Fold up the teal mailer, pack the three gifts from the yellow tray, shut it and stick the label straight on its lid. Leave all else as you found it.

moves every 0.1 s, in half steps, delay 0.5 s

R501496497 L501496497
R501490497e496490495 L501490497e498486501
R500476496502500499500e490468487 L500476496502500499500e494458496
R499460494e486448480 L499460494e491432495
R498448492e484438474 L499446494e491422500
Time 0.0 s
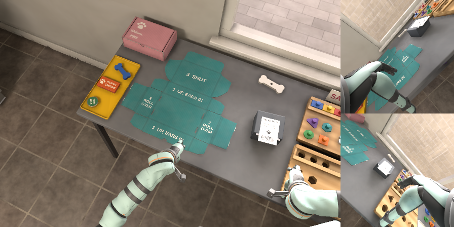C564 R592758309500600500543500590081t513490603i518589604m503590605e650690269 L499778339500600500457500410081t513510603i518411604m503411605e441753265

R499446494e487442475 L500444496e493428503
R502454499e489452481 L502452499e495440504
R503464501e492460488 L502464499e495450504
R502464499e491458489 L502466499e496450502
R501460497e490454487 L502458499e496446502
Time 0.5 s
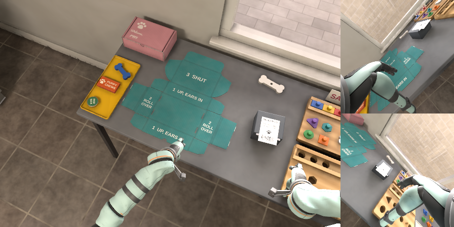C564 R592752309501600500543499590081t513490603i518589604m503590605e648683266 L499772339500600500457500410081t513510603i518411604m503411605e440744264

R501460497e490454487 L501458497e497446503
R502466499e489458490 L501464497e497446503
R504478500e489466496 L502476499e497452503
R503492501e494484501 L502490499498500501500
R502500499e496496502
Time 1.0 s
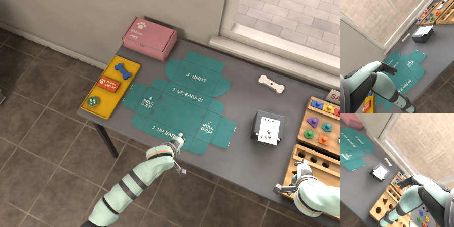C564 R592740309501600500543500590081t513490603i518589604m503590605e645669260 L499760339500600500457500410081t513510603i518411604m503411605e438727265

R501500497498500501500e500502500 L502498499
R501494497
hold
hold
B501504500
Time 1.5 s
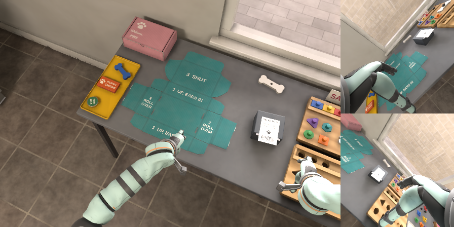C564 R592735309501600500543500590081t513490603i518589604m503590605e643659258 L499755339500600499457499410081t513510603i518411604m503411605e438715266

B502512500
B502520500
B503527500
B505533500
B506540500
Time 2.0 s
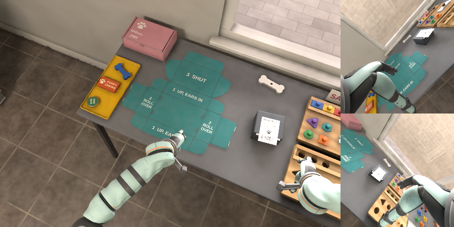C564 R592735309500600499543501590081t513490603i518589604m503590605e643659258 L499755339500600499457499410081t513510603i518411604m503411605e438715266

B506546501
B507551501
B508556500
B508560500
B509564500
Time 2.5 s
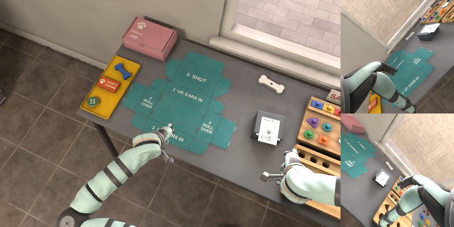C564 R580735317500600499543500590081t513490603i518589604m503590605e633659265 L487755347500600499457499410081t513510603i518411604m503411605e428715272

B509566501
B509567501
B510568500
B510568500
B509567500
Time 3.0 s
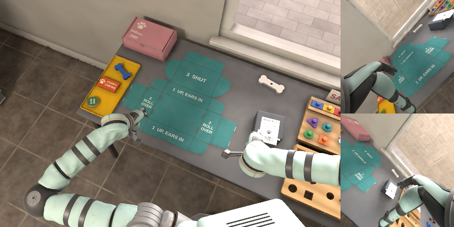C564 R554735334500600499543501590081t513490603i518589604m503590605e608659281 L461755364500600499457499410081t513510603i518411604m503411605e403715288

B509565501
B509562501
B508558500
B507554500
B507549500
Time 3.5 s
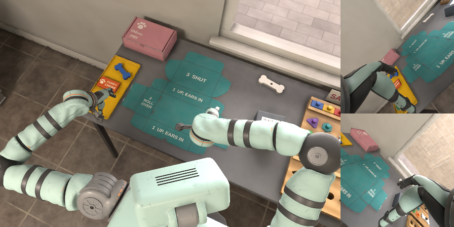C564 R522735355500600499543501590081t513490603i518589604m503590605e576659302 L429755385500600499457499410081t513510603i518411604m503411605e371715309

B506543500
B505537500
B504531501
B503524501
B502516500
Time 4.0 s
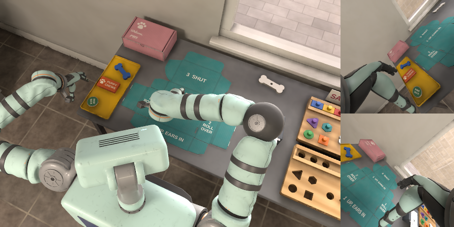C564 R494735373500600499543501590081t513490603i518589604m503590605e548659320 L401755403500600499457499410081t513510603i518411604m503411605e343715327

B501508500
hold
hold
hold
hold
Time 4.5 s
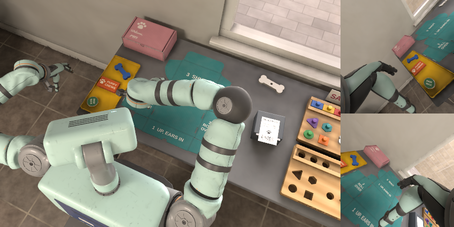C564 R479735383501600499543501590081t513490603i518589604m503590605e532659331 L386755412500600499457499410081t513510603i518411604m503411605e326715338

hold
hold
hold
hold
hold
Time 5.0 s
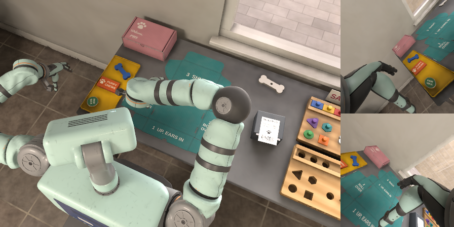C564 R479735383500600499543501590081t513490603i518589604m503590605e530659332 L386754412500600499457499410081t513510603i518411604m503411605e324715339

Li499500500m500506500
Li498500500m500528495
Li496500500m501547477
Li496500500m501543464
Lm503523467
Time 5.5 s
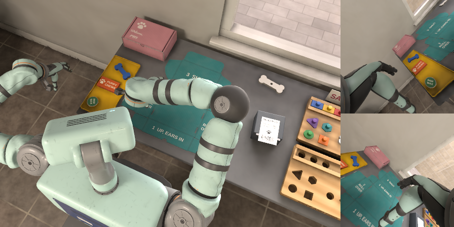C564 R478735383500600499543501590081t513490603i518589604m503590605e530659332 L386755413500600499457499410081t513510603i518411604m503411605e324715339

hold
Lm500502492
Lm500501495
hold
Ri499500500m500494500
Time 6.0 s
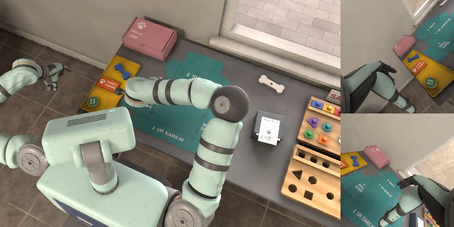C564 R478735383500600499543501590081t513490603i518589604m503590605e530659332 L386755413500600499457499410062t513510603i514411604m505460577e324715339

Ri497500500m500472495
Ri496500500m501453477
Ri496500500m502457464
Rm503477467
Rm501493481
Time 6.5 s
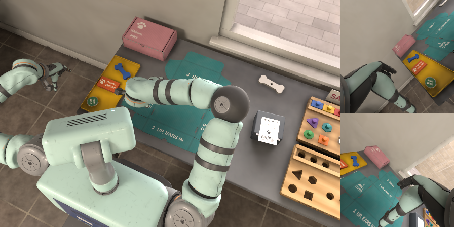C564 R478735383500600499543501590081t513490603i518589604m503589605e530659332 L386755413500600499457499410060t513511603i513412604m505464563e324715339

Rm500498492
Rm500499495
hold
R498500495499500503500
R491508489493502510500
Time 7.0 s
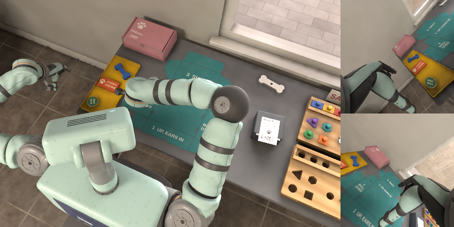C564 R478735383500600499543501590061t513490603i513588604m505538569e530659332 L386755413500600499457499410060t513511603i513412604m505464563e324715339

R482518480485504520500e513518509
R469524470479506531500e518524511
R456526461473508543500e525536515
R444522451465512553500e533544515
R435514444458516563500e540554515
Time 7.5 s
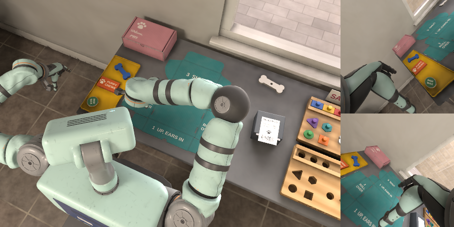C564 R478735383499600498543502590060t513489603i513588604m505536563e530659332 L386755413500600499457499410060t513511603i513412604m505464563e324715339

R426498444452522573500e546564514
R421476448445530582500e550576512
R424450458440538589500e554586508
R436424476432546593500e555592501
R459402506426554598500e556598492
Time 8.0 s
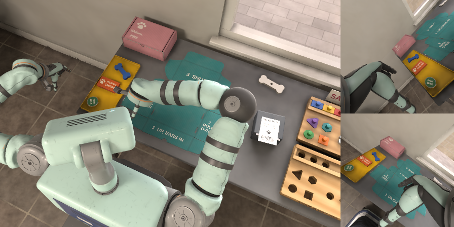C564 R464742372461588475542541581060t513489603i513588604m505536562e536667336 L386754413500600499457499410060t513511603i513412604m505464563e324715339

R488392536420560598500e557610485
R526394567413566599500e555614475
R570412596406572598500e550616464
R610444615400574594500e547614450
R644488617396572589500
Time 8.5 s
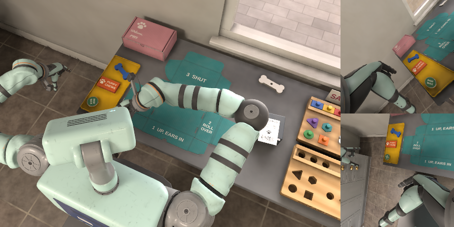C564 R443727362405513471504595530060t513489603i513587604m505536562e549687338 L386755413500600499457499410060t513511603i513412604m505464563e324715339

R665536607392572587500
R675582585392570580500e528602428
R673622555392564576500e523594421
R660650519394560571500e515584416
R642660483396554565500e509572414
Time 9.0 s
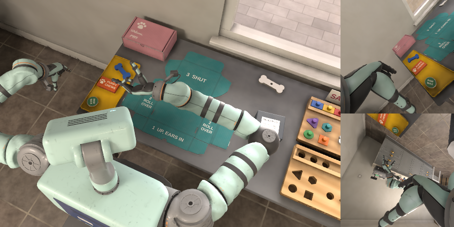C564 R460703390439445557424561478060t513489603i513587604m505536562e564714330 L386754413500600499457499410060t513511603i513412604m505464563e324715339

R615662449401546558500e506560416
R590654423408540553500e504550417
R568634407414534548500e500538423
R549614401422528542500e499530430
R531592400433524537500e498522437
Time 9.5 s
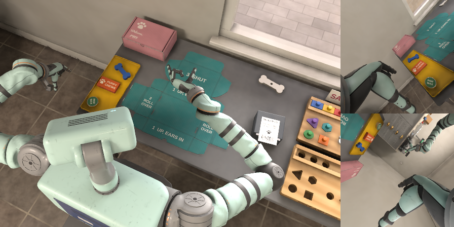C564 R507736407511519598402484514060t513489603i513587604m505536562e572739309 L386754413500600499457499410060t513511603i513412604m505464563e324715339

R518572406442518531500e497516444
R511552418451512527500e495510456
R506536431462510522500e497508464
R505524447472508515500e499504474
R502514466482504508500e500502485
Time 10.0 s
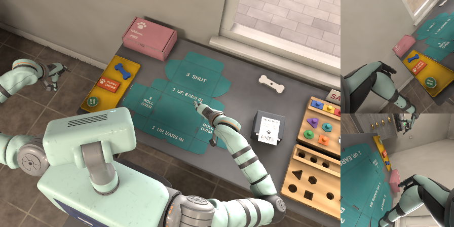C564 R527775384510588547426475562060t513489603i513587604m505536562e573751287 L386755413500600499457499410060t513511603i513412604m505464563e324715339

R501504484491500504500
R499500494
R499498498500500500500
hold
hold
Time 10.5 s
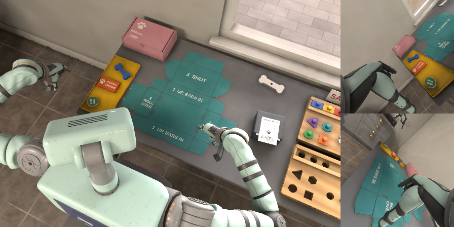C564 R529788364494599512437487576060t513489603i513587604m505536562e572754274 L386754413500600499457499410060t513511603i513412604m505464563e324715339

hold
R499496498
R500494496
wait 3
R500536500t500505501i500494501 L539528489501520497500t500495501i500506501
R500574500t500509500i500489495 L579560481503538497500t500491500i500511495
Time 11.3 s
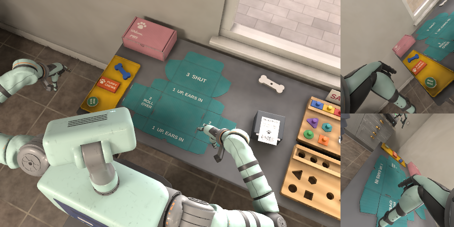C564 R529788363492599509437488577060t513489603i513587604m505536562e572754274 L386755413500600499457499410060t513511603i513412604m505464563e324715339

R501588497t500511495i500488491 L594570479505544496500t500489495i500512491
R501582497t500513489i500491488e483522492 L594568479504546494500t500487489i500509488e521504561
R499548498t500511489i500495492e475528494 L593568477502546495500t500489489i500505492e528520566
R499512498t500507499i500496500m500500499e480522496 L591568478502544495500t500493499i500505500m500500499e533554562
Rt500500498i500500498m500501500 L589568479504544494500t500500498i500500498m500499500e539590552
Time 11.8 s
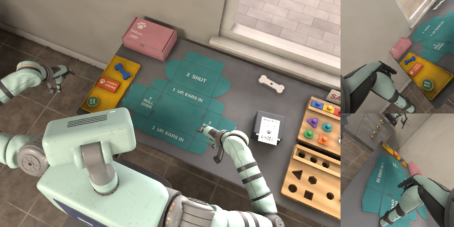C564 R529794363492599509437488577055t513492604i513583606m505536562e571756273 L392759411501600500448500414055t513508604i513417606m505464563e325715340

Rt500502497i500500499 L591566478504546494500t500498497i500500499
Rt500507497i501493498m500500499 L591566478504544494500t500493497i500506498m500500499
Rt500499498i500500497m500499500 L589564479502542495500t500501498i500500497m500501500
Rt500500499i500501500 L587562478502542495500t500500499i500499500
Rt500506498i500494497m500500499 L583560480505542496500t500495498i500504499m500500499
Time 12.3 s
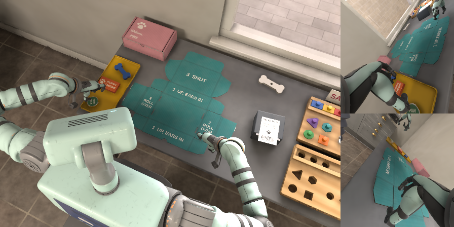C564 R529808363492599509437488577031t513509596i513570596m505536562e564764271 L417779407505600501418505443032t513491596i513431596m505464562e331721357

Rt500499498i500501499m500501500 L579558481505540496500t500501498i500499499m500499500
Rt500498499m500500501 L573552482502534495500t500502499e570558519
Rm500500501 L545530488501520497500m500500501
hold
L499498498
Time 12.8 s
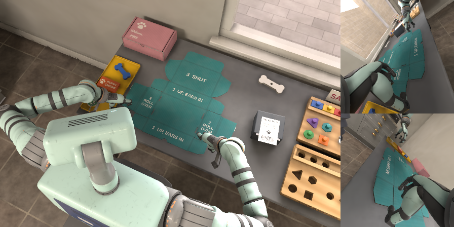C564 R529808363493599509437488577029t513511592i513568593m505536562e565764271 L441798402510600501402510480029t513489592i513431593m505464562e346746367

hold
R499500498 L499500498
R498514501 L496514500
R496528502 L492530502
R498530501 L494530501
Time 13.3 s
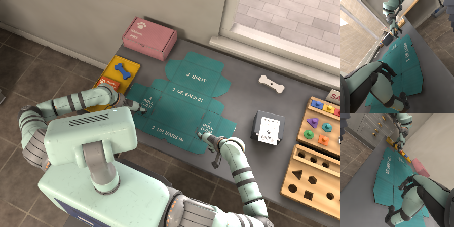C564 R529808363492599509437488577030t513510591i513569591m505536562e565764271 L454808399512599500401512501030t513490591i513431591m505463562e360757372

R497522499 L499522498
R499510498 L501512497
hold
hold
hold
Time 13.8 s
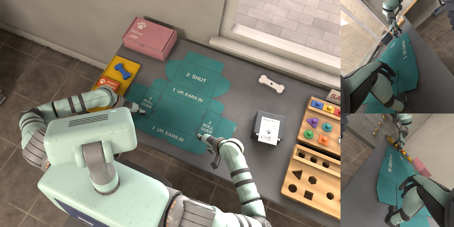C564 R529812363492599509437488577030t513510591i513569591m505537562e563765272 L453812399512599500401512501031t513490591i513431591m505463563e360759371

R495502502 L505502496
R489500505t501499500 L510502493
R487500506t501499500 L513502494499502498500t501501500
R487500506 L513500494
R491492500 L509494491
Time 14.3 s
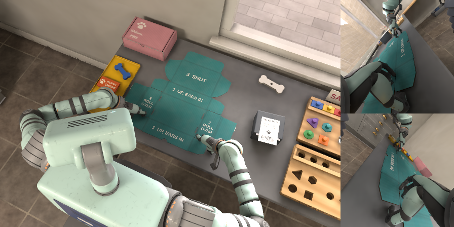C564 R529814363493599509437488577030t513511591i513569591m505537562e562766272 L453814399512599500401512501030t513490591i513431591m505463563e361760370

R496486495 L507486490
R500484485 L509484481
R504486470 L512486468t502498499
R506488464 L513488461
R504488465t502502499 L513486461t503497499
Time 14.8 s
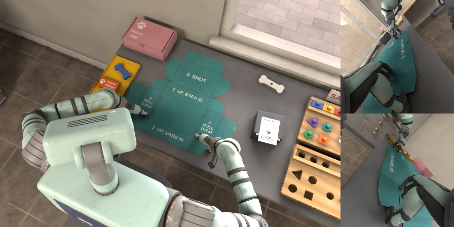C564 R526814364493599509437489577031t512509591i513569591m505537562e561767273 L455814398512599500401512502032t512491591i513431591m505463563e362761371

R502480475t502503499 L514478467
R495470485 L517470475t503497499
R483462497t502504498 L521462479
R473456508t503504498e502500514 L527456481t503496498
R465458516501502502500 L535458480
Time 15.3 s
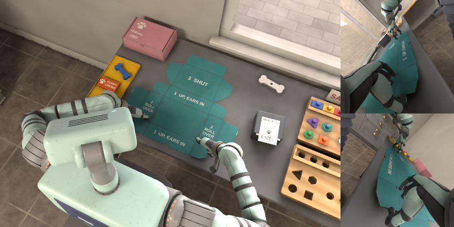C564 R528811358493599509437488577032t512508591i513569591m505537562e563765268 L457812392512599500401512502033t512492591i513431591m505463563e362761369

R464466517 L537466479
R475482512t504502499 L526482486t504497499
Lt504499499
Rt502499500
Lt502502500
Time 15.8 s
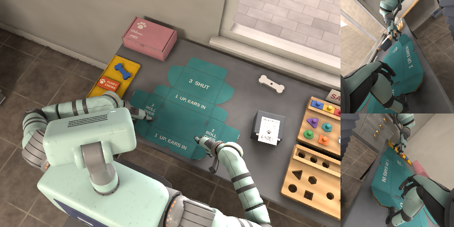C564 R525802357493599509437488577030t512510591i513569591m505537562e566761266 L462802387512599500401512502031t511491591i513431591m505463563e363761371

Rt501498500
Rt501498500 Lt502503500
R501494497501500502500t501497500 L496496500t501503500
R507484497503500503500 L491484504500498496500t501503500
R517488494503502503500t499498500 L510480498501494497500t499502500e507508497
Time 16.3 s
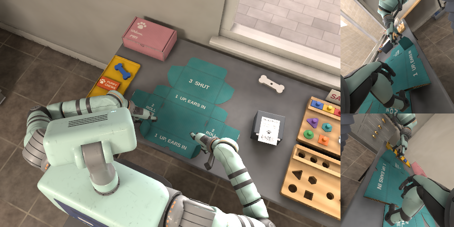C564 R521799359493599509437488577028t514512590i513569591m505537562e566762270 L467799385512599500401512502027t514487590i513431591m505463563e367761374

R525508488503506501500t499500500 L542488481500488504500t498501500
R530524484503508501500t499500500 L554512478500482509500
R533528485503508501500t499500500 L544544482500478513500
R527532488503508501500 L535562484500482513500
R517536490503506501500 L525566488501490511500
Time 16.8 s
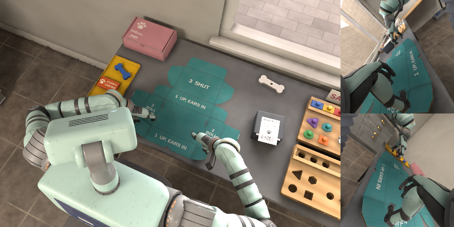C564 R523797359491599511437486577030t515510591i513569591m505537562e567761269 L466797386513599500401513501030t515490591i513431591m505463562e366760374

R512538492503506503500 L517556490499496507500
R511538495503506503500 L508540494
R493528503506508504500e472528491 L503524497501500502500
R465510516509510505500e460538499
R459484521511512506500
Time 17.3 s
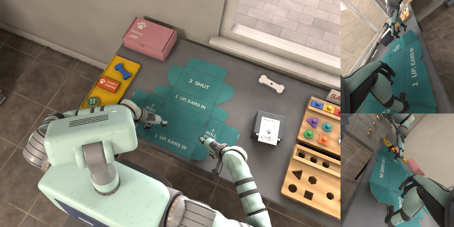C564 R531805355491599513443484581030t513510591i513569591m505537562e565761262 L478807381503600500401503485031t513490591i513431591m505463563e380770371

R463456519514510507500
R462448517514508507500
R455452523515508509500
R446468527514508507500
R439486530511510506500 Lt501500500
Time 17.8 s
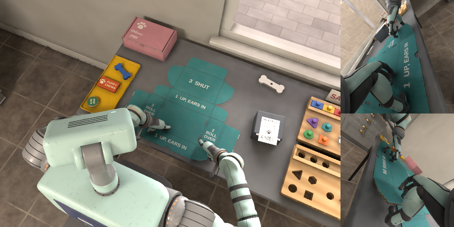C564 R528812357488597520450477584030t513510591i513569591m505537562e559768259 L479814380500600500401500484031t512490591i513431591m505463563e384773369

R441508529509508505500e432546516
R447530524508504503500t501501500e438536513
R460540518e456524509 L489482505501502493500
R476538511503500501500e474512505 L474448510501504484500i499500500
R488526503 L454432519501508482500
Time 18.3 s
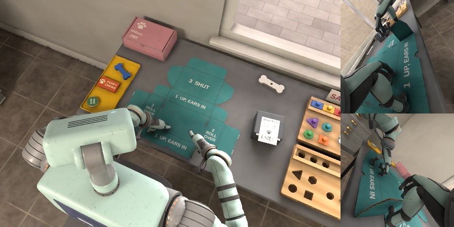C564 R515801364484593534459463583031t512509591i513569591m505537562e550774260 L479814380499600500401499484031t512490591i513431591m505463563e384773369

R495508498 L433440526501512484500
L422468531500510487500e414452500
Rt501499500 L420500537500508491500e422460487
L435532532501504493500e444476479
L459556521500498491500
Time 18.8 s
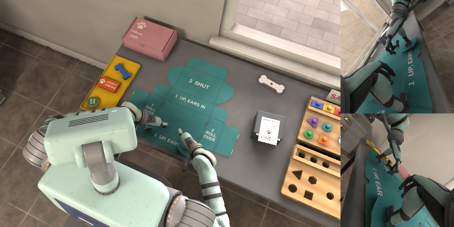C564 R505810370482591539463458583030t513510591i513569591m505537562e536783263 L476808382507600501401507486031t513490591i513431591m505463563e380771369

Rt502498500 L491548504501492488500
L528520485501488488500
L544486480503488488500
R499504498t503498500 L538458483502490486500
L536446482501490484500
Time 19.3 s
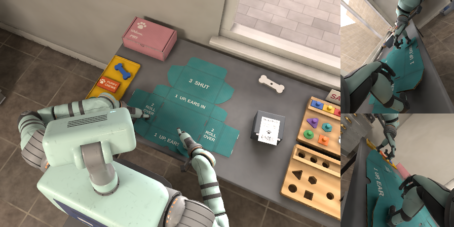C564 R504810369483591538462458583029t512511591i513569591m505537562e536783263 L458807390517599501402517493031t513490591i513431591m505463563e359760368

Rt503497500 L544452476503490483500
L554466473504492485500
Rt504497500 L561484470503492488500
L558508469502492490500
L551530472503496492500
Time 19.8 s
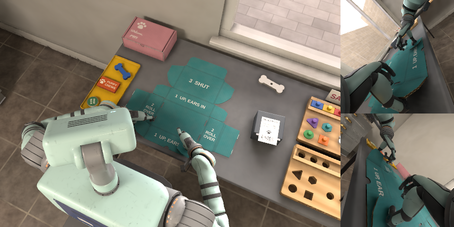C564 R504810369483591538462458583029t512511590i513569591m505537562e536783263 L465806388529596505406529484031t513490591i513431591m505463562e361768360

Rt504497500 L538540478502498495500
L523540487
Rt504496500 L510526493
Lt499500500
hold
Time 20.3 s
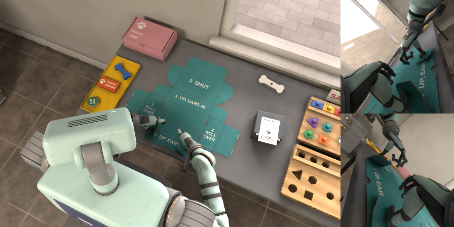C564 R504810370483591538462458583030t512511591i513569591m505537562e536783263 L481803381540591510411541478031t513490591i513431591m505463562e372779351

Lt501501500
Rt505496500
Lt502501500
hold
Lt502502501
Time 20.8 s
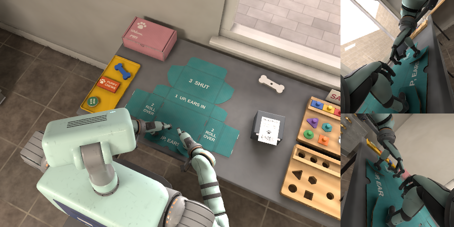C564 R504810369483591538462458583030t512510591i513569591m505537562e536783263 L485810378540591510412542477030t511489590i513431591m505463562e378782346

R503482497497498499500 L496482502499504503500e498498510
R510446493489492496500 L489446505498510510500t503502501
R523424487486484493500 L476422511499516516500
R537424479482480490500t498502500 L461424516498520519500t500500499
R552442485484480490500t496503500 L455442532498520519500
R567464502488484492500 L461464555499516516500
R576482522489490494500e555454534 L471484575497510512500t499500500
R581496538491494495500e538464540 L478496587498506510500t499500500e501456550
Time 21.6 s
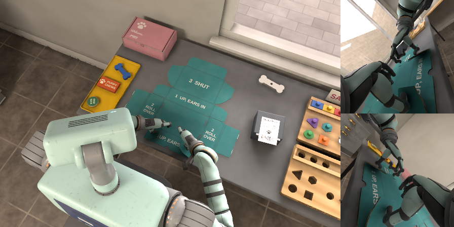C564 R506802368483593532458464583033t517507591i513569591m505537562e539782265 L483803379536593507409537482032t514491591i513431591m505463562e378781350

R581504547494494496500e527472545 L487504592500506509500e515468542
R574510552494496496500e515478552 L496510592501504506500
R566516558495496494500e506484561 L505516588501504506500
R561522562495496494500e497488570 L511522587501504506500
R559526566496496495500 L516526587501504506500
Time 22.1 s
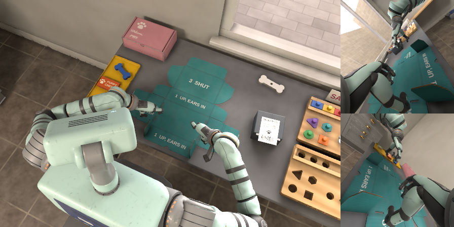C564 R523793369487597518444478580031t513510591i513569591m505537562e561768274 L473793393522597501403522494031t513491591i513431591m505463562e371765372

R557528566496496495500 L518528587502504508500
R551538563498498495500 L518538578
R541552556498498496500 L517550567503502503500
R526542537 L513542543
R508518512 L504518514
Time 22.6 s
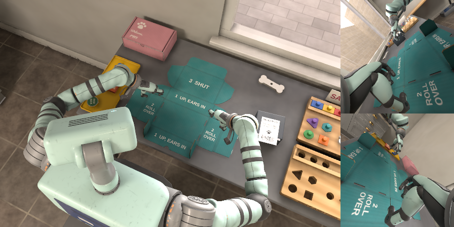C564 R543798386490599512439484578030t513510591i513569591m505537562e564762289 L474798419516599499401516499031t513491591i513431591m505463562e380759382

hold
hold
hold
hold
hold
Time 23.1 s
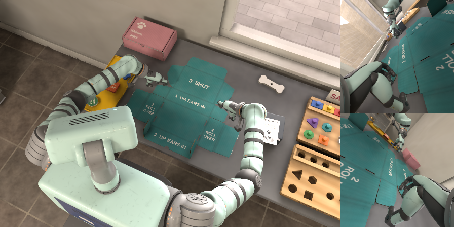C564 R554809400491599509437487577030t513510591i513569591m505537562e558759309 L478809436513599499401513502031t513491591i513431591m505463562e399757388

R497498499
R497498499 L498496496
hold
hold
R499498498 L499498498
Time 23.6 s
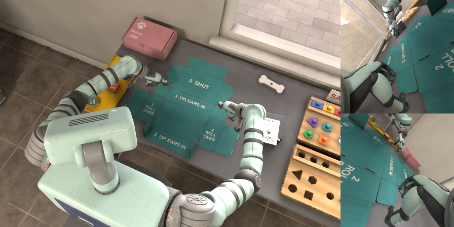C564 R554809400492599509437487577030t513510591i513569591m505537562e558759309 L478809436513599500401513501031t513491591i513431591m505463562e399757387

R497510497 L501510497
R492520497499500498500 L502522499
R492522497 L502524499
R497518497 L503518497
R494510501 L504508494
R490500502t499500500 L507500492
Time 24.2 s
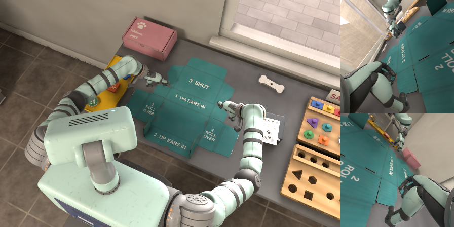C564 R554809400492599509437488577030t513510591i513569591m505537562e558759309 L478809436513599500401513501031t513491591i513431591m505463562e399757387

R488500503 L510500493
R489500505 L511498495
R493492503 L506492495
R494480501 L506480495t501499500
R490464502t501502499 L508464494t502498499
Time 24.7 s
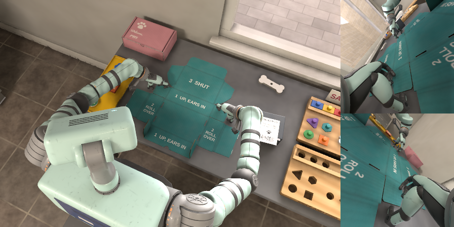C564 R553814400493599509437488577030t513510591i513569591m505537562e555761310 L479814436513599500401513501031t512490591i513431591m505463562e402759386

R485452505 L511452491t502497499
R477450508 L518450485
R472454511t504504498 L526454484t503496499
R466460513t505504498 L534460482
R464468517 L535468480t504497499
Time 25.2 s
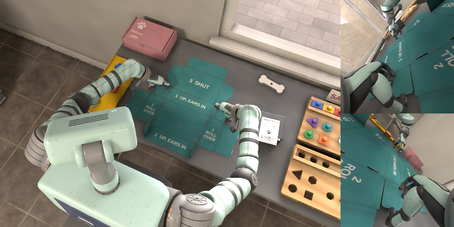C564 R551813401493599509437489577032t511508592i513569591m505537562e556760311 L481813435512599500401512502033t511492591i513431591m505463562e402758387

R475484512501502502500t505502499 L524482485
Rt505500499
hold
Rt504498500
R497500497t503497500 Lt502501500
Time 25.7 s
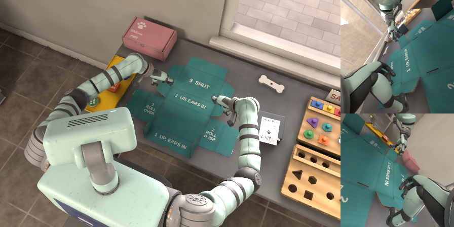C564 R546801403493599509437489577030t510510591i513569591m505537562e558758311 L485801433512599501401512502031t512490591i513431591m505463562e401755389

R501492497503500501500t503496500 L496492502499500498500t502502500
R510484498503500503500 L494482505498500496500
R522490494503502503500t499498500 L514480498500494500500t500502500
R527508488503506501500t497499500 L544488480500486504500t498501500
R530524484503508501500 L553514476500482509500
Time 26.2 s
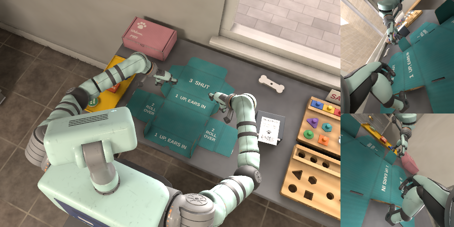C564 R543799405493599509437489577027t513513590i513569591m505537562e558757312 L488799431512599500401512502028t513488590i513431591m505463562e403754390

R532528483503508501500t498500500 L545546479500480513500
R525530488503508501500 L533564485500484513500
R517536490503508501500 L525566488501490511500
R512536492505506502500 L516554491501496506500
R510538493505506502500 L508538494500498504500
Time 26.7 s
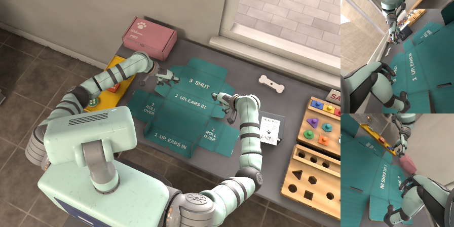C564 R547799404492599511439486578030t515510591i513569591m505537562e559757310 L492796431512599500401512497030t514490591i513431591m505463562e405753390

R491526504506508504500 L503520497
R464506517509510505500
R456480520511512506500
R463456519514510507500
R463448519515508509500 Lt501501500
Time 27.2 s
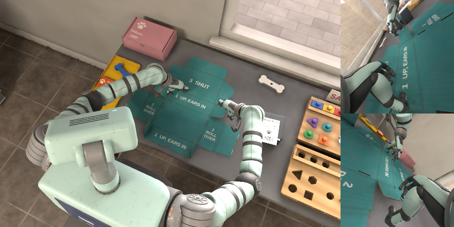C564 R554809401491598515445483582030t513510591i513569591m505537562e558761306 L501812427501600500401501485030t513490591i513431591m505463562e417756386

R455454521515508509500
R445468525514508507500
R439488530511508506500 L497502497
R441512529509506505500 Li500500501
R447532524508504503500
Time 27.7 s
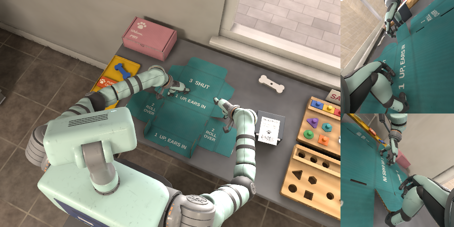C564 R547808405487596525454472584031t513510591i513569591m505537562e554765305 L502814427500600500401500484030t512490591i513431591m505463562e419756386

R461540516 L486478502501502493500
R476538509 L469442510502506486500t502501500
R486524504t501500500 L449430519502510481500t501500500
L431442527501512484500t499500500i500500499
L423472533500510487500t499500500
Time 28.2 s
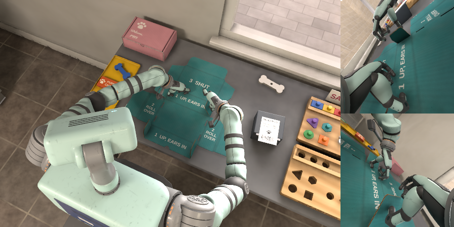C564 R532802413483592536462460583031t512509591i513569591m505537562e548770306 L502814427500600500401500484030t512490591i513431591m505463562e419756386

L420504537500508491500
Rt503499500 L437536531498502492500
L461558520500496491500
L496546502502492490500
L531516486501488488500
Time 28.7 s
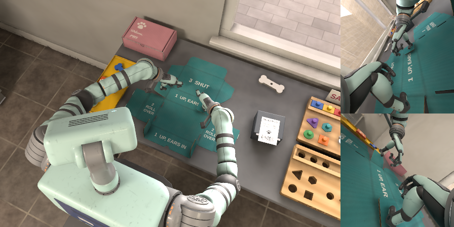C564 R526810416483591538463458583029t511511591i513569591m505537562e542772308 L492803431511599502401511491031t513491591i513431592m505463562e405756388

Rt503498500 L541482479500488487500
L536456482502490486500
L537446481504492485500
R497504497t504498501 L546452475503492483500
L553468471501490484500
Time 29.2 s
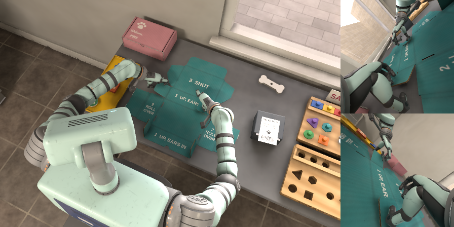C564 R527810416484591538462459583029t512511590i513569591m505537562e542772309 L480812437521598502403521491031t513491591i513431591m505463562e399761385

L561488470502490486500t501499500
Rt504498500 L559512471502494490500
L549532473501496493500
Rt503497500 L536538482502498495500
L521536488
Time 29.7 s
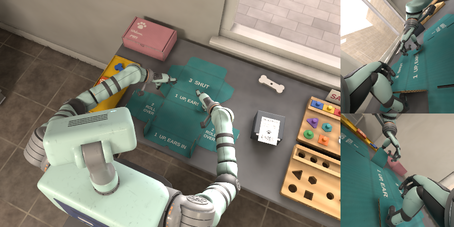C564 R526810416484591538462459583030t512510591i513569591m505537562e542771309 L492802432533594507408534482031t512491591i513431591m505463562e398763382

L508524494
Rt504497500
L499504498
Rt504496500 Lt500501500
hold
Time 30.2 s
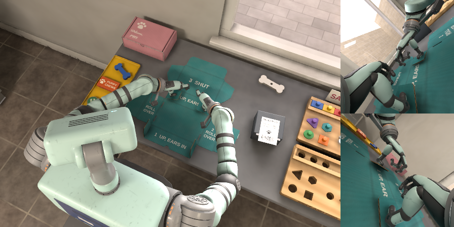C564 R527810416484591538462459583029t513511591i513569591m505537562e542771309 L506807425541591510412542478030t513490591i513431591m505463562e408768377

hold
Lt500502500
hold
R504476494495496498500 L494474501498506505500
R513436490489488494500 L485434505498512514500
R528414480485480491500 L467414511498518519500
R544420467482476489500t498502500 L447420513497526521500
R554446449482472490500t497502500 L424446511498530521500
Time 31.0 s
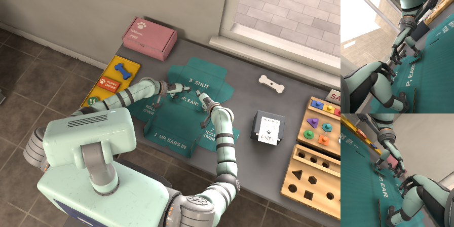C564 R526810416484591538462459583030t513510591i513569591m505537562e542771309 L507810425541591510412542478029t513489590i513431591m505463562e410768376

R558476430485468491500 L406476506499532518500t500499500
R558494416490466492500 L397496496500534513500
R558502410490466492500t499501500 L395504491501534511500
R552510406490466493500 L393510483501532511500
R544514403493470494500 L394514476500530509500
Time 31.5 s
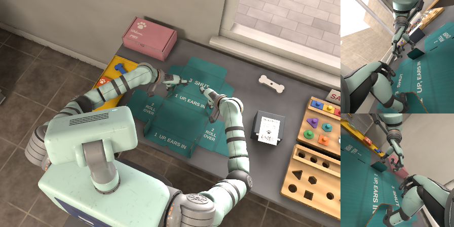C564 R533796412486596525449471581033t516507591i513569591m505537562e553763310 L500795427529596504405529490031t513491591i513431591m505463562e404759386

R538518401496472495500 L398518470499528507500
R534522401497474497500 L401522466501526506500
R527538415495480498500 L416538470500522504500
R521558440497486497500 L438558480500516504500
R514548467497492499500 L465550490
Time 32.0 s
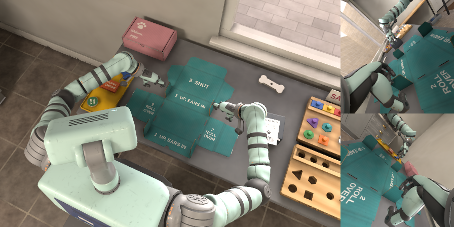C564 R548795389488599511425484564031t513509591i513569591m505537562e565757299 L473794425517599498403517519030t513490591i513431591m505463562e387755388

R505520487498496501500
L497502499
hold
hold
hold
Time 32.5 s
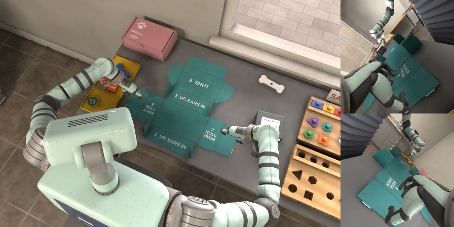C564 R557805366490599506413488548030t513510591i513569591m505537562e568758284 L450804418512599496409513539030t513490591i513431591m505463562e373756382

R500496500 L499496498
R500494500
L497496499
hold
hold
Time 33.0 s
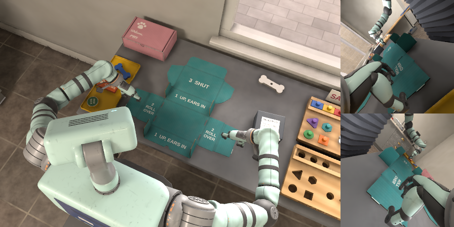C564 R557807365489599505412488546030t513510591i513569591m505537562e568759284 L448807418511599495409512540030t513490591i513431591m505463562e373757381

R499518498 L499516498
R498536501 L500534500500502500500
R496534502 L500534500
R496524502 L500524500
R494510501 L505512496
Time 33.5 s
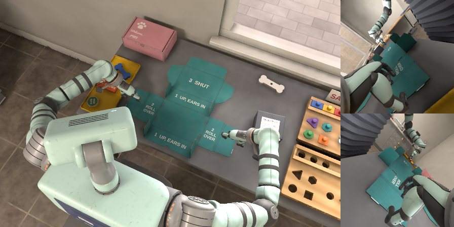C564 R557807365490599505412488546030t513510591i513569591m505537562e568759284 L448807418511599495409512540030t513490591i513431591m505463562e372757381

R492502502 L506500495t500501500
R490502502 L508500494
R488500503 L508500494
R492492502t499500500 L506492495t501500500
R494482501 L505482496
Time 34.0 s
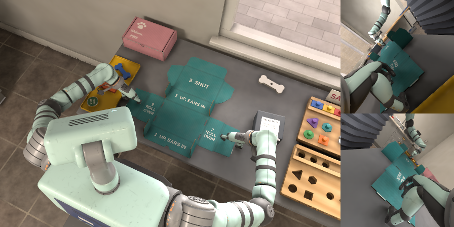C564 R557814365489599505412488546030t513510591i513569591m505537562e565761286 L448814418511599495410512541030t513490591i513431591m505463562e375760380

R492468502 L506468495499500498500
R488456503t500502499e504494500 L509456491
R481452507 L517452488t499497499
R474456510t500504498 L522454486
R468460512 L528458485t499495498
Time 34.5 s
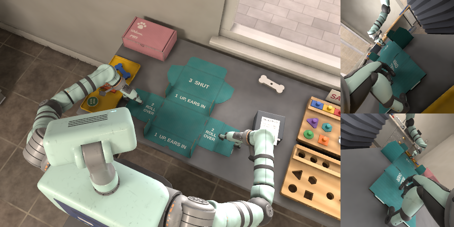C564 R555814366490599505412489546031t512509591i513569591m505537562e565762286 L450814417511599495409512541032t513492591i513431591m505463562e376760380

R466466513501500502500t501505498 L532466483
R476482509 L523482487t499495498
hold
L505500496
R496502500
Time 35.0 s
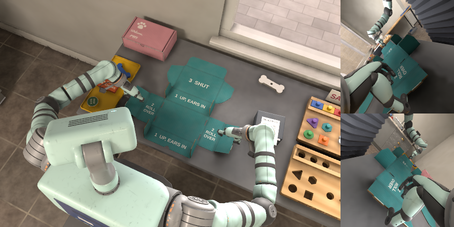C564 R552804367490599505412489547033t512507592i513569591m505537562e567759285 L453804416511599495409512541033t513493592i513431591m505463562e374756382

Rt502500499
hold
R496490500 L503490497t499500500
R497476499502498504500t502499500 L504476494498500496500
R506482495502498505500t500498500 L527474483499498498500t500502500
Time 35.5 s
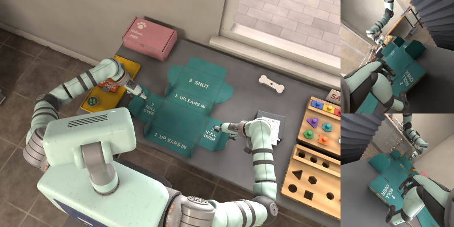C564 R548799369490599506412489547029t512511590i513569591m505537562e568758287 L457799414511599495409512541029t513489590i513431591m505463562e375755383

R517504488502500504500 L559484466502498504500
R524520485 L578502458502494505500
R526526484t499499500 L581522461503490507500t500501500
R525526487501500502500 L580532463503486507500
R523526487 L576538465503486507500
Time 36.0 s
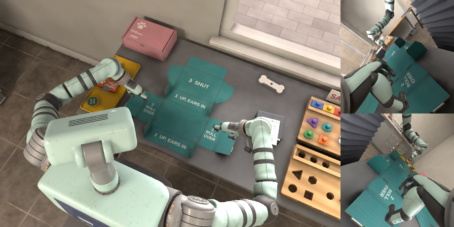C564 R548797370489599506412487546028t514512590i513569591m505537562e569757287 L458797413512599495410513541029t512488590i513431591m505463562e375754384

R517528488501500502500 L565546468503488507500
R509532491503500503500 L550552475503492507500
R506534495503500503500 L532550483502494505500
R505534496501500502500 L513542490
R488522503502500504500 L504524494
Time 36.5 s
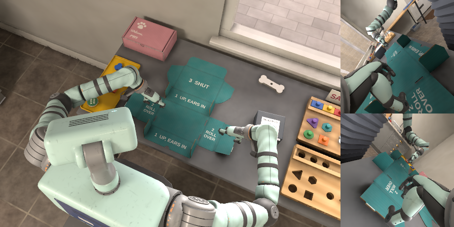C564 R554802367486599507412485546030t513510591i513569591m505537562e568759285 L477800404506600497406507534030t512490591i513431591m505463562e387758385

R467506515505500506500 L499508498
R462478517
R467450515502500504500 Lt501500500
R471438513502500504500
R467436515502500504500
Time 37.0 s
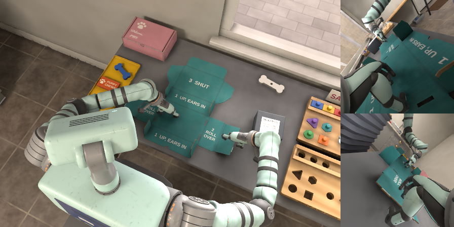C564 R558812365483598509413481545030t513510591i513569591m505537562e565762285 L489814399500600499404500527030t512490591i513431591m505463562e400763382

R464438517502500504500 Lt501501500
R462442517502500504500
R456446520502500504500
R451452522502500504500
R447460524502500504500
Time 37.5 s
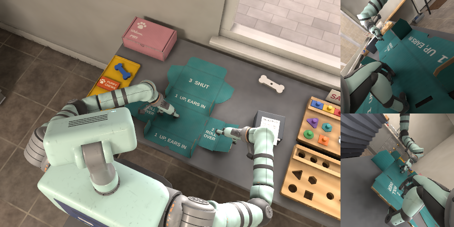C564 R549805369479597511414476545030t513510591i513569591m505537562e565762286 L490814399500600500404500527030t513490591i513431591m505463562e400764382

R445466525502500504500
R445474525
R445478525501500502500
R480482509499500498500
R526484486496500491500
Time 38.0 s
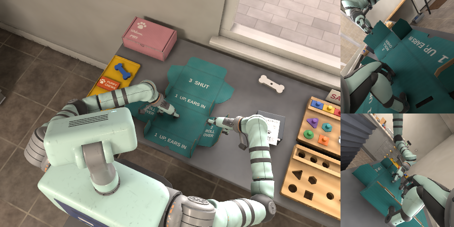C564 R538790374477596513415473545031t513510591i513569591m505537562e567759289 L490814399500600500404500527031t513490591i513431591m505463562e400764382

R551484472494500487500
R557484472492500488500 L499502498500500500500
R516496493492504488500
R457516522492506488500e482512532
R431536536494508487500
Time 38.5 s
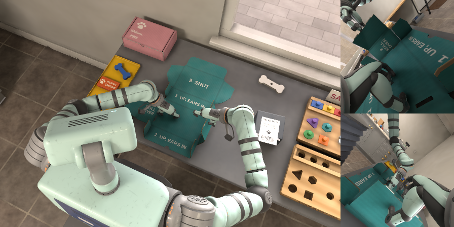C564 R526783380476596513415473545031t513510591i513569591m505537562e565759295 L490814399500600500404500527031t513490591i513431591m505463562e400764382

R436552534495510489500
R454566523496512491500
R468580517497512493500
R475586513497510493500
R475584512494506492500 Lt500500501
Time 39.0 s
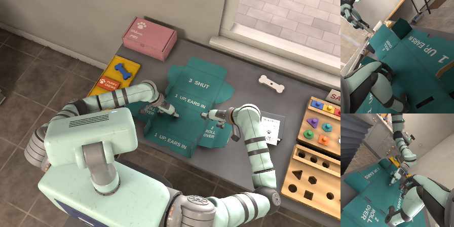C564 R532783378487599507413486548030t513510591i513569591m505537562e569754295 L490814399499600500404499527031t513491591i513431591m505463562e400764382

R480568509497504493500
R487550506498502495500 L497502499
R492528502 L480482505498504495500
R497508499 L458456515497508488500
L440450527497510488500t500500499
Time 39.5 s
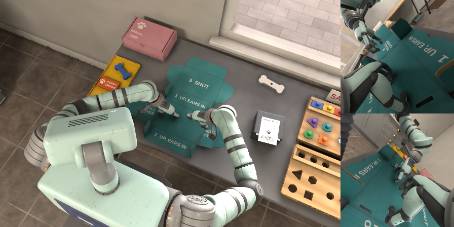C564 R520803384496600503418495557030t513510591i513569591m505537562e558763301 L490814399500600500404500527031t513491591i513431591m505463562e400764382

L425462534496510491500t500500499
L418472537494510492500
L416476538497510493500
Ri499500501 L416480538498508495500
L418484537498506495500
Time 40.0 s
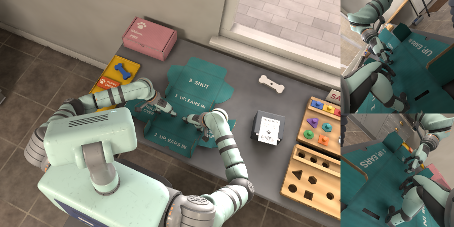C564 R517814386500600500419500558030t513510591i513569591m505537562e553767304 L486810400504600499405504530031t513490592i513431591m505463562e395762383

L423500538498506495500
L428524535496504495500
Rt501500500 L450544525496500495500
Ri500501501 L473558512498500495500
L503542497498500495500
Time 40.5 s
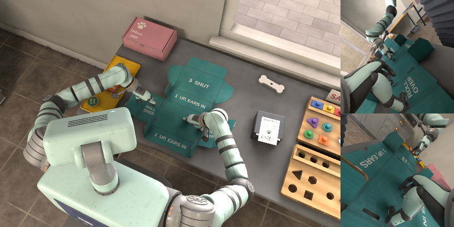C564 R517814386501600500419501558030t513510591i513569591m505537562e553767304 L464802410511599495408512538031t513490591i513431591m505463562e378757383

Rt501501500 L530514484497500493500
L537480481499500494500
Ri499502501 L530450484500500496500
L528436485498500496500
L532436483
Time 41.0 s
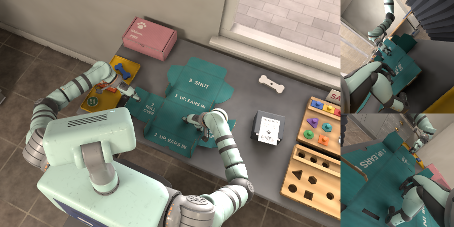C564 R517814386500600500419500558030t513509591i513568591m505537562e553767304 L448811418517598492410519540031t513490591i513431591m505463562e374758380

L536440482498500496500
L537442481
L543446478498500496500
L548452476
Ri499502501 L550460475497500497500
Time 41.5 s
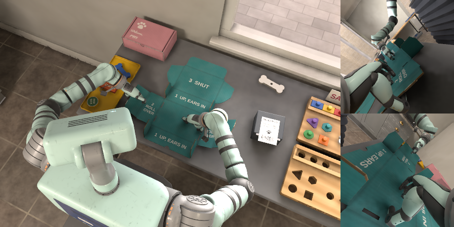C564 R517814386500600500419500558030t513510591i513569591m505537562e553767304 L456804414522597490411524539031t513490591i513431591m505463562e375759380

L552468474
L553474471498500496500
L551478472
L519480489501500502500
Ri499503501 L473484512504500509500t499499500
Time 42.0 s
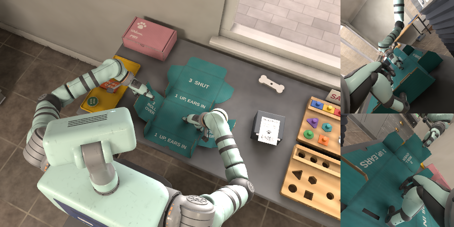C564 R517814386500600500419500558030t513510591i513569591m505537562e553767304 L467790408525596489412527539031t513491591i513431591m505463562e377755384

L446484527506500513500
L441484529507500515500e470474507
Rt501500500 L458490519505500511500
R499504498 L484494507t501500500
R499484489500498500500
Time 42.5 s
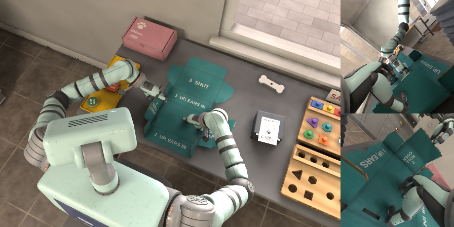C564 R517814386500600500419500558030t513510591i513569591m505537562e553767304 L479783402525596488412528539031t513491591i513431591m505463562e384754387

R499454478500494500500
R498430472500492500500i500499500
R497426470500490500500t499500500e527478492
R498448477i500498499
R499478489
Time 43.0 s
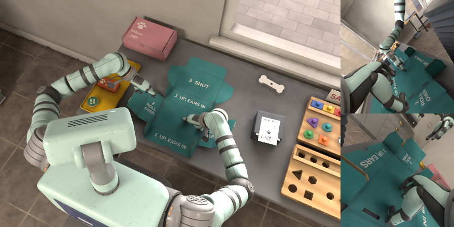C564 R517814386500600500419500558030t513510591i513569591m505537562e553767304 L468780408516598493410518540030t512490591i513431591m505463562e377749389

hold
hold
hold
Lt500501501i500499503m500500501
Lt501505507i500494509m500499513
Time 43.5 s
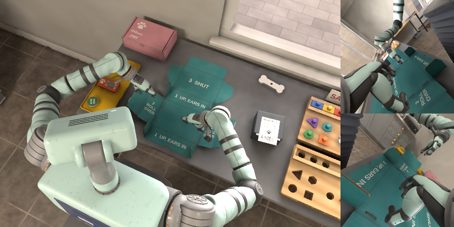C564 R516800380501600500415500553030t513510591i513570592m505537562e560762301 L468780408516598493410518540030t513490591i513431591m505463562e377749389

Lt503512512i502486513m499486531
Lt500517511i504483509m498460539
Lt499514506i504491505m499451528
Lt499508501i503498501m500466511
Lt499504499i502499500m500482500
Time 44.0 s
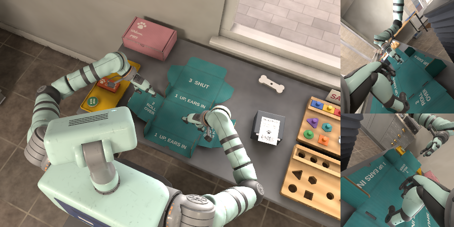C564 R516800380500600500415500553030t513510591i513569591m505537562e560762301 L468780408516598493410518540031t513490592i513430593m505464563e377749389

Lm500491499
hold
Rt500499502i500501503m500500502
Rt501495508i501506509m499501513
Rt502489512i502514513m499514531
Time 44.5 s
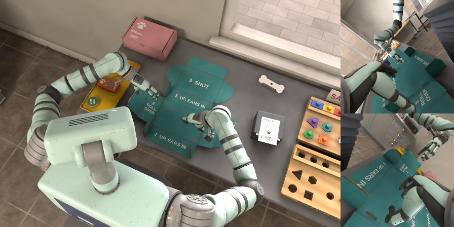C564 R516800380500600500415500553030t513510591i513569591m505537562e560762301 L468780408516598493410518540081t513509604i517414605m503417606e377749389

Rt499483510i503517509m498540539
Rt499486505i504509504m499549528
Rt500492501i502502501m499539511
Rt500496500i502501500m500520501
Rm500507499
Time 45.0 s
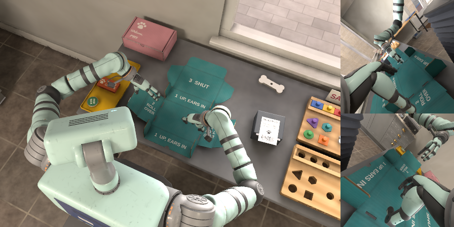C564 R516800380500600500415500553036t513507596i513574598m505536571e560762301 L468780408516598493410518540081t513511603i518411604m503410605e377749389

hold
R500492491504498498500t500508501i501495501m500496500 L505500502501500502500t500495501i500505501m500506500
R500484480512496492500t500514501i500488501m500490500 L517502512501502506500t500490501i500510501m500512500
R500480471519496489500t500516501i500488500m500488500 L526502519502502508500t500486501i500512500m500513500
R500478467521498488500t500513500i500490499m500489499 L529504520502502508500t500487500i500511499m500513500
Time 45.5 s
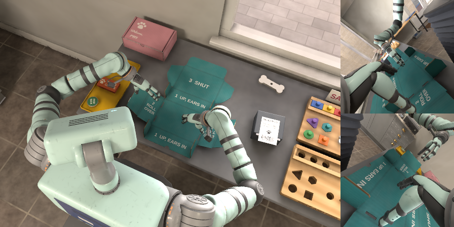C564 R516800380500600500415500553081t513491604i517588605m503588606e560762301 L468780408516598493410518540081t513511603i518411604m503410605e377749389

R500478467520496486500t500513500i500489500m500488500 L529504520502502510500t500488500i500511500m500512500
R500480467518496487500t500513500i500487500m500488500 L528504522502500510500t500487500i500513500m500512500
R498482468518496487500t500506500i500488500m500488500 L526506523502500508500t500488500i500512500m500512500
R499484470518496487500t500504500i500495500m500495500 L527508521502502508500t500493500i500504500m500501500
R501488469518496487500t500502500i500497500m500495500 L526510519502502510500t500501500i500501500m500501500
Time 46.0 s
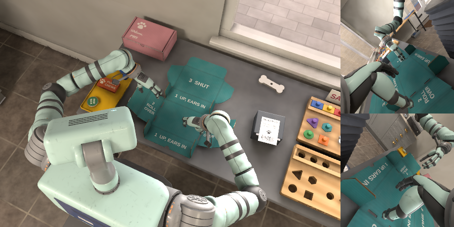C564 R517797376506599510414500551060t513504605i518576605m503578605e562763296 L472782412512599493410513541064t513499605i518423605m503422605e382748391

R501490469519496489500i500498500m500499500 L526512519502500510500t500497500i500502500m500503500
R499492470519498489500t500510498i500492499m500496499 L524512520502500508500t500492498i500506499
R500492471517498488500t500501500i500499500m500499500 L524514520502502508500t500499500i500501500m500501500
R500494471517496488500t500507498i500496499m500496499e488510455 L524516520502502508500t500497500i500502500m500501500
R498496472517496488500t500496501i500503501m500499501 L524518520503500507500t501489498i500507499m500504499
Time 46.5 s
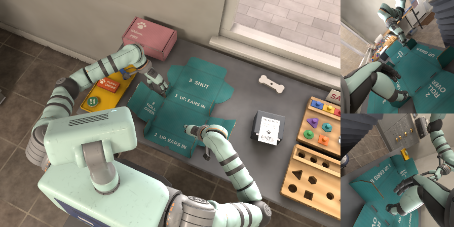C564 R517792368518594529412502548033t513517605i518562605m503564605e564764284 L479785418502600493410505542035t513484605i518438605m503436605e395745395

R498498477516498491500 L519514513502500505500t500499500i500501500m500501500
R499498487 L509504505502500504500t500503501i500498501
Ri500501500
hold
Li500499500
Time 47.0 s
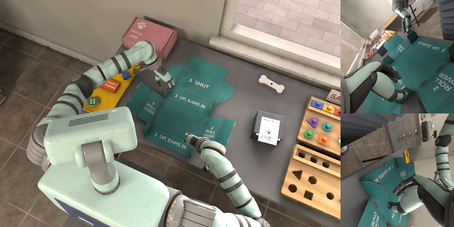C564 R518791360526585545411503546022t513523603i518557605m503559605e563766271 L486790424494600493410497543028t513480604i518441605m503439605e410742396

Lt500501500
R499498498t500503500i500497500m500497500 L499498498t500496500i500504500m500502501
R499506498t500506500i500494500m500494500 L499504498t500494500i500506500m500504501
R497516499499500498500t500506500i500494500m500494500 L497510499t500494500i500506500m500505500
R497520499t500505500i500494500m500494500 L497514499t500495500i500507500m500506500
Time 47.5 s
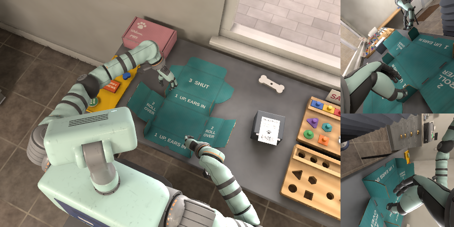C564 R518790358529582550411503546028t513519605i518559606m503560606e561767265 L488791426491599494410495543028t513480605i518441606m503440605e416741395

R497520499t500505500i500494500m500494500 L499514498t500495500i500506500m500506500
R497518499t500505500i500494500m500494500 L499514498t500495500i500507500m500506500
R499518498t500505500i500493500m500494500 L499514498t500494499i500507499m500506499
R499520498t500505500i500493500m500494500 L499512498t500494499i500507499m500506499
R497518499t500505499i500494499m500494499 L497512499m500506500
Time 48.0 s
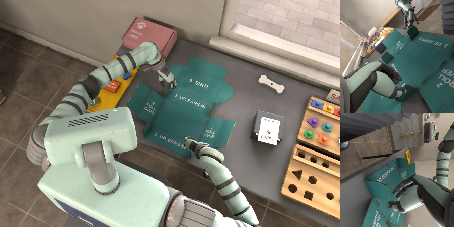C564 R518793358529582549411504546017t513524605i518554606m503554606e560767265 L488793426491599495410495543018t513475605i518446606m504444606e416741395

R497510499t500506500 L497508499t499501500i500501500m500505500
Rt500506498i500495498 Lt500497499i500503499m500501500
Rt502517493i499489495m500495497 Lt501485495i499510496m500502498
Rt504527486i498483491m501492495 Lt503474488i498516492m500505496
Rt504529484i498481490m501491494 Lt504472485i498519490m501508495
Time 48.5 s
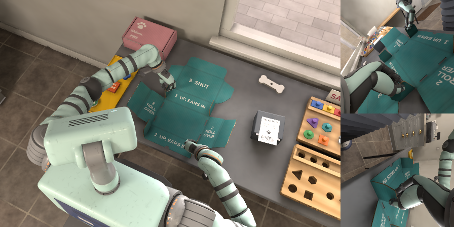C564 R518799359529582549411504546002t513531605i518545606m503545606e558769263 L488798426492599494410495543002t513468604i518455606m504453605e418743394

Rm501491495
Rt504528485 Li497520490
Ri498481490 Lt503474486
Lm499508496
hold
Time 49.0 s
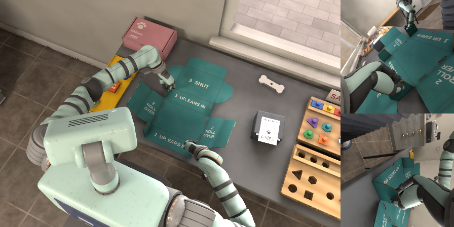C564 R518800359529582549411504546000t513533604i518542605m504543605e558769263 L488799426491599494410495543000t513467604i518457605m503456604e418744394

L498498496
R500500500 L498500496
R501504502497500499500 L497504499
R503502507488500503500 L497504499
R507500515478500510500
R509500520471500513500
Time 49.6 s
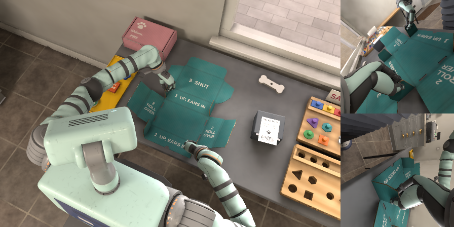C564 R518800359529582549411504546000t513533604i518543605m504543605e558769263 L488799426492599494410495543000t513466604i518457606m504456604e418744394

R512500521469500514500e523482560
R512502521469502514500
R513502523469502514500
R513504523467500515500
R513508523467500515500
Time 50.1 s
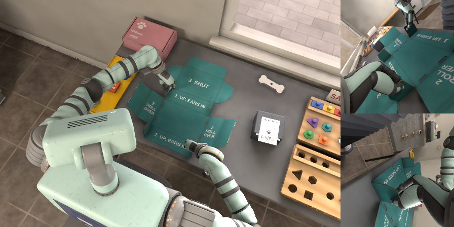C564 R518800360526587542411505545000t513533604i518542605m504543605e560768268 L488799426492600495410495543000t513466604i518457606m503456604e419744393

R512508521471500513500t505529485i498482491m500492496
R513510523475500512500t504528486m500491496
R513516525484500507500
R514522526 Li497521489m501506497
R515528524
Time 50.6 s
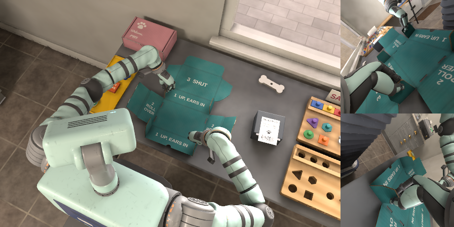C564 R520800364514598515410506544000t513533604i518542605m504543604e566761284 L488799426492600495410495543000t513466604i518457606m503457604e419744393

R514532520
R512536517
R510538513i499481490 L499504498
R509540509
R505540506
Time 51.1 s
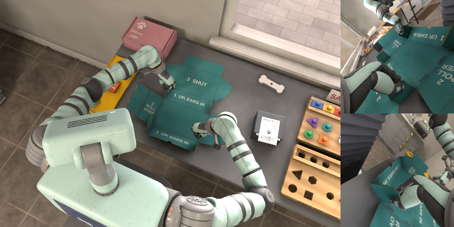C564 R523800370505600498410505543000t511533604i517541605m501543605e567757295 L488799426492600495410495543000t513466604i518457606m503456604e419744393

R502530499500500500500
hold
hold
hold
L491504500505496498500
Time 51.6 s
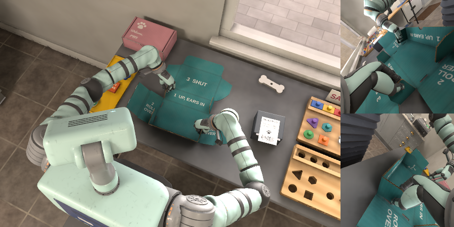C564 R526806375505600498410505543000t509533604i517542605m501543605e564759299 L488799426492600494410495543000t514466604i518457606m504456604e419744393

L486504498511492495500
L484504490520494491500
L485504482528498489500
R500506496 L486506478530500489500
L487506477531500486500
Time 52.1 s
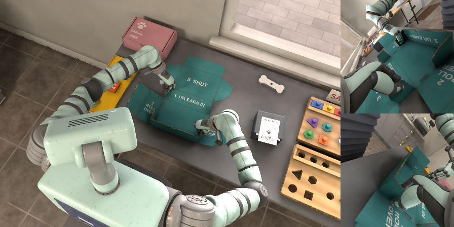C564 R526808376504600498410505543000t509533604i517542605m501543605e563760299 L488799426492600494410495543000t514466604i518457606m504456604e418744394

L490506478531500486500
L490510478531500486500
L488512479532500488500
L487514477532500488500t506474486i498521488
L489516476529502487500
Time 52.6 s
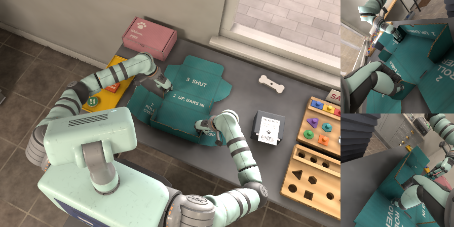C564 R526809376504600497410505543000t510533604i517542605m501543605e563760299 L486799424500599514408494539000t513466604i518457606m504456605e403749393

L487518477528502489500t505473486i498519489m500508495
L487522475521500493500
L487526475513500494500
L487528477
L489532481503500501500
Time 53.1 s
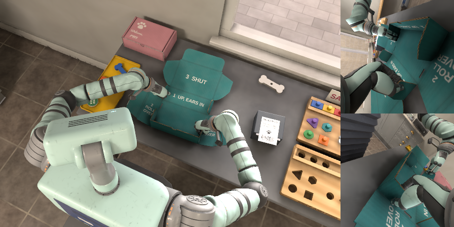C564 R526809376504600497410505543000t510533604i517542605m501543605e563760299 L484799419513589543407496536000t512466604i518457605m504456605e389757387

L490536483506500499500
L491538484510500498500
L492538486517500494500
L493536490523500492500
L496524495516500493500
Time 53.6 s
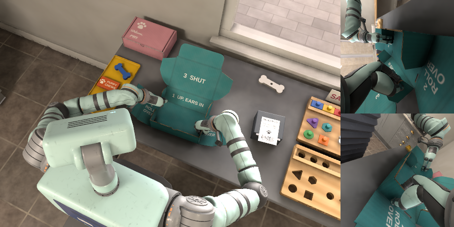C564 R526809376505600498410505543000t510533604i517542605m501543605e563760299 L481801413520580557407497536000t511467604i518457605m504457603e382764379

hold
Rt506528485 L498510501
hold
hold
R500498500500500500500
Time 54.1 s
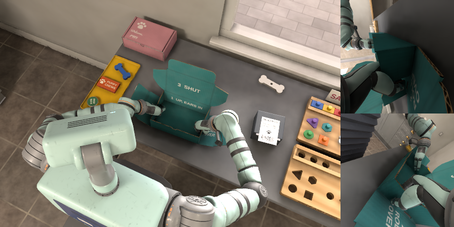C564 R526809376505600497410505543000t510533604i517542605m501543605e562760299 L479808408523570568407496536000t512467604i518457605m504457603e378771369

hold
hold
hold
R500498500500500500500
hold
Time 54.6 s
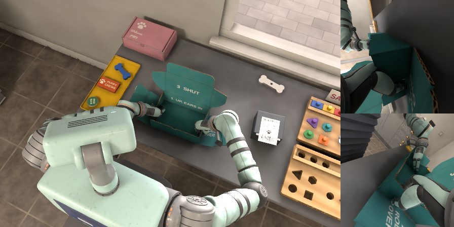C564 R526809376505600497410505543000t510533604i517542605m501543605e563760299 L479809408524568569407497536000t512467604i518457605m504457603e378772367

hold
hold
Rt504522490i499486493m503492495
R500502500t501508498i500495498m501498499
R499506498501498497500t500499500i500501500m499500500
R501506497t500499500m499501500
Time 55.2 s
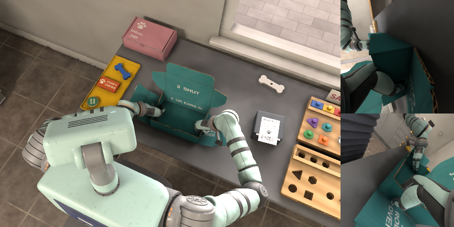C564 R526808376504600497410505543000t510533604i517542605m501543605e563760299 L479808408524569569407497536000t512467604i518457605m504457603e378772367

Rt500499500i500502500m499502500
Rt500498500i500502500m499503500
Rt501495500i500507500m499507500
Rt502489500i500511499m500511499
Rt503486500i500515500m501512500
Rt503487500i500511500m502510500
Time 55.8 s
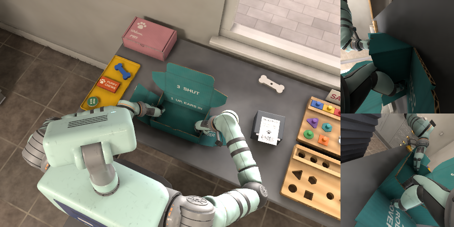C564 R526809375505600497410506543001t510530604i517544606m501544606e563760299 L479809408524569569407497536000t512467604i518457605m504457603e378772367

Rt502489499i500506500m502505500
hold
Rt501495500
Rm501500500
Rt500499501
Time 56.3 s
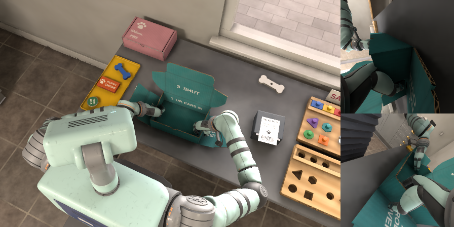C564 R526809375505600497410506543024t512520604i518557605m501557605e562761299 L479809408524569569407497536000t512467604i518457605m504457603e378772367

Rt500500501
R500492500t500501501
R500466500t500502500
R500434500t499504500
R507414497501500502500t499505500
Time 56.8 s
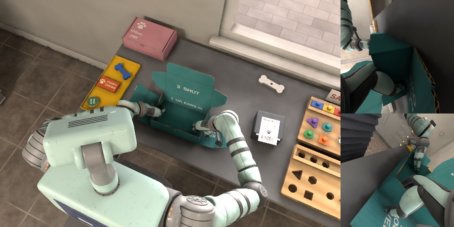C564 R526809375505600497410506543036t514512604i518560605m503560605e562760299 L479809408524569569407497536000t512467604i518457605m504457603e378772367

R521410493502500505500t499505500
R554422484505498511500
R587438473508498518500
R604456468511498524500
R613474464510498526500e515492447
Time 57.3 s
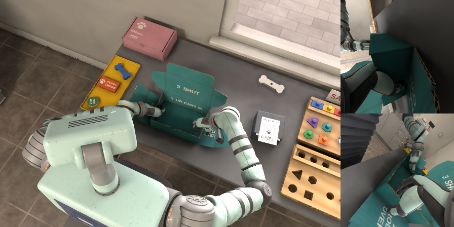C564 R526800375505600498410505543033t513515605i518560605m504560605e565757299 L479809408524569569407497536000t512467604i518457605m504457603e378772367

R612496462510500526500
R604516463512500525500
R572540474509500520500
R535560486507500515500
R503560501504500509500
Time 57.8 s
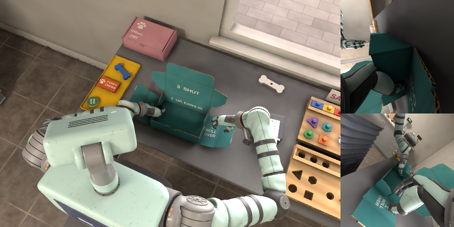C564 R546782369490599505410488541029t513519605i518560605m504560605e575747290 L479809408524569569407497536000t512467604i518457605m504457603e378772367

R480548514503500507500
R461532525503500507500
R451514531503500507500
R448492535503500507500i500502501
R447476533503500507500m500502501
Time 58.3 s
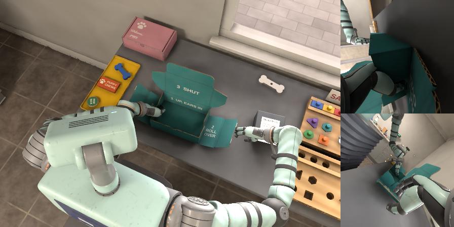C564 R566792363470594514414467539029t513519605i518560605m504560605e574751284 L479809408524569569407497536000t512467604i518457605m504457603e378772367

R445474529505502511500i500503501m499503501
R444482528507502515500
R442492527508500518500i500501500
R439498526509500520500i500499500
R439504526510500522500m500499500
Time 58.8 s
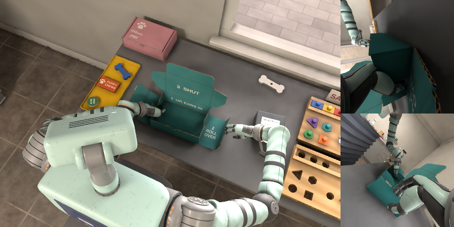C564 R554796370463591517417459538027t513519605i518559605m504559605e569757289 L479809408524568569407497536000t512467604i518457605m504457603e378772367

R441508525510500522500
R447510520508500514500
R451514518502500504500
R463518515497500493500t500497501
R476520509493500484500t499489503
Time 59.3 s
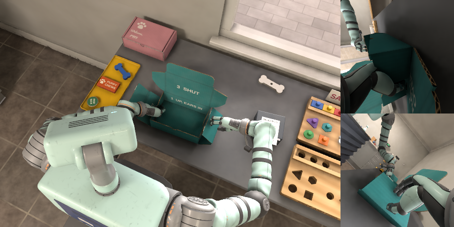C564 R539793377449583523425443535029t513519604i517560605m503561606e563763292 L479809408524569569407497536000t512467604i518457605m504457603e378772367

R485516505491500480500t499481505
R488516503491500480500t499476506
R494518501494500487500t498471506 Lt502473486i498521489
Rt498468506
Rt498466505
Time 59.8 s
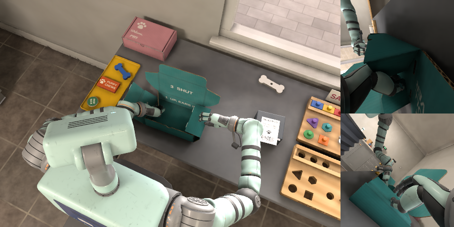C564 R528793382445580525427440533013t514534600i518560606m503560606e557767295 L479809408524568570407496536000t513467604i518456605m504458603e378772367

Rt498464504
Rt498462503
Rt498461501
R494526501493500490500t498462499
R486532504487498477500t498468497
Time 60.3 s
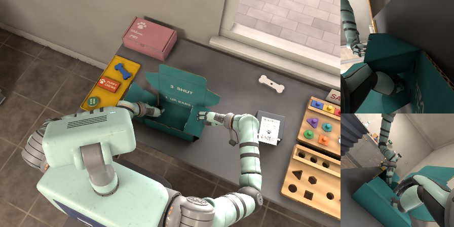C564 R527793383454586521421450536015t514532601i518560606m503560606e559765296 L479809408524568570407496536000t513466604i518456606m504458603e378772367

R485520507488498473500t500491498
R488512503489500470500t500503501
R492510502488500468500t499511502
R494512501486500469500t500516503 Lt502474487i498522489m500506498
R496512502487500471500t500520502
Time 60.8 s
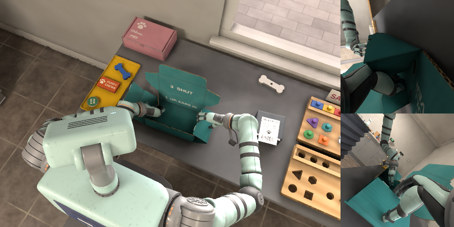C564 R526796382460590518418456538054t511493604i518560606m503560606e560765296 L479809408524568569407496536000t513466604i518456606m504458603e378772367

R496514502489500472500t501524502
R495518504503502472500t501528500
R497522508519502474500t501531498
R498528510529500476500t500528499
R500528509533500476500t501511499i500493498m501496498
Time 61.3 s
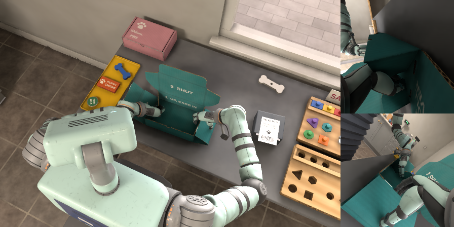C564 R525800383488599506410487541055t511492603i518560606m503560606e562760302 L479809408524568570407496536000t513466604i518456606m504458603e378773367

R501518506524500485500t502513497i500486496m501493497
R501506502510500493500
Rt501506499i499485497m500488499 Lt501474487
Rt501498501i499489499m500491501
Rt501494502i500492500m500494501
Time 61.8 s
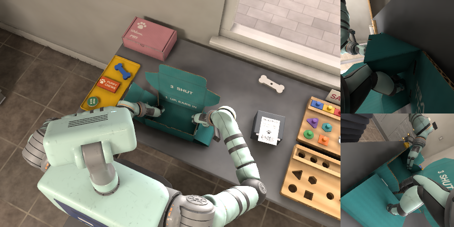C564 R526806385514597518409506542028t512519604i518559606m503560605e562760301 L479809408524568569407496536000t513467604i518456606m504458604e378773367

Rt501495501i500495499
Rt501494501i500498500m500499500
Rt501494501
Rt501494500i500499500
R500498500500500500500
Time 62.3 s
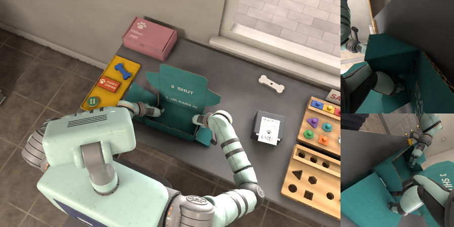C564 R526807386520595525410508543015t512521603i517548605m504549605e560763299 L479809408524568569407497536000t512467604i518456606m504458604e378772367

hold
Rt500504500i500495499m500495500
R501498497t500504500i500497500m500498500
Rt500503500m500498500 L497504499
R504502498t500498500i500508501m500508501 L493506499
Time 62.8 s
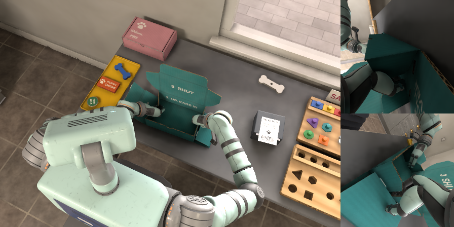C564 R526807386520595525410507543022t513513604i518548605m504549605e560763298 L479809408524568569407497536000t512467604i518456606m504458604e378772367

R505502498t500493501i501522501m500520501 L489506501
Rt500490500i501524500m500524500 L487506501500498500500t500474487m500506496
Rt501490500i500519499m500517499 L486506502
Rt501493499i499511498m500511498 L483508501
R497490499t502495500i499506499 L483508501
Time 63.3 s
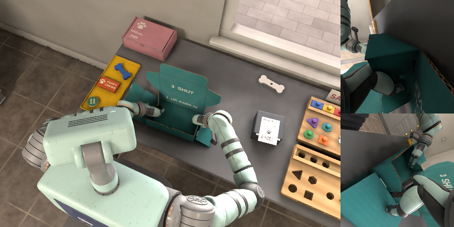C564 R526807386520595525410507543021t512514604i518546606m504548606e560763299 L478809408524568569407497536000t512467604i518456606m504458604e378772367

R497472499t502497500 L483508501t506473486i498520490
R500458500501500502500m500501500 L485508500504500498500
R500450500499500503500
R499442498497500508500t501502500
R503428497496498515500t500503500
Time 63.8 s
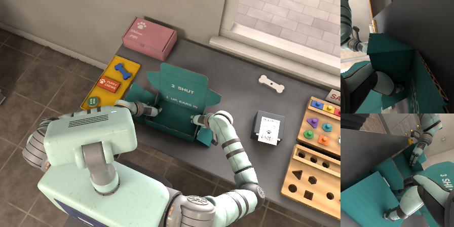C564 R527807386520595525410508543058t512503604i518573605m503573605e561763298 L475809409523569569406496535000t511467604i517457606m503457604e375771367

R506426495495496522500t500504500
R507442492495496528500
R509458491493496532500t499502500
R512470492492496535500
R514478492492496536500
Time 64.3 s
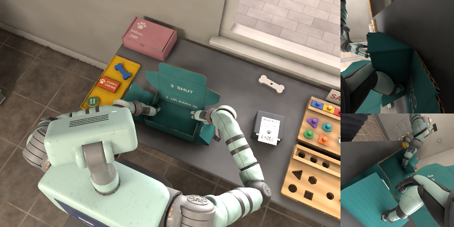C564 R527794386515596524410504543063t513500604i518575605m503575605e565758299 L474809409522569569406496534000t511467604i518458606m503457603e374771367

R511482491492494536500
R509486491494496529500
R505492496496498515500
hold
R497496499500500500500 L495508498
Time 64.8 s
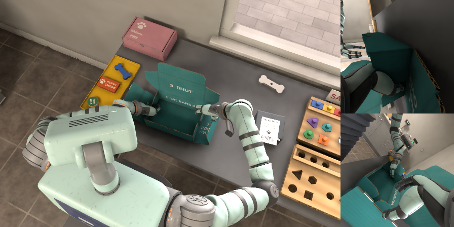C564 R529782384486597518410480540059t513503604i518575605m503575605e569752299 L473809409522569568406496534000t511467604i518458606m503457603e373770367

hold
R499498498501502502500t500496500i500504500m500504500
R501502493502502505500t500491500i500509500m500510500
R503504488506504508500t500487499i500511499m500514500
R506504484506506508500m500510500
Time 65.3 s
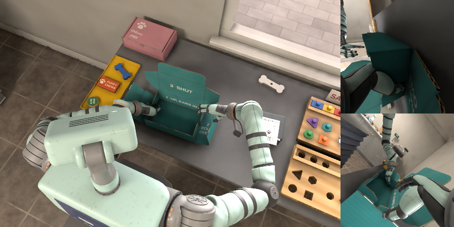C564 R530780382469594514414466538059t513503604i518575605m503575605e569753298 L473809409522569569406496534000t511467604i518458606m503457603e373770367

R506504484504506509500i500505499
R504508485505504511500
R506516489507504515500
R508532490508506518500
R511546491511508519500
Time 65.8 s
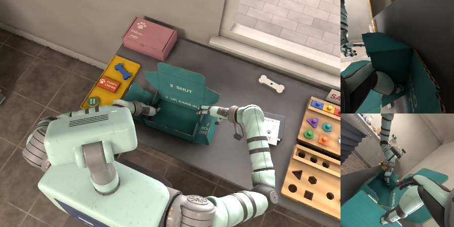C564 R531780381465592517417461540081t513493604i518585605m503587605e569755295 L473809409522569568406496534000t511467604i518458606m503457603e373770367

R510554493511506519500
R507556497511504519500
R502552499509504516500
R497538499508502512500
hold
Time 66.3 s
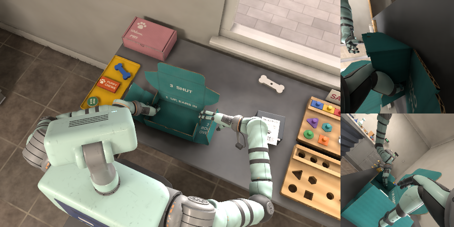C564 R533786377454585525425447541081t513490603i518589604m503589605e566761288 L473809409522569568406496534000t511467604i518458606m503457603e373770367

R497502499
hold
hold
hold
R487498506
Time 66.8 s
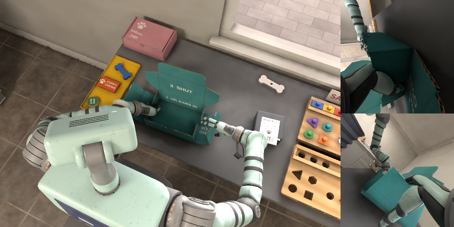C564 R534799377442574534436433538081t513490603i518589604m503589605e557770287 L473809409522569568406496534000t511467604i518458606m503457603e373770367

R475498513
R470488516499498498500
R469476514499496498500
R470472516499494498500
R469472519498492496500
R467476519498492496500
R465478520499492498500t500503501
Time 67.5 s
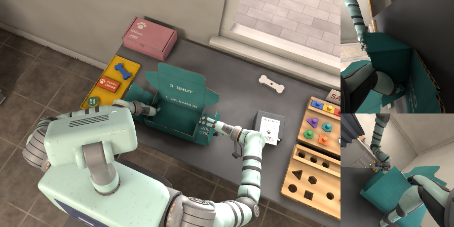C564 R532799378442575534436433538081t513490603i518589604m503589605e556771288 L473809409522569569406496534000t511467604i518458606m503457603e373770367

R467484519500492500500
R471490518500494500500t500504501
R482494513t499505502
Rt499507502
Rt499508503
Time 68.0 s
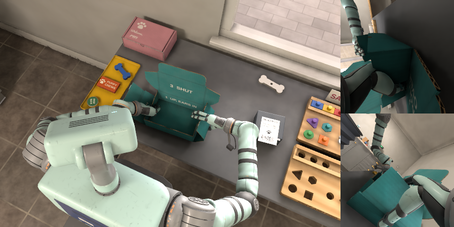C564 R524793383443577529432436535081t513487602i518589604m503589605e556769293 L473809409522569569406496534000t512467604i518458606m503457603e373771367

R497498499t499509503
Rt499509503
Rt499510503
Rt500499500i501508496m500512497
Ri502506497m500515495
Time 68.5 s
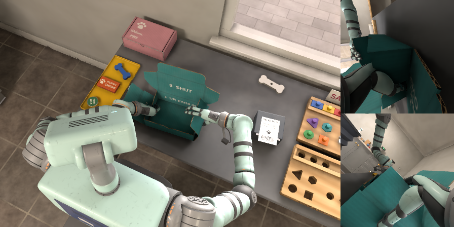C564 R518791386442577526430436532081t513485602i518589604m503589605e555768298 L473809409522569569406496534000t512467604i518457606m503458603e373771367

Ri503506497m500515495
Ri502509495m500510496
Rt500502501i501510494m500507498
Ri500510493m500506498
Ri500508495m500505498
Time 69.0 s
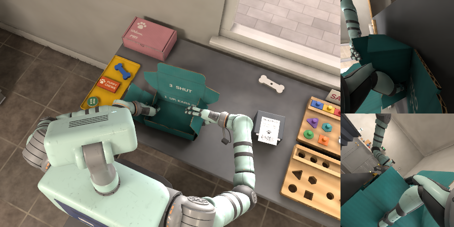C564 R518791386442577526430436532081t513487602i518591603m503592605e555768298 L473809409522569569406496534000t512467604i518457606m503458603e373771367

Rm500504498
hold
hold
R495494498504496509500 L497510499
R491490495507494516500 L497512499
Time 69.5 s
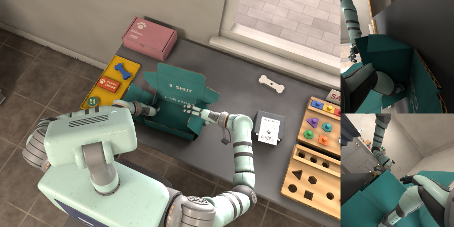C564 R518791386442577526430436532081t513484601i521605595m503610599e555768298 L473809409522569569406496534000t512467604i518457606m503458603e373771367

R489488496507496516500i500500499
R488488499507496515500
R491494500504498509500i500501499
Ri500503497
hold
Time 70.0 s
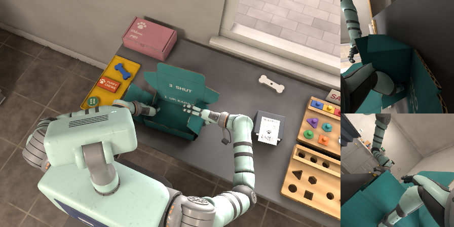C564 R518791386440575527431434531081t513484601i521610592m503614597e554769298 L473809409522569569406496534000t512467604i518457606m503458603e373771367

hold
R504500498502500505500t501506502i497475512m500470508
R511502495505500511500i497470512m500464508
R513502494506500513500i498475508m500470505
R513502494505500511500i500488501e486508504
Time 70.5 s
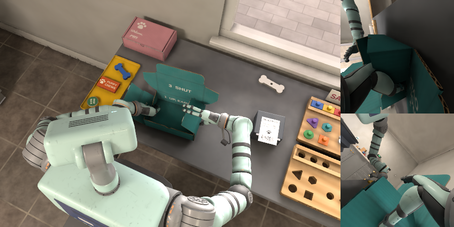C564 R516789385432567528438426526081t511484601i520608594m503614597e552770299 L473809409522570568406496534000t512467604i518457606m503458603e373770367

R508504494i500491499m500490500e486508504
R503504497499500503500i500489500m500488500e489506505
R504504498499500503500i500488500m500488500
R502506499i500488500m500488500
R501504497t501514503i500498500m500501500
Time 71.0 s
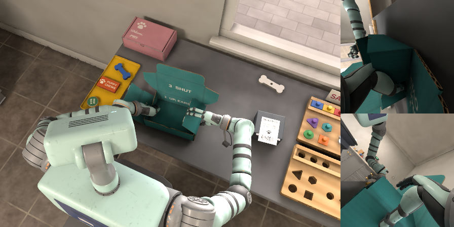C564 R518789385427562530443421523081t511487602i518580606m503581605e551771299 L473809409522570568406496534000t512467604i518457606m503458603e373770367

R501504497
R502504499t501516502i500499500m500501500
R502504499e494504505
R502504499m500497499e489506505
R501504497t501505500i500497499m500497499e491504504
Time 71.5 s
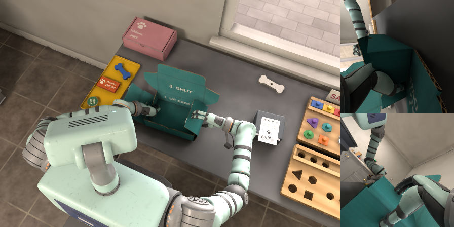C564 R520791384425559531446419523063t512489603i518564605m503565605e548772299 L473809409522570568406496534000t512467604i518457606m503458603e373770367

R503504497t501505500m500497500e495502504
R503504497t501505500i500497500
R502504499t501505500m500497500
R502504499t501505500i500496500m500497500
Rt501505499i500496499m500497499
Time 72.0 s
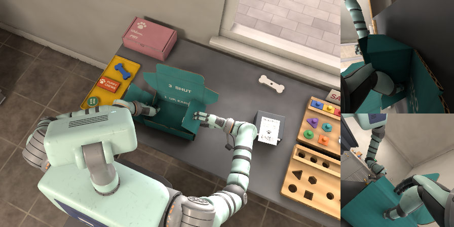C564 R522793383425559531446419522047t512504605i518562605m503565605e547773300 L473809409522570568406496534000t512467604i518457606m503458603e373771367

Rt501506499i500495499m500496499
Rt501506500i500495500m500496500
Rt501506500i500495500m500496500
Rt501506499i500495499m500497500
Rt501507499i500494499m500496500
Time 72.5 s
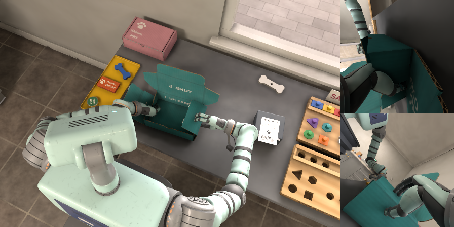C564 R523794383425559531446419522039t512509605i518559605m503561605e547773300 L473809409522570568406496534000t512467604i518457606m503458603e373770367

hold
Rt501506500m500497500
Rt501507500i500496500m500497500
Ri500496499
R496498500497500493500t500508499i500495499m500497499
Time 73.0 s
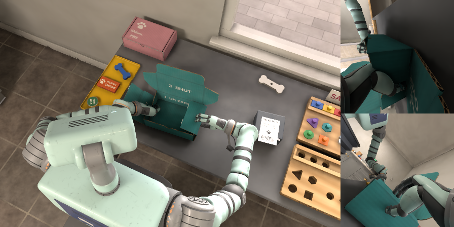C564 R523794383425559531446419523030t512513605i518554605m503555604e547773300 L473809409522570568406496534000t512467604i518457606m503458603e373770367

R489498501491500480500t500506499
R484496503489500470500t500505500i500497500m500498500
R484496503487502466500t501503500i500498500m500499500
R484498503487502466500i500499500
R484502503487500466500t501502500
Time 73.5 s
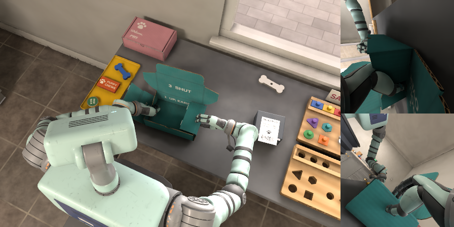C564 R523794383425559531445419523025t512514605i518552605m503552605e547773300 L473809409522570568406496534000t512467604i518457606m503458603e373770367

R488502503488500475500
R493500503494500487500t501502500
Ri500501500
Rm500501500
R497498499t501502499
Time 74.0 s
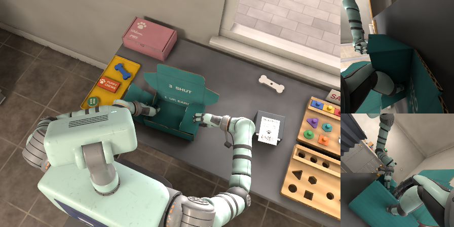C564 R520795383444580524427439531022t512515605i518550605m503551605e551772297 L473809409522570568406496534000t512467604i518457606m503458603e373770367

R496500500498500495500t501501500
R495506502492500482500t500501500i500499500m500499500
R495508504488500473500t500499500i500501500m500501500
R495510502486500469500t500499500
R495512502488500468500t500497500i500503500m500503500
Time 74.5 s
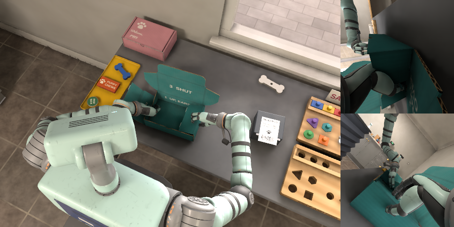C564 R519796383454587519420450533024t512514605i518550605m503551605e553770298 L473809409522570568406496534000t512467604i518457606m503458603e373771367

R497514503488500468500t500497500i500503500m500503500
R495512504486500469500i500510500m500509500
R495512504486500469500t501501500i500512500
R499510503488500475500t501504500i500511500m500507501
R500502500494500487500t501506500i500505500
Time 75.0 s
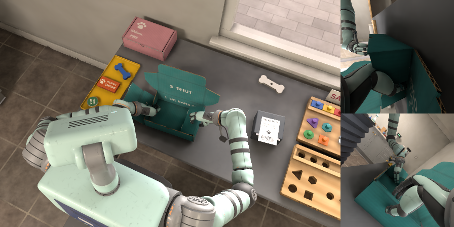C564 R519798384471595512412468537027t512512605i518551605m503552605e555767301 L473809409522570568406496534000t512467604i518457606m503458603e374771367

Ri500499500
Ri500497500
Rt500502500
Rt500504499i500499500m500499499
R498500501t500508499i500497500m500497499
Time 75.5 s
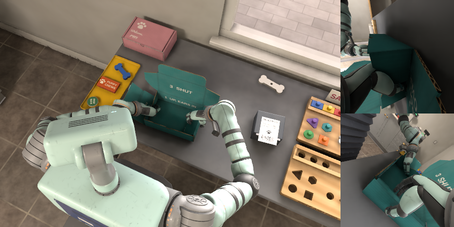C564 R519802384499600500408499539039t512511605i518564605m503562605e557762307 L473809409522570568406496534000t512467604i518457606m503458603e374771367

hold
Rt500508499i500496500m500496500
Rt500506499i500497500
Rt500504500i500499500m500498500
Rt500502500i500501500m500499500
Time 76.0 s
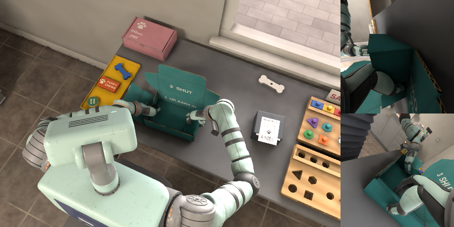C564 R520802384500600500408500539034t513517604i518563605m503563605e557762307 L473809409522570568406496534000t512467604i518457606m503458603e373771367

R496500502501500497500t500501500
R497510503513500490500i500501500m501500500
R500520504527502481500t500501500
R502524504533502476500i500501500m500501500
R502524504533502476500t500501500
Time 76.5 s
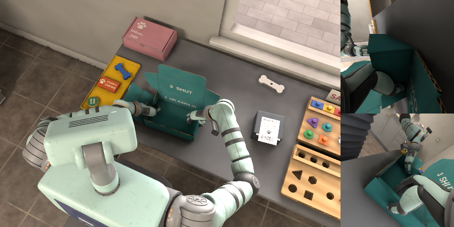C564 R520802384500600500408500539030t513518605i518561605m503561605e557762307 L473809409522570568406496534000t512467604i518457606m503458603e373771367

R500514504522500486500
R499504503508500494500
Rm500499500
hold
R500498500t500502500
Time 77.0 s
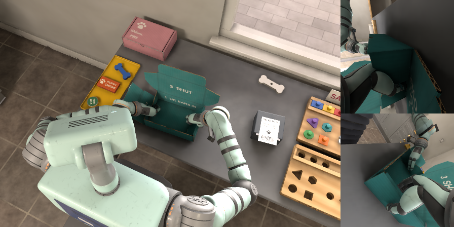C564 R520806386514597519409506540032t513518605i518563605m504562605e556766302 L473809409522570568406496534000t512467604i518457606m503458603e374771367

R502498499502498505500t500511498i499493499m500496499
R504498498507496510500t501520494i499487497m500493498
R505498498508496512500t501520494i499487497m500493498
R504500498508496512500t501519493i500490497
R504498500507494510500t502520493i500487496m500493498
R506498499507494510500t502520493i500486496m500492498
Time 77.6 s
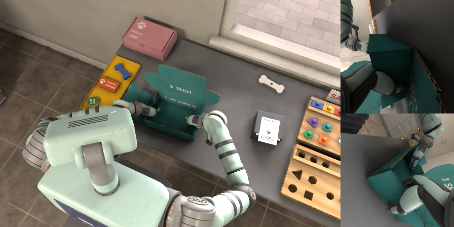C564 R520808386519595526409507541032t513518605i518563605m503562605e554768299 L473809409522570568406496534000t512467604i518457606m503458603e374771367

R505498498508496512500t502520493i499485495m500491497
R506498499508496512500t501520493i499483495m501490497
R504498500t501521492i499483494m501490496
R502498499502500504500t502521492i500483494m500489496
R500498500501500502500i500484494
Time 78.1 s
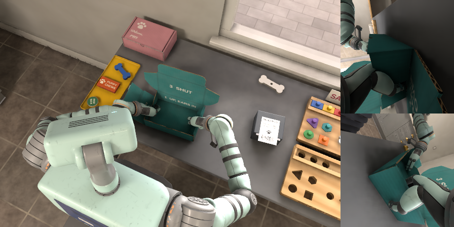C564 R522808386508594532407495537020t513525603i518558605m503558604e555769295 L473809409522570568406496534000t512467604i518457606m503458603e373771367

hold
Rt502518492i499488496m501492497
hold
Rt501517493i499489497 Lt504474487i498518490m501505497
R494500501507502492500t501514495i499492497m500494498 L494510501502500499500t503477490i498516492m501504498
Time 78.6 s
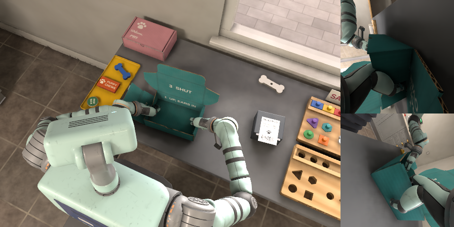C564 R523808386499593537407486534009t513531602i518553604m504553604e555770293 L473809409522570568406496534000t512467604i518457606m503458603e373771367

R494502501517504484500t500512495i499493497m500495498e481520478 L494508501500498500500t503480491i498514493
R494500501521504479500t500511496i499494497m500496498 L494506501499498498500t503481492i499513494m500503499
R494500501523506478500t500510497i500495498 L494504501497500499500t503482493i498512494
R496502500524506480500t500509497i500496498 L494504501497500499500t503483493
R496502500522506481500i500496499 L494502501497498499500t503484494i500512495
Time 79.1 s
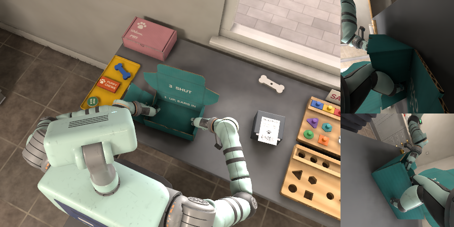C564 R523808386500593538407486534004t514533602i518549604m504550604e555770293 L473809409522570568406496534000t512467604i518457606m504458603e373771367

R497506499518504483500t500510497i499495499m500495498 L496500500496500502500i497511496m500503499
R497510499516502486500 L497500499496500502500t503484494i498510496
R497516499511502491500
R500520500506500495500t501512496i500495498m500497499
R502520499 Lt504485494
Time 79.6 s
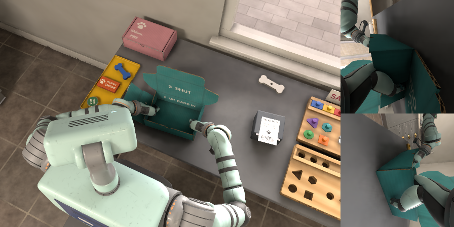C564 R523808386518581555407496537005t513532603i518549603m504550604e550776285 L472810409519573566405496532000t512468604i520458605m504457604e373770368

hold
Rt501512496
hold
hold
hold
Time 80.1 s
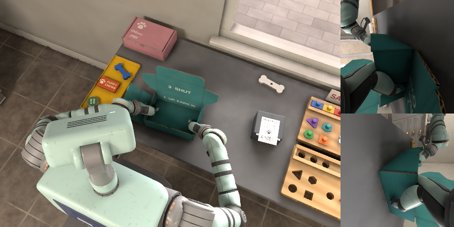C564 R523808387525576560408500539005t513531604i517548604m504549604e546778283 L471809409518574565405496532000t512468604i519457606m504457604e373770368

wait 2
R502516499 Lt503486495i498509496
R500512500505498498500 Lt501494498i499504498m500501499
R500510500504498498500 L500500500t500501500i500499500m500499500
R500508500504498498500 Lt500501500
R500506500 Lt500501500i500498500m500498500
L501492502t500502500i500498500m500497500
L501466502496500500500t500504500i501496500m500496500
R500508500504500498500 L498436501490500502500t501510500i500488500m500490501
L495420502475498507500t501511500i499486500m500487501
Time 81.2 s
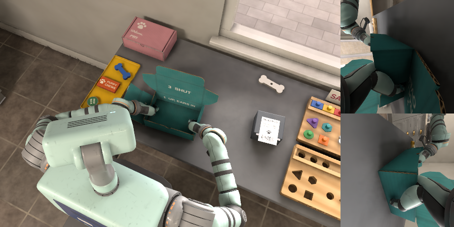C564 R523809386525577558408501539005t512531603i518548604m504549604e547778283 L472810409518574565405496532000t511469604i519457605m503457604e373770368

L490418507457498513500t501507500
L470430511449500513500m500494501
L448442517444500508500e473422541
L433452522443500504500e463436521
L422460522445502499500e462448509
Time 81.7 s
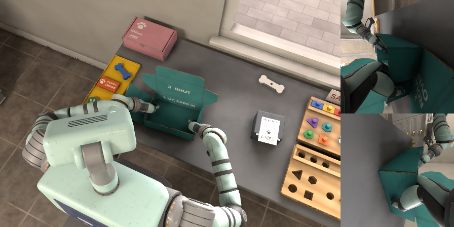C564 R523808387525577559408501539005t513531603i518549604m504550604e547778283 L471803409518577562405496532011t512474605i519451606m503451604e372766372

L413472527455502492500e454468490
L401488530465500485500
L395506530477500480500
L399522529487500477500
L430548519491500480500
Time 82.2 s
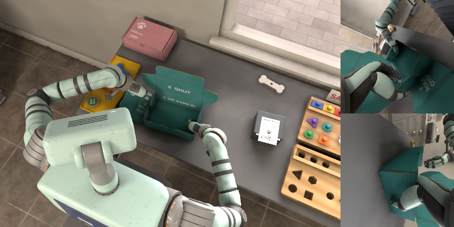C564 R523808387525577559408501539005t513531603i518549604m504550604e547778283 L460786411510597521405503532029t512481604i518440606m503440605e367746385

L467570509493500485500
L493578503498500490500
L504570498499500494500
L505540496
hold
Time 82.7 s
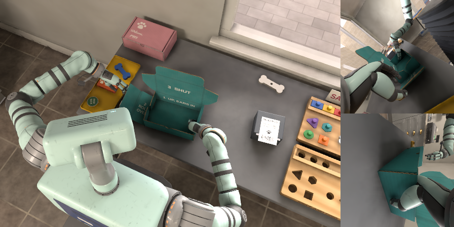C564 R523808387525577559408501539005t513531603i518549604m504550604e547778283 L435785418525596493408526529029t512481604i518440606m503440605e354743378

hold
L500498500
hold
L505496498499500498500
L524490489497498493500
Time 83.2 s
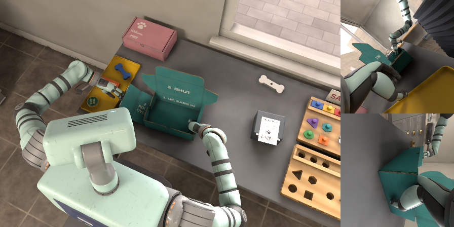C564 R523808387525577559408501539005t513531603i518549604m504550604e547778283 L431802418535593489411536529029t512481604i518440606m503440605e358754374

L541486479495498485500
L548484476493498481500
L552482479493498479500
L551480481493500479500
L551480481494500477500
L553480480494500478500
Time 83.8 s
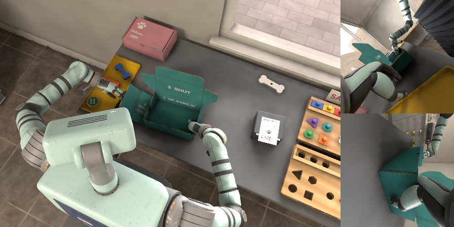C564 R523808387525577559408501539005t513531603i518549604m504550604e547778283 L433802418537592489412539528029t512481604i518440606m503440605e359755373

L553482480493500481500m500499500
L553482480495500485500
L555486481497500488500e527514501
L557494480
L554500480500500500500
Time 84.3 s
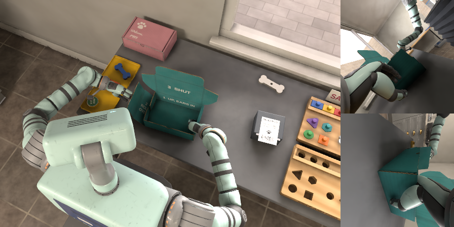C564 R523808387525577559408501539005t513531603i518549604m504550604e547778283 L447797412554582483421557524029t512481604i518440606m503440605e364762371

L549504482504500509500i500498500
L541508484506500517500
L532510488507500525500i500494501
L519508493509500529500
L509504496507500519500i499500500
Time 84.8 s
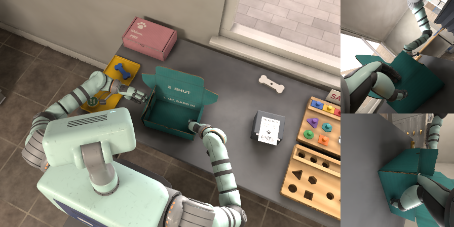C564 R523808387525577559408501539005t513531603i518549604m504550604e547778283 L463793407564574480429567521029t512481604i518441605m503440605e371767370

L505504498502500508500i500501500m500500501
Lt501497500
Lt501495499i500502499
Lt501491499i500504499m500501500
L505506496502500505500
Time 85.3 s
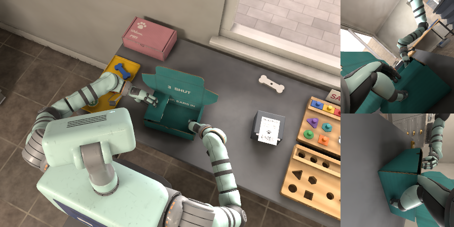C564 R523808387525577559408501539005t513531603i518549604m504550604e547778283 L471795404551585484419553525032t512483605i518439605m503440605e374764375

L507510497506500517500
L509514496509500529500t501493499m500502499
L509516496509500533500
L509518496509500533500
L507520497509500533500t501494499
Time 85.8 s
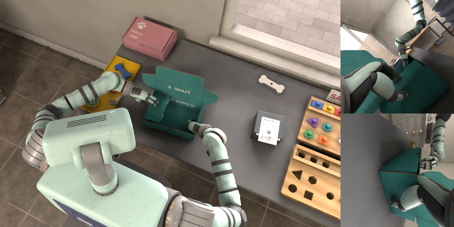C564 R523808387525577559408501539005t513531604i518549604m504550604e547778283 L472795404548587485417550525030t512483604i518441605m504440605e374763376

L506518495511500533500
L505516498512500532500t501495499
L504518500516498526500m500500501
L503522503526498514500
L503526507537498505500
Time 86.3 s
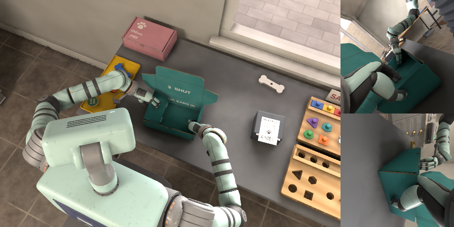C564 R523808387525577559408501539005t513531604i518549604m504550604e547778283 L472798404525596492408526528027t512482604i518443604m503441604e376756384

L504528509541498499500t499495500
L502524508536498497500t499496500
L500512504i500500501m500499500
L499504503506500499500t500497500i500499501
L499502503503500501500t500498500i500499500
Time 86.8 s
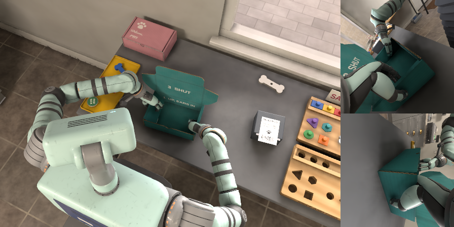C564 R523808387525577559408501539005t513531603i518549604m504550604e547778283 L473803404501600508404499529028t513482604i518443604m503441605e382751389

Lt500499500m500499500
hold
L498500501500500500500t500497500i500503500m500501500
L496500502499502494500t501487497i499509498m500504499
L495498502499504487500t502479494i499514496m500507498
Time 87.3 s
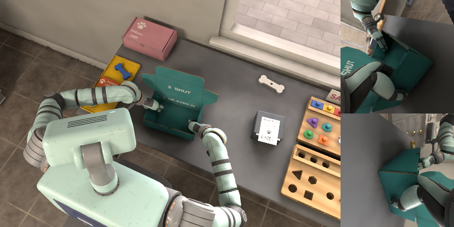C564 R523808387525577559408501539005t513531604i518549604m504550604e547778283 L473807406503595531404494527029t513482604i518441605m503441605e380755386

L492498502498506486500t501479494i499513496
L492498502498506486500t501479493i500515496m500506498
L494498501498504486500t502479493i500515495m500506498
L494498501499504487500t502479493i500517495m500508498
L494498501499506487500t502479492i499519493
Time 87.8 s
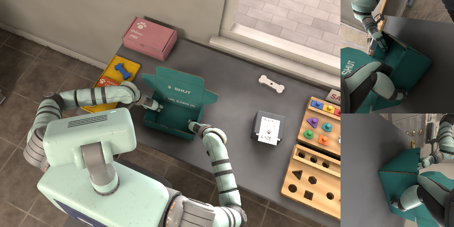C564 R523808387525577559408501539005t513531604i518549604m504550604e547778283 L473808407506595531404497528025t513480604i518443605m503442605e379755385

L494498501499504487500t502478492i499520493m501510497
L496498502498502492500t502478492i499519493m501509497
Lt502478492i499518493m501508497
Lm500507497
Lt502479491m500506498
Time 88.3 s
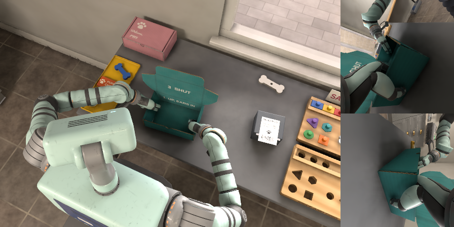C564 R523808387525577559408501539005t513531603i518549604m504550604e547778283 L471808407519594529406510532017t513474603i518444605m503444605e374755383

hold
hold
L502498495513498500500t501481492i499512495m500505498
L501500493525496502500t501484494i499510496m500504499
Rt500511496m500496499 L503502492529494500500t501487495i499509496m500503498
L503502492531494501500t500489496i498508497
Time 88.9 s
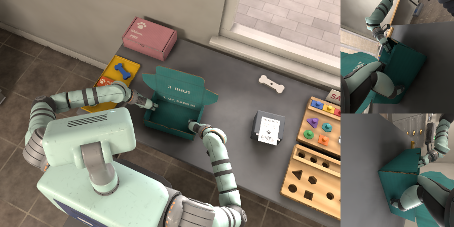C564 R523808387525577559408501539005t513531604i518549604m504550604e547778283 L470808408524593528407514533004t513469603i518453603m504451603e372756382

L502502495531494501500t500490496i499507497m500502498
L502504495529494502500t501490497i499506498
L500506496525494502500t501491497m500502500
L501510497518496501500m500501500
L499516498511498499500t501489497i500507498m500503500
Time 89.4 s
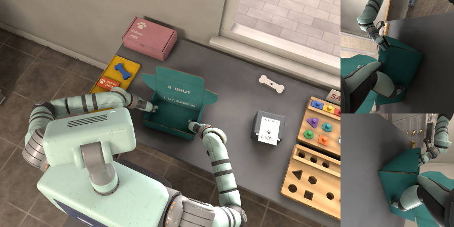C564 R523808386525577559408501539005t512531603i518549604m504550604e547778283 L470808407523587545406508532005t513469603i518453603m504451604e371759378

L499520498t500489497
L498520501t502487496i500505499m500502500
hold
Lm500501499
hold
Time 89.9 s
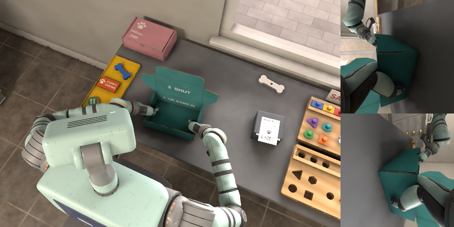C564 R523808386525577559408501539005t512531603i518549604m504550605e547778283 L470808407519576562404501529006t513470603i517453604m504451604e371768369

R500506500 L499516503
R500502500502500499500 L501508502504500500500
R501500502500500500500 L502500504500500500500
R502500510502502499500 L507498516501502497500
R507500519502506499500 L514498531504506498500
R510500522502506499500 L518500536504508498500
R510500522502506499500 L518500536502508499500
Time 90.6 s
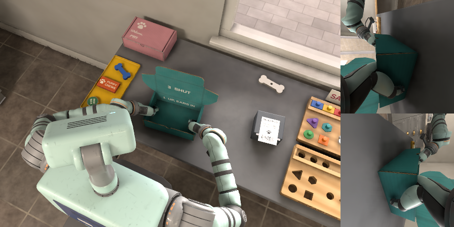C564 R523808386525577559408501539005t512531603i518549604m504550605e547778283 L470809407519577561404500528005t511470604i518453604m504452604e371768369

R508500523502508499500 L518500534502508499500
R509500524502508499500 L516500535502508499500
R508500523502506499500 L516500535502508499500
R508500523502506499500 L517500532500506500500
R504500514 L511500519
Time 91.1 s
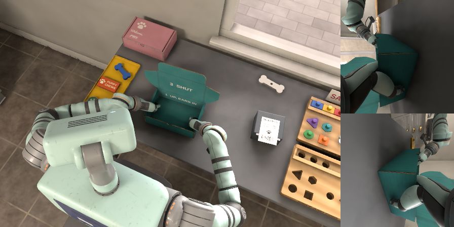C564 R524808390527578557409501542005t512531604i518549604m504549605e546778286 L473808412520577560405501532005t512470604i518453605m504451604e374764374

L502500505502502499500
Lt501488496
R500500500 L502500499
Rt501508497i500497499m500497498 Lt501491497i499504498
Rt500503499i500499499m500499499 Lt500497499i500501499m500501500
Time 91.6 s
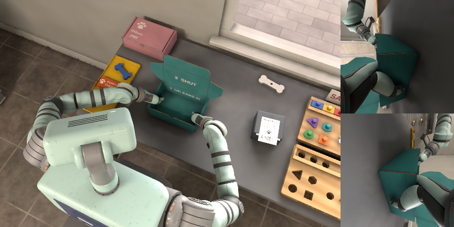C564 R527808396531577555412501548005t512531604i518549604m504549605e545777291 L477808422524577559407500538005t512470604i518453605m504451604e379757383

Rt500499500i500501500m500501500 Lt500501500i500499500m500499500
Rt500499500i500501500m500501500 Lt500501500i500499500m500498500
Rt500498500i500502500m500502500 Lt500502500i500498500m500498500
Rt500498500i500503500m500503500 Lt500502500i500497500m500497500
Rt500493500i500506500m500506500 Lt501506500i500493500m500494500
Rt500487500i500513501m500512500 Lt501511501i500488501m500488501
Rt500483501i500518502m500515501 Lt501516501i500483501m500485501
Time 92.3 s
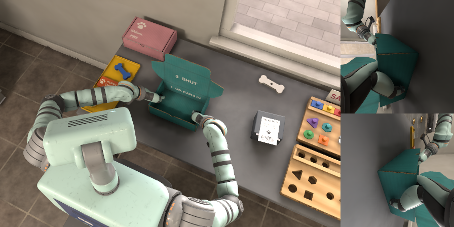C564 R527808397531577555412501548008t513530604i518550604m504550604e544777291 L478808423525577559408500538008t512471604i518452604m504451604e380757384

Rt500481501i500520502m500518501 Lt500518501i500481501m500482501
Rt500481500i500519500m500518500 Lt500519500i500481500m500482501
Rt500484500i500514500m500515500 Lt500518500i500482500m500481500
Ri500507500 Lt500514499i500490500
Ri500502500 Li500494499
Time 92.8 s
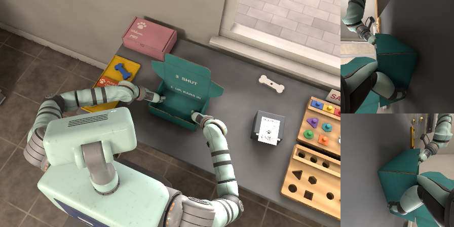C564 R527808397531577555412501548027t513520604i518560605m504560605e544777291 L478808423525577559408501539026t512480604i518442605m504441605e380757384

hold
Lm500499500
hold
L499498498
R499498498
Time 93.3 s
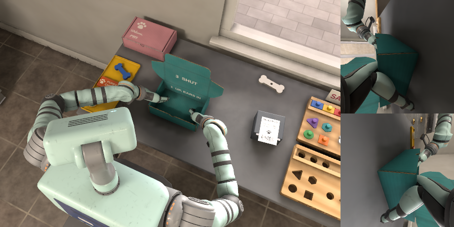C564 R527808397531577555412501548074t512496605i518583606m504582605e545777291 L478808423525577559408501539078t512506605i518415606m504415605e380757384

hold
R499492498 L499490498
R499454498e506496508 L499446498500498500500
R502414499500500500500e518484516 L496402500496496500500
R507406497496496500500e533472524 L485400500486492502500
R515414495491492500500e542462529 L477418504476484505500
R526428495487488500500 L467446509463474506500
R535442495483482501500 L456466514453468508500
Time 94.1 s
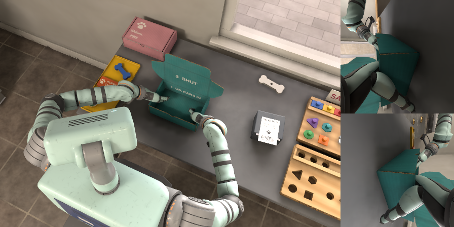C564 R527807397531577555412501548075t512495605i518583606m504583605e545777291 L478806423525577559408500538080t512508604i518417606m504414605e379757384

R543456493477478502500 L449480514447464509500
R549462491474476501500 L446486516447462509500
R550466490474476501500 L438490519454458506500
R549466491474476501500 L431492523462452504500
R549464491472474502500 L421498525476444500500
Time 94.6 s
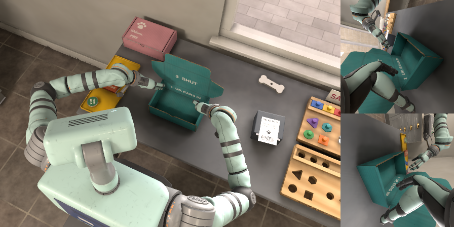C564 R532785396528581551409505541075t512495605i518583606m504583605e554769297 L471786424514590542403504522080t512508604i518417606m504414605e374744390

R545466493474476501500 L414500528489438501500
R526478495485486500500 L409502531496434500500
R507492497 L407504532498432501500
R501496497 L409504531500432500500
L410508530500434500500
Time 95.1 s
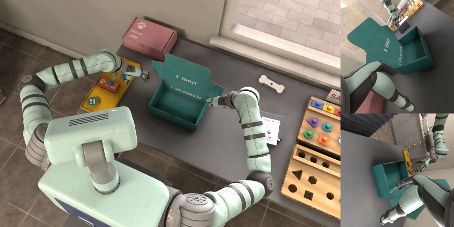C564 R545776394517592535402511517075t512495605i518583606m504583605e566751306 L454784429500600503402501479080t512508604i518417606m503414605e368734391

L424524526500442500500
L441536520501454502500
L467526511501474502500
L490508502
hold
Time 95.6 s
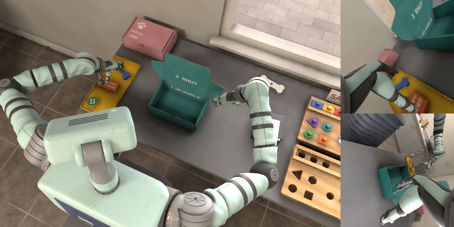C564 R550772393514595528401512507075t512495605i518583606m504583605e568743311 L428785438500600500434500425080t512508604i518417606m503414605e352727383

hold
hold
hold
hold
R500496496
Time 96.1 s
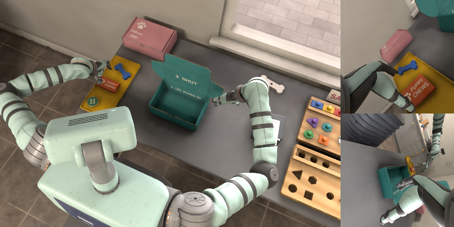C564 R550772393514595528401512507075t512495605i518583606m504583605e568743311 L417791442500600500457500410080t512508604i518417606m504414605e349728379

L503496497
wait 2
L499498498
L499516498t500493500i500501499m500505500
L500548496t500488500i500507499m500511500
L500564496t500488500i500507499m500512500
L499562498t500489500m500512500
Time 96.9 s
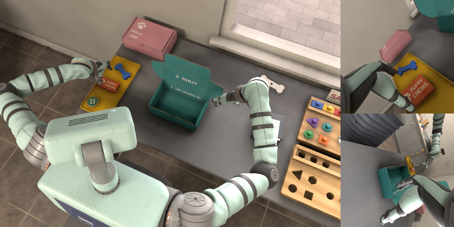C564 R550772392514595528401512507075t512495605i518583606m504583605e569743311 L418791441500600500457500410080t512508604i518417606m504414605e349728379

L499550498t500495500i500507499m500507500
L500538496t500494500i500504500m500505500
L500524496i500505500m500504500
R501498497 Lt501498500i500501500m500501500
Lt501494500i500503500m500503500
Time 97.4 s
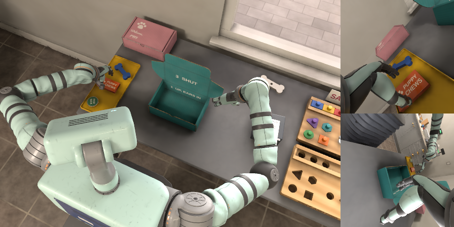C564 R550772392514595528401512507075t512495605i518583606m504583605e569743311 L418803441500600499457499410059t512496605i518425606m504425605e350734379

Lt501490500i500506500m500504500
Lt501488499i500507500m500505499
L499482498
L501454497m500505499
L502422499t500489499
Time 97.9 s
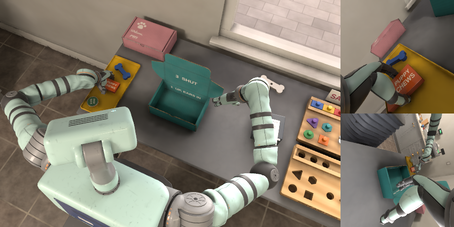C564 R550772392514595528401512507075t512495605i518583606m504583605e569743311 L418810441500600500457500410052t513493604i518429605m504429606e352740378

L504396498
L516396493500510500500
L539416484500524500500
L566446476500540500500
L591474467500556500500
L604492463499564498500
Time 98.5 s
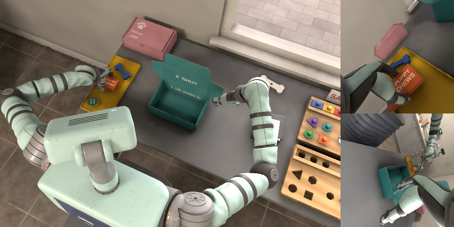C564 R550772393514595528401512507075t512495605i518583606m504583605e569743311 L418801441500600500457500410050t513492604i518429606m504429605e350735378

L608496462499568498500
L610496461500568500500
L609498459500568500500
L607500460500568500500
L607504460500568500500
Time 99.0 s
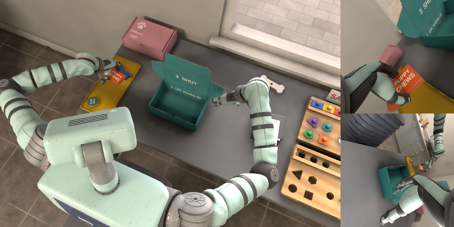C564 R550772392514595528401512507075t512495605i518583606m504583605e569743311 L432783436499600500432500426050t513492604i518429606m504429605e353727383

L606506458500568500500
L606506458499566498500
L595514463499560498500
L573530471502546499500
L542548481502528499500
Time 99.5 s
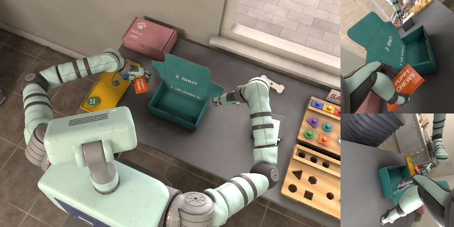C564 R550772392514595528401512507075t512495605i518583606m504583605e569743311 L462784426499600500402499482050t513492604i518429606m504429605e373734393

L516566491502512499500
L501572497
L497566499
L497554497
L497538499
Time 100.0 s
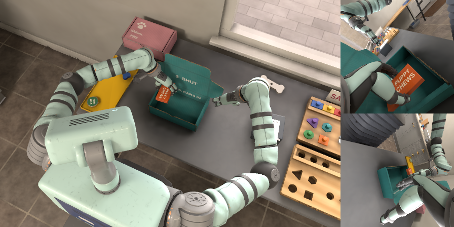C564 R550772392514595528401512507075t512495605i518583606m504583605e569743311 L489789417499600499408500539050t513492604i518429606m504429605e403741397

L497522499
Lt499489499
hold
hold
Lt499491500i500505500m500504500
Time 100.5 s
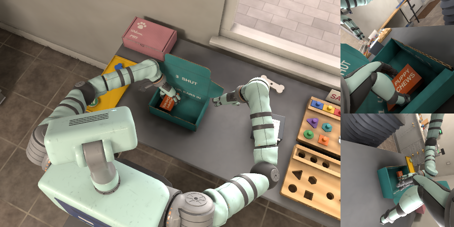C564 R550772392514595528401512507075t512495605i518583606m504583605e569743311 L491807416500600500410500544050t513492604i518429606m504429605e410749392

Lt500497500i500502500m500501500
Lt500501500i500499500m500499500
Lt500501500m500499500
Lt500502500i500498500m500498500
Lt500502500i500498500m500498500
Lt500506500i500494500m500494500
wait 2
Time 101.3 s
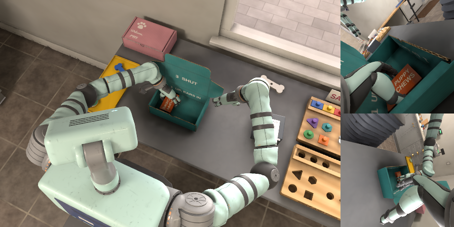C564 R550772392514595528401512507075t512495605i518583606m504583605e569743311 L491810416500600500410500544053t512494604i518428605m503428605e411751391

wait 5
L499492498
L499476498
L497452499
L497420497
L491396500500498500500
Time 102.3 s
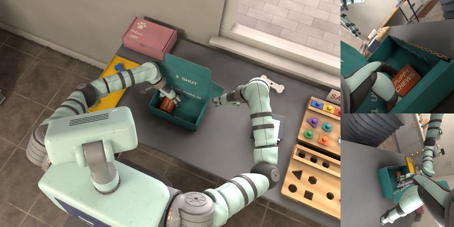C564 R550772392514595528401512507075t512495605i518583606m504583605e569743311 L491811416500600500410500544066t512500604i518422606m503422605e411751391

L467404511500486500500
L437426520498472501500
L405454533497458499500
L385476542499448498500
L382490550500446500500
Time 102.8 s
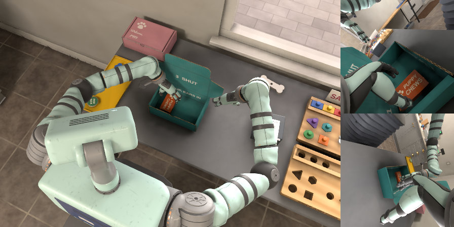C564 R550772392514595528401512507075t512495605i518583606m504583605e569743311 L491797416500600500410500544066t512500604i518422606m503422605e408747394

L389498560498446501500
L403504577498446501500
L416506591500444500500
L420508600501444502500e480484496
L424510599501446502500
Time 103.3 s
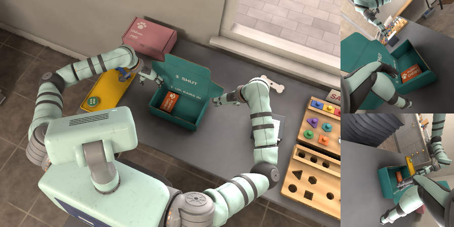C564 R550772392514595528401512507075t512495605i518583606m504583605e569743311 L468783425500600500400500509066t512500604i518422606m503422605e384738396

L433524585503454501500
L447538566503464501500
L472528535503478501500
L493510508
hold
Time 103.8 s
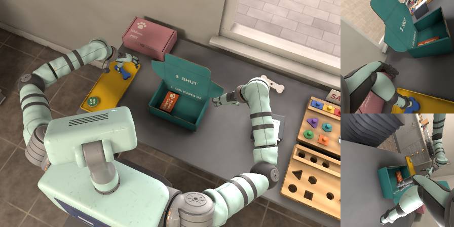C564 R550772392514595528401512507075t512495605i518583606m504583605e569743311 L443785448500600499409499458066t512500604i518422606m503422605e368733391

hold
L499530498t500497500i500502500m500503500
L496564500t500495500i500504500m500505500
L497568497t500495500i500504500m500505500
L498558496t500495500i500504500m500505500
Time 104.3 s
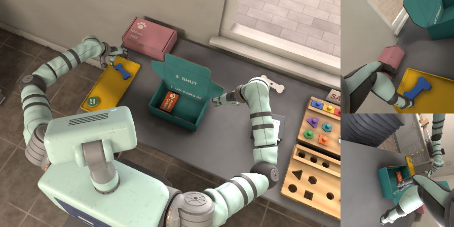C564 R550772393514595528401512507075t512495605i518583606m504583605e569743311 L433792460500600500422500438066t512500604i518422606m503422605e368735391

L499544498500500500500t500495500i500504500m500505500
L499530498t500495500i500504500m500505500
L501514497t500496500i500504500m500505500
Lt500496500i500504500m500505500
Lt500496500i500505500m500505500
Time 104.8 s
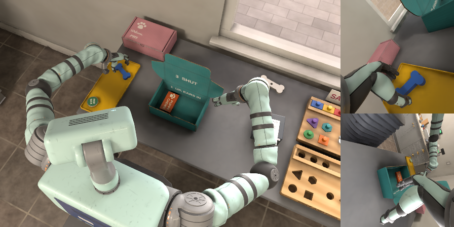C564 R550772393514595528401512507075t512495605i518583606m504583605e569743311 L433804460500600500421500438057t512495604i518425606m503426605e371740390

Lt500496500i500505500m500505500
Lt500496500i500505500m500505500
Lt500496500i500505500m500505500
Lt500496500i500505500m500505500
Lt500496500i500506500m500505500
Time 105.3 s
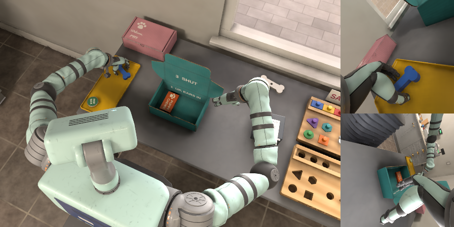C564 R550772392514595528401512507075t512495605i518583606m504583605e569743311 L433811460500600500421499438044t513489604i518432605m504434605e374745390

Lt500496500i500506500m500505500
Lt500496500i500506500m500505500
Lt500495500i500506500m500505500
Lt500495500i500506500m500505500
Lt500495500i500506500m500506500
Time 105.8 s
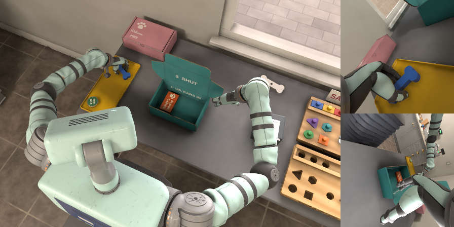C564 R550772392514595528401512507075t512495605i518583606m504583605e569743311 L433811460500600500421499438030t513483605i518439606m504442605e374745390

Lt500499500i500503500m500501500
Lt500495499i500503499m500501499
Lt501490497i500505497m500502498
Lt501487496i500507497m500504498
hold
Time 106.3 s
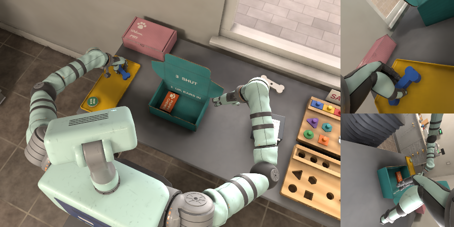C564 R550772392514595528401512507075t512495605i518583606m504583605e569743311 L433810460500600500421500438018t513478605i518448606m504448606e374745390

Li499508498m500505498
hold
hold
L498494496
hold
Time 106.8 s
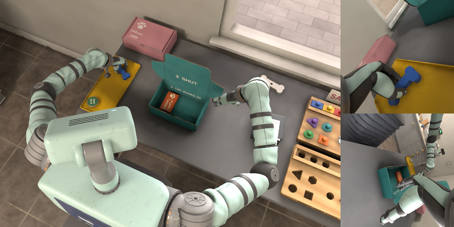C564 R550772393514595528401512507075t512495605i518583606m504583605e569743311 L433811460500600500421499438016t513477604i518449605m503449605e374745390

hold
L499466498
L501430497
L502402495
L506390489500504500500
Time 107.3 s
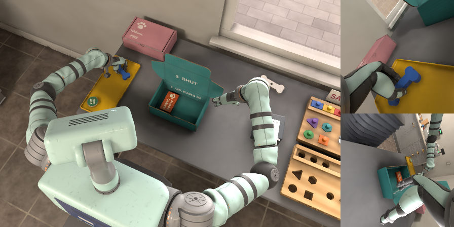C564 R550772392514595528401512507075t512495605i518583606m504583605e569743311 L433810460500600500421499438016t513477604i517449606m503449605e374745390

L523406469500514500500
L543434445500524500500
L562464419499536498500
L574486402497544499500
L582496396498546501500e521508508
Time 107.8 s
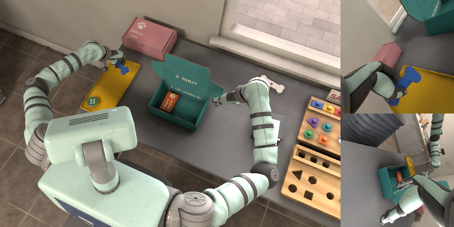C564 R550772393514595528401512507075t512495605i518583606m504583605e569743311 L433795460499600500421500439016t513477604i517449606m503449605e369738390

L588500398498548501500e534512513
L595500410497548499500
L606502425499548498500
L615504439499548498500
L620504445500546500500
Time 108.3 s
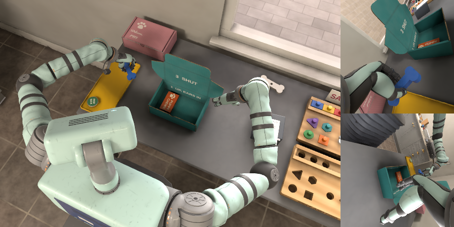C564 R550772392514595528401512507075t512495605i518583606m504583605e569743311 L448783441499600500407500465016t513477604i517449606m503449605e366732391

L621504447500546500500
L615508449500544500500
L596518456499536498500
L573534467501528497500
L542554481502516499500
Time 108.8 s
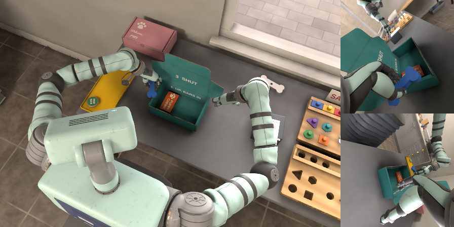C564 R550772393514595528401512507075t512495605i518583606m504583605e569743311 L477785420500600500400500509016t513477604i517449606m503449605e384737396

L514570492502506499500t500489497i500508497
L501572497
L497564499
L497548499
L497532497500500500500
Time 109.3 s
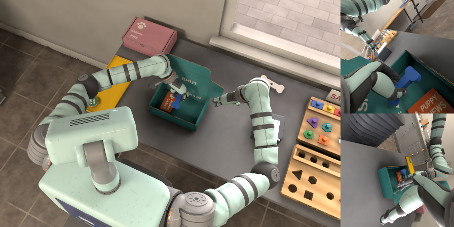C564 R550772392514595528401512507075t512495605i518583606m504583605e569743311 L504792410499600500410500543016t513477604i517449606m503449605e415742395

L497514497
hold
hold
L497496499
Lt500491498i500506498m500503499
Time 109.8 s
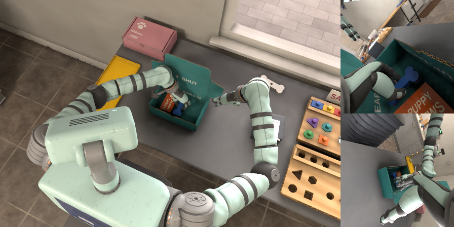C564 R550772392514595528401512507075t512495605i518583606m504583605e569743311 L505809409500600500410500544016t512477604i518450605m503449605e421750389

Lt500497500i500502500m500501500
Lt500501500i500499500m500499500
Lt500501500i500499500m500499500
Lt500501500i500498500m500498500
Lt500502500i500497500m500497500
Lt500505500i500493500m500493500
Lt501510500i500487500m500487500
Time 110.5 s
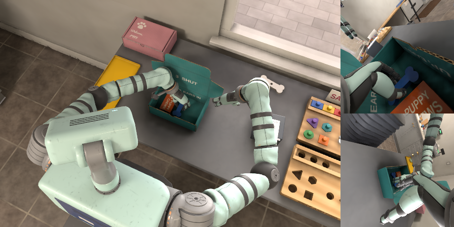C564 R550772392514595528401512507075t512495605i518583606m504583605e569743311 L504811409500600500410500544017t512478604i518449605m503449606e422751389

Lt501514500i500484500m500486500
Lt501517500i500482500m500484500
Lt501517500i500482499m500482499
L497496499t500516499i500486500m500484500
hold
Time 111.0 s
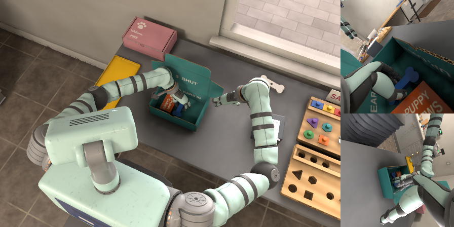C564 R550772392514595528401512507075t512495605i518583606m504583605e569743311 L504811409500600500410500544024t512481605i518445606m503445606e422751389

Li500497500
hold
hold
hold
Lt500499501
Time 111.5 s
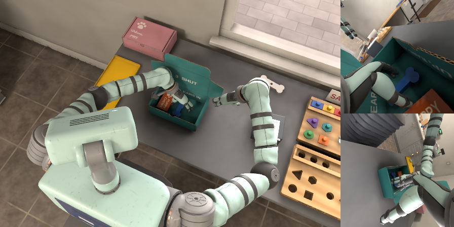C564 R550772392514595528401512507075t512495605i518583606m504583605e569743311 L504811409500600500410500544073t513504605i518418606m503419605e422751389

L499492498t500498501
L499474498
L497450499
L496418500
L487396501500498500500
L461406511500490500500e449456532
L432430524500484500500e425464528
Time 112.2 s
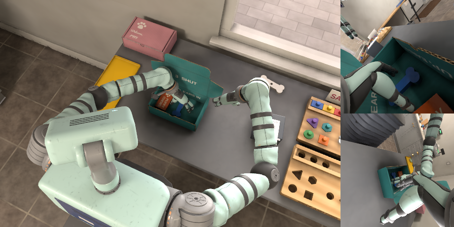C564 R550772392514595528401512507075t512495605i518583606m504583605e569743311 L504810409500600500410500544081t513508604i518415606m503415606e422751389

L403456538497476499500
L382478545497470499500
L375490548498470501500
L374494547498470501500
L373496536500468500500
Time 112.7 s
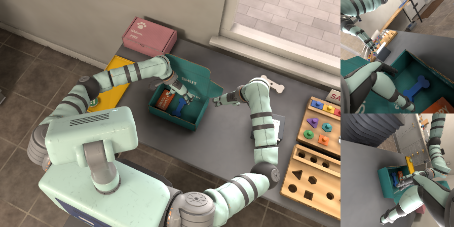C564 R550772392513595528401512507075t512495605i518583606m504583605e569743311 L501790411500600501409499541079t513507604i518415606m503415606e413742396

L374500522500468500500
L372502504500470500500
L370504489499470503500
L368504481499468503500
L369504478498468501500
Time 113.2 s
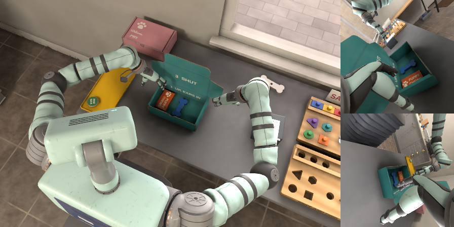C564 R550772392514595528401512507075t512495605i518583606m504583605e569743311 L470783423500600500401500515079t513507604i518415606m503415606e383737396

L370504476500470500500
L375508476500470500500
L392524479498474501500
L414538484499480503500
L450526492501488502500
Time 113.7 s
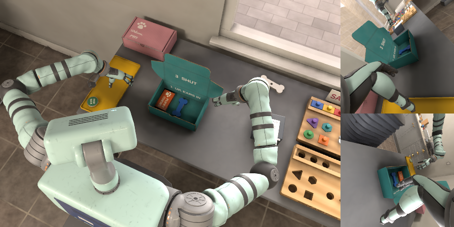C564 R550772392514595528401512507075t512495605i518583606m504583605e569743311 L434784423500600500401500485079t513507604i518415606m503415606e351728382

hold
hold
hold
L500498496
hold
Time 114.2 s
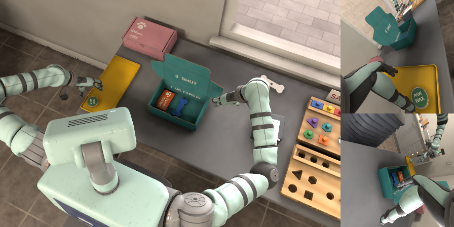C564 R550772392514595528401512507075t512495605i518583606m504583605e569743311 L403790418500600500408500460079t513507604i518415606m503415606e336711365

L501516497t500494500i500503499m500504499
L501548497t500488500i500509499m500510499e502544505
L499564498t500488500i500510500m500511500e505556506
L499562498500500500500t500490500i500511500m500512500
L499550498t500497500i500503500m500504500
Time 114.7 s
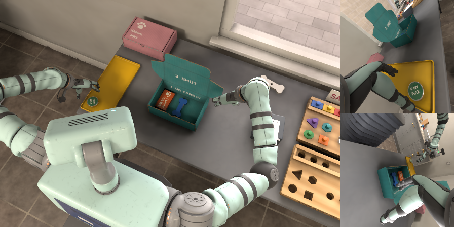C564 R550772393514595528401512507075t512495605i518583606m504583605e569743311 L401791417500600500409500458079t513507604i518415606m503415606e335710365

L499536498t500495500i500504500m500501500
L500522496t500499500i500501500m500502500
L500508496t500496500i500505500m500505500
Lt500501500i500499500
Lt500497500i500501500m501500500
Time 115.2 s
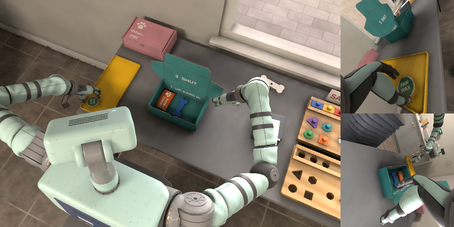C564 R550772393514595528401512507075t512495605i518583606m504583605e569743311 L401806417500600500409500458052t513493605i518428606m503429605e336721366

Lt500492500i500503500m501500500
Lt500487499i500507500m500502500
Lt500489499
Lt501489499i499508499m500505499
hold
L502492499
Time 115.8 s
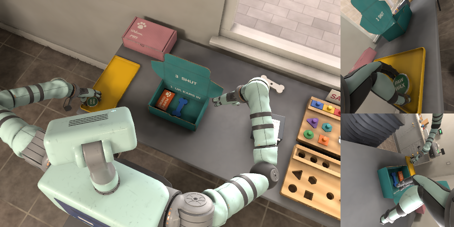C564 R550772392514595528401512507075t512495605i518583606m504583605e569743311 L401810417500600500409500458051t513493605i518429606m503430605e337726365

L502476499
L499458498
L500464496
L501482497
hold
hold
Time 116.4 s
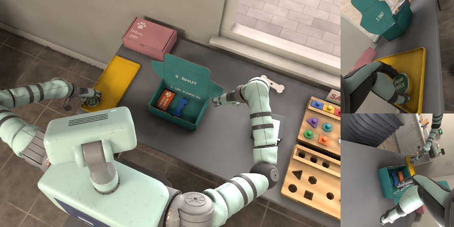C564 R550772393514595528401512507075t512495605i518583606m504583605e569743311 L401809417500600500409500458048t513491605i518430605m503430605e337726365

hold
hold
L505444498
L513396500500498500500
L537400503500494500500
L564428506500490500500
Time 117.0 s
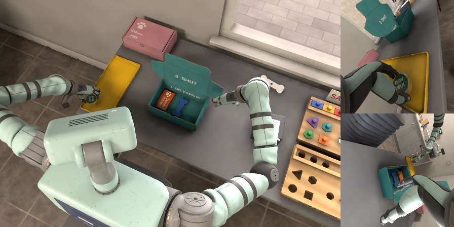C564 R550772393514595528401512507075t512495605i518583606m504583605e569743311 L401804417500600500409500458048t513491605i517430605m503430605e336721365

L594460512498486501500
L617482519499480498500
L626492521501478497500t499489499i500507500
L630494520502478499500
L631496517500478500500
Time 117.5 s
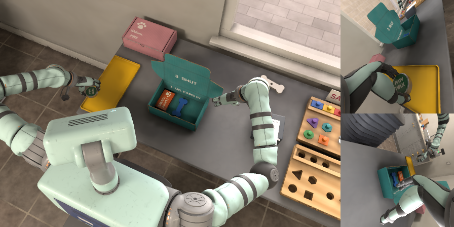C564 R550772392514595528401512507075t512495605i518583606m504583605e569743311 L407787418500600500411500455048t513491605i517430605m503430605e336709366

L631496513500478500500
L630498496502478499500
L626502478502478499500
L622504459500478500500
L621504447499478498500
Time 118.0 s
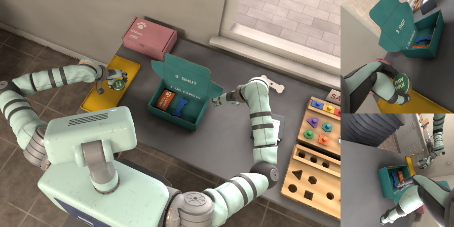C564 R550772393514595528401512507075t512495605i518583606m504583605e569743311 L439783425499600500420499439048t512491605i518430605m503430605e350728381

L620504441501478497500
L620504441502478499500
L618504441500478500500t501489499
L615508443499480498500
L598518451500484500500
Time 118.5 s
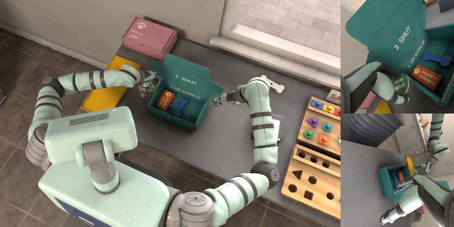C564 R550772392514595528401512507075t512495605i518583606m504583605e569743311 L475784421499600500435499424048t512491605i518430605m503430605e382742394

L575534461500486500500
L540556477
L513574490e514518478
L498576496499498498500e503516483
L496568500
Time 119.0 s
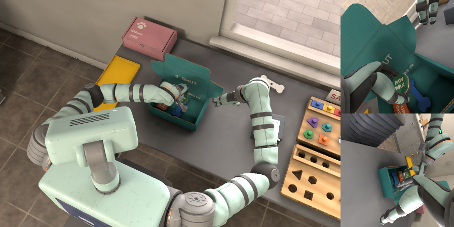C564 R550772392514595528401512507075t512495605i518583606m504583605e569743311 L507786406499600500451499413048t512491605i518430605m503430605e418750391

L496552500
L496536500
L497518499
hold
Lt502489499
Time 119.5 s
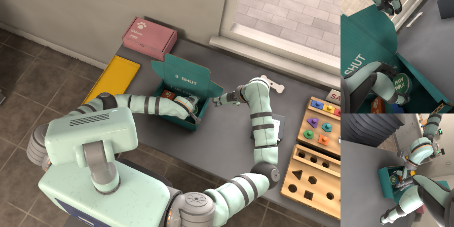C564 R550772392514595528401512507075t512495605i518583606m504583605e569743311 L516803402499600500456500410048t512491605i518430605m503430605e431754383

hold
hold
hold
L496498500
hold
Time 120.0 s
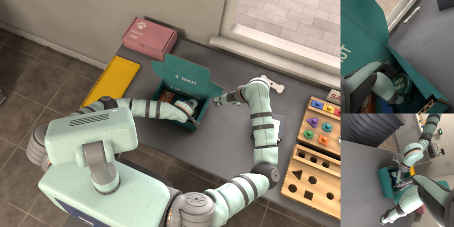C564 R550772392514595528401512507075t512495605i518583606m504583605e569743311 L516811402499600500456500410048t512491605i518430605m503430605e431756380

L496498500
hold
hold
Lt500492499i500505500m500503500
Lt500497500i500502500m500501500
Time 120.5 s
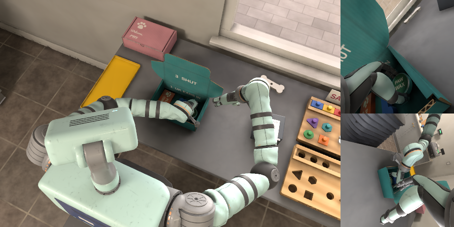C564 R550772392514595528401512507075t512495605i518583606m504583605e569743311 L516811402500600500456500410048t514491605i518430605m503430605e431756381

Lt500501500i500499500m500499500
Lt500501500i500499500
Lt500502500i500498500m500498500
L497496499t500502500i500497500m500497500
Lt500506500i500494500m500494500
Lt499511500i500490500m500489500
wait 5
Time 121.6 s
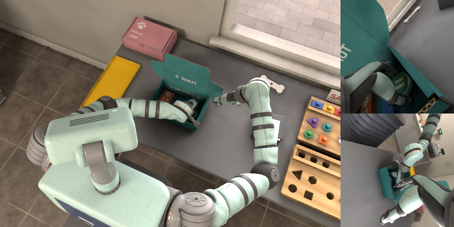C564 R550772392514595528401512507075t512495605i518583606m504583605e569743311 L516811402499600500456499410060t514496605i518424606m503425605e431756381

hold
L497496499
hold
L497492499
L497476499
L497456499
L497426499500502500500e497478521
L494402501502504499500e495468527
L482404504503518501500
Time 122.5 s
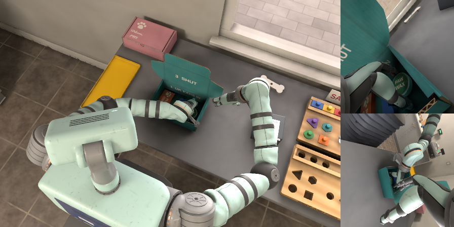C564 R550772392514595528401512507075t512495605i518583606m504583605e569743311 L516811402499600500456499410075t513504605i518417605m503417605e431756381

L469420510504532505500
L454444515507548506500
L443460520510560507500
L439468521511566506500
L438470524511568506500
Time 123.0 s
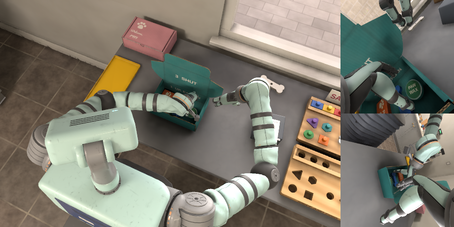C564 R550772392514595528401512507075t512495605i518583606m504583605e569743311 L515793402500600501453501412075t513504605i518417605m503417605e429752385

L439474526510568507500
L443476528510566507500
L445480534510566507500
R496496500 L445484538510566507500
R485496505 L446486540510566507500
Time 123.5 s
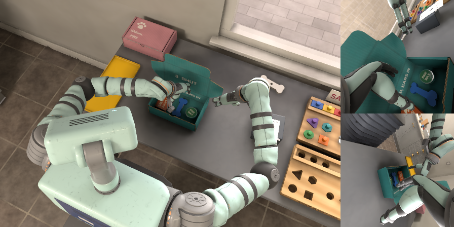C564 R550772392514595528401512507075t512495605i518583606m504583605e568743311 L501780407497599511415503447075t513504605i518417605m503417605e411744395

R471496509 L449488543510566507500
R464496512500502500500 L450490545511566506500
R465496514 L449490543511568506500
R465496514 L448490541512568508500
R466496511e482510519 L454490539510562507500
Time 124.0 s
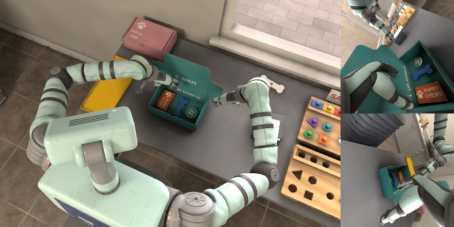C564 R549772393514595528401512508075t512495605i518583606m504583605e568743311 L486775417501598521400499508075t513504605i518417605m503417605e392734399

R480496505 L471494524506538504500
R494498501501502502500
hold
R500496496 L500496496501500502500
hold
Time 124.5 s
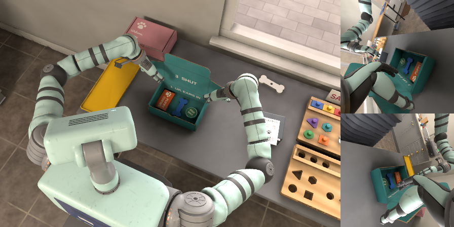C564 R540772397514595527401512508075t512495605i518583606m504583605e565743315 L472773429512595527425491565075t513504605i518417605m503417605e388730399

L504500494497498499500
L528512474481494498500
L555522453463488495500
L567528445458484495500
L565532446458484495500
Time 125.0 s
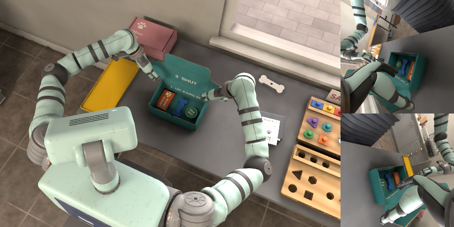C564 R538772397513595528401511509075t512495605i518583606m504583605e564745316 L470772431514595528433488573075t513504605i518417605m503417605e389729400

L555538453464484494500
L546548461474482496500
L532560474486482498500
L521568484496482500500
L515570489501482502500
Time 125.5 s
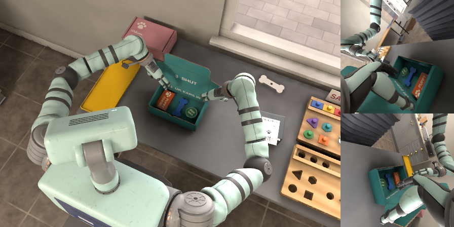C564 R538772397513595527401511509075t512495605i518583606m504583605e564745316 L482778421515599503426510566075t513504605i518417605m503417605e397734399

L510564493501484502500
L506548495503490501500
L505530496
L507514492502498499500
L511504491
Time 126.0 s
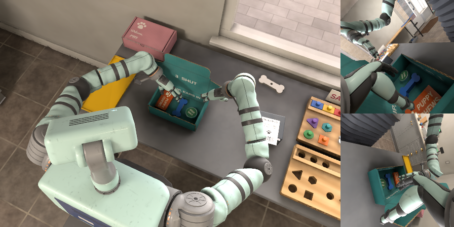C564 R538772397513595527401511509075t512495605i518583606m504583605e564745316 L493795413518598488416521550075t513504605i518417605m503417605e406745395

L515500489
L517502490
L512502492t500496501
hold
Lt500493501
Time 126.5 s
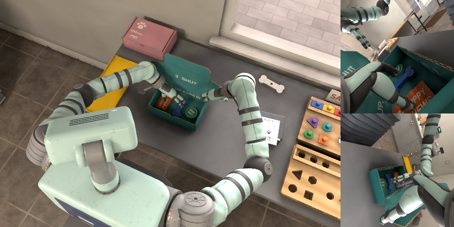C564 R538772397513595528401511509075t512495605i518583606m504583605e564745316 L496805412518598491413520545076t513506604i518417605m503417605e408751391

L499500498t500492501
hold
Lt500493502
L501500497
L503498497t501494501
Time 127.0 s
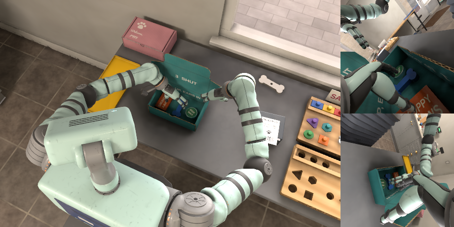C564 R538772397513595528401511509075t512495605i518583606m504583605e564745316 L498805411517598491413519545078t513507604i518417605m503417605e411751391

L506498493
L511498491
L511498491
Lt500497501
hold
Lt500498501
L499500498t500499500
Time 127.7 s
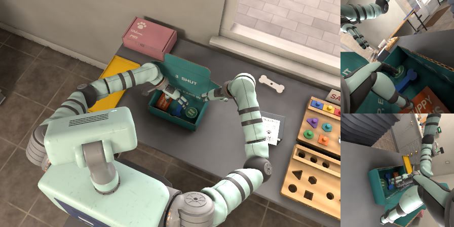C564 R538772397513595527401511509075t512495605i518583606m504583605e564745316 L499805410517598491413519545074t513503605i518417605m503417605e411751391

hold
Lt499500500
L491494495497500499500
L479482488493498499500
L468478477488498499500t500501500e459496508
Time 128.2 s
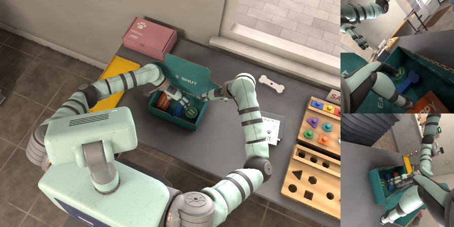C564 R539772397513595528401511509075t512495605i518583606m504583605e564745316 L501805409518598491413520545072t513502605i518417605m503417605e413751391

L453486469486498502500t500502499
L449498466485500505500
L458506471486500504500
L471516480490500502500
L488524492
L500520500
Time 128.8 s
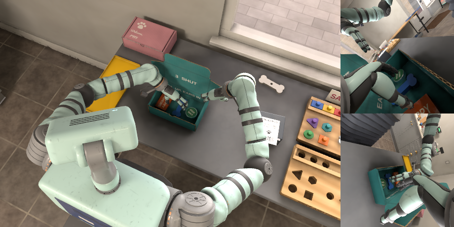C564 R539772397513595527401511509075t512495605i518583606m504583605e564745316 L497803407518598487412522543073t512502605i518417605m503417605e407751392

L504508505
L510500507
L513496505
L513496505
L515496504
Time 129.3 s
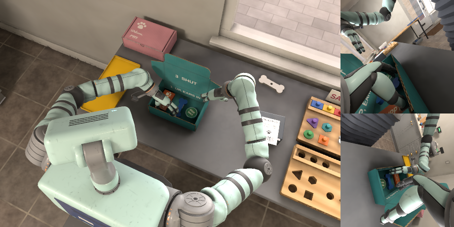C564 R538772397513595527401511509075t512495605i518583606m504583605e564745316 L488806401515596477411524540074t512504604i518417605m503417605e399754390

L512498501
L504498500
hold
hold
L497470497500502500500
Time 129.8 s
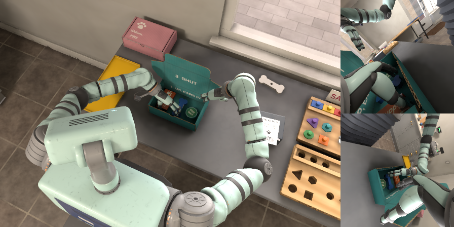C564 R538772397513595528401511509075t512495605i518583606m504583605e564745316 L491808403515596477411524540075t512504604i518417605m503417605e403754390

L495442498501504497500
L490422507504510494500
L486412517506518495500
L481412526511522495500
L477420532515522495500e497450523
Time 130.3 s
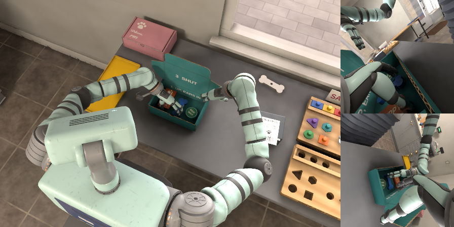C564 R538772397513595528401511509075t512495605i518583606m504583605e564745316 L493808403515596477411523540075t512504604i518417605m503417605e405754390

L471440537521518497500e493454519
L466458540524514500500
L462468542528512503500
L461474544532512503500
L459478545532512503500
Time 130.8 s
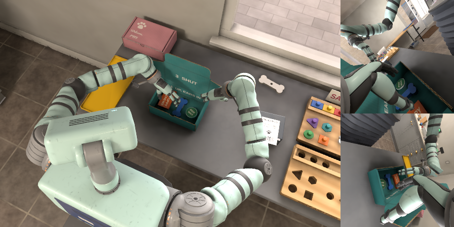C564 R538772397513595528401511509075t512495605i518583606m504583605e564745316 L490788407517597481418524552075t512504604i518417605m503417605e401745395

L459478545532510503500
L459478545532510503500
L463480539530510504500
L478486523519506502500
hold
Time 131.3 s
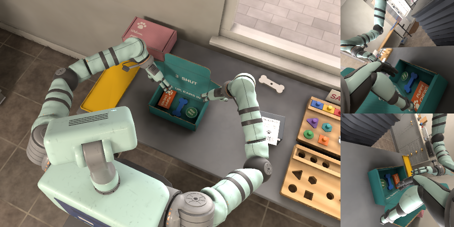C564 R538772397513595527401511509075t512495605i518583606m504583605e564745316 L480776420515599503427509567075t512504604i518417605m503417605e396734399

L499496498
hold
hold
hold
hold
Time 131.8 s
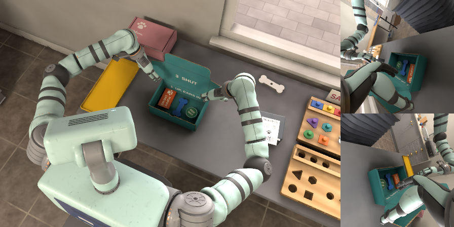C564 R538772397513595527401511509075t512495605i518583606m504583605e564744316 L471772431514595528433489573075t512504604i518417605m503417605e390730400

L500498496
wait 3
R506498517501494497500t500504500i500497500m500495500 L509496511503506501500t500494500i499505500m500505500
R512498536502488495500 L519496527503510503500
R515500542500488496500i500497500m500495500 L520498535503510503500t500494500i500504500m500505500
R515498537498490496500t500503500i500498500m500495500 L519498533503508501500t500494500i500504500m500505500
R504494529t500503500i500497500m500495500 L521496521501504502500t500494500i500504500m500505500
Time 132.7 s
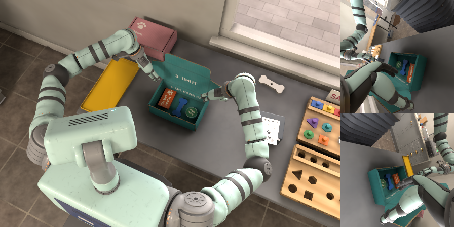C564 R538772397513595527401511509075t512495605i518583606m504583605e564744316 L471772431514595528433488573075t512504604i518417605m503417605e390730400

R493494519t500503500m500495500 L521492508t500494500i500504500m500505500
R488494512t500503500i500498500m500495500 L518492496t500495500i500504500m500505500
R485494507t500503500i500498500m500495500 L514494492t500495500i500504500m500505500
R486494504t500503500m500495500 L511496491t500500501i500504500m500505500
R490496502t500503500i500498500m500495500 L507496492t500501500i500504500m500505500
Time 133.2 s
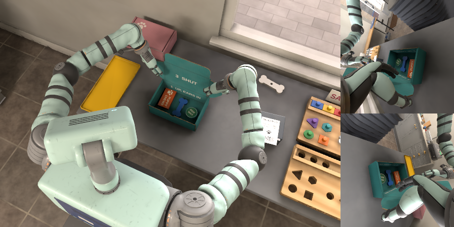C564 R542772406514595528401514501065t513500605i518579606m504577605e559740325 L475772439515595528439486578061t513497604i518423606m503423605e400729401

R493496499t500503500i500498500m500495500 L506496493i500505500m500505500
R494496496500502500500t500498500m500495500 L504494494499498498500t500501500i500505500m500505500
R497494493502512504500i500498500m500495500 L499494494498488496500i500505500m500505500
R498494490502524510500m500495500 L494494492495476494500i500505500m500505500
R497492488501532513500i500498500m500494500 L491494489492468493500t501500500i500505500m500505500
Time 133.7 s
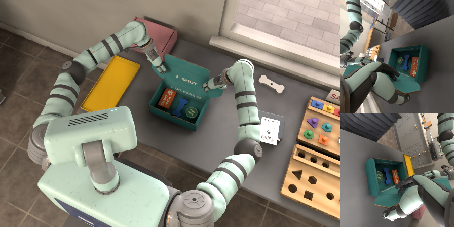C564 R539772410514595528401515500056t513504605i518576606m504569605e556738329 L480772439514595528439486578048t512490605i518429605m503431605e405728401

R496494486501534511500t501499500 L492494488492466493500i500506500m500505500
R494496487501536511500i500498499m499494499 L494494487490464492500i500506500m500506500
R492496488501536511500t501499500i500498500m499498499 L493494485490464492500i500506500m500501499e466500498
R490496487501534511500i500496500 L497494484490466493500i500506500e469498499
R487494486499530512500t502499500i500495500 L499494483491470495500i500506500
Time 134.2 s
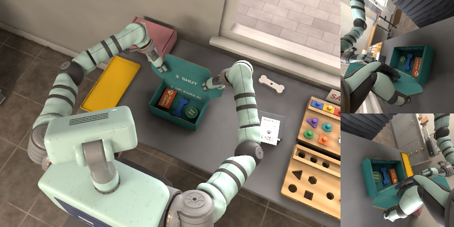C564 R538771410513595528401511509052t512503605i518573606m504563606e558740327 L481771438514595528432489572044t511493605i517437606m504437605e402729401

R486496489498524510500m500499499 L502496479492476497500i500506500
R482496490497516508500i500495500 L503496479493484499500i500506500
R479496492495508504500i500495500 L508498479494492501500i500506500
R479498497495502502500t502501500i500495500 L511496480495498502500i500507499
R479498498496494502500i500494500 L511496482496506502500t502495500i500504499m499500500
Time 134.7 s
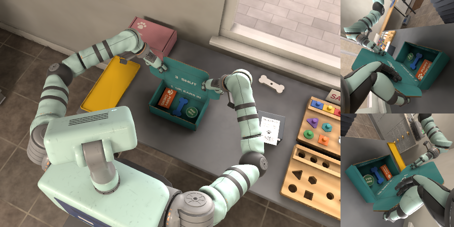C564 R536771407512596523409502541051t510502605i518570606m504561606e561745319 L479770434512597523412499547039t511493604i517445606m504438606e392729400

R482496499496490500500i500494500 L512496483497510503500t502487499i500506497m500503499
R487498500i500494500 L510496489499508503500t502479498i499508496m500505499
R491498500i500494500 L507496492t502479498i499508496m500505499
R493496499500498500500i500494500 Lt503480497i499508497m500506499
Ri500494500 Lt503483497i500507498m500506499
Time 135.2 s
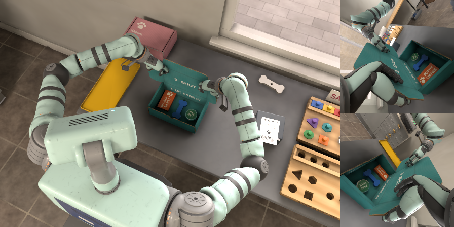C564 R531770405509598518415498552049t511499604i518562606m504559605e562747318 L480770429509598518406502535035t511495604i517455606m504440605e390729400

R497498499i500494499 Lt502485496i500506498m500506499
Ri500494499 Lt502486497i500506498m500505500
Ri500495500 Lt502485496i500506497m500505500
Ri500496500 Lt503484496m500505500
Ri500496500 Lt503482495m500505499
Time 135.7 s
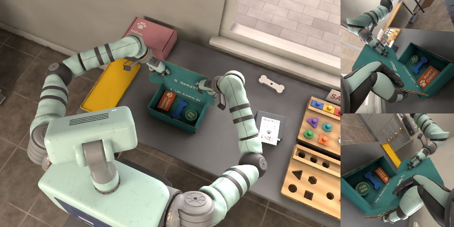C564 R528770405508598516413499548045t512499604i518553606m504560605e561746320 L482770427508598517408501540013t512481604i516466601m504446604e393729400

Rt501509501i500497499m500498500
Rt501517501i499494497m500496499
Rt502523499i499491495m500494498
Lt504482495i499506497
Rt502519497i499491497m500492499
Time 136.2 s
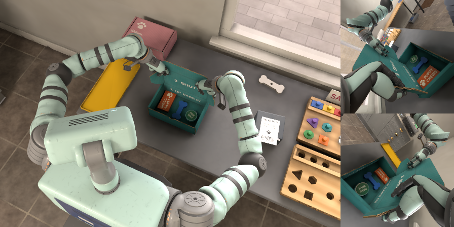C564 R528771405508598516412499548040t512499604i518545605m504560605e561746320 L482770427508598517408501539004t511478604i517469601m504455603e393729400

Rt502517497i499493499m500492500 Lt504481494m500503499
Rt501517497i499494498m500493500 L501498497i499507496m500503500
Rt501515496m500494499
Rt501516496m500493499 Lt504482495
Rt501516496i499496498
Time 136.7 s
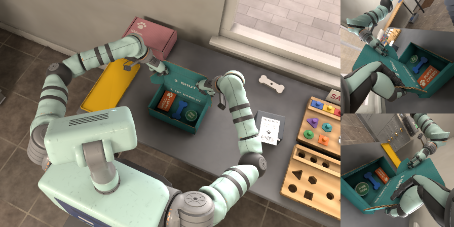C564 R528771405508598516412499548020t512512605i517535601m504554603e561746320 L482770427508598517408501539003t511477604i517468601m504456603e393729400

R499496498500500500500t501516496m500495499 L499498498500500500500
Rt501516496m500496500
Ri499494496m500497500
Rt501516496m500498500
Rt502517495m500498499
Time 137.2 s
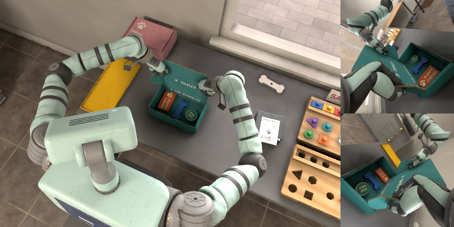C564 R528771405508598516413500548004t513520604i517531601m504544603e561746320 L482770427508598517408501539002t512477604i517468601m504458604e393729400

R497498499502500499500i499493496m500498499 L501498497502500499500
R495498498508508498500 L502498495506490495500
R490496498517518499500 L505500491510480489500
R490496498522524499500 L508500488513476485500
R490498498522524499500 L509502487514476483500
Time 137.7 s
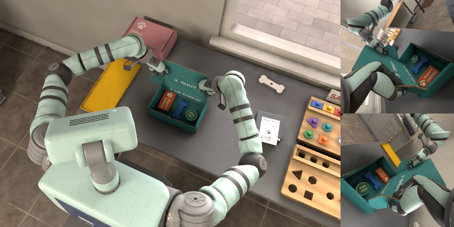C564 R529771405508598516413500549001t513522604i517531601m504538603e561746320 L482770427508598517408501539002t512477604i517467602m504457604e393729400

R488498499522524499500m500499500 L509502487514476483500i499508495
R488500497523522498500 L509504485517478484500
R484508483531512490500 L499512474525488482500
R480516465536500482500 L487522462536500482500
R476524458538494478500t501516496 L482530456541506484500
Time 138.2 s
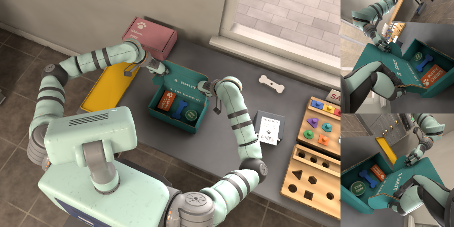C564 R528771405512596525419495559000t513522604i517532601m504537602e562750315 L483770426512596525404505528002t512477604i517468602m504458604e388730399

R476532458540494477500 L482534456543506483500
R480536461539496475500 L484540459543504483500
R482538464538496476500 L484542465541504484500
R489526476521490479500i499492495m500499499e483524453 L488528479529508496500
R499510489502488481500t501517495e511494491 L493512494517512508500
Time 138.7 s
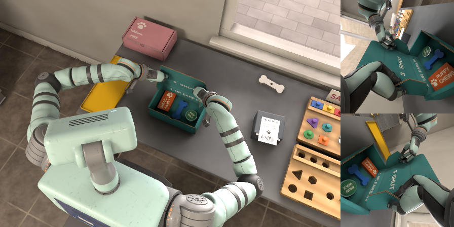C564 R525772402523586546427483566000t513522604i517532601m504537603e560761304 L483772421522586547403516516001t513477604i517467602m504459603e379738394

R501502497497492488500t501516495e517486503 L498504501508508507500
R500500500
L499500498501502502500
hold
Lt503484495i498510494m500501499
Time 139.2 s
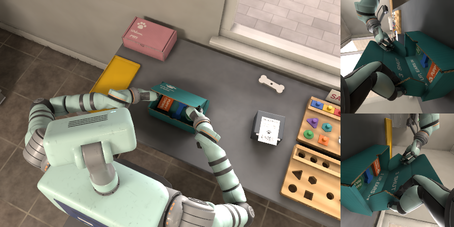C564 R520780393534561571420480556000t513522604i517532601m504536602e553774285 L479780413535561571406520528001t513476604i517467602m504459603e370757380

Rt501512497i499492496
Rt500505499i500497498
R497496499t500499500i500501500m500501500
Ri500503501
Rt500500499m500503500
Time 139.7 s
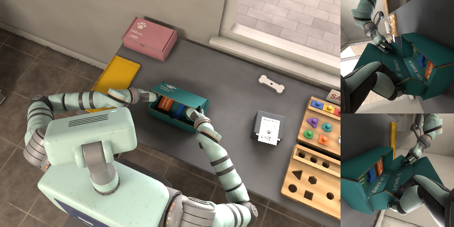C564 R521780392535560572417484553000t513522604i517532601m503536602e555772285 L478780413535560572407515533000t513476604i517466602m504459603e369754381

Rt500500499i501503500m500503500
Rt500497500i501509502m499507501
Rt500492500i501520503m499514502
Rt500486500i500522503m499523503
Rt500485500i500522502m499524502
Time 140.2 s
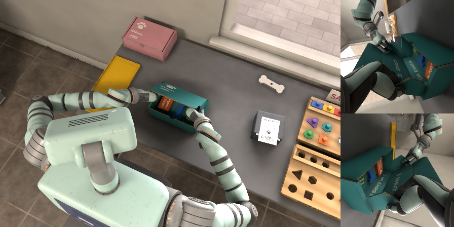C564 R521780393535560572417485553004t513519604i516533602m503537602e555772285 L478780413535560572407515533000t513476604i517466602m504460602e369754381

Rt500485500i500524501m500526501
Rt500485500i500524500m501529499
Rt500488499i500520500m502531496
Rm502527495 Lt503485495i498511493
Ri500507499m501518495
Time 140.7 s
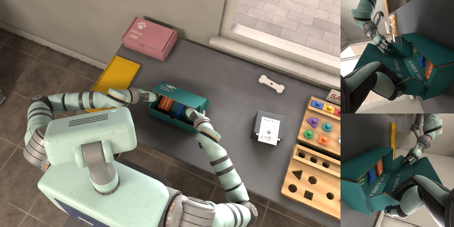C564 R521780393535560572417485553034t513508604i517554605m503556604e555772285 L478780413535560572407515533000t513476604i517466602m504460602e369754381

Rm500509498
Rt500502501m499503500
Rm499501501
R498496496m498497502
R492486482m498494502
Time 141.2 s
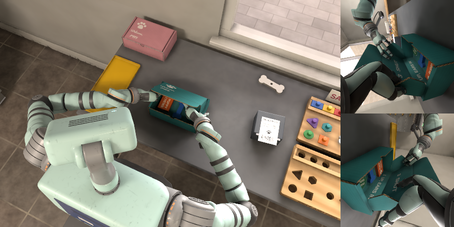C564 R521780392535560572417485553081t513490603i518585606m505596602e555772285 L478780413535560572407515533000t513476604i517466602m504460602e369754381

R488476464m497491503
R494476454m498491502
R508478450m499493502
R534476449496510506500m500495501
R555470453491522515500
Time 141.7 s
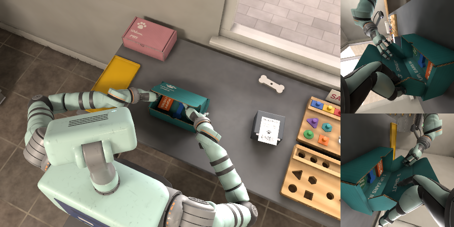C564 R520780392535560572417485553081t513492604i518587605m505599602e555772285 L478780413535560572407515533000t513475604i517466602m504460602e369754382

R561456465485536525500
R555442481477550532500
R534436507475556536500 Lt502486496i498513493
R510434531475558536500e476500630
R494430545475558536500
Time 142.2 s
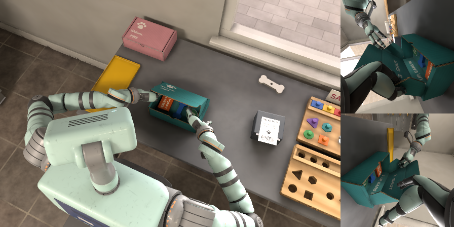C564 R524774379536563569420483558081t513492604i518587605m503588605e558771276 L478780413535560572407516533000t513475604i517466602m504460602e369754381

R485430549476556535500
R473438552478554534500
R461448553479552531500
R438464557480546529500e461436606
R417482560483540525500e487416587
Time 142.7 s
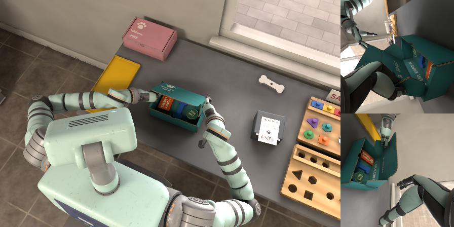C564 R534759379537587534463481591081t513492604i518587605m503587605e557769289 L479780413535560572407515533000t513476604i517466602m504460602e369754381

R402498560485538525500e493404576
R395508559487536524500e483400569
R400512557488534521500e462420561
R412516549489530520500e440456547
R440526532493520514500
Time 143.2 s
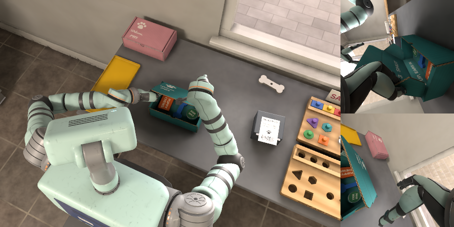C564 R521747393516599500513498599081t513492604i518587605m503587605e545756326 L479780413535560572407515533000t513476604i517466602m504460602e369754381

R469534514499510507500e477506506
R489540505e501510497
R500538500502500504500e507514492
R503524497
hold
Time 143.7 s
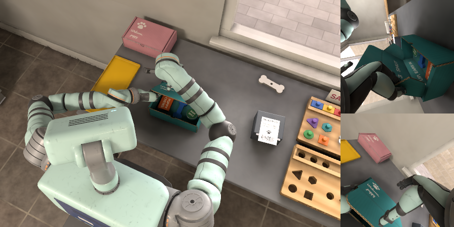C564 R495751408495599484541516590081t513492604i518587605m503587605e536734344 L478780413535560572407516533000t513476604i517466602m504460602e369754381

hold
hold
hold
hold
R504498498 Li498513492
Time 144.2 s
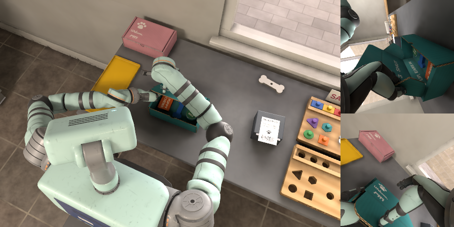C564 R492760410492598484543517589081t513492604i518587605m503587605e534736344 L478781413535560572407515533000t513476604i517466602m504460602e369754381

hold
R501496497
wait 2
R501498497500498500500 Lt502488497i498511494
L502498499t501496499i499504498
R502498499500498500500 Lt500501500i500499500
R500500500500496500500 L500496496t500501500m500498500
L492486482t500501500i499498501m500497500
L481478469t500501499i500497501m500497500
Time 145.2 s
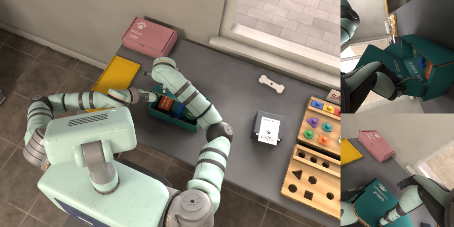C564 R492760410492598485543517589081t513492604i518587605m503587605e534736344 L478781413535560572407515533000t513476604i517466602m504460602e369754381

L471476465t500503500i500493502m500493501
L460480470498500501500t500508500i500477502m500487502
L445486486492500502500t500512500i500463499m500486502
L434496499482502504500t500515500i500463496m500479502
L435506503466504507500t500517500i500474498m500477501
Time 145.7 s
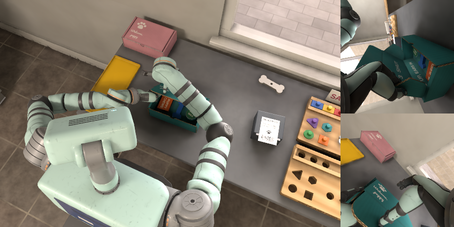C564 R492760410493598484541518590081t513492604i518587605m503587605e534737344 L478780411535560572407515533004t513479605i517466602m504458602e368754381

L443510504453504508500t500518500i500486502m500479501
L450510505453504508500t500515499i501488502m500474497
L453510504456506509500i501491501m500476496
L457508507462502509500e511398524
L465502510468498508500m500499501e507442510
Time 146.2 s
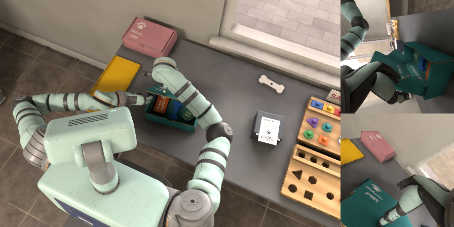C564 R492760410493598484541518590081t513492604i518587605m503587605e534737344 L465776406535565567407516532042t513490604i517433604m504439605e356745378

L471502504472500506500i500499500m500508503
L472504502473502504500m500511503
L466508502467504504500m500510502
L455512503457504507500m500508501
L460508503459504508500
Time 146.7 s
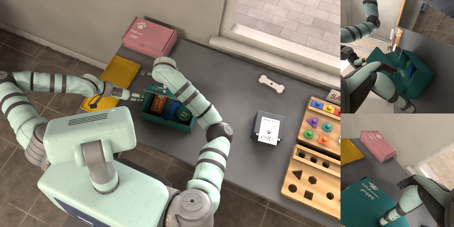C564 R492760410493598484541518590081t513492604i518587605m503587605e534737344 L450780406531589534407522528081t513510603i518412604m504402602e351715384

L482502499479502503500m499500500
L498498496m500497500
Rt499499500
hold
hold
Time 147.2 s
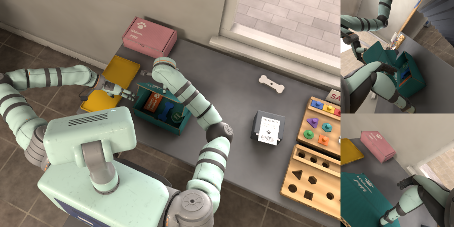C564 R492760410493598484541517590081t513492604i518587605m503587605e534737344 L440783407527596504406525522081t513510603i518411604m504412605e349716381

hold
hold
hold
Lt502495501i501494497m500490497
Lt502493501i501496498
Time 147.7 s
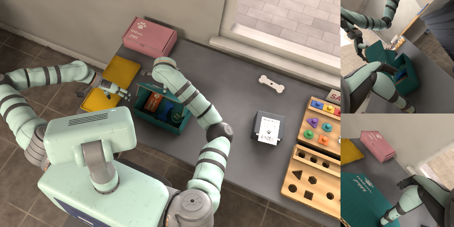C564 R492760410493598484541518590081t513492604i518587605m503587605e535737344 L437784407526596495406526521081t513510603i518411604m504411606e349717381

Lt502493501i502496498m500490497
Lt501491501i502493497m500490496
Lt501490500i501493496m500490496
Lt501491500m500490495
Li500496498m500490495
Li500496498m500491495
Lm500493496
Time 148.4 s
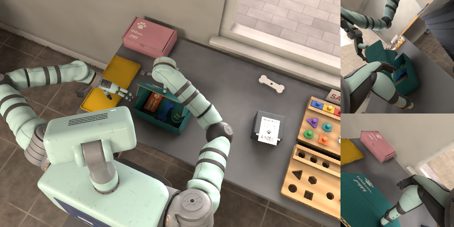C564 R492760410493598484541518590081t512492604i518587605m503587605e534737344 L437784407526597495406526521081t514503605i520406602m504400602e349717381

Li501496497m500494496
Rt500498499 Li501496498m500495497
hold
L504498498i500496498m500497498
Rt501499500 L509506496t500501500i500496497m500497498
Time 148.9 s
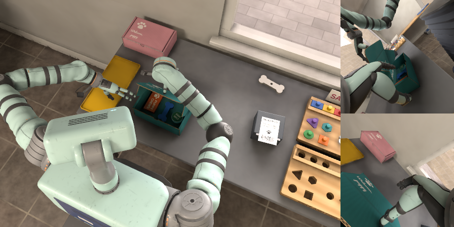C564 R492760410493598484541518590081t512492604i518587605m503587605e534737344 L437784407526597495406526521081t516493605i520399599m503384595e349717381

Rt501500500 L515516493i500496497m500497498
L516520493t501502500m500497498
L516520491t503503500i500496497m500497497
L516520491t505503500i500496497m500497497
L516520493t505503499
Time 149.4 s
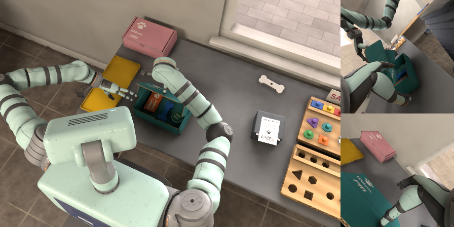C564 R492760410493598484541518590081t512491603i518587605m503587605e534737344 L438784407526596495406526521081t516493605i521394595m503377591e349718382

L516520493t505503499i501497497e518514511
L518520492t504502499i501497497m500499499
L519520493t503501500i501497497
L521520493t502500500
L525520493t501499500
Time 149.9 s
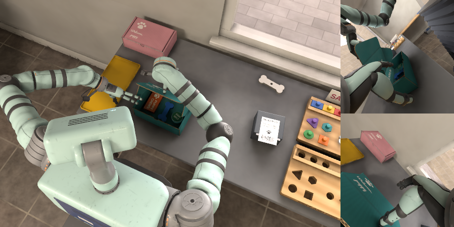C564 R492760410493598484541518590081t513491604i518587605m503587605e534737344 L442791406526597495406526521081t519497605i521390592m503372587e352722383

Rt499500500 L526520495i500497497
L518512496t500498500
Lt500497500i500497497
L501496497t500496500
hold
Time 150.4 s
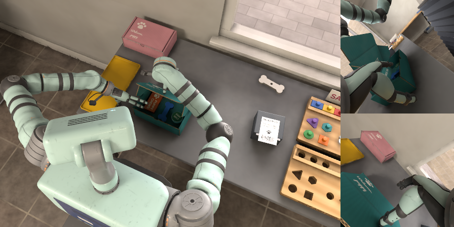C564 R492760410493598484541518590081t513491604i518587605m503587605e534737344 L447797404526597495406526521081t524499604i522388591m503371586e356727386

L497496497i500497497
L478496499500502500500t500501500
L456494500498504501500t500502500i500497497
L447494500498504501500i500497497
Rt500500499 L447494500500504500500
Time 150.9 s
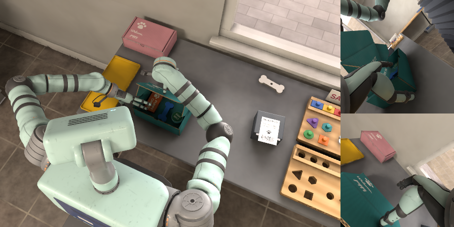C564 R492760410493598484541518590081t513492604i518587605m503587605e534737344 L450800404526597495406526521081t525495604i522388591m503371585e359730387

Rt501501500 L448494502501504502500i501497497
L452494502501504502500i501497497
Rt501501500 L471496500500504500500t500501500
Rt501502500 L490496498i500497497
Rt501502500 Li500497497
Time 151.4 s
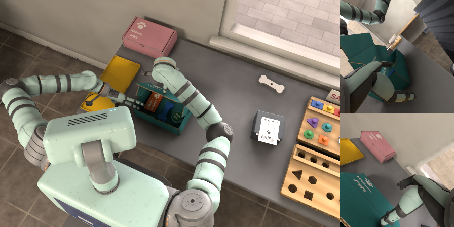C564 R492760410493598484541518590081t512492604i518587605m503587605e534737344 L441799405525596493406526523081t525495604i521387590m503371585e354729384

Rt500503500 Lt500501500
Rt500502500 Lt501493501i500497497
Lt502485501i500497497
Lt502487501i500497497
Lt501492500i500497496
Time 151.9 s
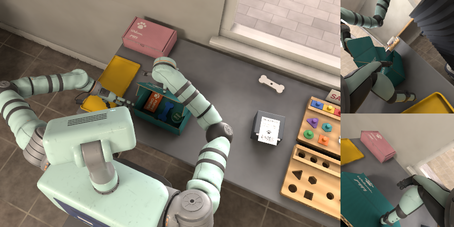C564 R492760410493598484541518590080t513494604i518587605m503587605e534737344 L432799405525597493407526526081t524497604i522385588m503371585e349727380

hold
Li501497496
Li501497496
Lt500499500
hold
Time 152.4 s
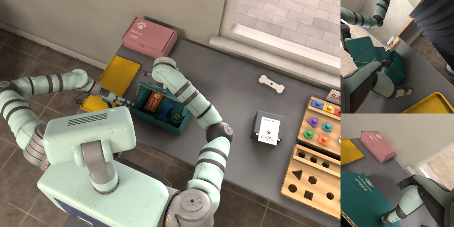C564 R492760410493598484541518590078t513497604i518587605m503587605e534737344 L432799405525597493407526526081t526485605i522382584m503371585e349727380

Lt500498499i500497496
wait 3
Li500497496
hold
hold
Li501497496
hold
hold
Lt500501501i500499499
hold
hold
Lt500501500
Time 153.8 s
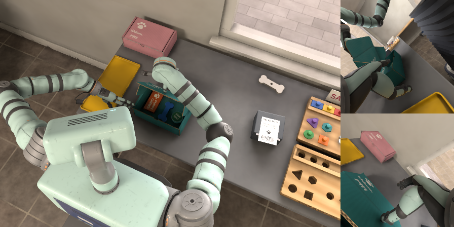C564 R492760410493598484541518590077t513497604i518587605m503587605e534737344 L432799405525597493407526526081t526480604i523378580m503371585e349727380

hold
L501498497t500501500
L513508500
L528520505t500501500
L534520511
L527512516
L517510514
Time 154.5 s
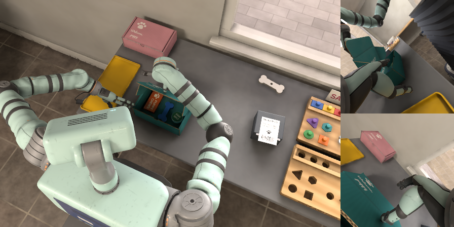C564 R492760410493598484541518590077t513497604i518587605m503587605e534737344 L432799405525597493407526526081t526482605i523377579m503371585e349727380

L510514508
L505520502
L502522499t500501500
R489496494 L502514499
R473498493500502500500e487490510 L501508497501498502500i500501501m500503504
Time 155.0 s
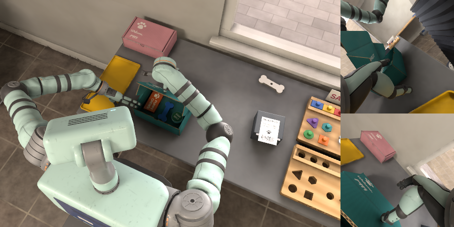C564 R492760410493598484541518590077t513497604i518587605m503587605e534737344 L439804408525597492407526526081t526483605i523377579m503371585e355732383

R464500492500504500500e489478514
R461502491500504500500e484480514 L499506498i499502503
R461500491500504500500t502498500e482482513 Lt500501501i499501502m500505506
R461498491e484476514 Lt500502501i498501502m499506507
R461500491500504500500e482478513 Lt499502501i498502503m499507508
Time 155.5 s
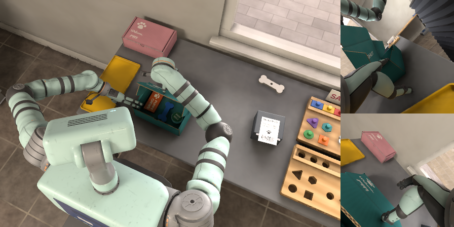C564 R490760410493598484541517590076t513498604i518587605m503587605e534736344 L440808409526596493407527526081t526484605i523375575m504369582e357737383

R463500491 Lt498501500i498503504m498508508
R474498492500502500500 Lt498501500i498504505m498508508
R489498496 Lt499502500i499505506
Lt501502501i499507508m498503505
Rt502498500 Lt501502501i500507508
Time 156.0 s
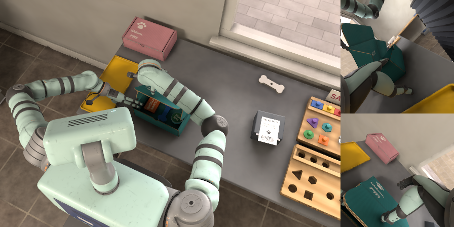C564 R479761408493598484544517588076t513498604i518587605m503587605e530731347 L440808409527596493407528525081t526486606i523375575m504369583e357737383

Lt499502501i501506507m499503504
Lt496502500m500506507
Lt495502501m500504505
Lt495502500i500505505m500501501
Lt496502500i499504504m500498497
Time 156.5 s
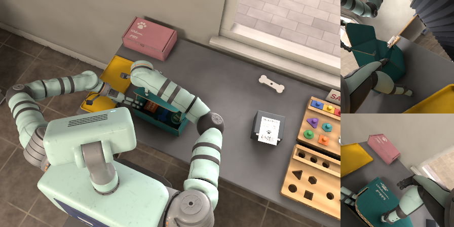C564 R475761407493598484545518587077t513498604i518587605m503587605e526729349 L440808409527596493407528526081t525489606i522378579m503369583e357737383

Rt500499500 Lt495502500i499503504m499497496
Lt497502500i498503504m499497496
Lt498502500i498503504m499498497
Lt499502499m499500500
Li498506507m500502503
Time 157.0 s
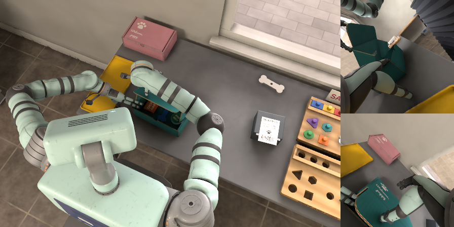C564 R475761407492598484545518587077t514497604i518587605m503587605e526729349 L440808409527596493408528525081t519491607i523380581m504368582e357737383

Rt500499499 Lt500501500i498507508m500503505
R499502494 Lt500502500m501505507
R496512482500502500500 Li498507508m501507509
R493522475500504500500 Lt500501500i499506507m501507509
R491528476498502501500t499499500 Lm501507509
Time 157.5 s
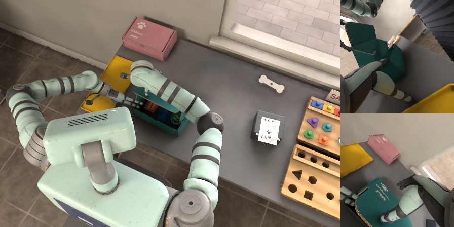C564 R475761407492598484545517587077t514497604i518587605m503587605e526729349 L440808409527596493407528525081t515494607i523376577m503365577e357737383

R490530478497500503500 Lt500499500m501507509
R491532480494500505500t498499500 Lt500498500m501506507
R493534485491500504500 Lt500499500i499505506m500503504
R496538491491500504500t497499500 Lm499502502
R497534493493500503500 Lt500501500m497501501
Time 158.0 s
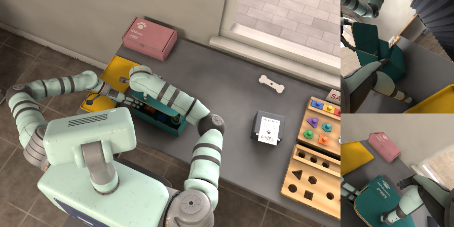C564 R474765403492598484547518587077t515497603i518587605m503587605e527730348 L440808409527596493407528525081t515496607i522379580m504368583e357737383

R500518496t497501500 Li498507507m496499498
Li498506507m495497496
R501502497 Lt500499500m495497496
Lt500499500i499507508m495497496
R501502497504500498500t498506503i500498501m500498500 Li500507508m496498496
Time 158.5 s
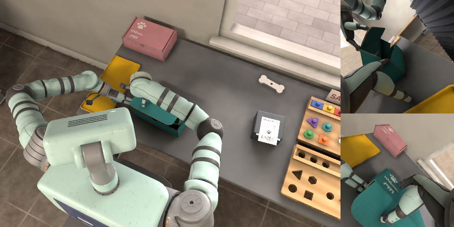C564 R471774399488597477546526585079t514496603i518587605m503587605e527736347 L440808409527596493407528526081t515495607i523378580m505368582e357737383

R500508496513500494500t499513502i500492501m500492500 Li500507508m496499498
R499516494519498489500t499513500i500489500m500488500 Lt500501500i501507508m497498497
R499518494523498487500t499507499i500490500m500488500 Li502507508m498497496
R500518496521500488500t499508499i500490500m500488500 Lm499498496
R501518497517500490500t499500500i500497500m500495500 Lt500499500i503507508m500498497
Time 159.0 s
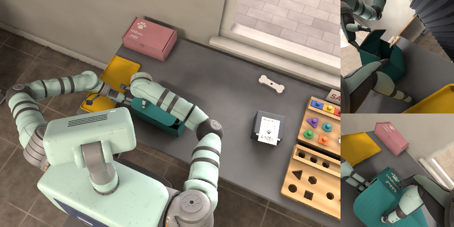C564 R471775399487596476546527584078t513497604i518587605m503587605e526737346 L440808409527596493407528526081t515495607i522377578m503366580e357737383

R501518497516500491500t499508500i500497500m500499500 Lt500499500i502507508m500498497
R501518497516500491500
R501516497517500490500 Li500507508m498498497
R502516499519500489500t500504501i500497501m500499501 Lt500501500i499507508m497499498
R503516503521500488500 Li498507508m496500499
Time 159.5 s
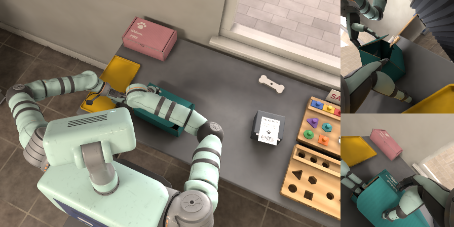C564 R471778399497600494548507588063t514502604i517577605m503578605e527739345 L440808409526596493407527526081t515495607i523377578m504366579e357737383

R505514502519500489500 Lm496501501
R506512504519500489500 Lt500499500m497504505
R504510505519500489500 Lt500499500m497507508
R504508505521500488500 Lm498508509
R506506504521500488500 Li501507507m499508508
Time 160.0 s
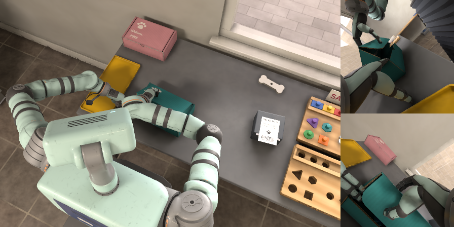C564 R471780400507599512547487587058t513507605i517577605m503578605e526742344 L440808409526596493407527525081t515495607i523377578m504367581e357737383

R505506506523500487500 Lt500501500i501506507m499507508
R505504506525500487500t500505500i500498500m500498500 Li502505506m500506507
R505502506525500487500 Li502503504m500504505
R504500505519500489500i500498500 Lt500499500i501504505m501505506
R503500503512500492500t500505500i500497500m500498500 Lt500499500i500505506
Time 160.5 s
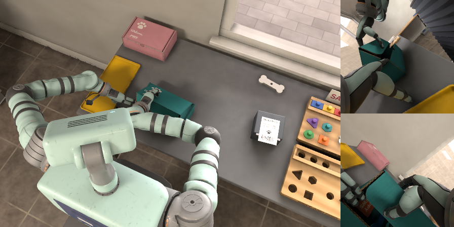C564 R472782401517594530545465582057t513507605i517575606m503577606e525744343 L440808409527596493407528526081t515494607i522379580m503371585e357737383

R503500503505500498500 Li498505506m500505505
Rt500505499m500498499 Li498503504m499503503
Rt500505499i500498499m500497499 Lt500501500i497501501m498502502
R502498499500500500500t500506499i500497499 L500498500500500500500i498500499m498503503
Rt500506500i500496500m500497500 Li498498498
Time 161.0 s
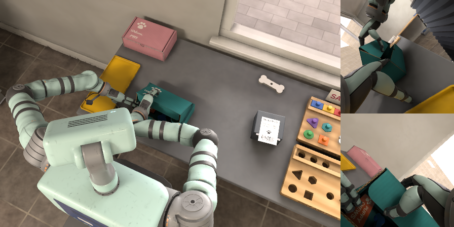C564 R473783403526584547540446574053t513509605i517572606m503576606e523747343 L440808409527596493407528525081t515495607i524378580m504370584e357737383

Rt500506500i500496500m500496500 Lt500499500i500497496m500504504
Ri500495500 Lt500499500i501497496m501502502
Rt500506499i500495499m500497500 L501498497i502498496m502501502
Ri500494499 Li501501502m502502503
R500496500498502501500t500503500i500497500m500499500 L499494498502502504500t500501500
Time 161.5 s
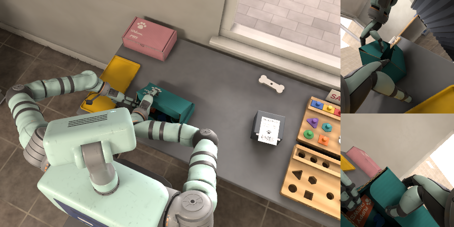C564 R473783403526584548540445574045t513513604i517570605m503572605e523747342 L440807410528596492408529525081t515495607i522377579m503372586e357737383

R499492503495504502500t500500501i500500501m500501500 L493486499501506506500i500501502m501502503
R499488503490504507500t500499500i500502500m500502500 L488480497501506506500i500502502m500502502
R500488500484502509500 L485480491502504504500t500499500m500500499
R499490498483500510500 L481484491t500499500i500500499m499498497
R498492496484500509500i500499500 L473488499m499498498
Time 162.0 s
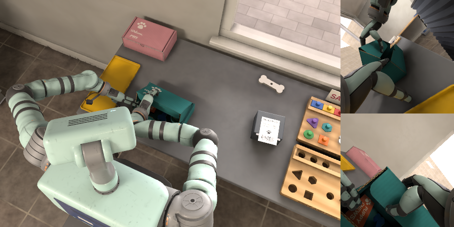C564 R473783404526584548540445574042t513514604i517568605m503569605e523747342 L440807410527596493408528525081t515494607i523376576m504371586e357737383

R499494494488500508500t500502500i500499500 L468490506t500501500m499499499
Rt500506500i500496500m500498500 L460492509t500501500
R498504495504500498500t500509499i500493500m500496500e497496503 L458480515501500502500e482500484
R493516490512500492500 L458454524502496504500t500499500e476488482
R491524484517500490500 L468430526501492506500
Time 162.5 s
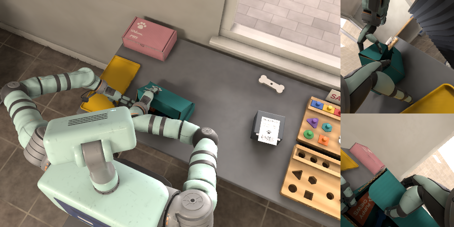C564 R473781404521591536545458579050t513510604i517572605m503572605e523746343 L436804409524597493408525529081t515494607i522379581m504372586e355733383

R490526483518500492500t501506500 L488418521501486513500
R492524486507500497500 L509412516504480518500t500501500
R494520487490500507500 L527408510505476520500t500501500
R495516489474500516500i500495500 L527426505503478516500
R497512493465500520500e511486506 L513462500502488508500t500499500
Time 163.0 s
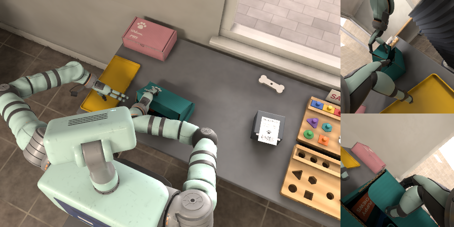C564 R472783403522590538545456578048t512512604i517572605m503572605e523747343 L425796414522597494407523527081t515495607i522379581m503371586e349730379

R498510495462498522500t500503500i500497500m500498500
R501510497460498523500t500502500i500498500
R502512499460500523500 Lt500501500
R502516499461500525500
R502514499470500520500t500501500 Lt500501500
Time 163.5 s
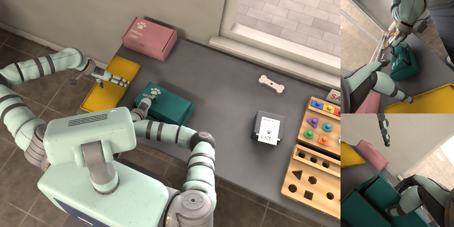C564 R470789399518593531547464581046t513513605i517571605m503572605e521751341 L428775418508600499401508510081t515495607i522379581m503371586e347713380

R501506497484500509500t500496500m501496500 Lt500499500
L501496497
hold
Lt500501500
R505488496t500505500i500495500m500495500
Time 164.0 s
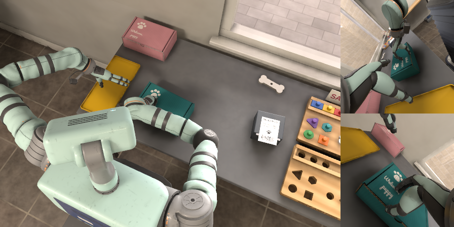C564 R469793398497600495549505587044t513514605i517569605m503572605e524748342 L428775418508600499401508510081t515495607i522379580m503371586e347712380

R512454492502500499500t500511500i500489500m500490500e517478508
R527426488505498498500t500503500i500498500m500499500 Lt500499500
R551422477509496496500t501512498i500493499m500496499
R576432465514494492500t500502500i500497500m500496500 Lt500499500
R601440456517492490500t500503500i500496500m500496500
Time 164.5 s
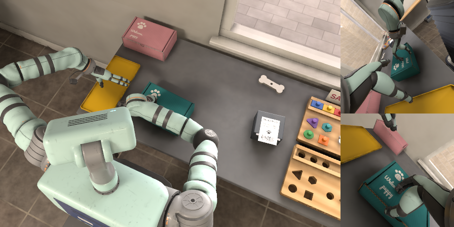C564 R469793398495600492549510586046t513510605i517569605m504568605e524748342 L428775418508600499401508510081t515494607i523378580m503371586e347712380

R614446450519492489500i500499500m499500500 Lt500501500
R617448449521492488500t501513497i500492498m500497499
R619448448523490487500t500501500i501500500m499500500
R619448448523490487500t500508498i500495499m500496499 Lt500500499
R595458457517494488500t499494501i500502501m500500501 Lt500499500
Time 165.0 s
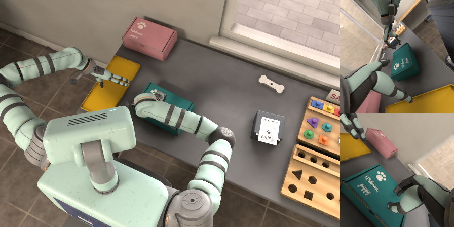C564 R483776393499600500546500589026t513521604i517560605m504560605e537742341 L428775418508600499401508510081t515494607i523378580m503371586e347712380

R548478476507498492500 Lt500500499
Lt500502500
R500498500500500500500
Lt501503500
Lt500501500
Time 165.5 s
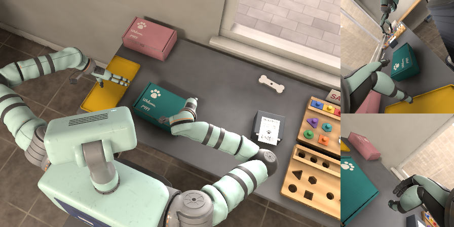C564 R514763380507598521537478590016t513527603i518555604m503557604e567736319 L428775418508600499401508510081t515495607i523378580m503371586e347712380

R502498495 Lt500499500
R501506493496498502500 Lt499498500
R499520489489492505500
R500536480480488509500
R498550472474482514500e511518466 Li500499499
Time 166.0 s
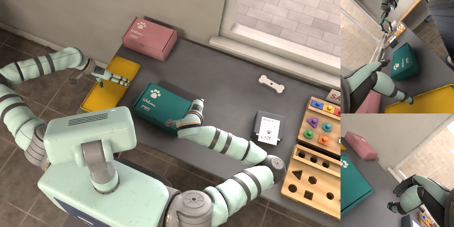C564 R518761379509597523536476590024t512521604i517557605m503558605e572734313 L428775418508600499401508510081t516497607i523378580m503371586e347712380

R495558465472476520500e512526455 Lt500501500
R492562459470472527500e513524446
R491558456476468533500
R489552457485466540500
R493540461496468544500 Lt500499500
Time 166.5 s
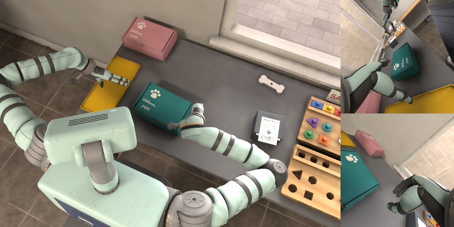C564 R517768376503599512530488594024t512521604i517557605m503558605e573734310 L428775418508600499401508510081t515495607i523378579m503371586e347712380

R502526471510472546500
R518514481524480544500
R537504490538492535500
R561498499548504524500e502494413 Lt500501500
R586494505554518513500e501484420
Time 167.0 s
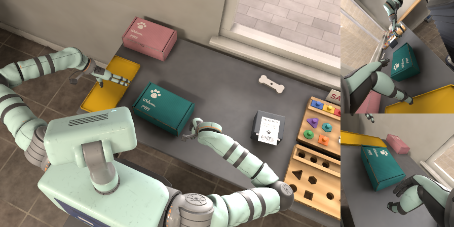C564 R514784364474596488500513599024t513521604i517557605m503558605e577741294 L428775418508600499401508510081t515496607i523377578m503371586e347712380

R610492505555530499500e496482425
R630492496551538486500 Lt501500500
R641492486546544475500e494474439 Lt500499500
R645494475537546465500e494474448
R644496465526548462500e493476455
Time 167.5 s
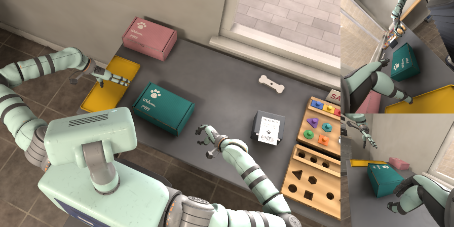C564 R524786362446583513492479597024t513521604i517557605m503558605e579742270 L428775418508600499401508510081t515496607i523377578m503371586e347712380

R632494457520546462500e494476463
R613492455512540464500e496476471 Lt500501500
R589492459507534468500e497480479
R564494466505526478500e497490488
R538494478502516486500e498498495 Lt500499500
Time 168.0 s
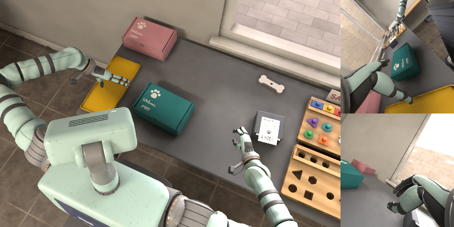C564 R562784361478575562516440579024t513521604i517557605m503558605e578734252 L428775418508600499401508510081t515495607i523377578m503371586e347712380

R516496491 Lt500499500
hold
hold
Lt500501500
hold
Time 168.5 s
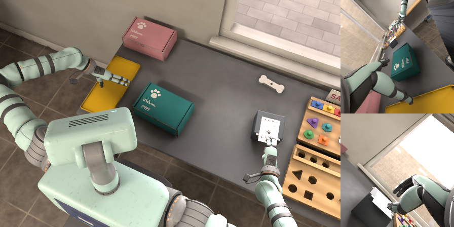C564 R589783351519570569520428567024t513521604i517557605m503558605e577728245 L428775418508600499401508510081t515496607i523377578m503371586e347712380

R497496499
R496496500
Lt500499500
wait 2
R502524505 L555506499502496504500t498508498i498515515m500526517
R507550515500502500500 L609516498501494506500t498502498i495543527m500548520
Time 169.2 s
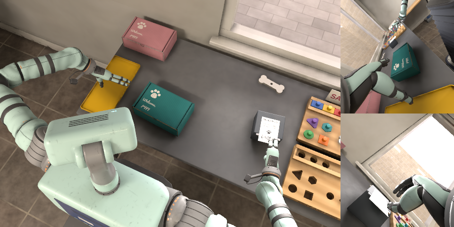C564 R590783351521569569520428566024t513521604i517557605m503558605e576728244 L428775418508600499401508510081t515496607i523377578m503371586e347712380

R511552519 L632518499501494506500t498498498i495544523m500545514e589538565
R510540522 L632518499501492506500i497535511e601530562
R509520524 L629516498501492506500i499520502m500511500
R507506525 L619514496502492505500i500514500m500510500
R508498527 L573506495t500513498i500512500m500512500
R506498528 L525500497i500512500m500512500
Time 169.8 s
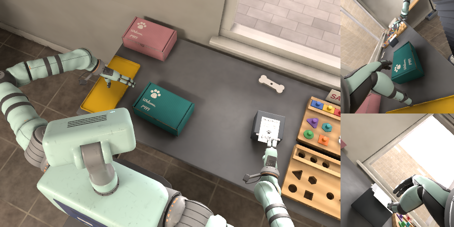C564 R590788352521569569521428566024t513521604i517557605m503558605e575734246 L439777418505600500400505507081t513499605i520393594m503396602e354717386

R501496517 Li500512500m500512500
Li500512500m500512500
Li500505500m500512500
Lt500499500i500503500m500508500
Lt500491501i500503499m500500499
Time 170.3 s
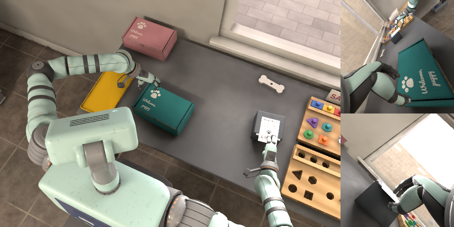C564 R593795360521570569521428566024t513521604i517557605m503558605e574743252 L470782418499600500400499501052t513496605i517435605m503429605e379724399

R499496498 Lt500497500i500502500m500502500
Lt500493500m500503500
L496498500t500491499
Lt500489500
L497496499t500488500m500501500
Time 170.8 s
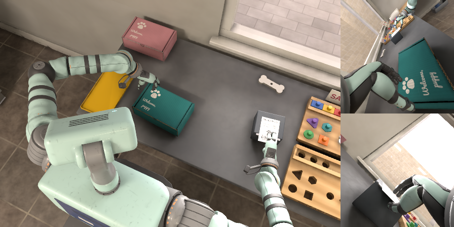C564 R594795362521570569521428566024t513521604i517557605m503558605e574744254 L471782418500600500400500501046t513506604i517448605m504446605e379724399

Lt500486500
Lt500486500
Rt500504500i500496500m500495500 Lt500486500
R498494496t500505500 Lt500496499i500503499m500502499
R498492495i500496500m500494500 Lt501491497i500507497m500504498
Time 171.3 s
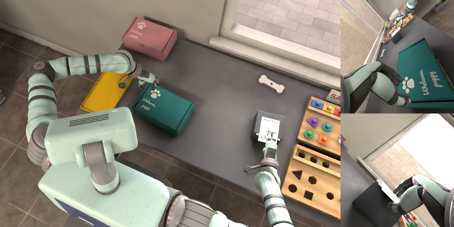C564 R594795362521570569521428566024t513521604i517557605m503558605e575744254 L470782419500600500400500501031t513493604i517450605m504449605e379724399

R497494493t500504500i500496500m500494500 Lt500497500i500499500m500499500
R495494494t500503500i500496500m500494500 Lt500496499i500501500m500500501
R495492494t500503500i500496500m500494499 Lt500492498i500504499m500502500
R497492493t500504500i500495500m500494499 Lt501485495i500510497m500505498
R498494495t500504500i500495500m500495500 Lt499502501i500496501m500498500
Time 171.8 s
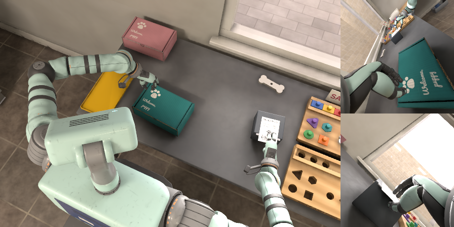C564 R594795362521570569521428566018t513524604i517555605m503555606e575744253 L470782419500600500400500501013t513475604i517451605m504450605e379724399

R498494496t500504500i500495500m500496500 Lt499506503i500493502
Rt500505500i500495500m500501500
Rt501508497i500495498m500496498
Rt502518492i499489494m501492495
Rt503526486i499483490m501489494
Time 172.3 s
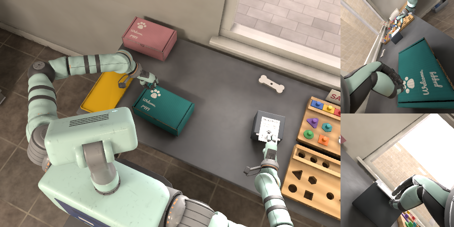C564 R593794360521570569521428566006t513529604i517549605m503546605e575742252 L470782419500600500400500501000t513466602i518457603m504454604e379724399

Rm501488494
R497500497t503523488
R496496495502500499500
R495482494508500498500m497487493
R496466491515500495500
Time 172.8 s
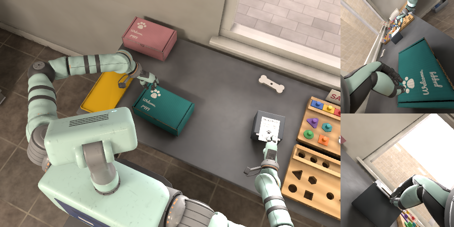C564 R593793360522569569521428566000t513533604i517544605m503545605e575742252 L470782419500600500400500501009t512472605i518450605m504450605e379724399

R495454485523500492500
R493450485529500491500
R488450488531498490500
R478446495529500491500
R459444506519502493500i500486493m497488493
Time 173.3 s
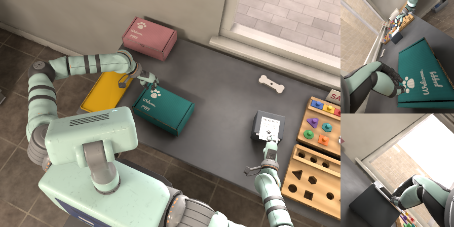C564 R593791360522567571520426564000t513535603i517542604m507544605e575742251 L470783419500600500400500501009t512472605i518450605m504450605e379724399

R436446518511504495500
R414454528505506498500e484538507
R399468535502506499500t504521489i500484491m500490494e478554519
R389484542500506500500e467574533
R386494543500506500500
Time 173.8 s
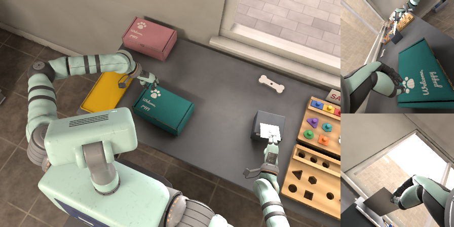C564 R591778358527546585514411543000t513535603i517542604m507544605e573743247 L470782419500600500400500501009t512472605i518450605m504450605e379724399

R383498542500506500500m502493496
R383498542500506500500
R383496542499506498500
R385496542499506498500
R385496542500506500500t502520490
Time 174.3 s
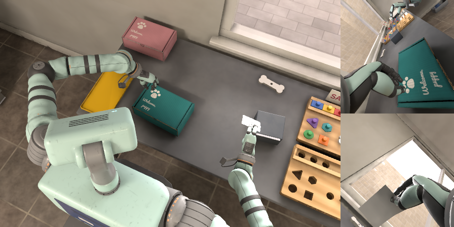C564 R567768366532541585515409539000t513536603i517543604m502542604e566755249 L470782419500600500400500501009t512472605i518450605m504450605e379724399

R385500542500506500500
R389502542500504500500
R393506540500504500500e415522565
R396510537498506501500e430510569
R403516533498506501500e432504562
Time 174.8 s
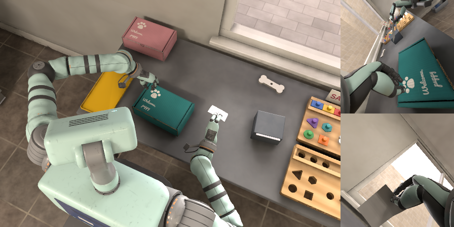C564 R535768378538542582518409538000t514536602i517543604m501542604e546778266 L470782419500600500400500501009t512472605i518450605m504450605e379724399

R413520531500504500500
R428524524500502500500
R455530512
R478536501t501520490m503492495
R490538492501500502500
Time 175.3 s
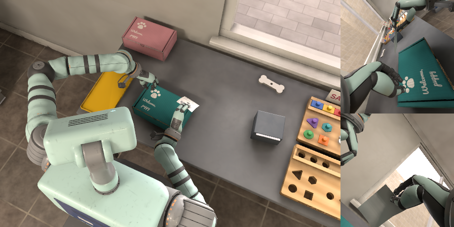C564 R505770390544542580520409537000t514536603i517543604m501542604e521788284 L470782419500600500400500501009t512472605i518450605m504450605e379724399

R493538485503500501500
R493538484504500498500m498490494
R492538482505500496500
R492538482508500494500
R495532485509500496500
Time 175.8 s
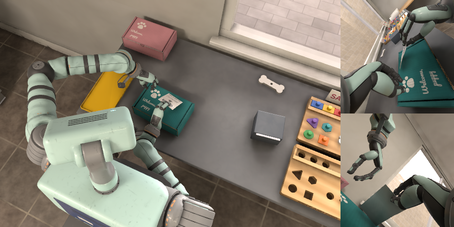C564 R488778395546542578520409536000t514536603i517543604m503542604e508787292 L470782419500600500400500501009t512472605i518450605m504450605e379724399

R498516492
hold
hold
hold
hold
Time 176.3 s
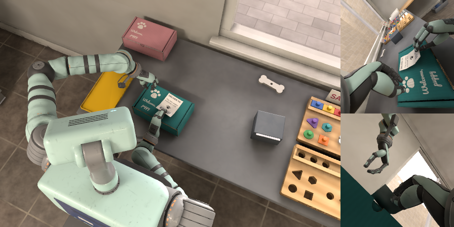C564 R485790391547536580518407532000t514536603i517543604m507542604e507788290 L470782419500600500400500501009t512472605i518450605m504450605e379724399

hold
R503498497t500519490m498489493
hold
hold
R504492498500498500500m501492495
R504488500498496501500m502493496
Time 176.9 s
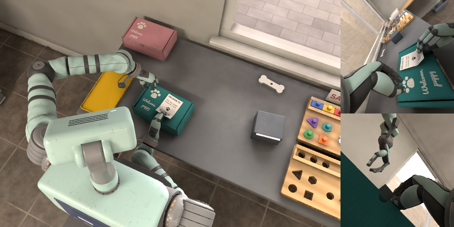C564 R485792391548535581518406530000t514536603i517543604m507542604e507788290 L470782419500600500400500501009t512472605i518450605m504450605e379724399

R504486500496494502500e519498502
R504486498496494502500
R505492498498494501500
R505498496m501491494
R502502495502496499500
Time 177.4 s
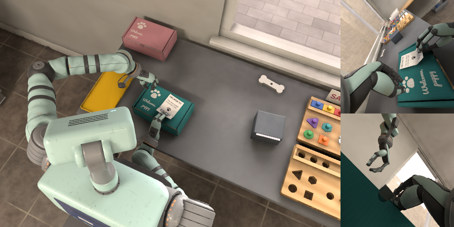C564 R486792391547535581517406530000t513536603i517543604m502541604e507788290 L470782419500600500400500501009t512472605i518450605m504450605e379724399

R500504496504496498500
R500506496504498498500m502494496
R499506494504500500500
hold
R499500498
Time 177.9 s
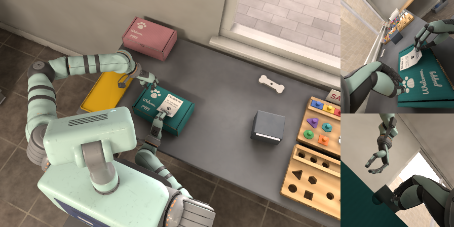C564 R486790391543537582517407533000t513536602i517543604m503542604e512788289 L470782419500600500400500501009t512472605i518450605m504450605e379724399

hold
Rt500519491m502492496
R501496497 L506500493
L536508473
L570518451
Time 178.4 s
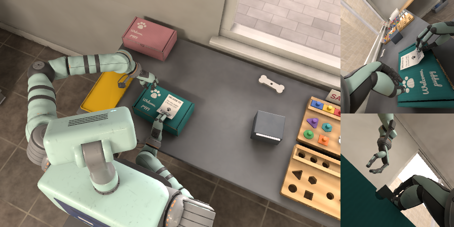C564 R486792390542534584516406531000t513536602i517543604m502542604e512788289 L470782419500600500400500501009t512472605i518450605m504450605e379724399

L586522443
L582524443500498500500
L563526449
L540528458
L519526474
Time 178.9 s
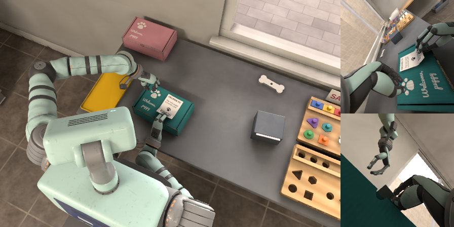C564 R486792390542534584515406531000t513536603i517543604m501542604e512788289 L473784416500600500400500501009t512472605i518450605m504450605e382725399

L505520491
L499510498
Rm503491494
L499506498
Lt501500500
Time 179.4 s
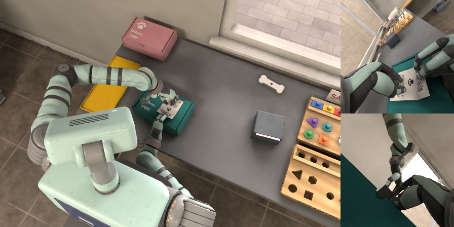C564 R486792390542534584516406531000t513536603i517543604m501542604e512788289 L492792403500600500400500500009t512472605i518450605m504450605e398732400

R501496497500500500500t500515494i499488494m503492496
R501494497496500502500t500505498i500496498m501498499 Lm500500501
R502492499493500503500t500499500i499501500m499500500 Lt501499500
R502492499491500504500i498502500m497501500
R502492499490500507500t500498500i499502500m499502500
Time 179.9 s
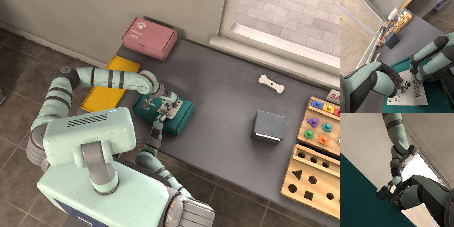C564 R486792390542534584515406531000t512535603i517542604m501542604e512787289 L493794402500600500400500500009t512472605i518450605m504450605e399733400

R503490501490500507500i499502500m499503500
R503490501491500504500t499494500i500506500m499507500
R502490499491500504500t499486501i500512501m500514500
R502490499491500504500t499483500i500512501 Lt501498500
R503488501491500504500t499484500i500509501m501509500
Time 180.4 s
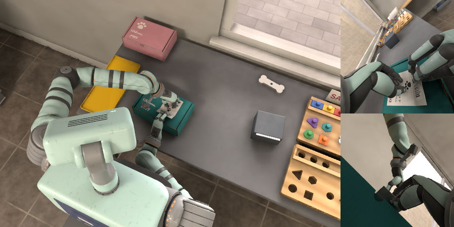C564 R486791390541540582518409536000t513533603i518544604m501543605e512788288 L493794402500600500400500500009t512472605i518450605m504450605e399733400

R503490501491500504500t499488500m502504501 Lt502498499m500499501
R500494500
Rt499497500m502501500
R501496497t499500500m501500500
Rt499501500 Lt499500500
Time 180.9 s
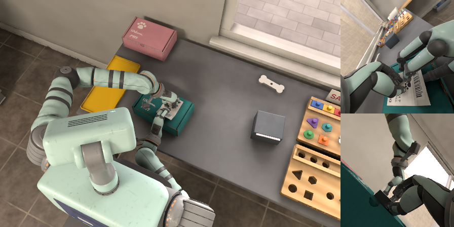C564 R486789391539550578522413545026t513518604i517556605m501557605e511788287 L493794402500600500400500500009t512472605i518450605m504450605e399733400

Rt499502500 Lt499501501m500497502
R499498494498502501500t499503500
R496498491t499504500 Li500498501
R494498487t499504500 Lm499497502
R493496485501502502500t499503500 Lt499502501m499496502
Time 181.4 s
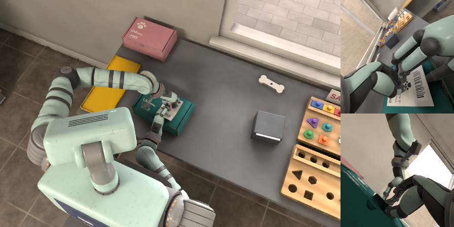C564 R487789391538553576523415547035t513511604i517559605m503560605e510788287 L493794402500600500400500500007t514470604i518451605m504451605e399734400

R495498489499504503500t500503500
R494498492t500503500 Lt499503500
R496500491 Li501498501
R496500491500502500500 Lt499504500
Lm500496501
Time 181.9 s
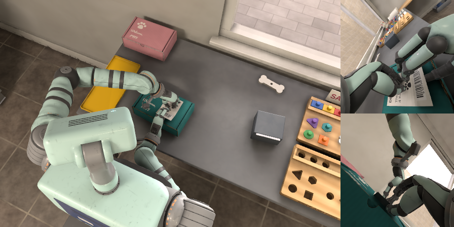C564 R486789389538553575524415548031t512516604i517559605m503560605e509788285 L493794402500600500400500500007t513470604i517451605m503451605e399733400

Lt499500500m500495501
Lt500499500
Lt500498500i500497500
R498496495498500501500
R488496479496502502500 Lt501498500
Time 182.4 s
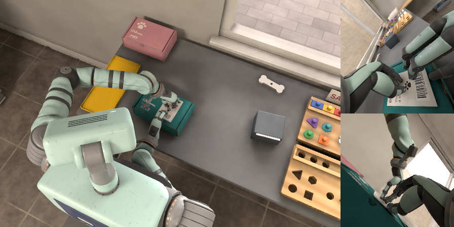C564 R484789387540554574526416548028t512519604i517559605m503560605e506789283 L493794402500600500400500500009t512473604i518451605m503451605e399733400

R478498462496504502500 L500504500m501499502
R476502456496504502500e480502472 L505494506
R478510462495504502500 L512484517
R486526474495504502500 L520484528i500501500m500499501
R491540484495502502500e505500502 L521494532t500501500i500502500m499502499
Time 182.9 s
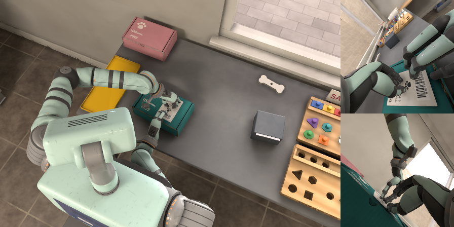C564 R484789386540555573526417548028t512519604i517559605m503560605e506789283 L493794402500600500400500500011t512472605i518449605m503448605e398733400

R494544492495500502500e522500519 L515506524
R499540498495500504500e517500518 L509514516
R503528507 L505510506m500501499
R508514514 L497506499
R508504512 L492506486
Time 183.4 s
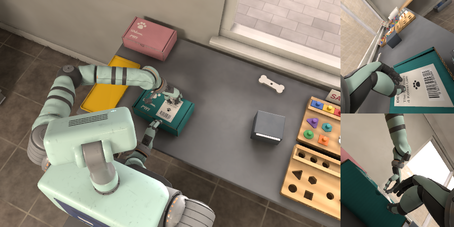C564 R478794377541559569530419551028t512519604i517559605m503560605e500789276 L496792407500600500400500500010t513471605i518448605m504447607e401732400

L484506474t499500500
L481506467i500499500
L480506465
L480506465
L480504465t501502501i500498501
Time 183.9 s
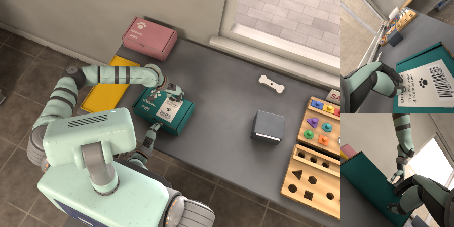C564 R479802379540562568531421553028t512519604i517559605m503560605e504789280 L497793409500600500400500500008t513471604i518451605m503450605e404733400

L480504465t502502501
L480504465m501499501
L480504465
L480504465m500500501
L480504465m499500500
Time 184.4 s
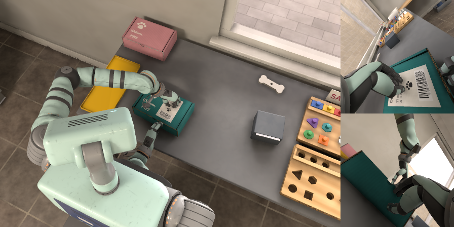C564 R479802379540562568531421553028t512519604i517559605m503559605e504789280 L493794402500600501400500500007t511470604i518450605m503450605e399734400

L481504467t501501500
L488504479i500501500
hold
hold
Lt499499500
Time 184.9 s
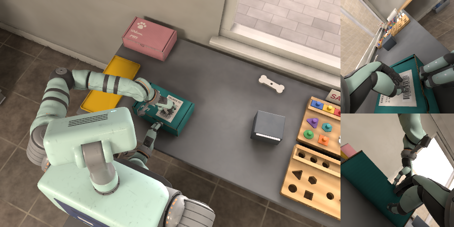C564 R479802379540562568531421553028t512519604i517559605m503559605e504789280 L488794393500600501400500500009t513471605i518449606m504450606e394734399

R500494496t500497500i500504500m500503500 L496498495t499502500i500498500m501497500
R493478481t500492500i500509500m500508500 L490478498t499507500i501491499m501490500
R489458466 L483454501t500513500i501484499m500487500
R500434462 L461448507t500515500i500484500m500486500e463450506
R520420467 L437454516i500490500e440448499
R546426466 L419458524i500497500
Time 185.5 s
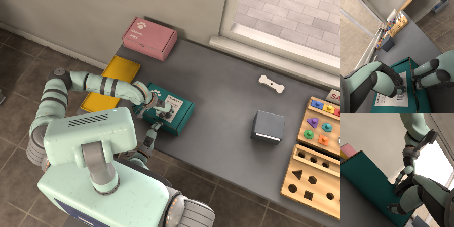C564 R479802379540562568531421553028t512519604i517559605m503560605e504789280 L486794390500600500400500500010t513472605i517450606m503450605e392735399

R568438462 L407462527
R581450456e561496456 L405464528
R581460456 L405464528
R553474471 L405462528
L411464526
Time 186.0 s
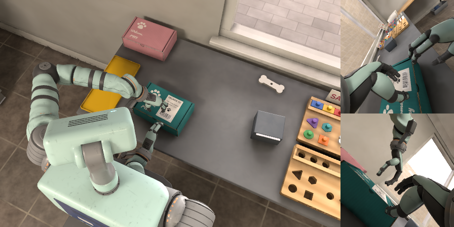C564 R481787371539562568532422554043t512511604i517568605m503567605e503789272 L475783393500600500400500500042t513488605i518432605m504433605e383726399

L444478517
R500498500 L481492507
hold
hold
hold
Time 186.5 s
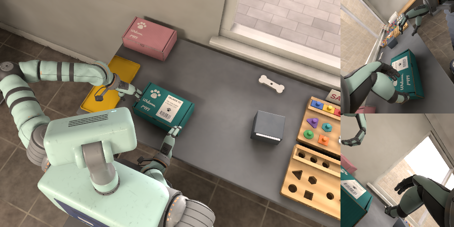C564 R498777362539562568531422554044t512511604i517568605m503567605e516788261 L449773401500600500400500500044t513489605i518433605m504433605e359711390

hold
R498498496 L500496496
hold
R501500497
L501498497
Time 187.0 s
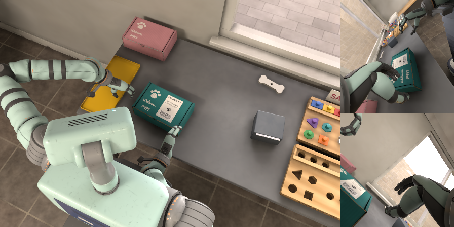C564 R498777362540562568531422554044t512511604i517568605m503567605e516788262 L444772403500600500400500500044t513489605i518433605m504433605e354708386

hold
hold
hold
hold
hold
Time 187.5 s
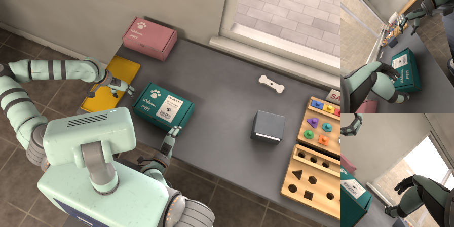C564 R498777362540562568531422553044t512511604i517568605m503567605e516788261 L444772403500600500400500500044t513489605i518433605m504433605e354708386

hold
hold
hold
hold
hold
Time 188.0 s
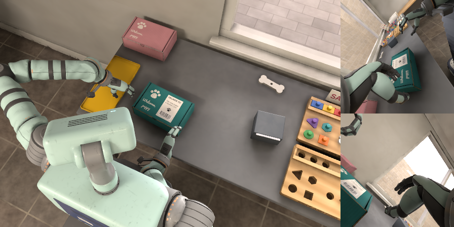C564 R498777362540562568531422553044t512511604i517568605m503567605e516788261 L444772403500600500400500500044t513489605i518433605m504433605e354708386

hold
hold
hold
hold
hold
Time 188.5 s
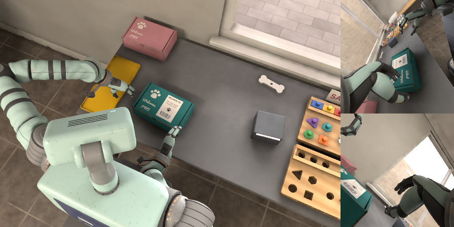C564 R498777362540562568531422553044t512511604i517568605m503567605e516788261 L444772403500600500400500500044t513489605i518433605m504433605e354708386

done
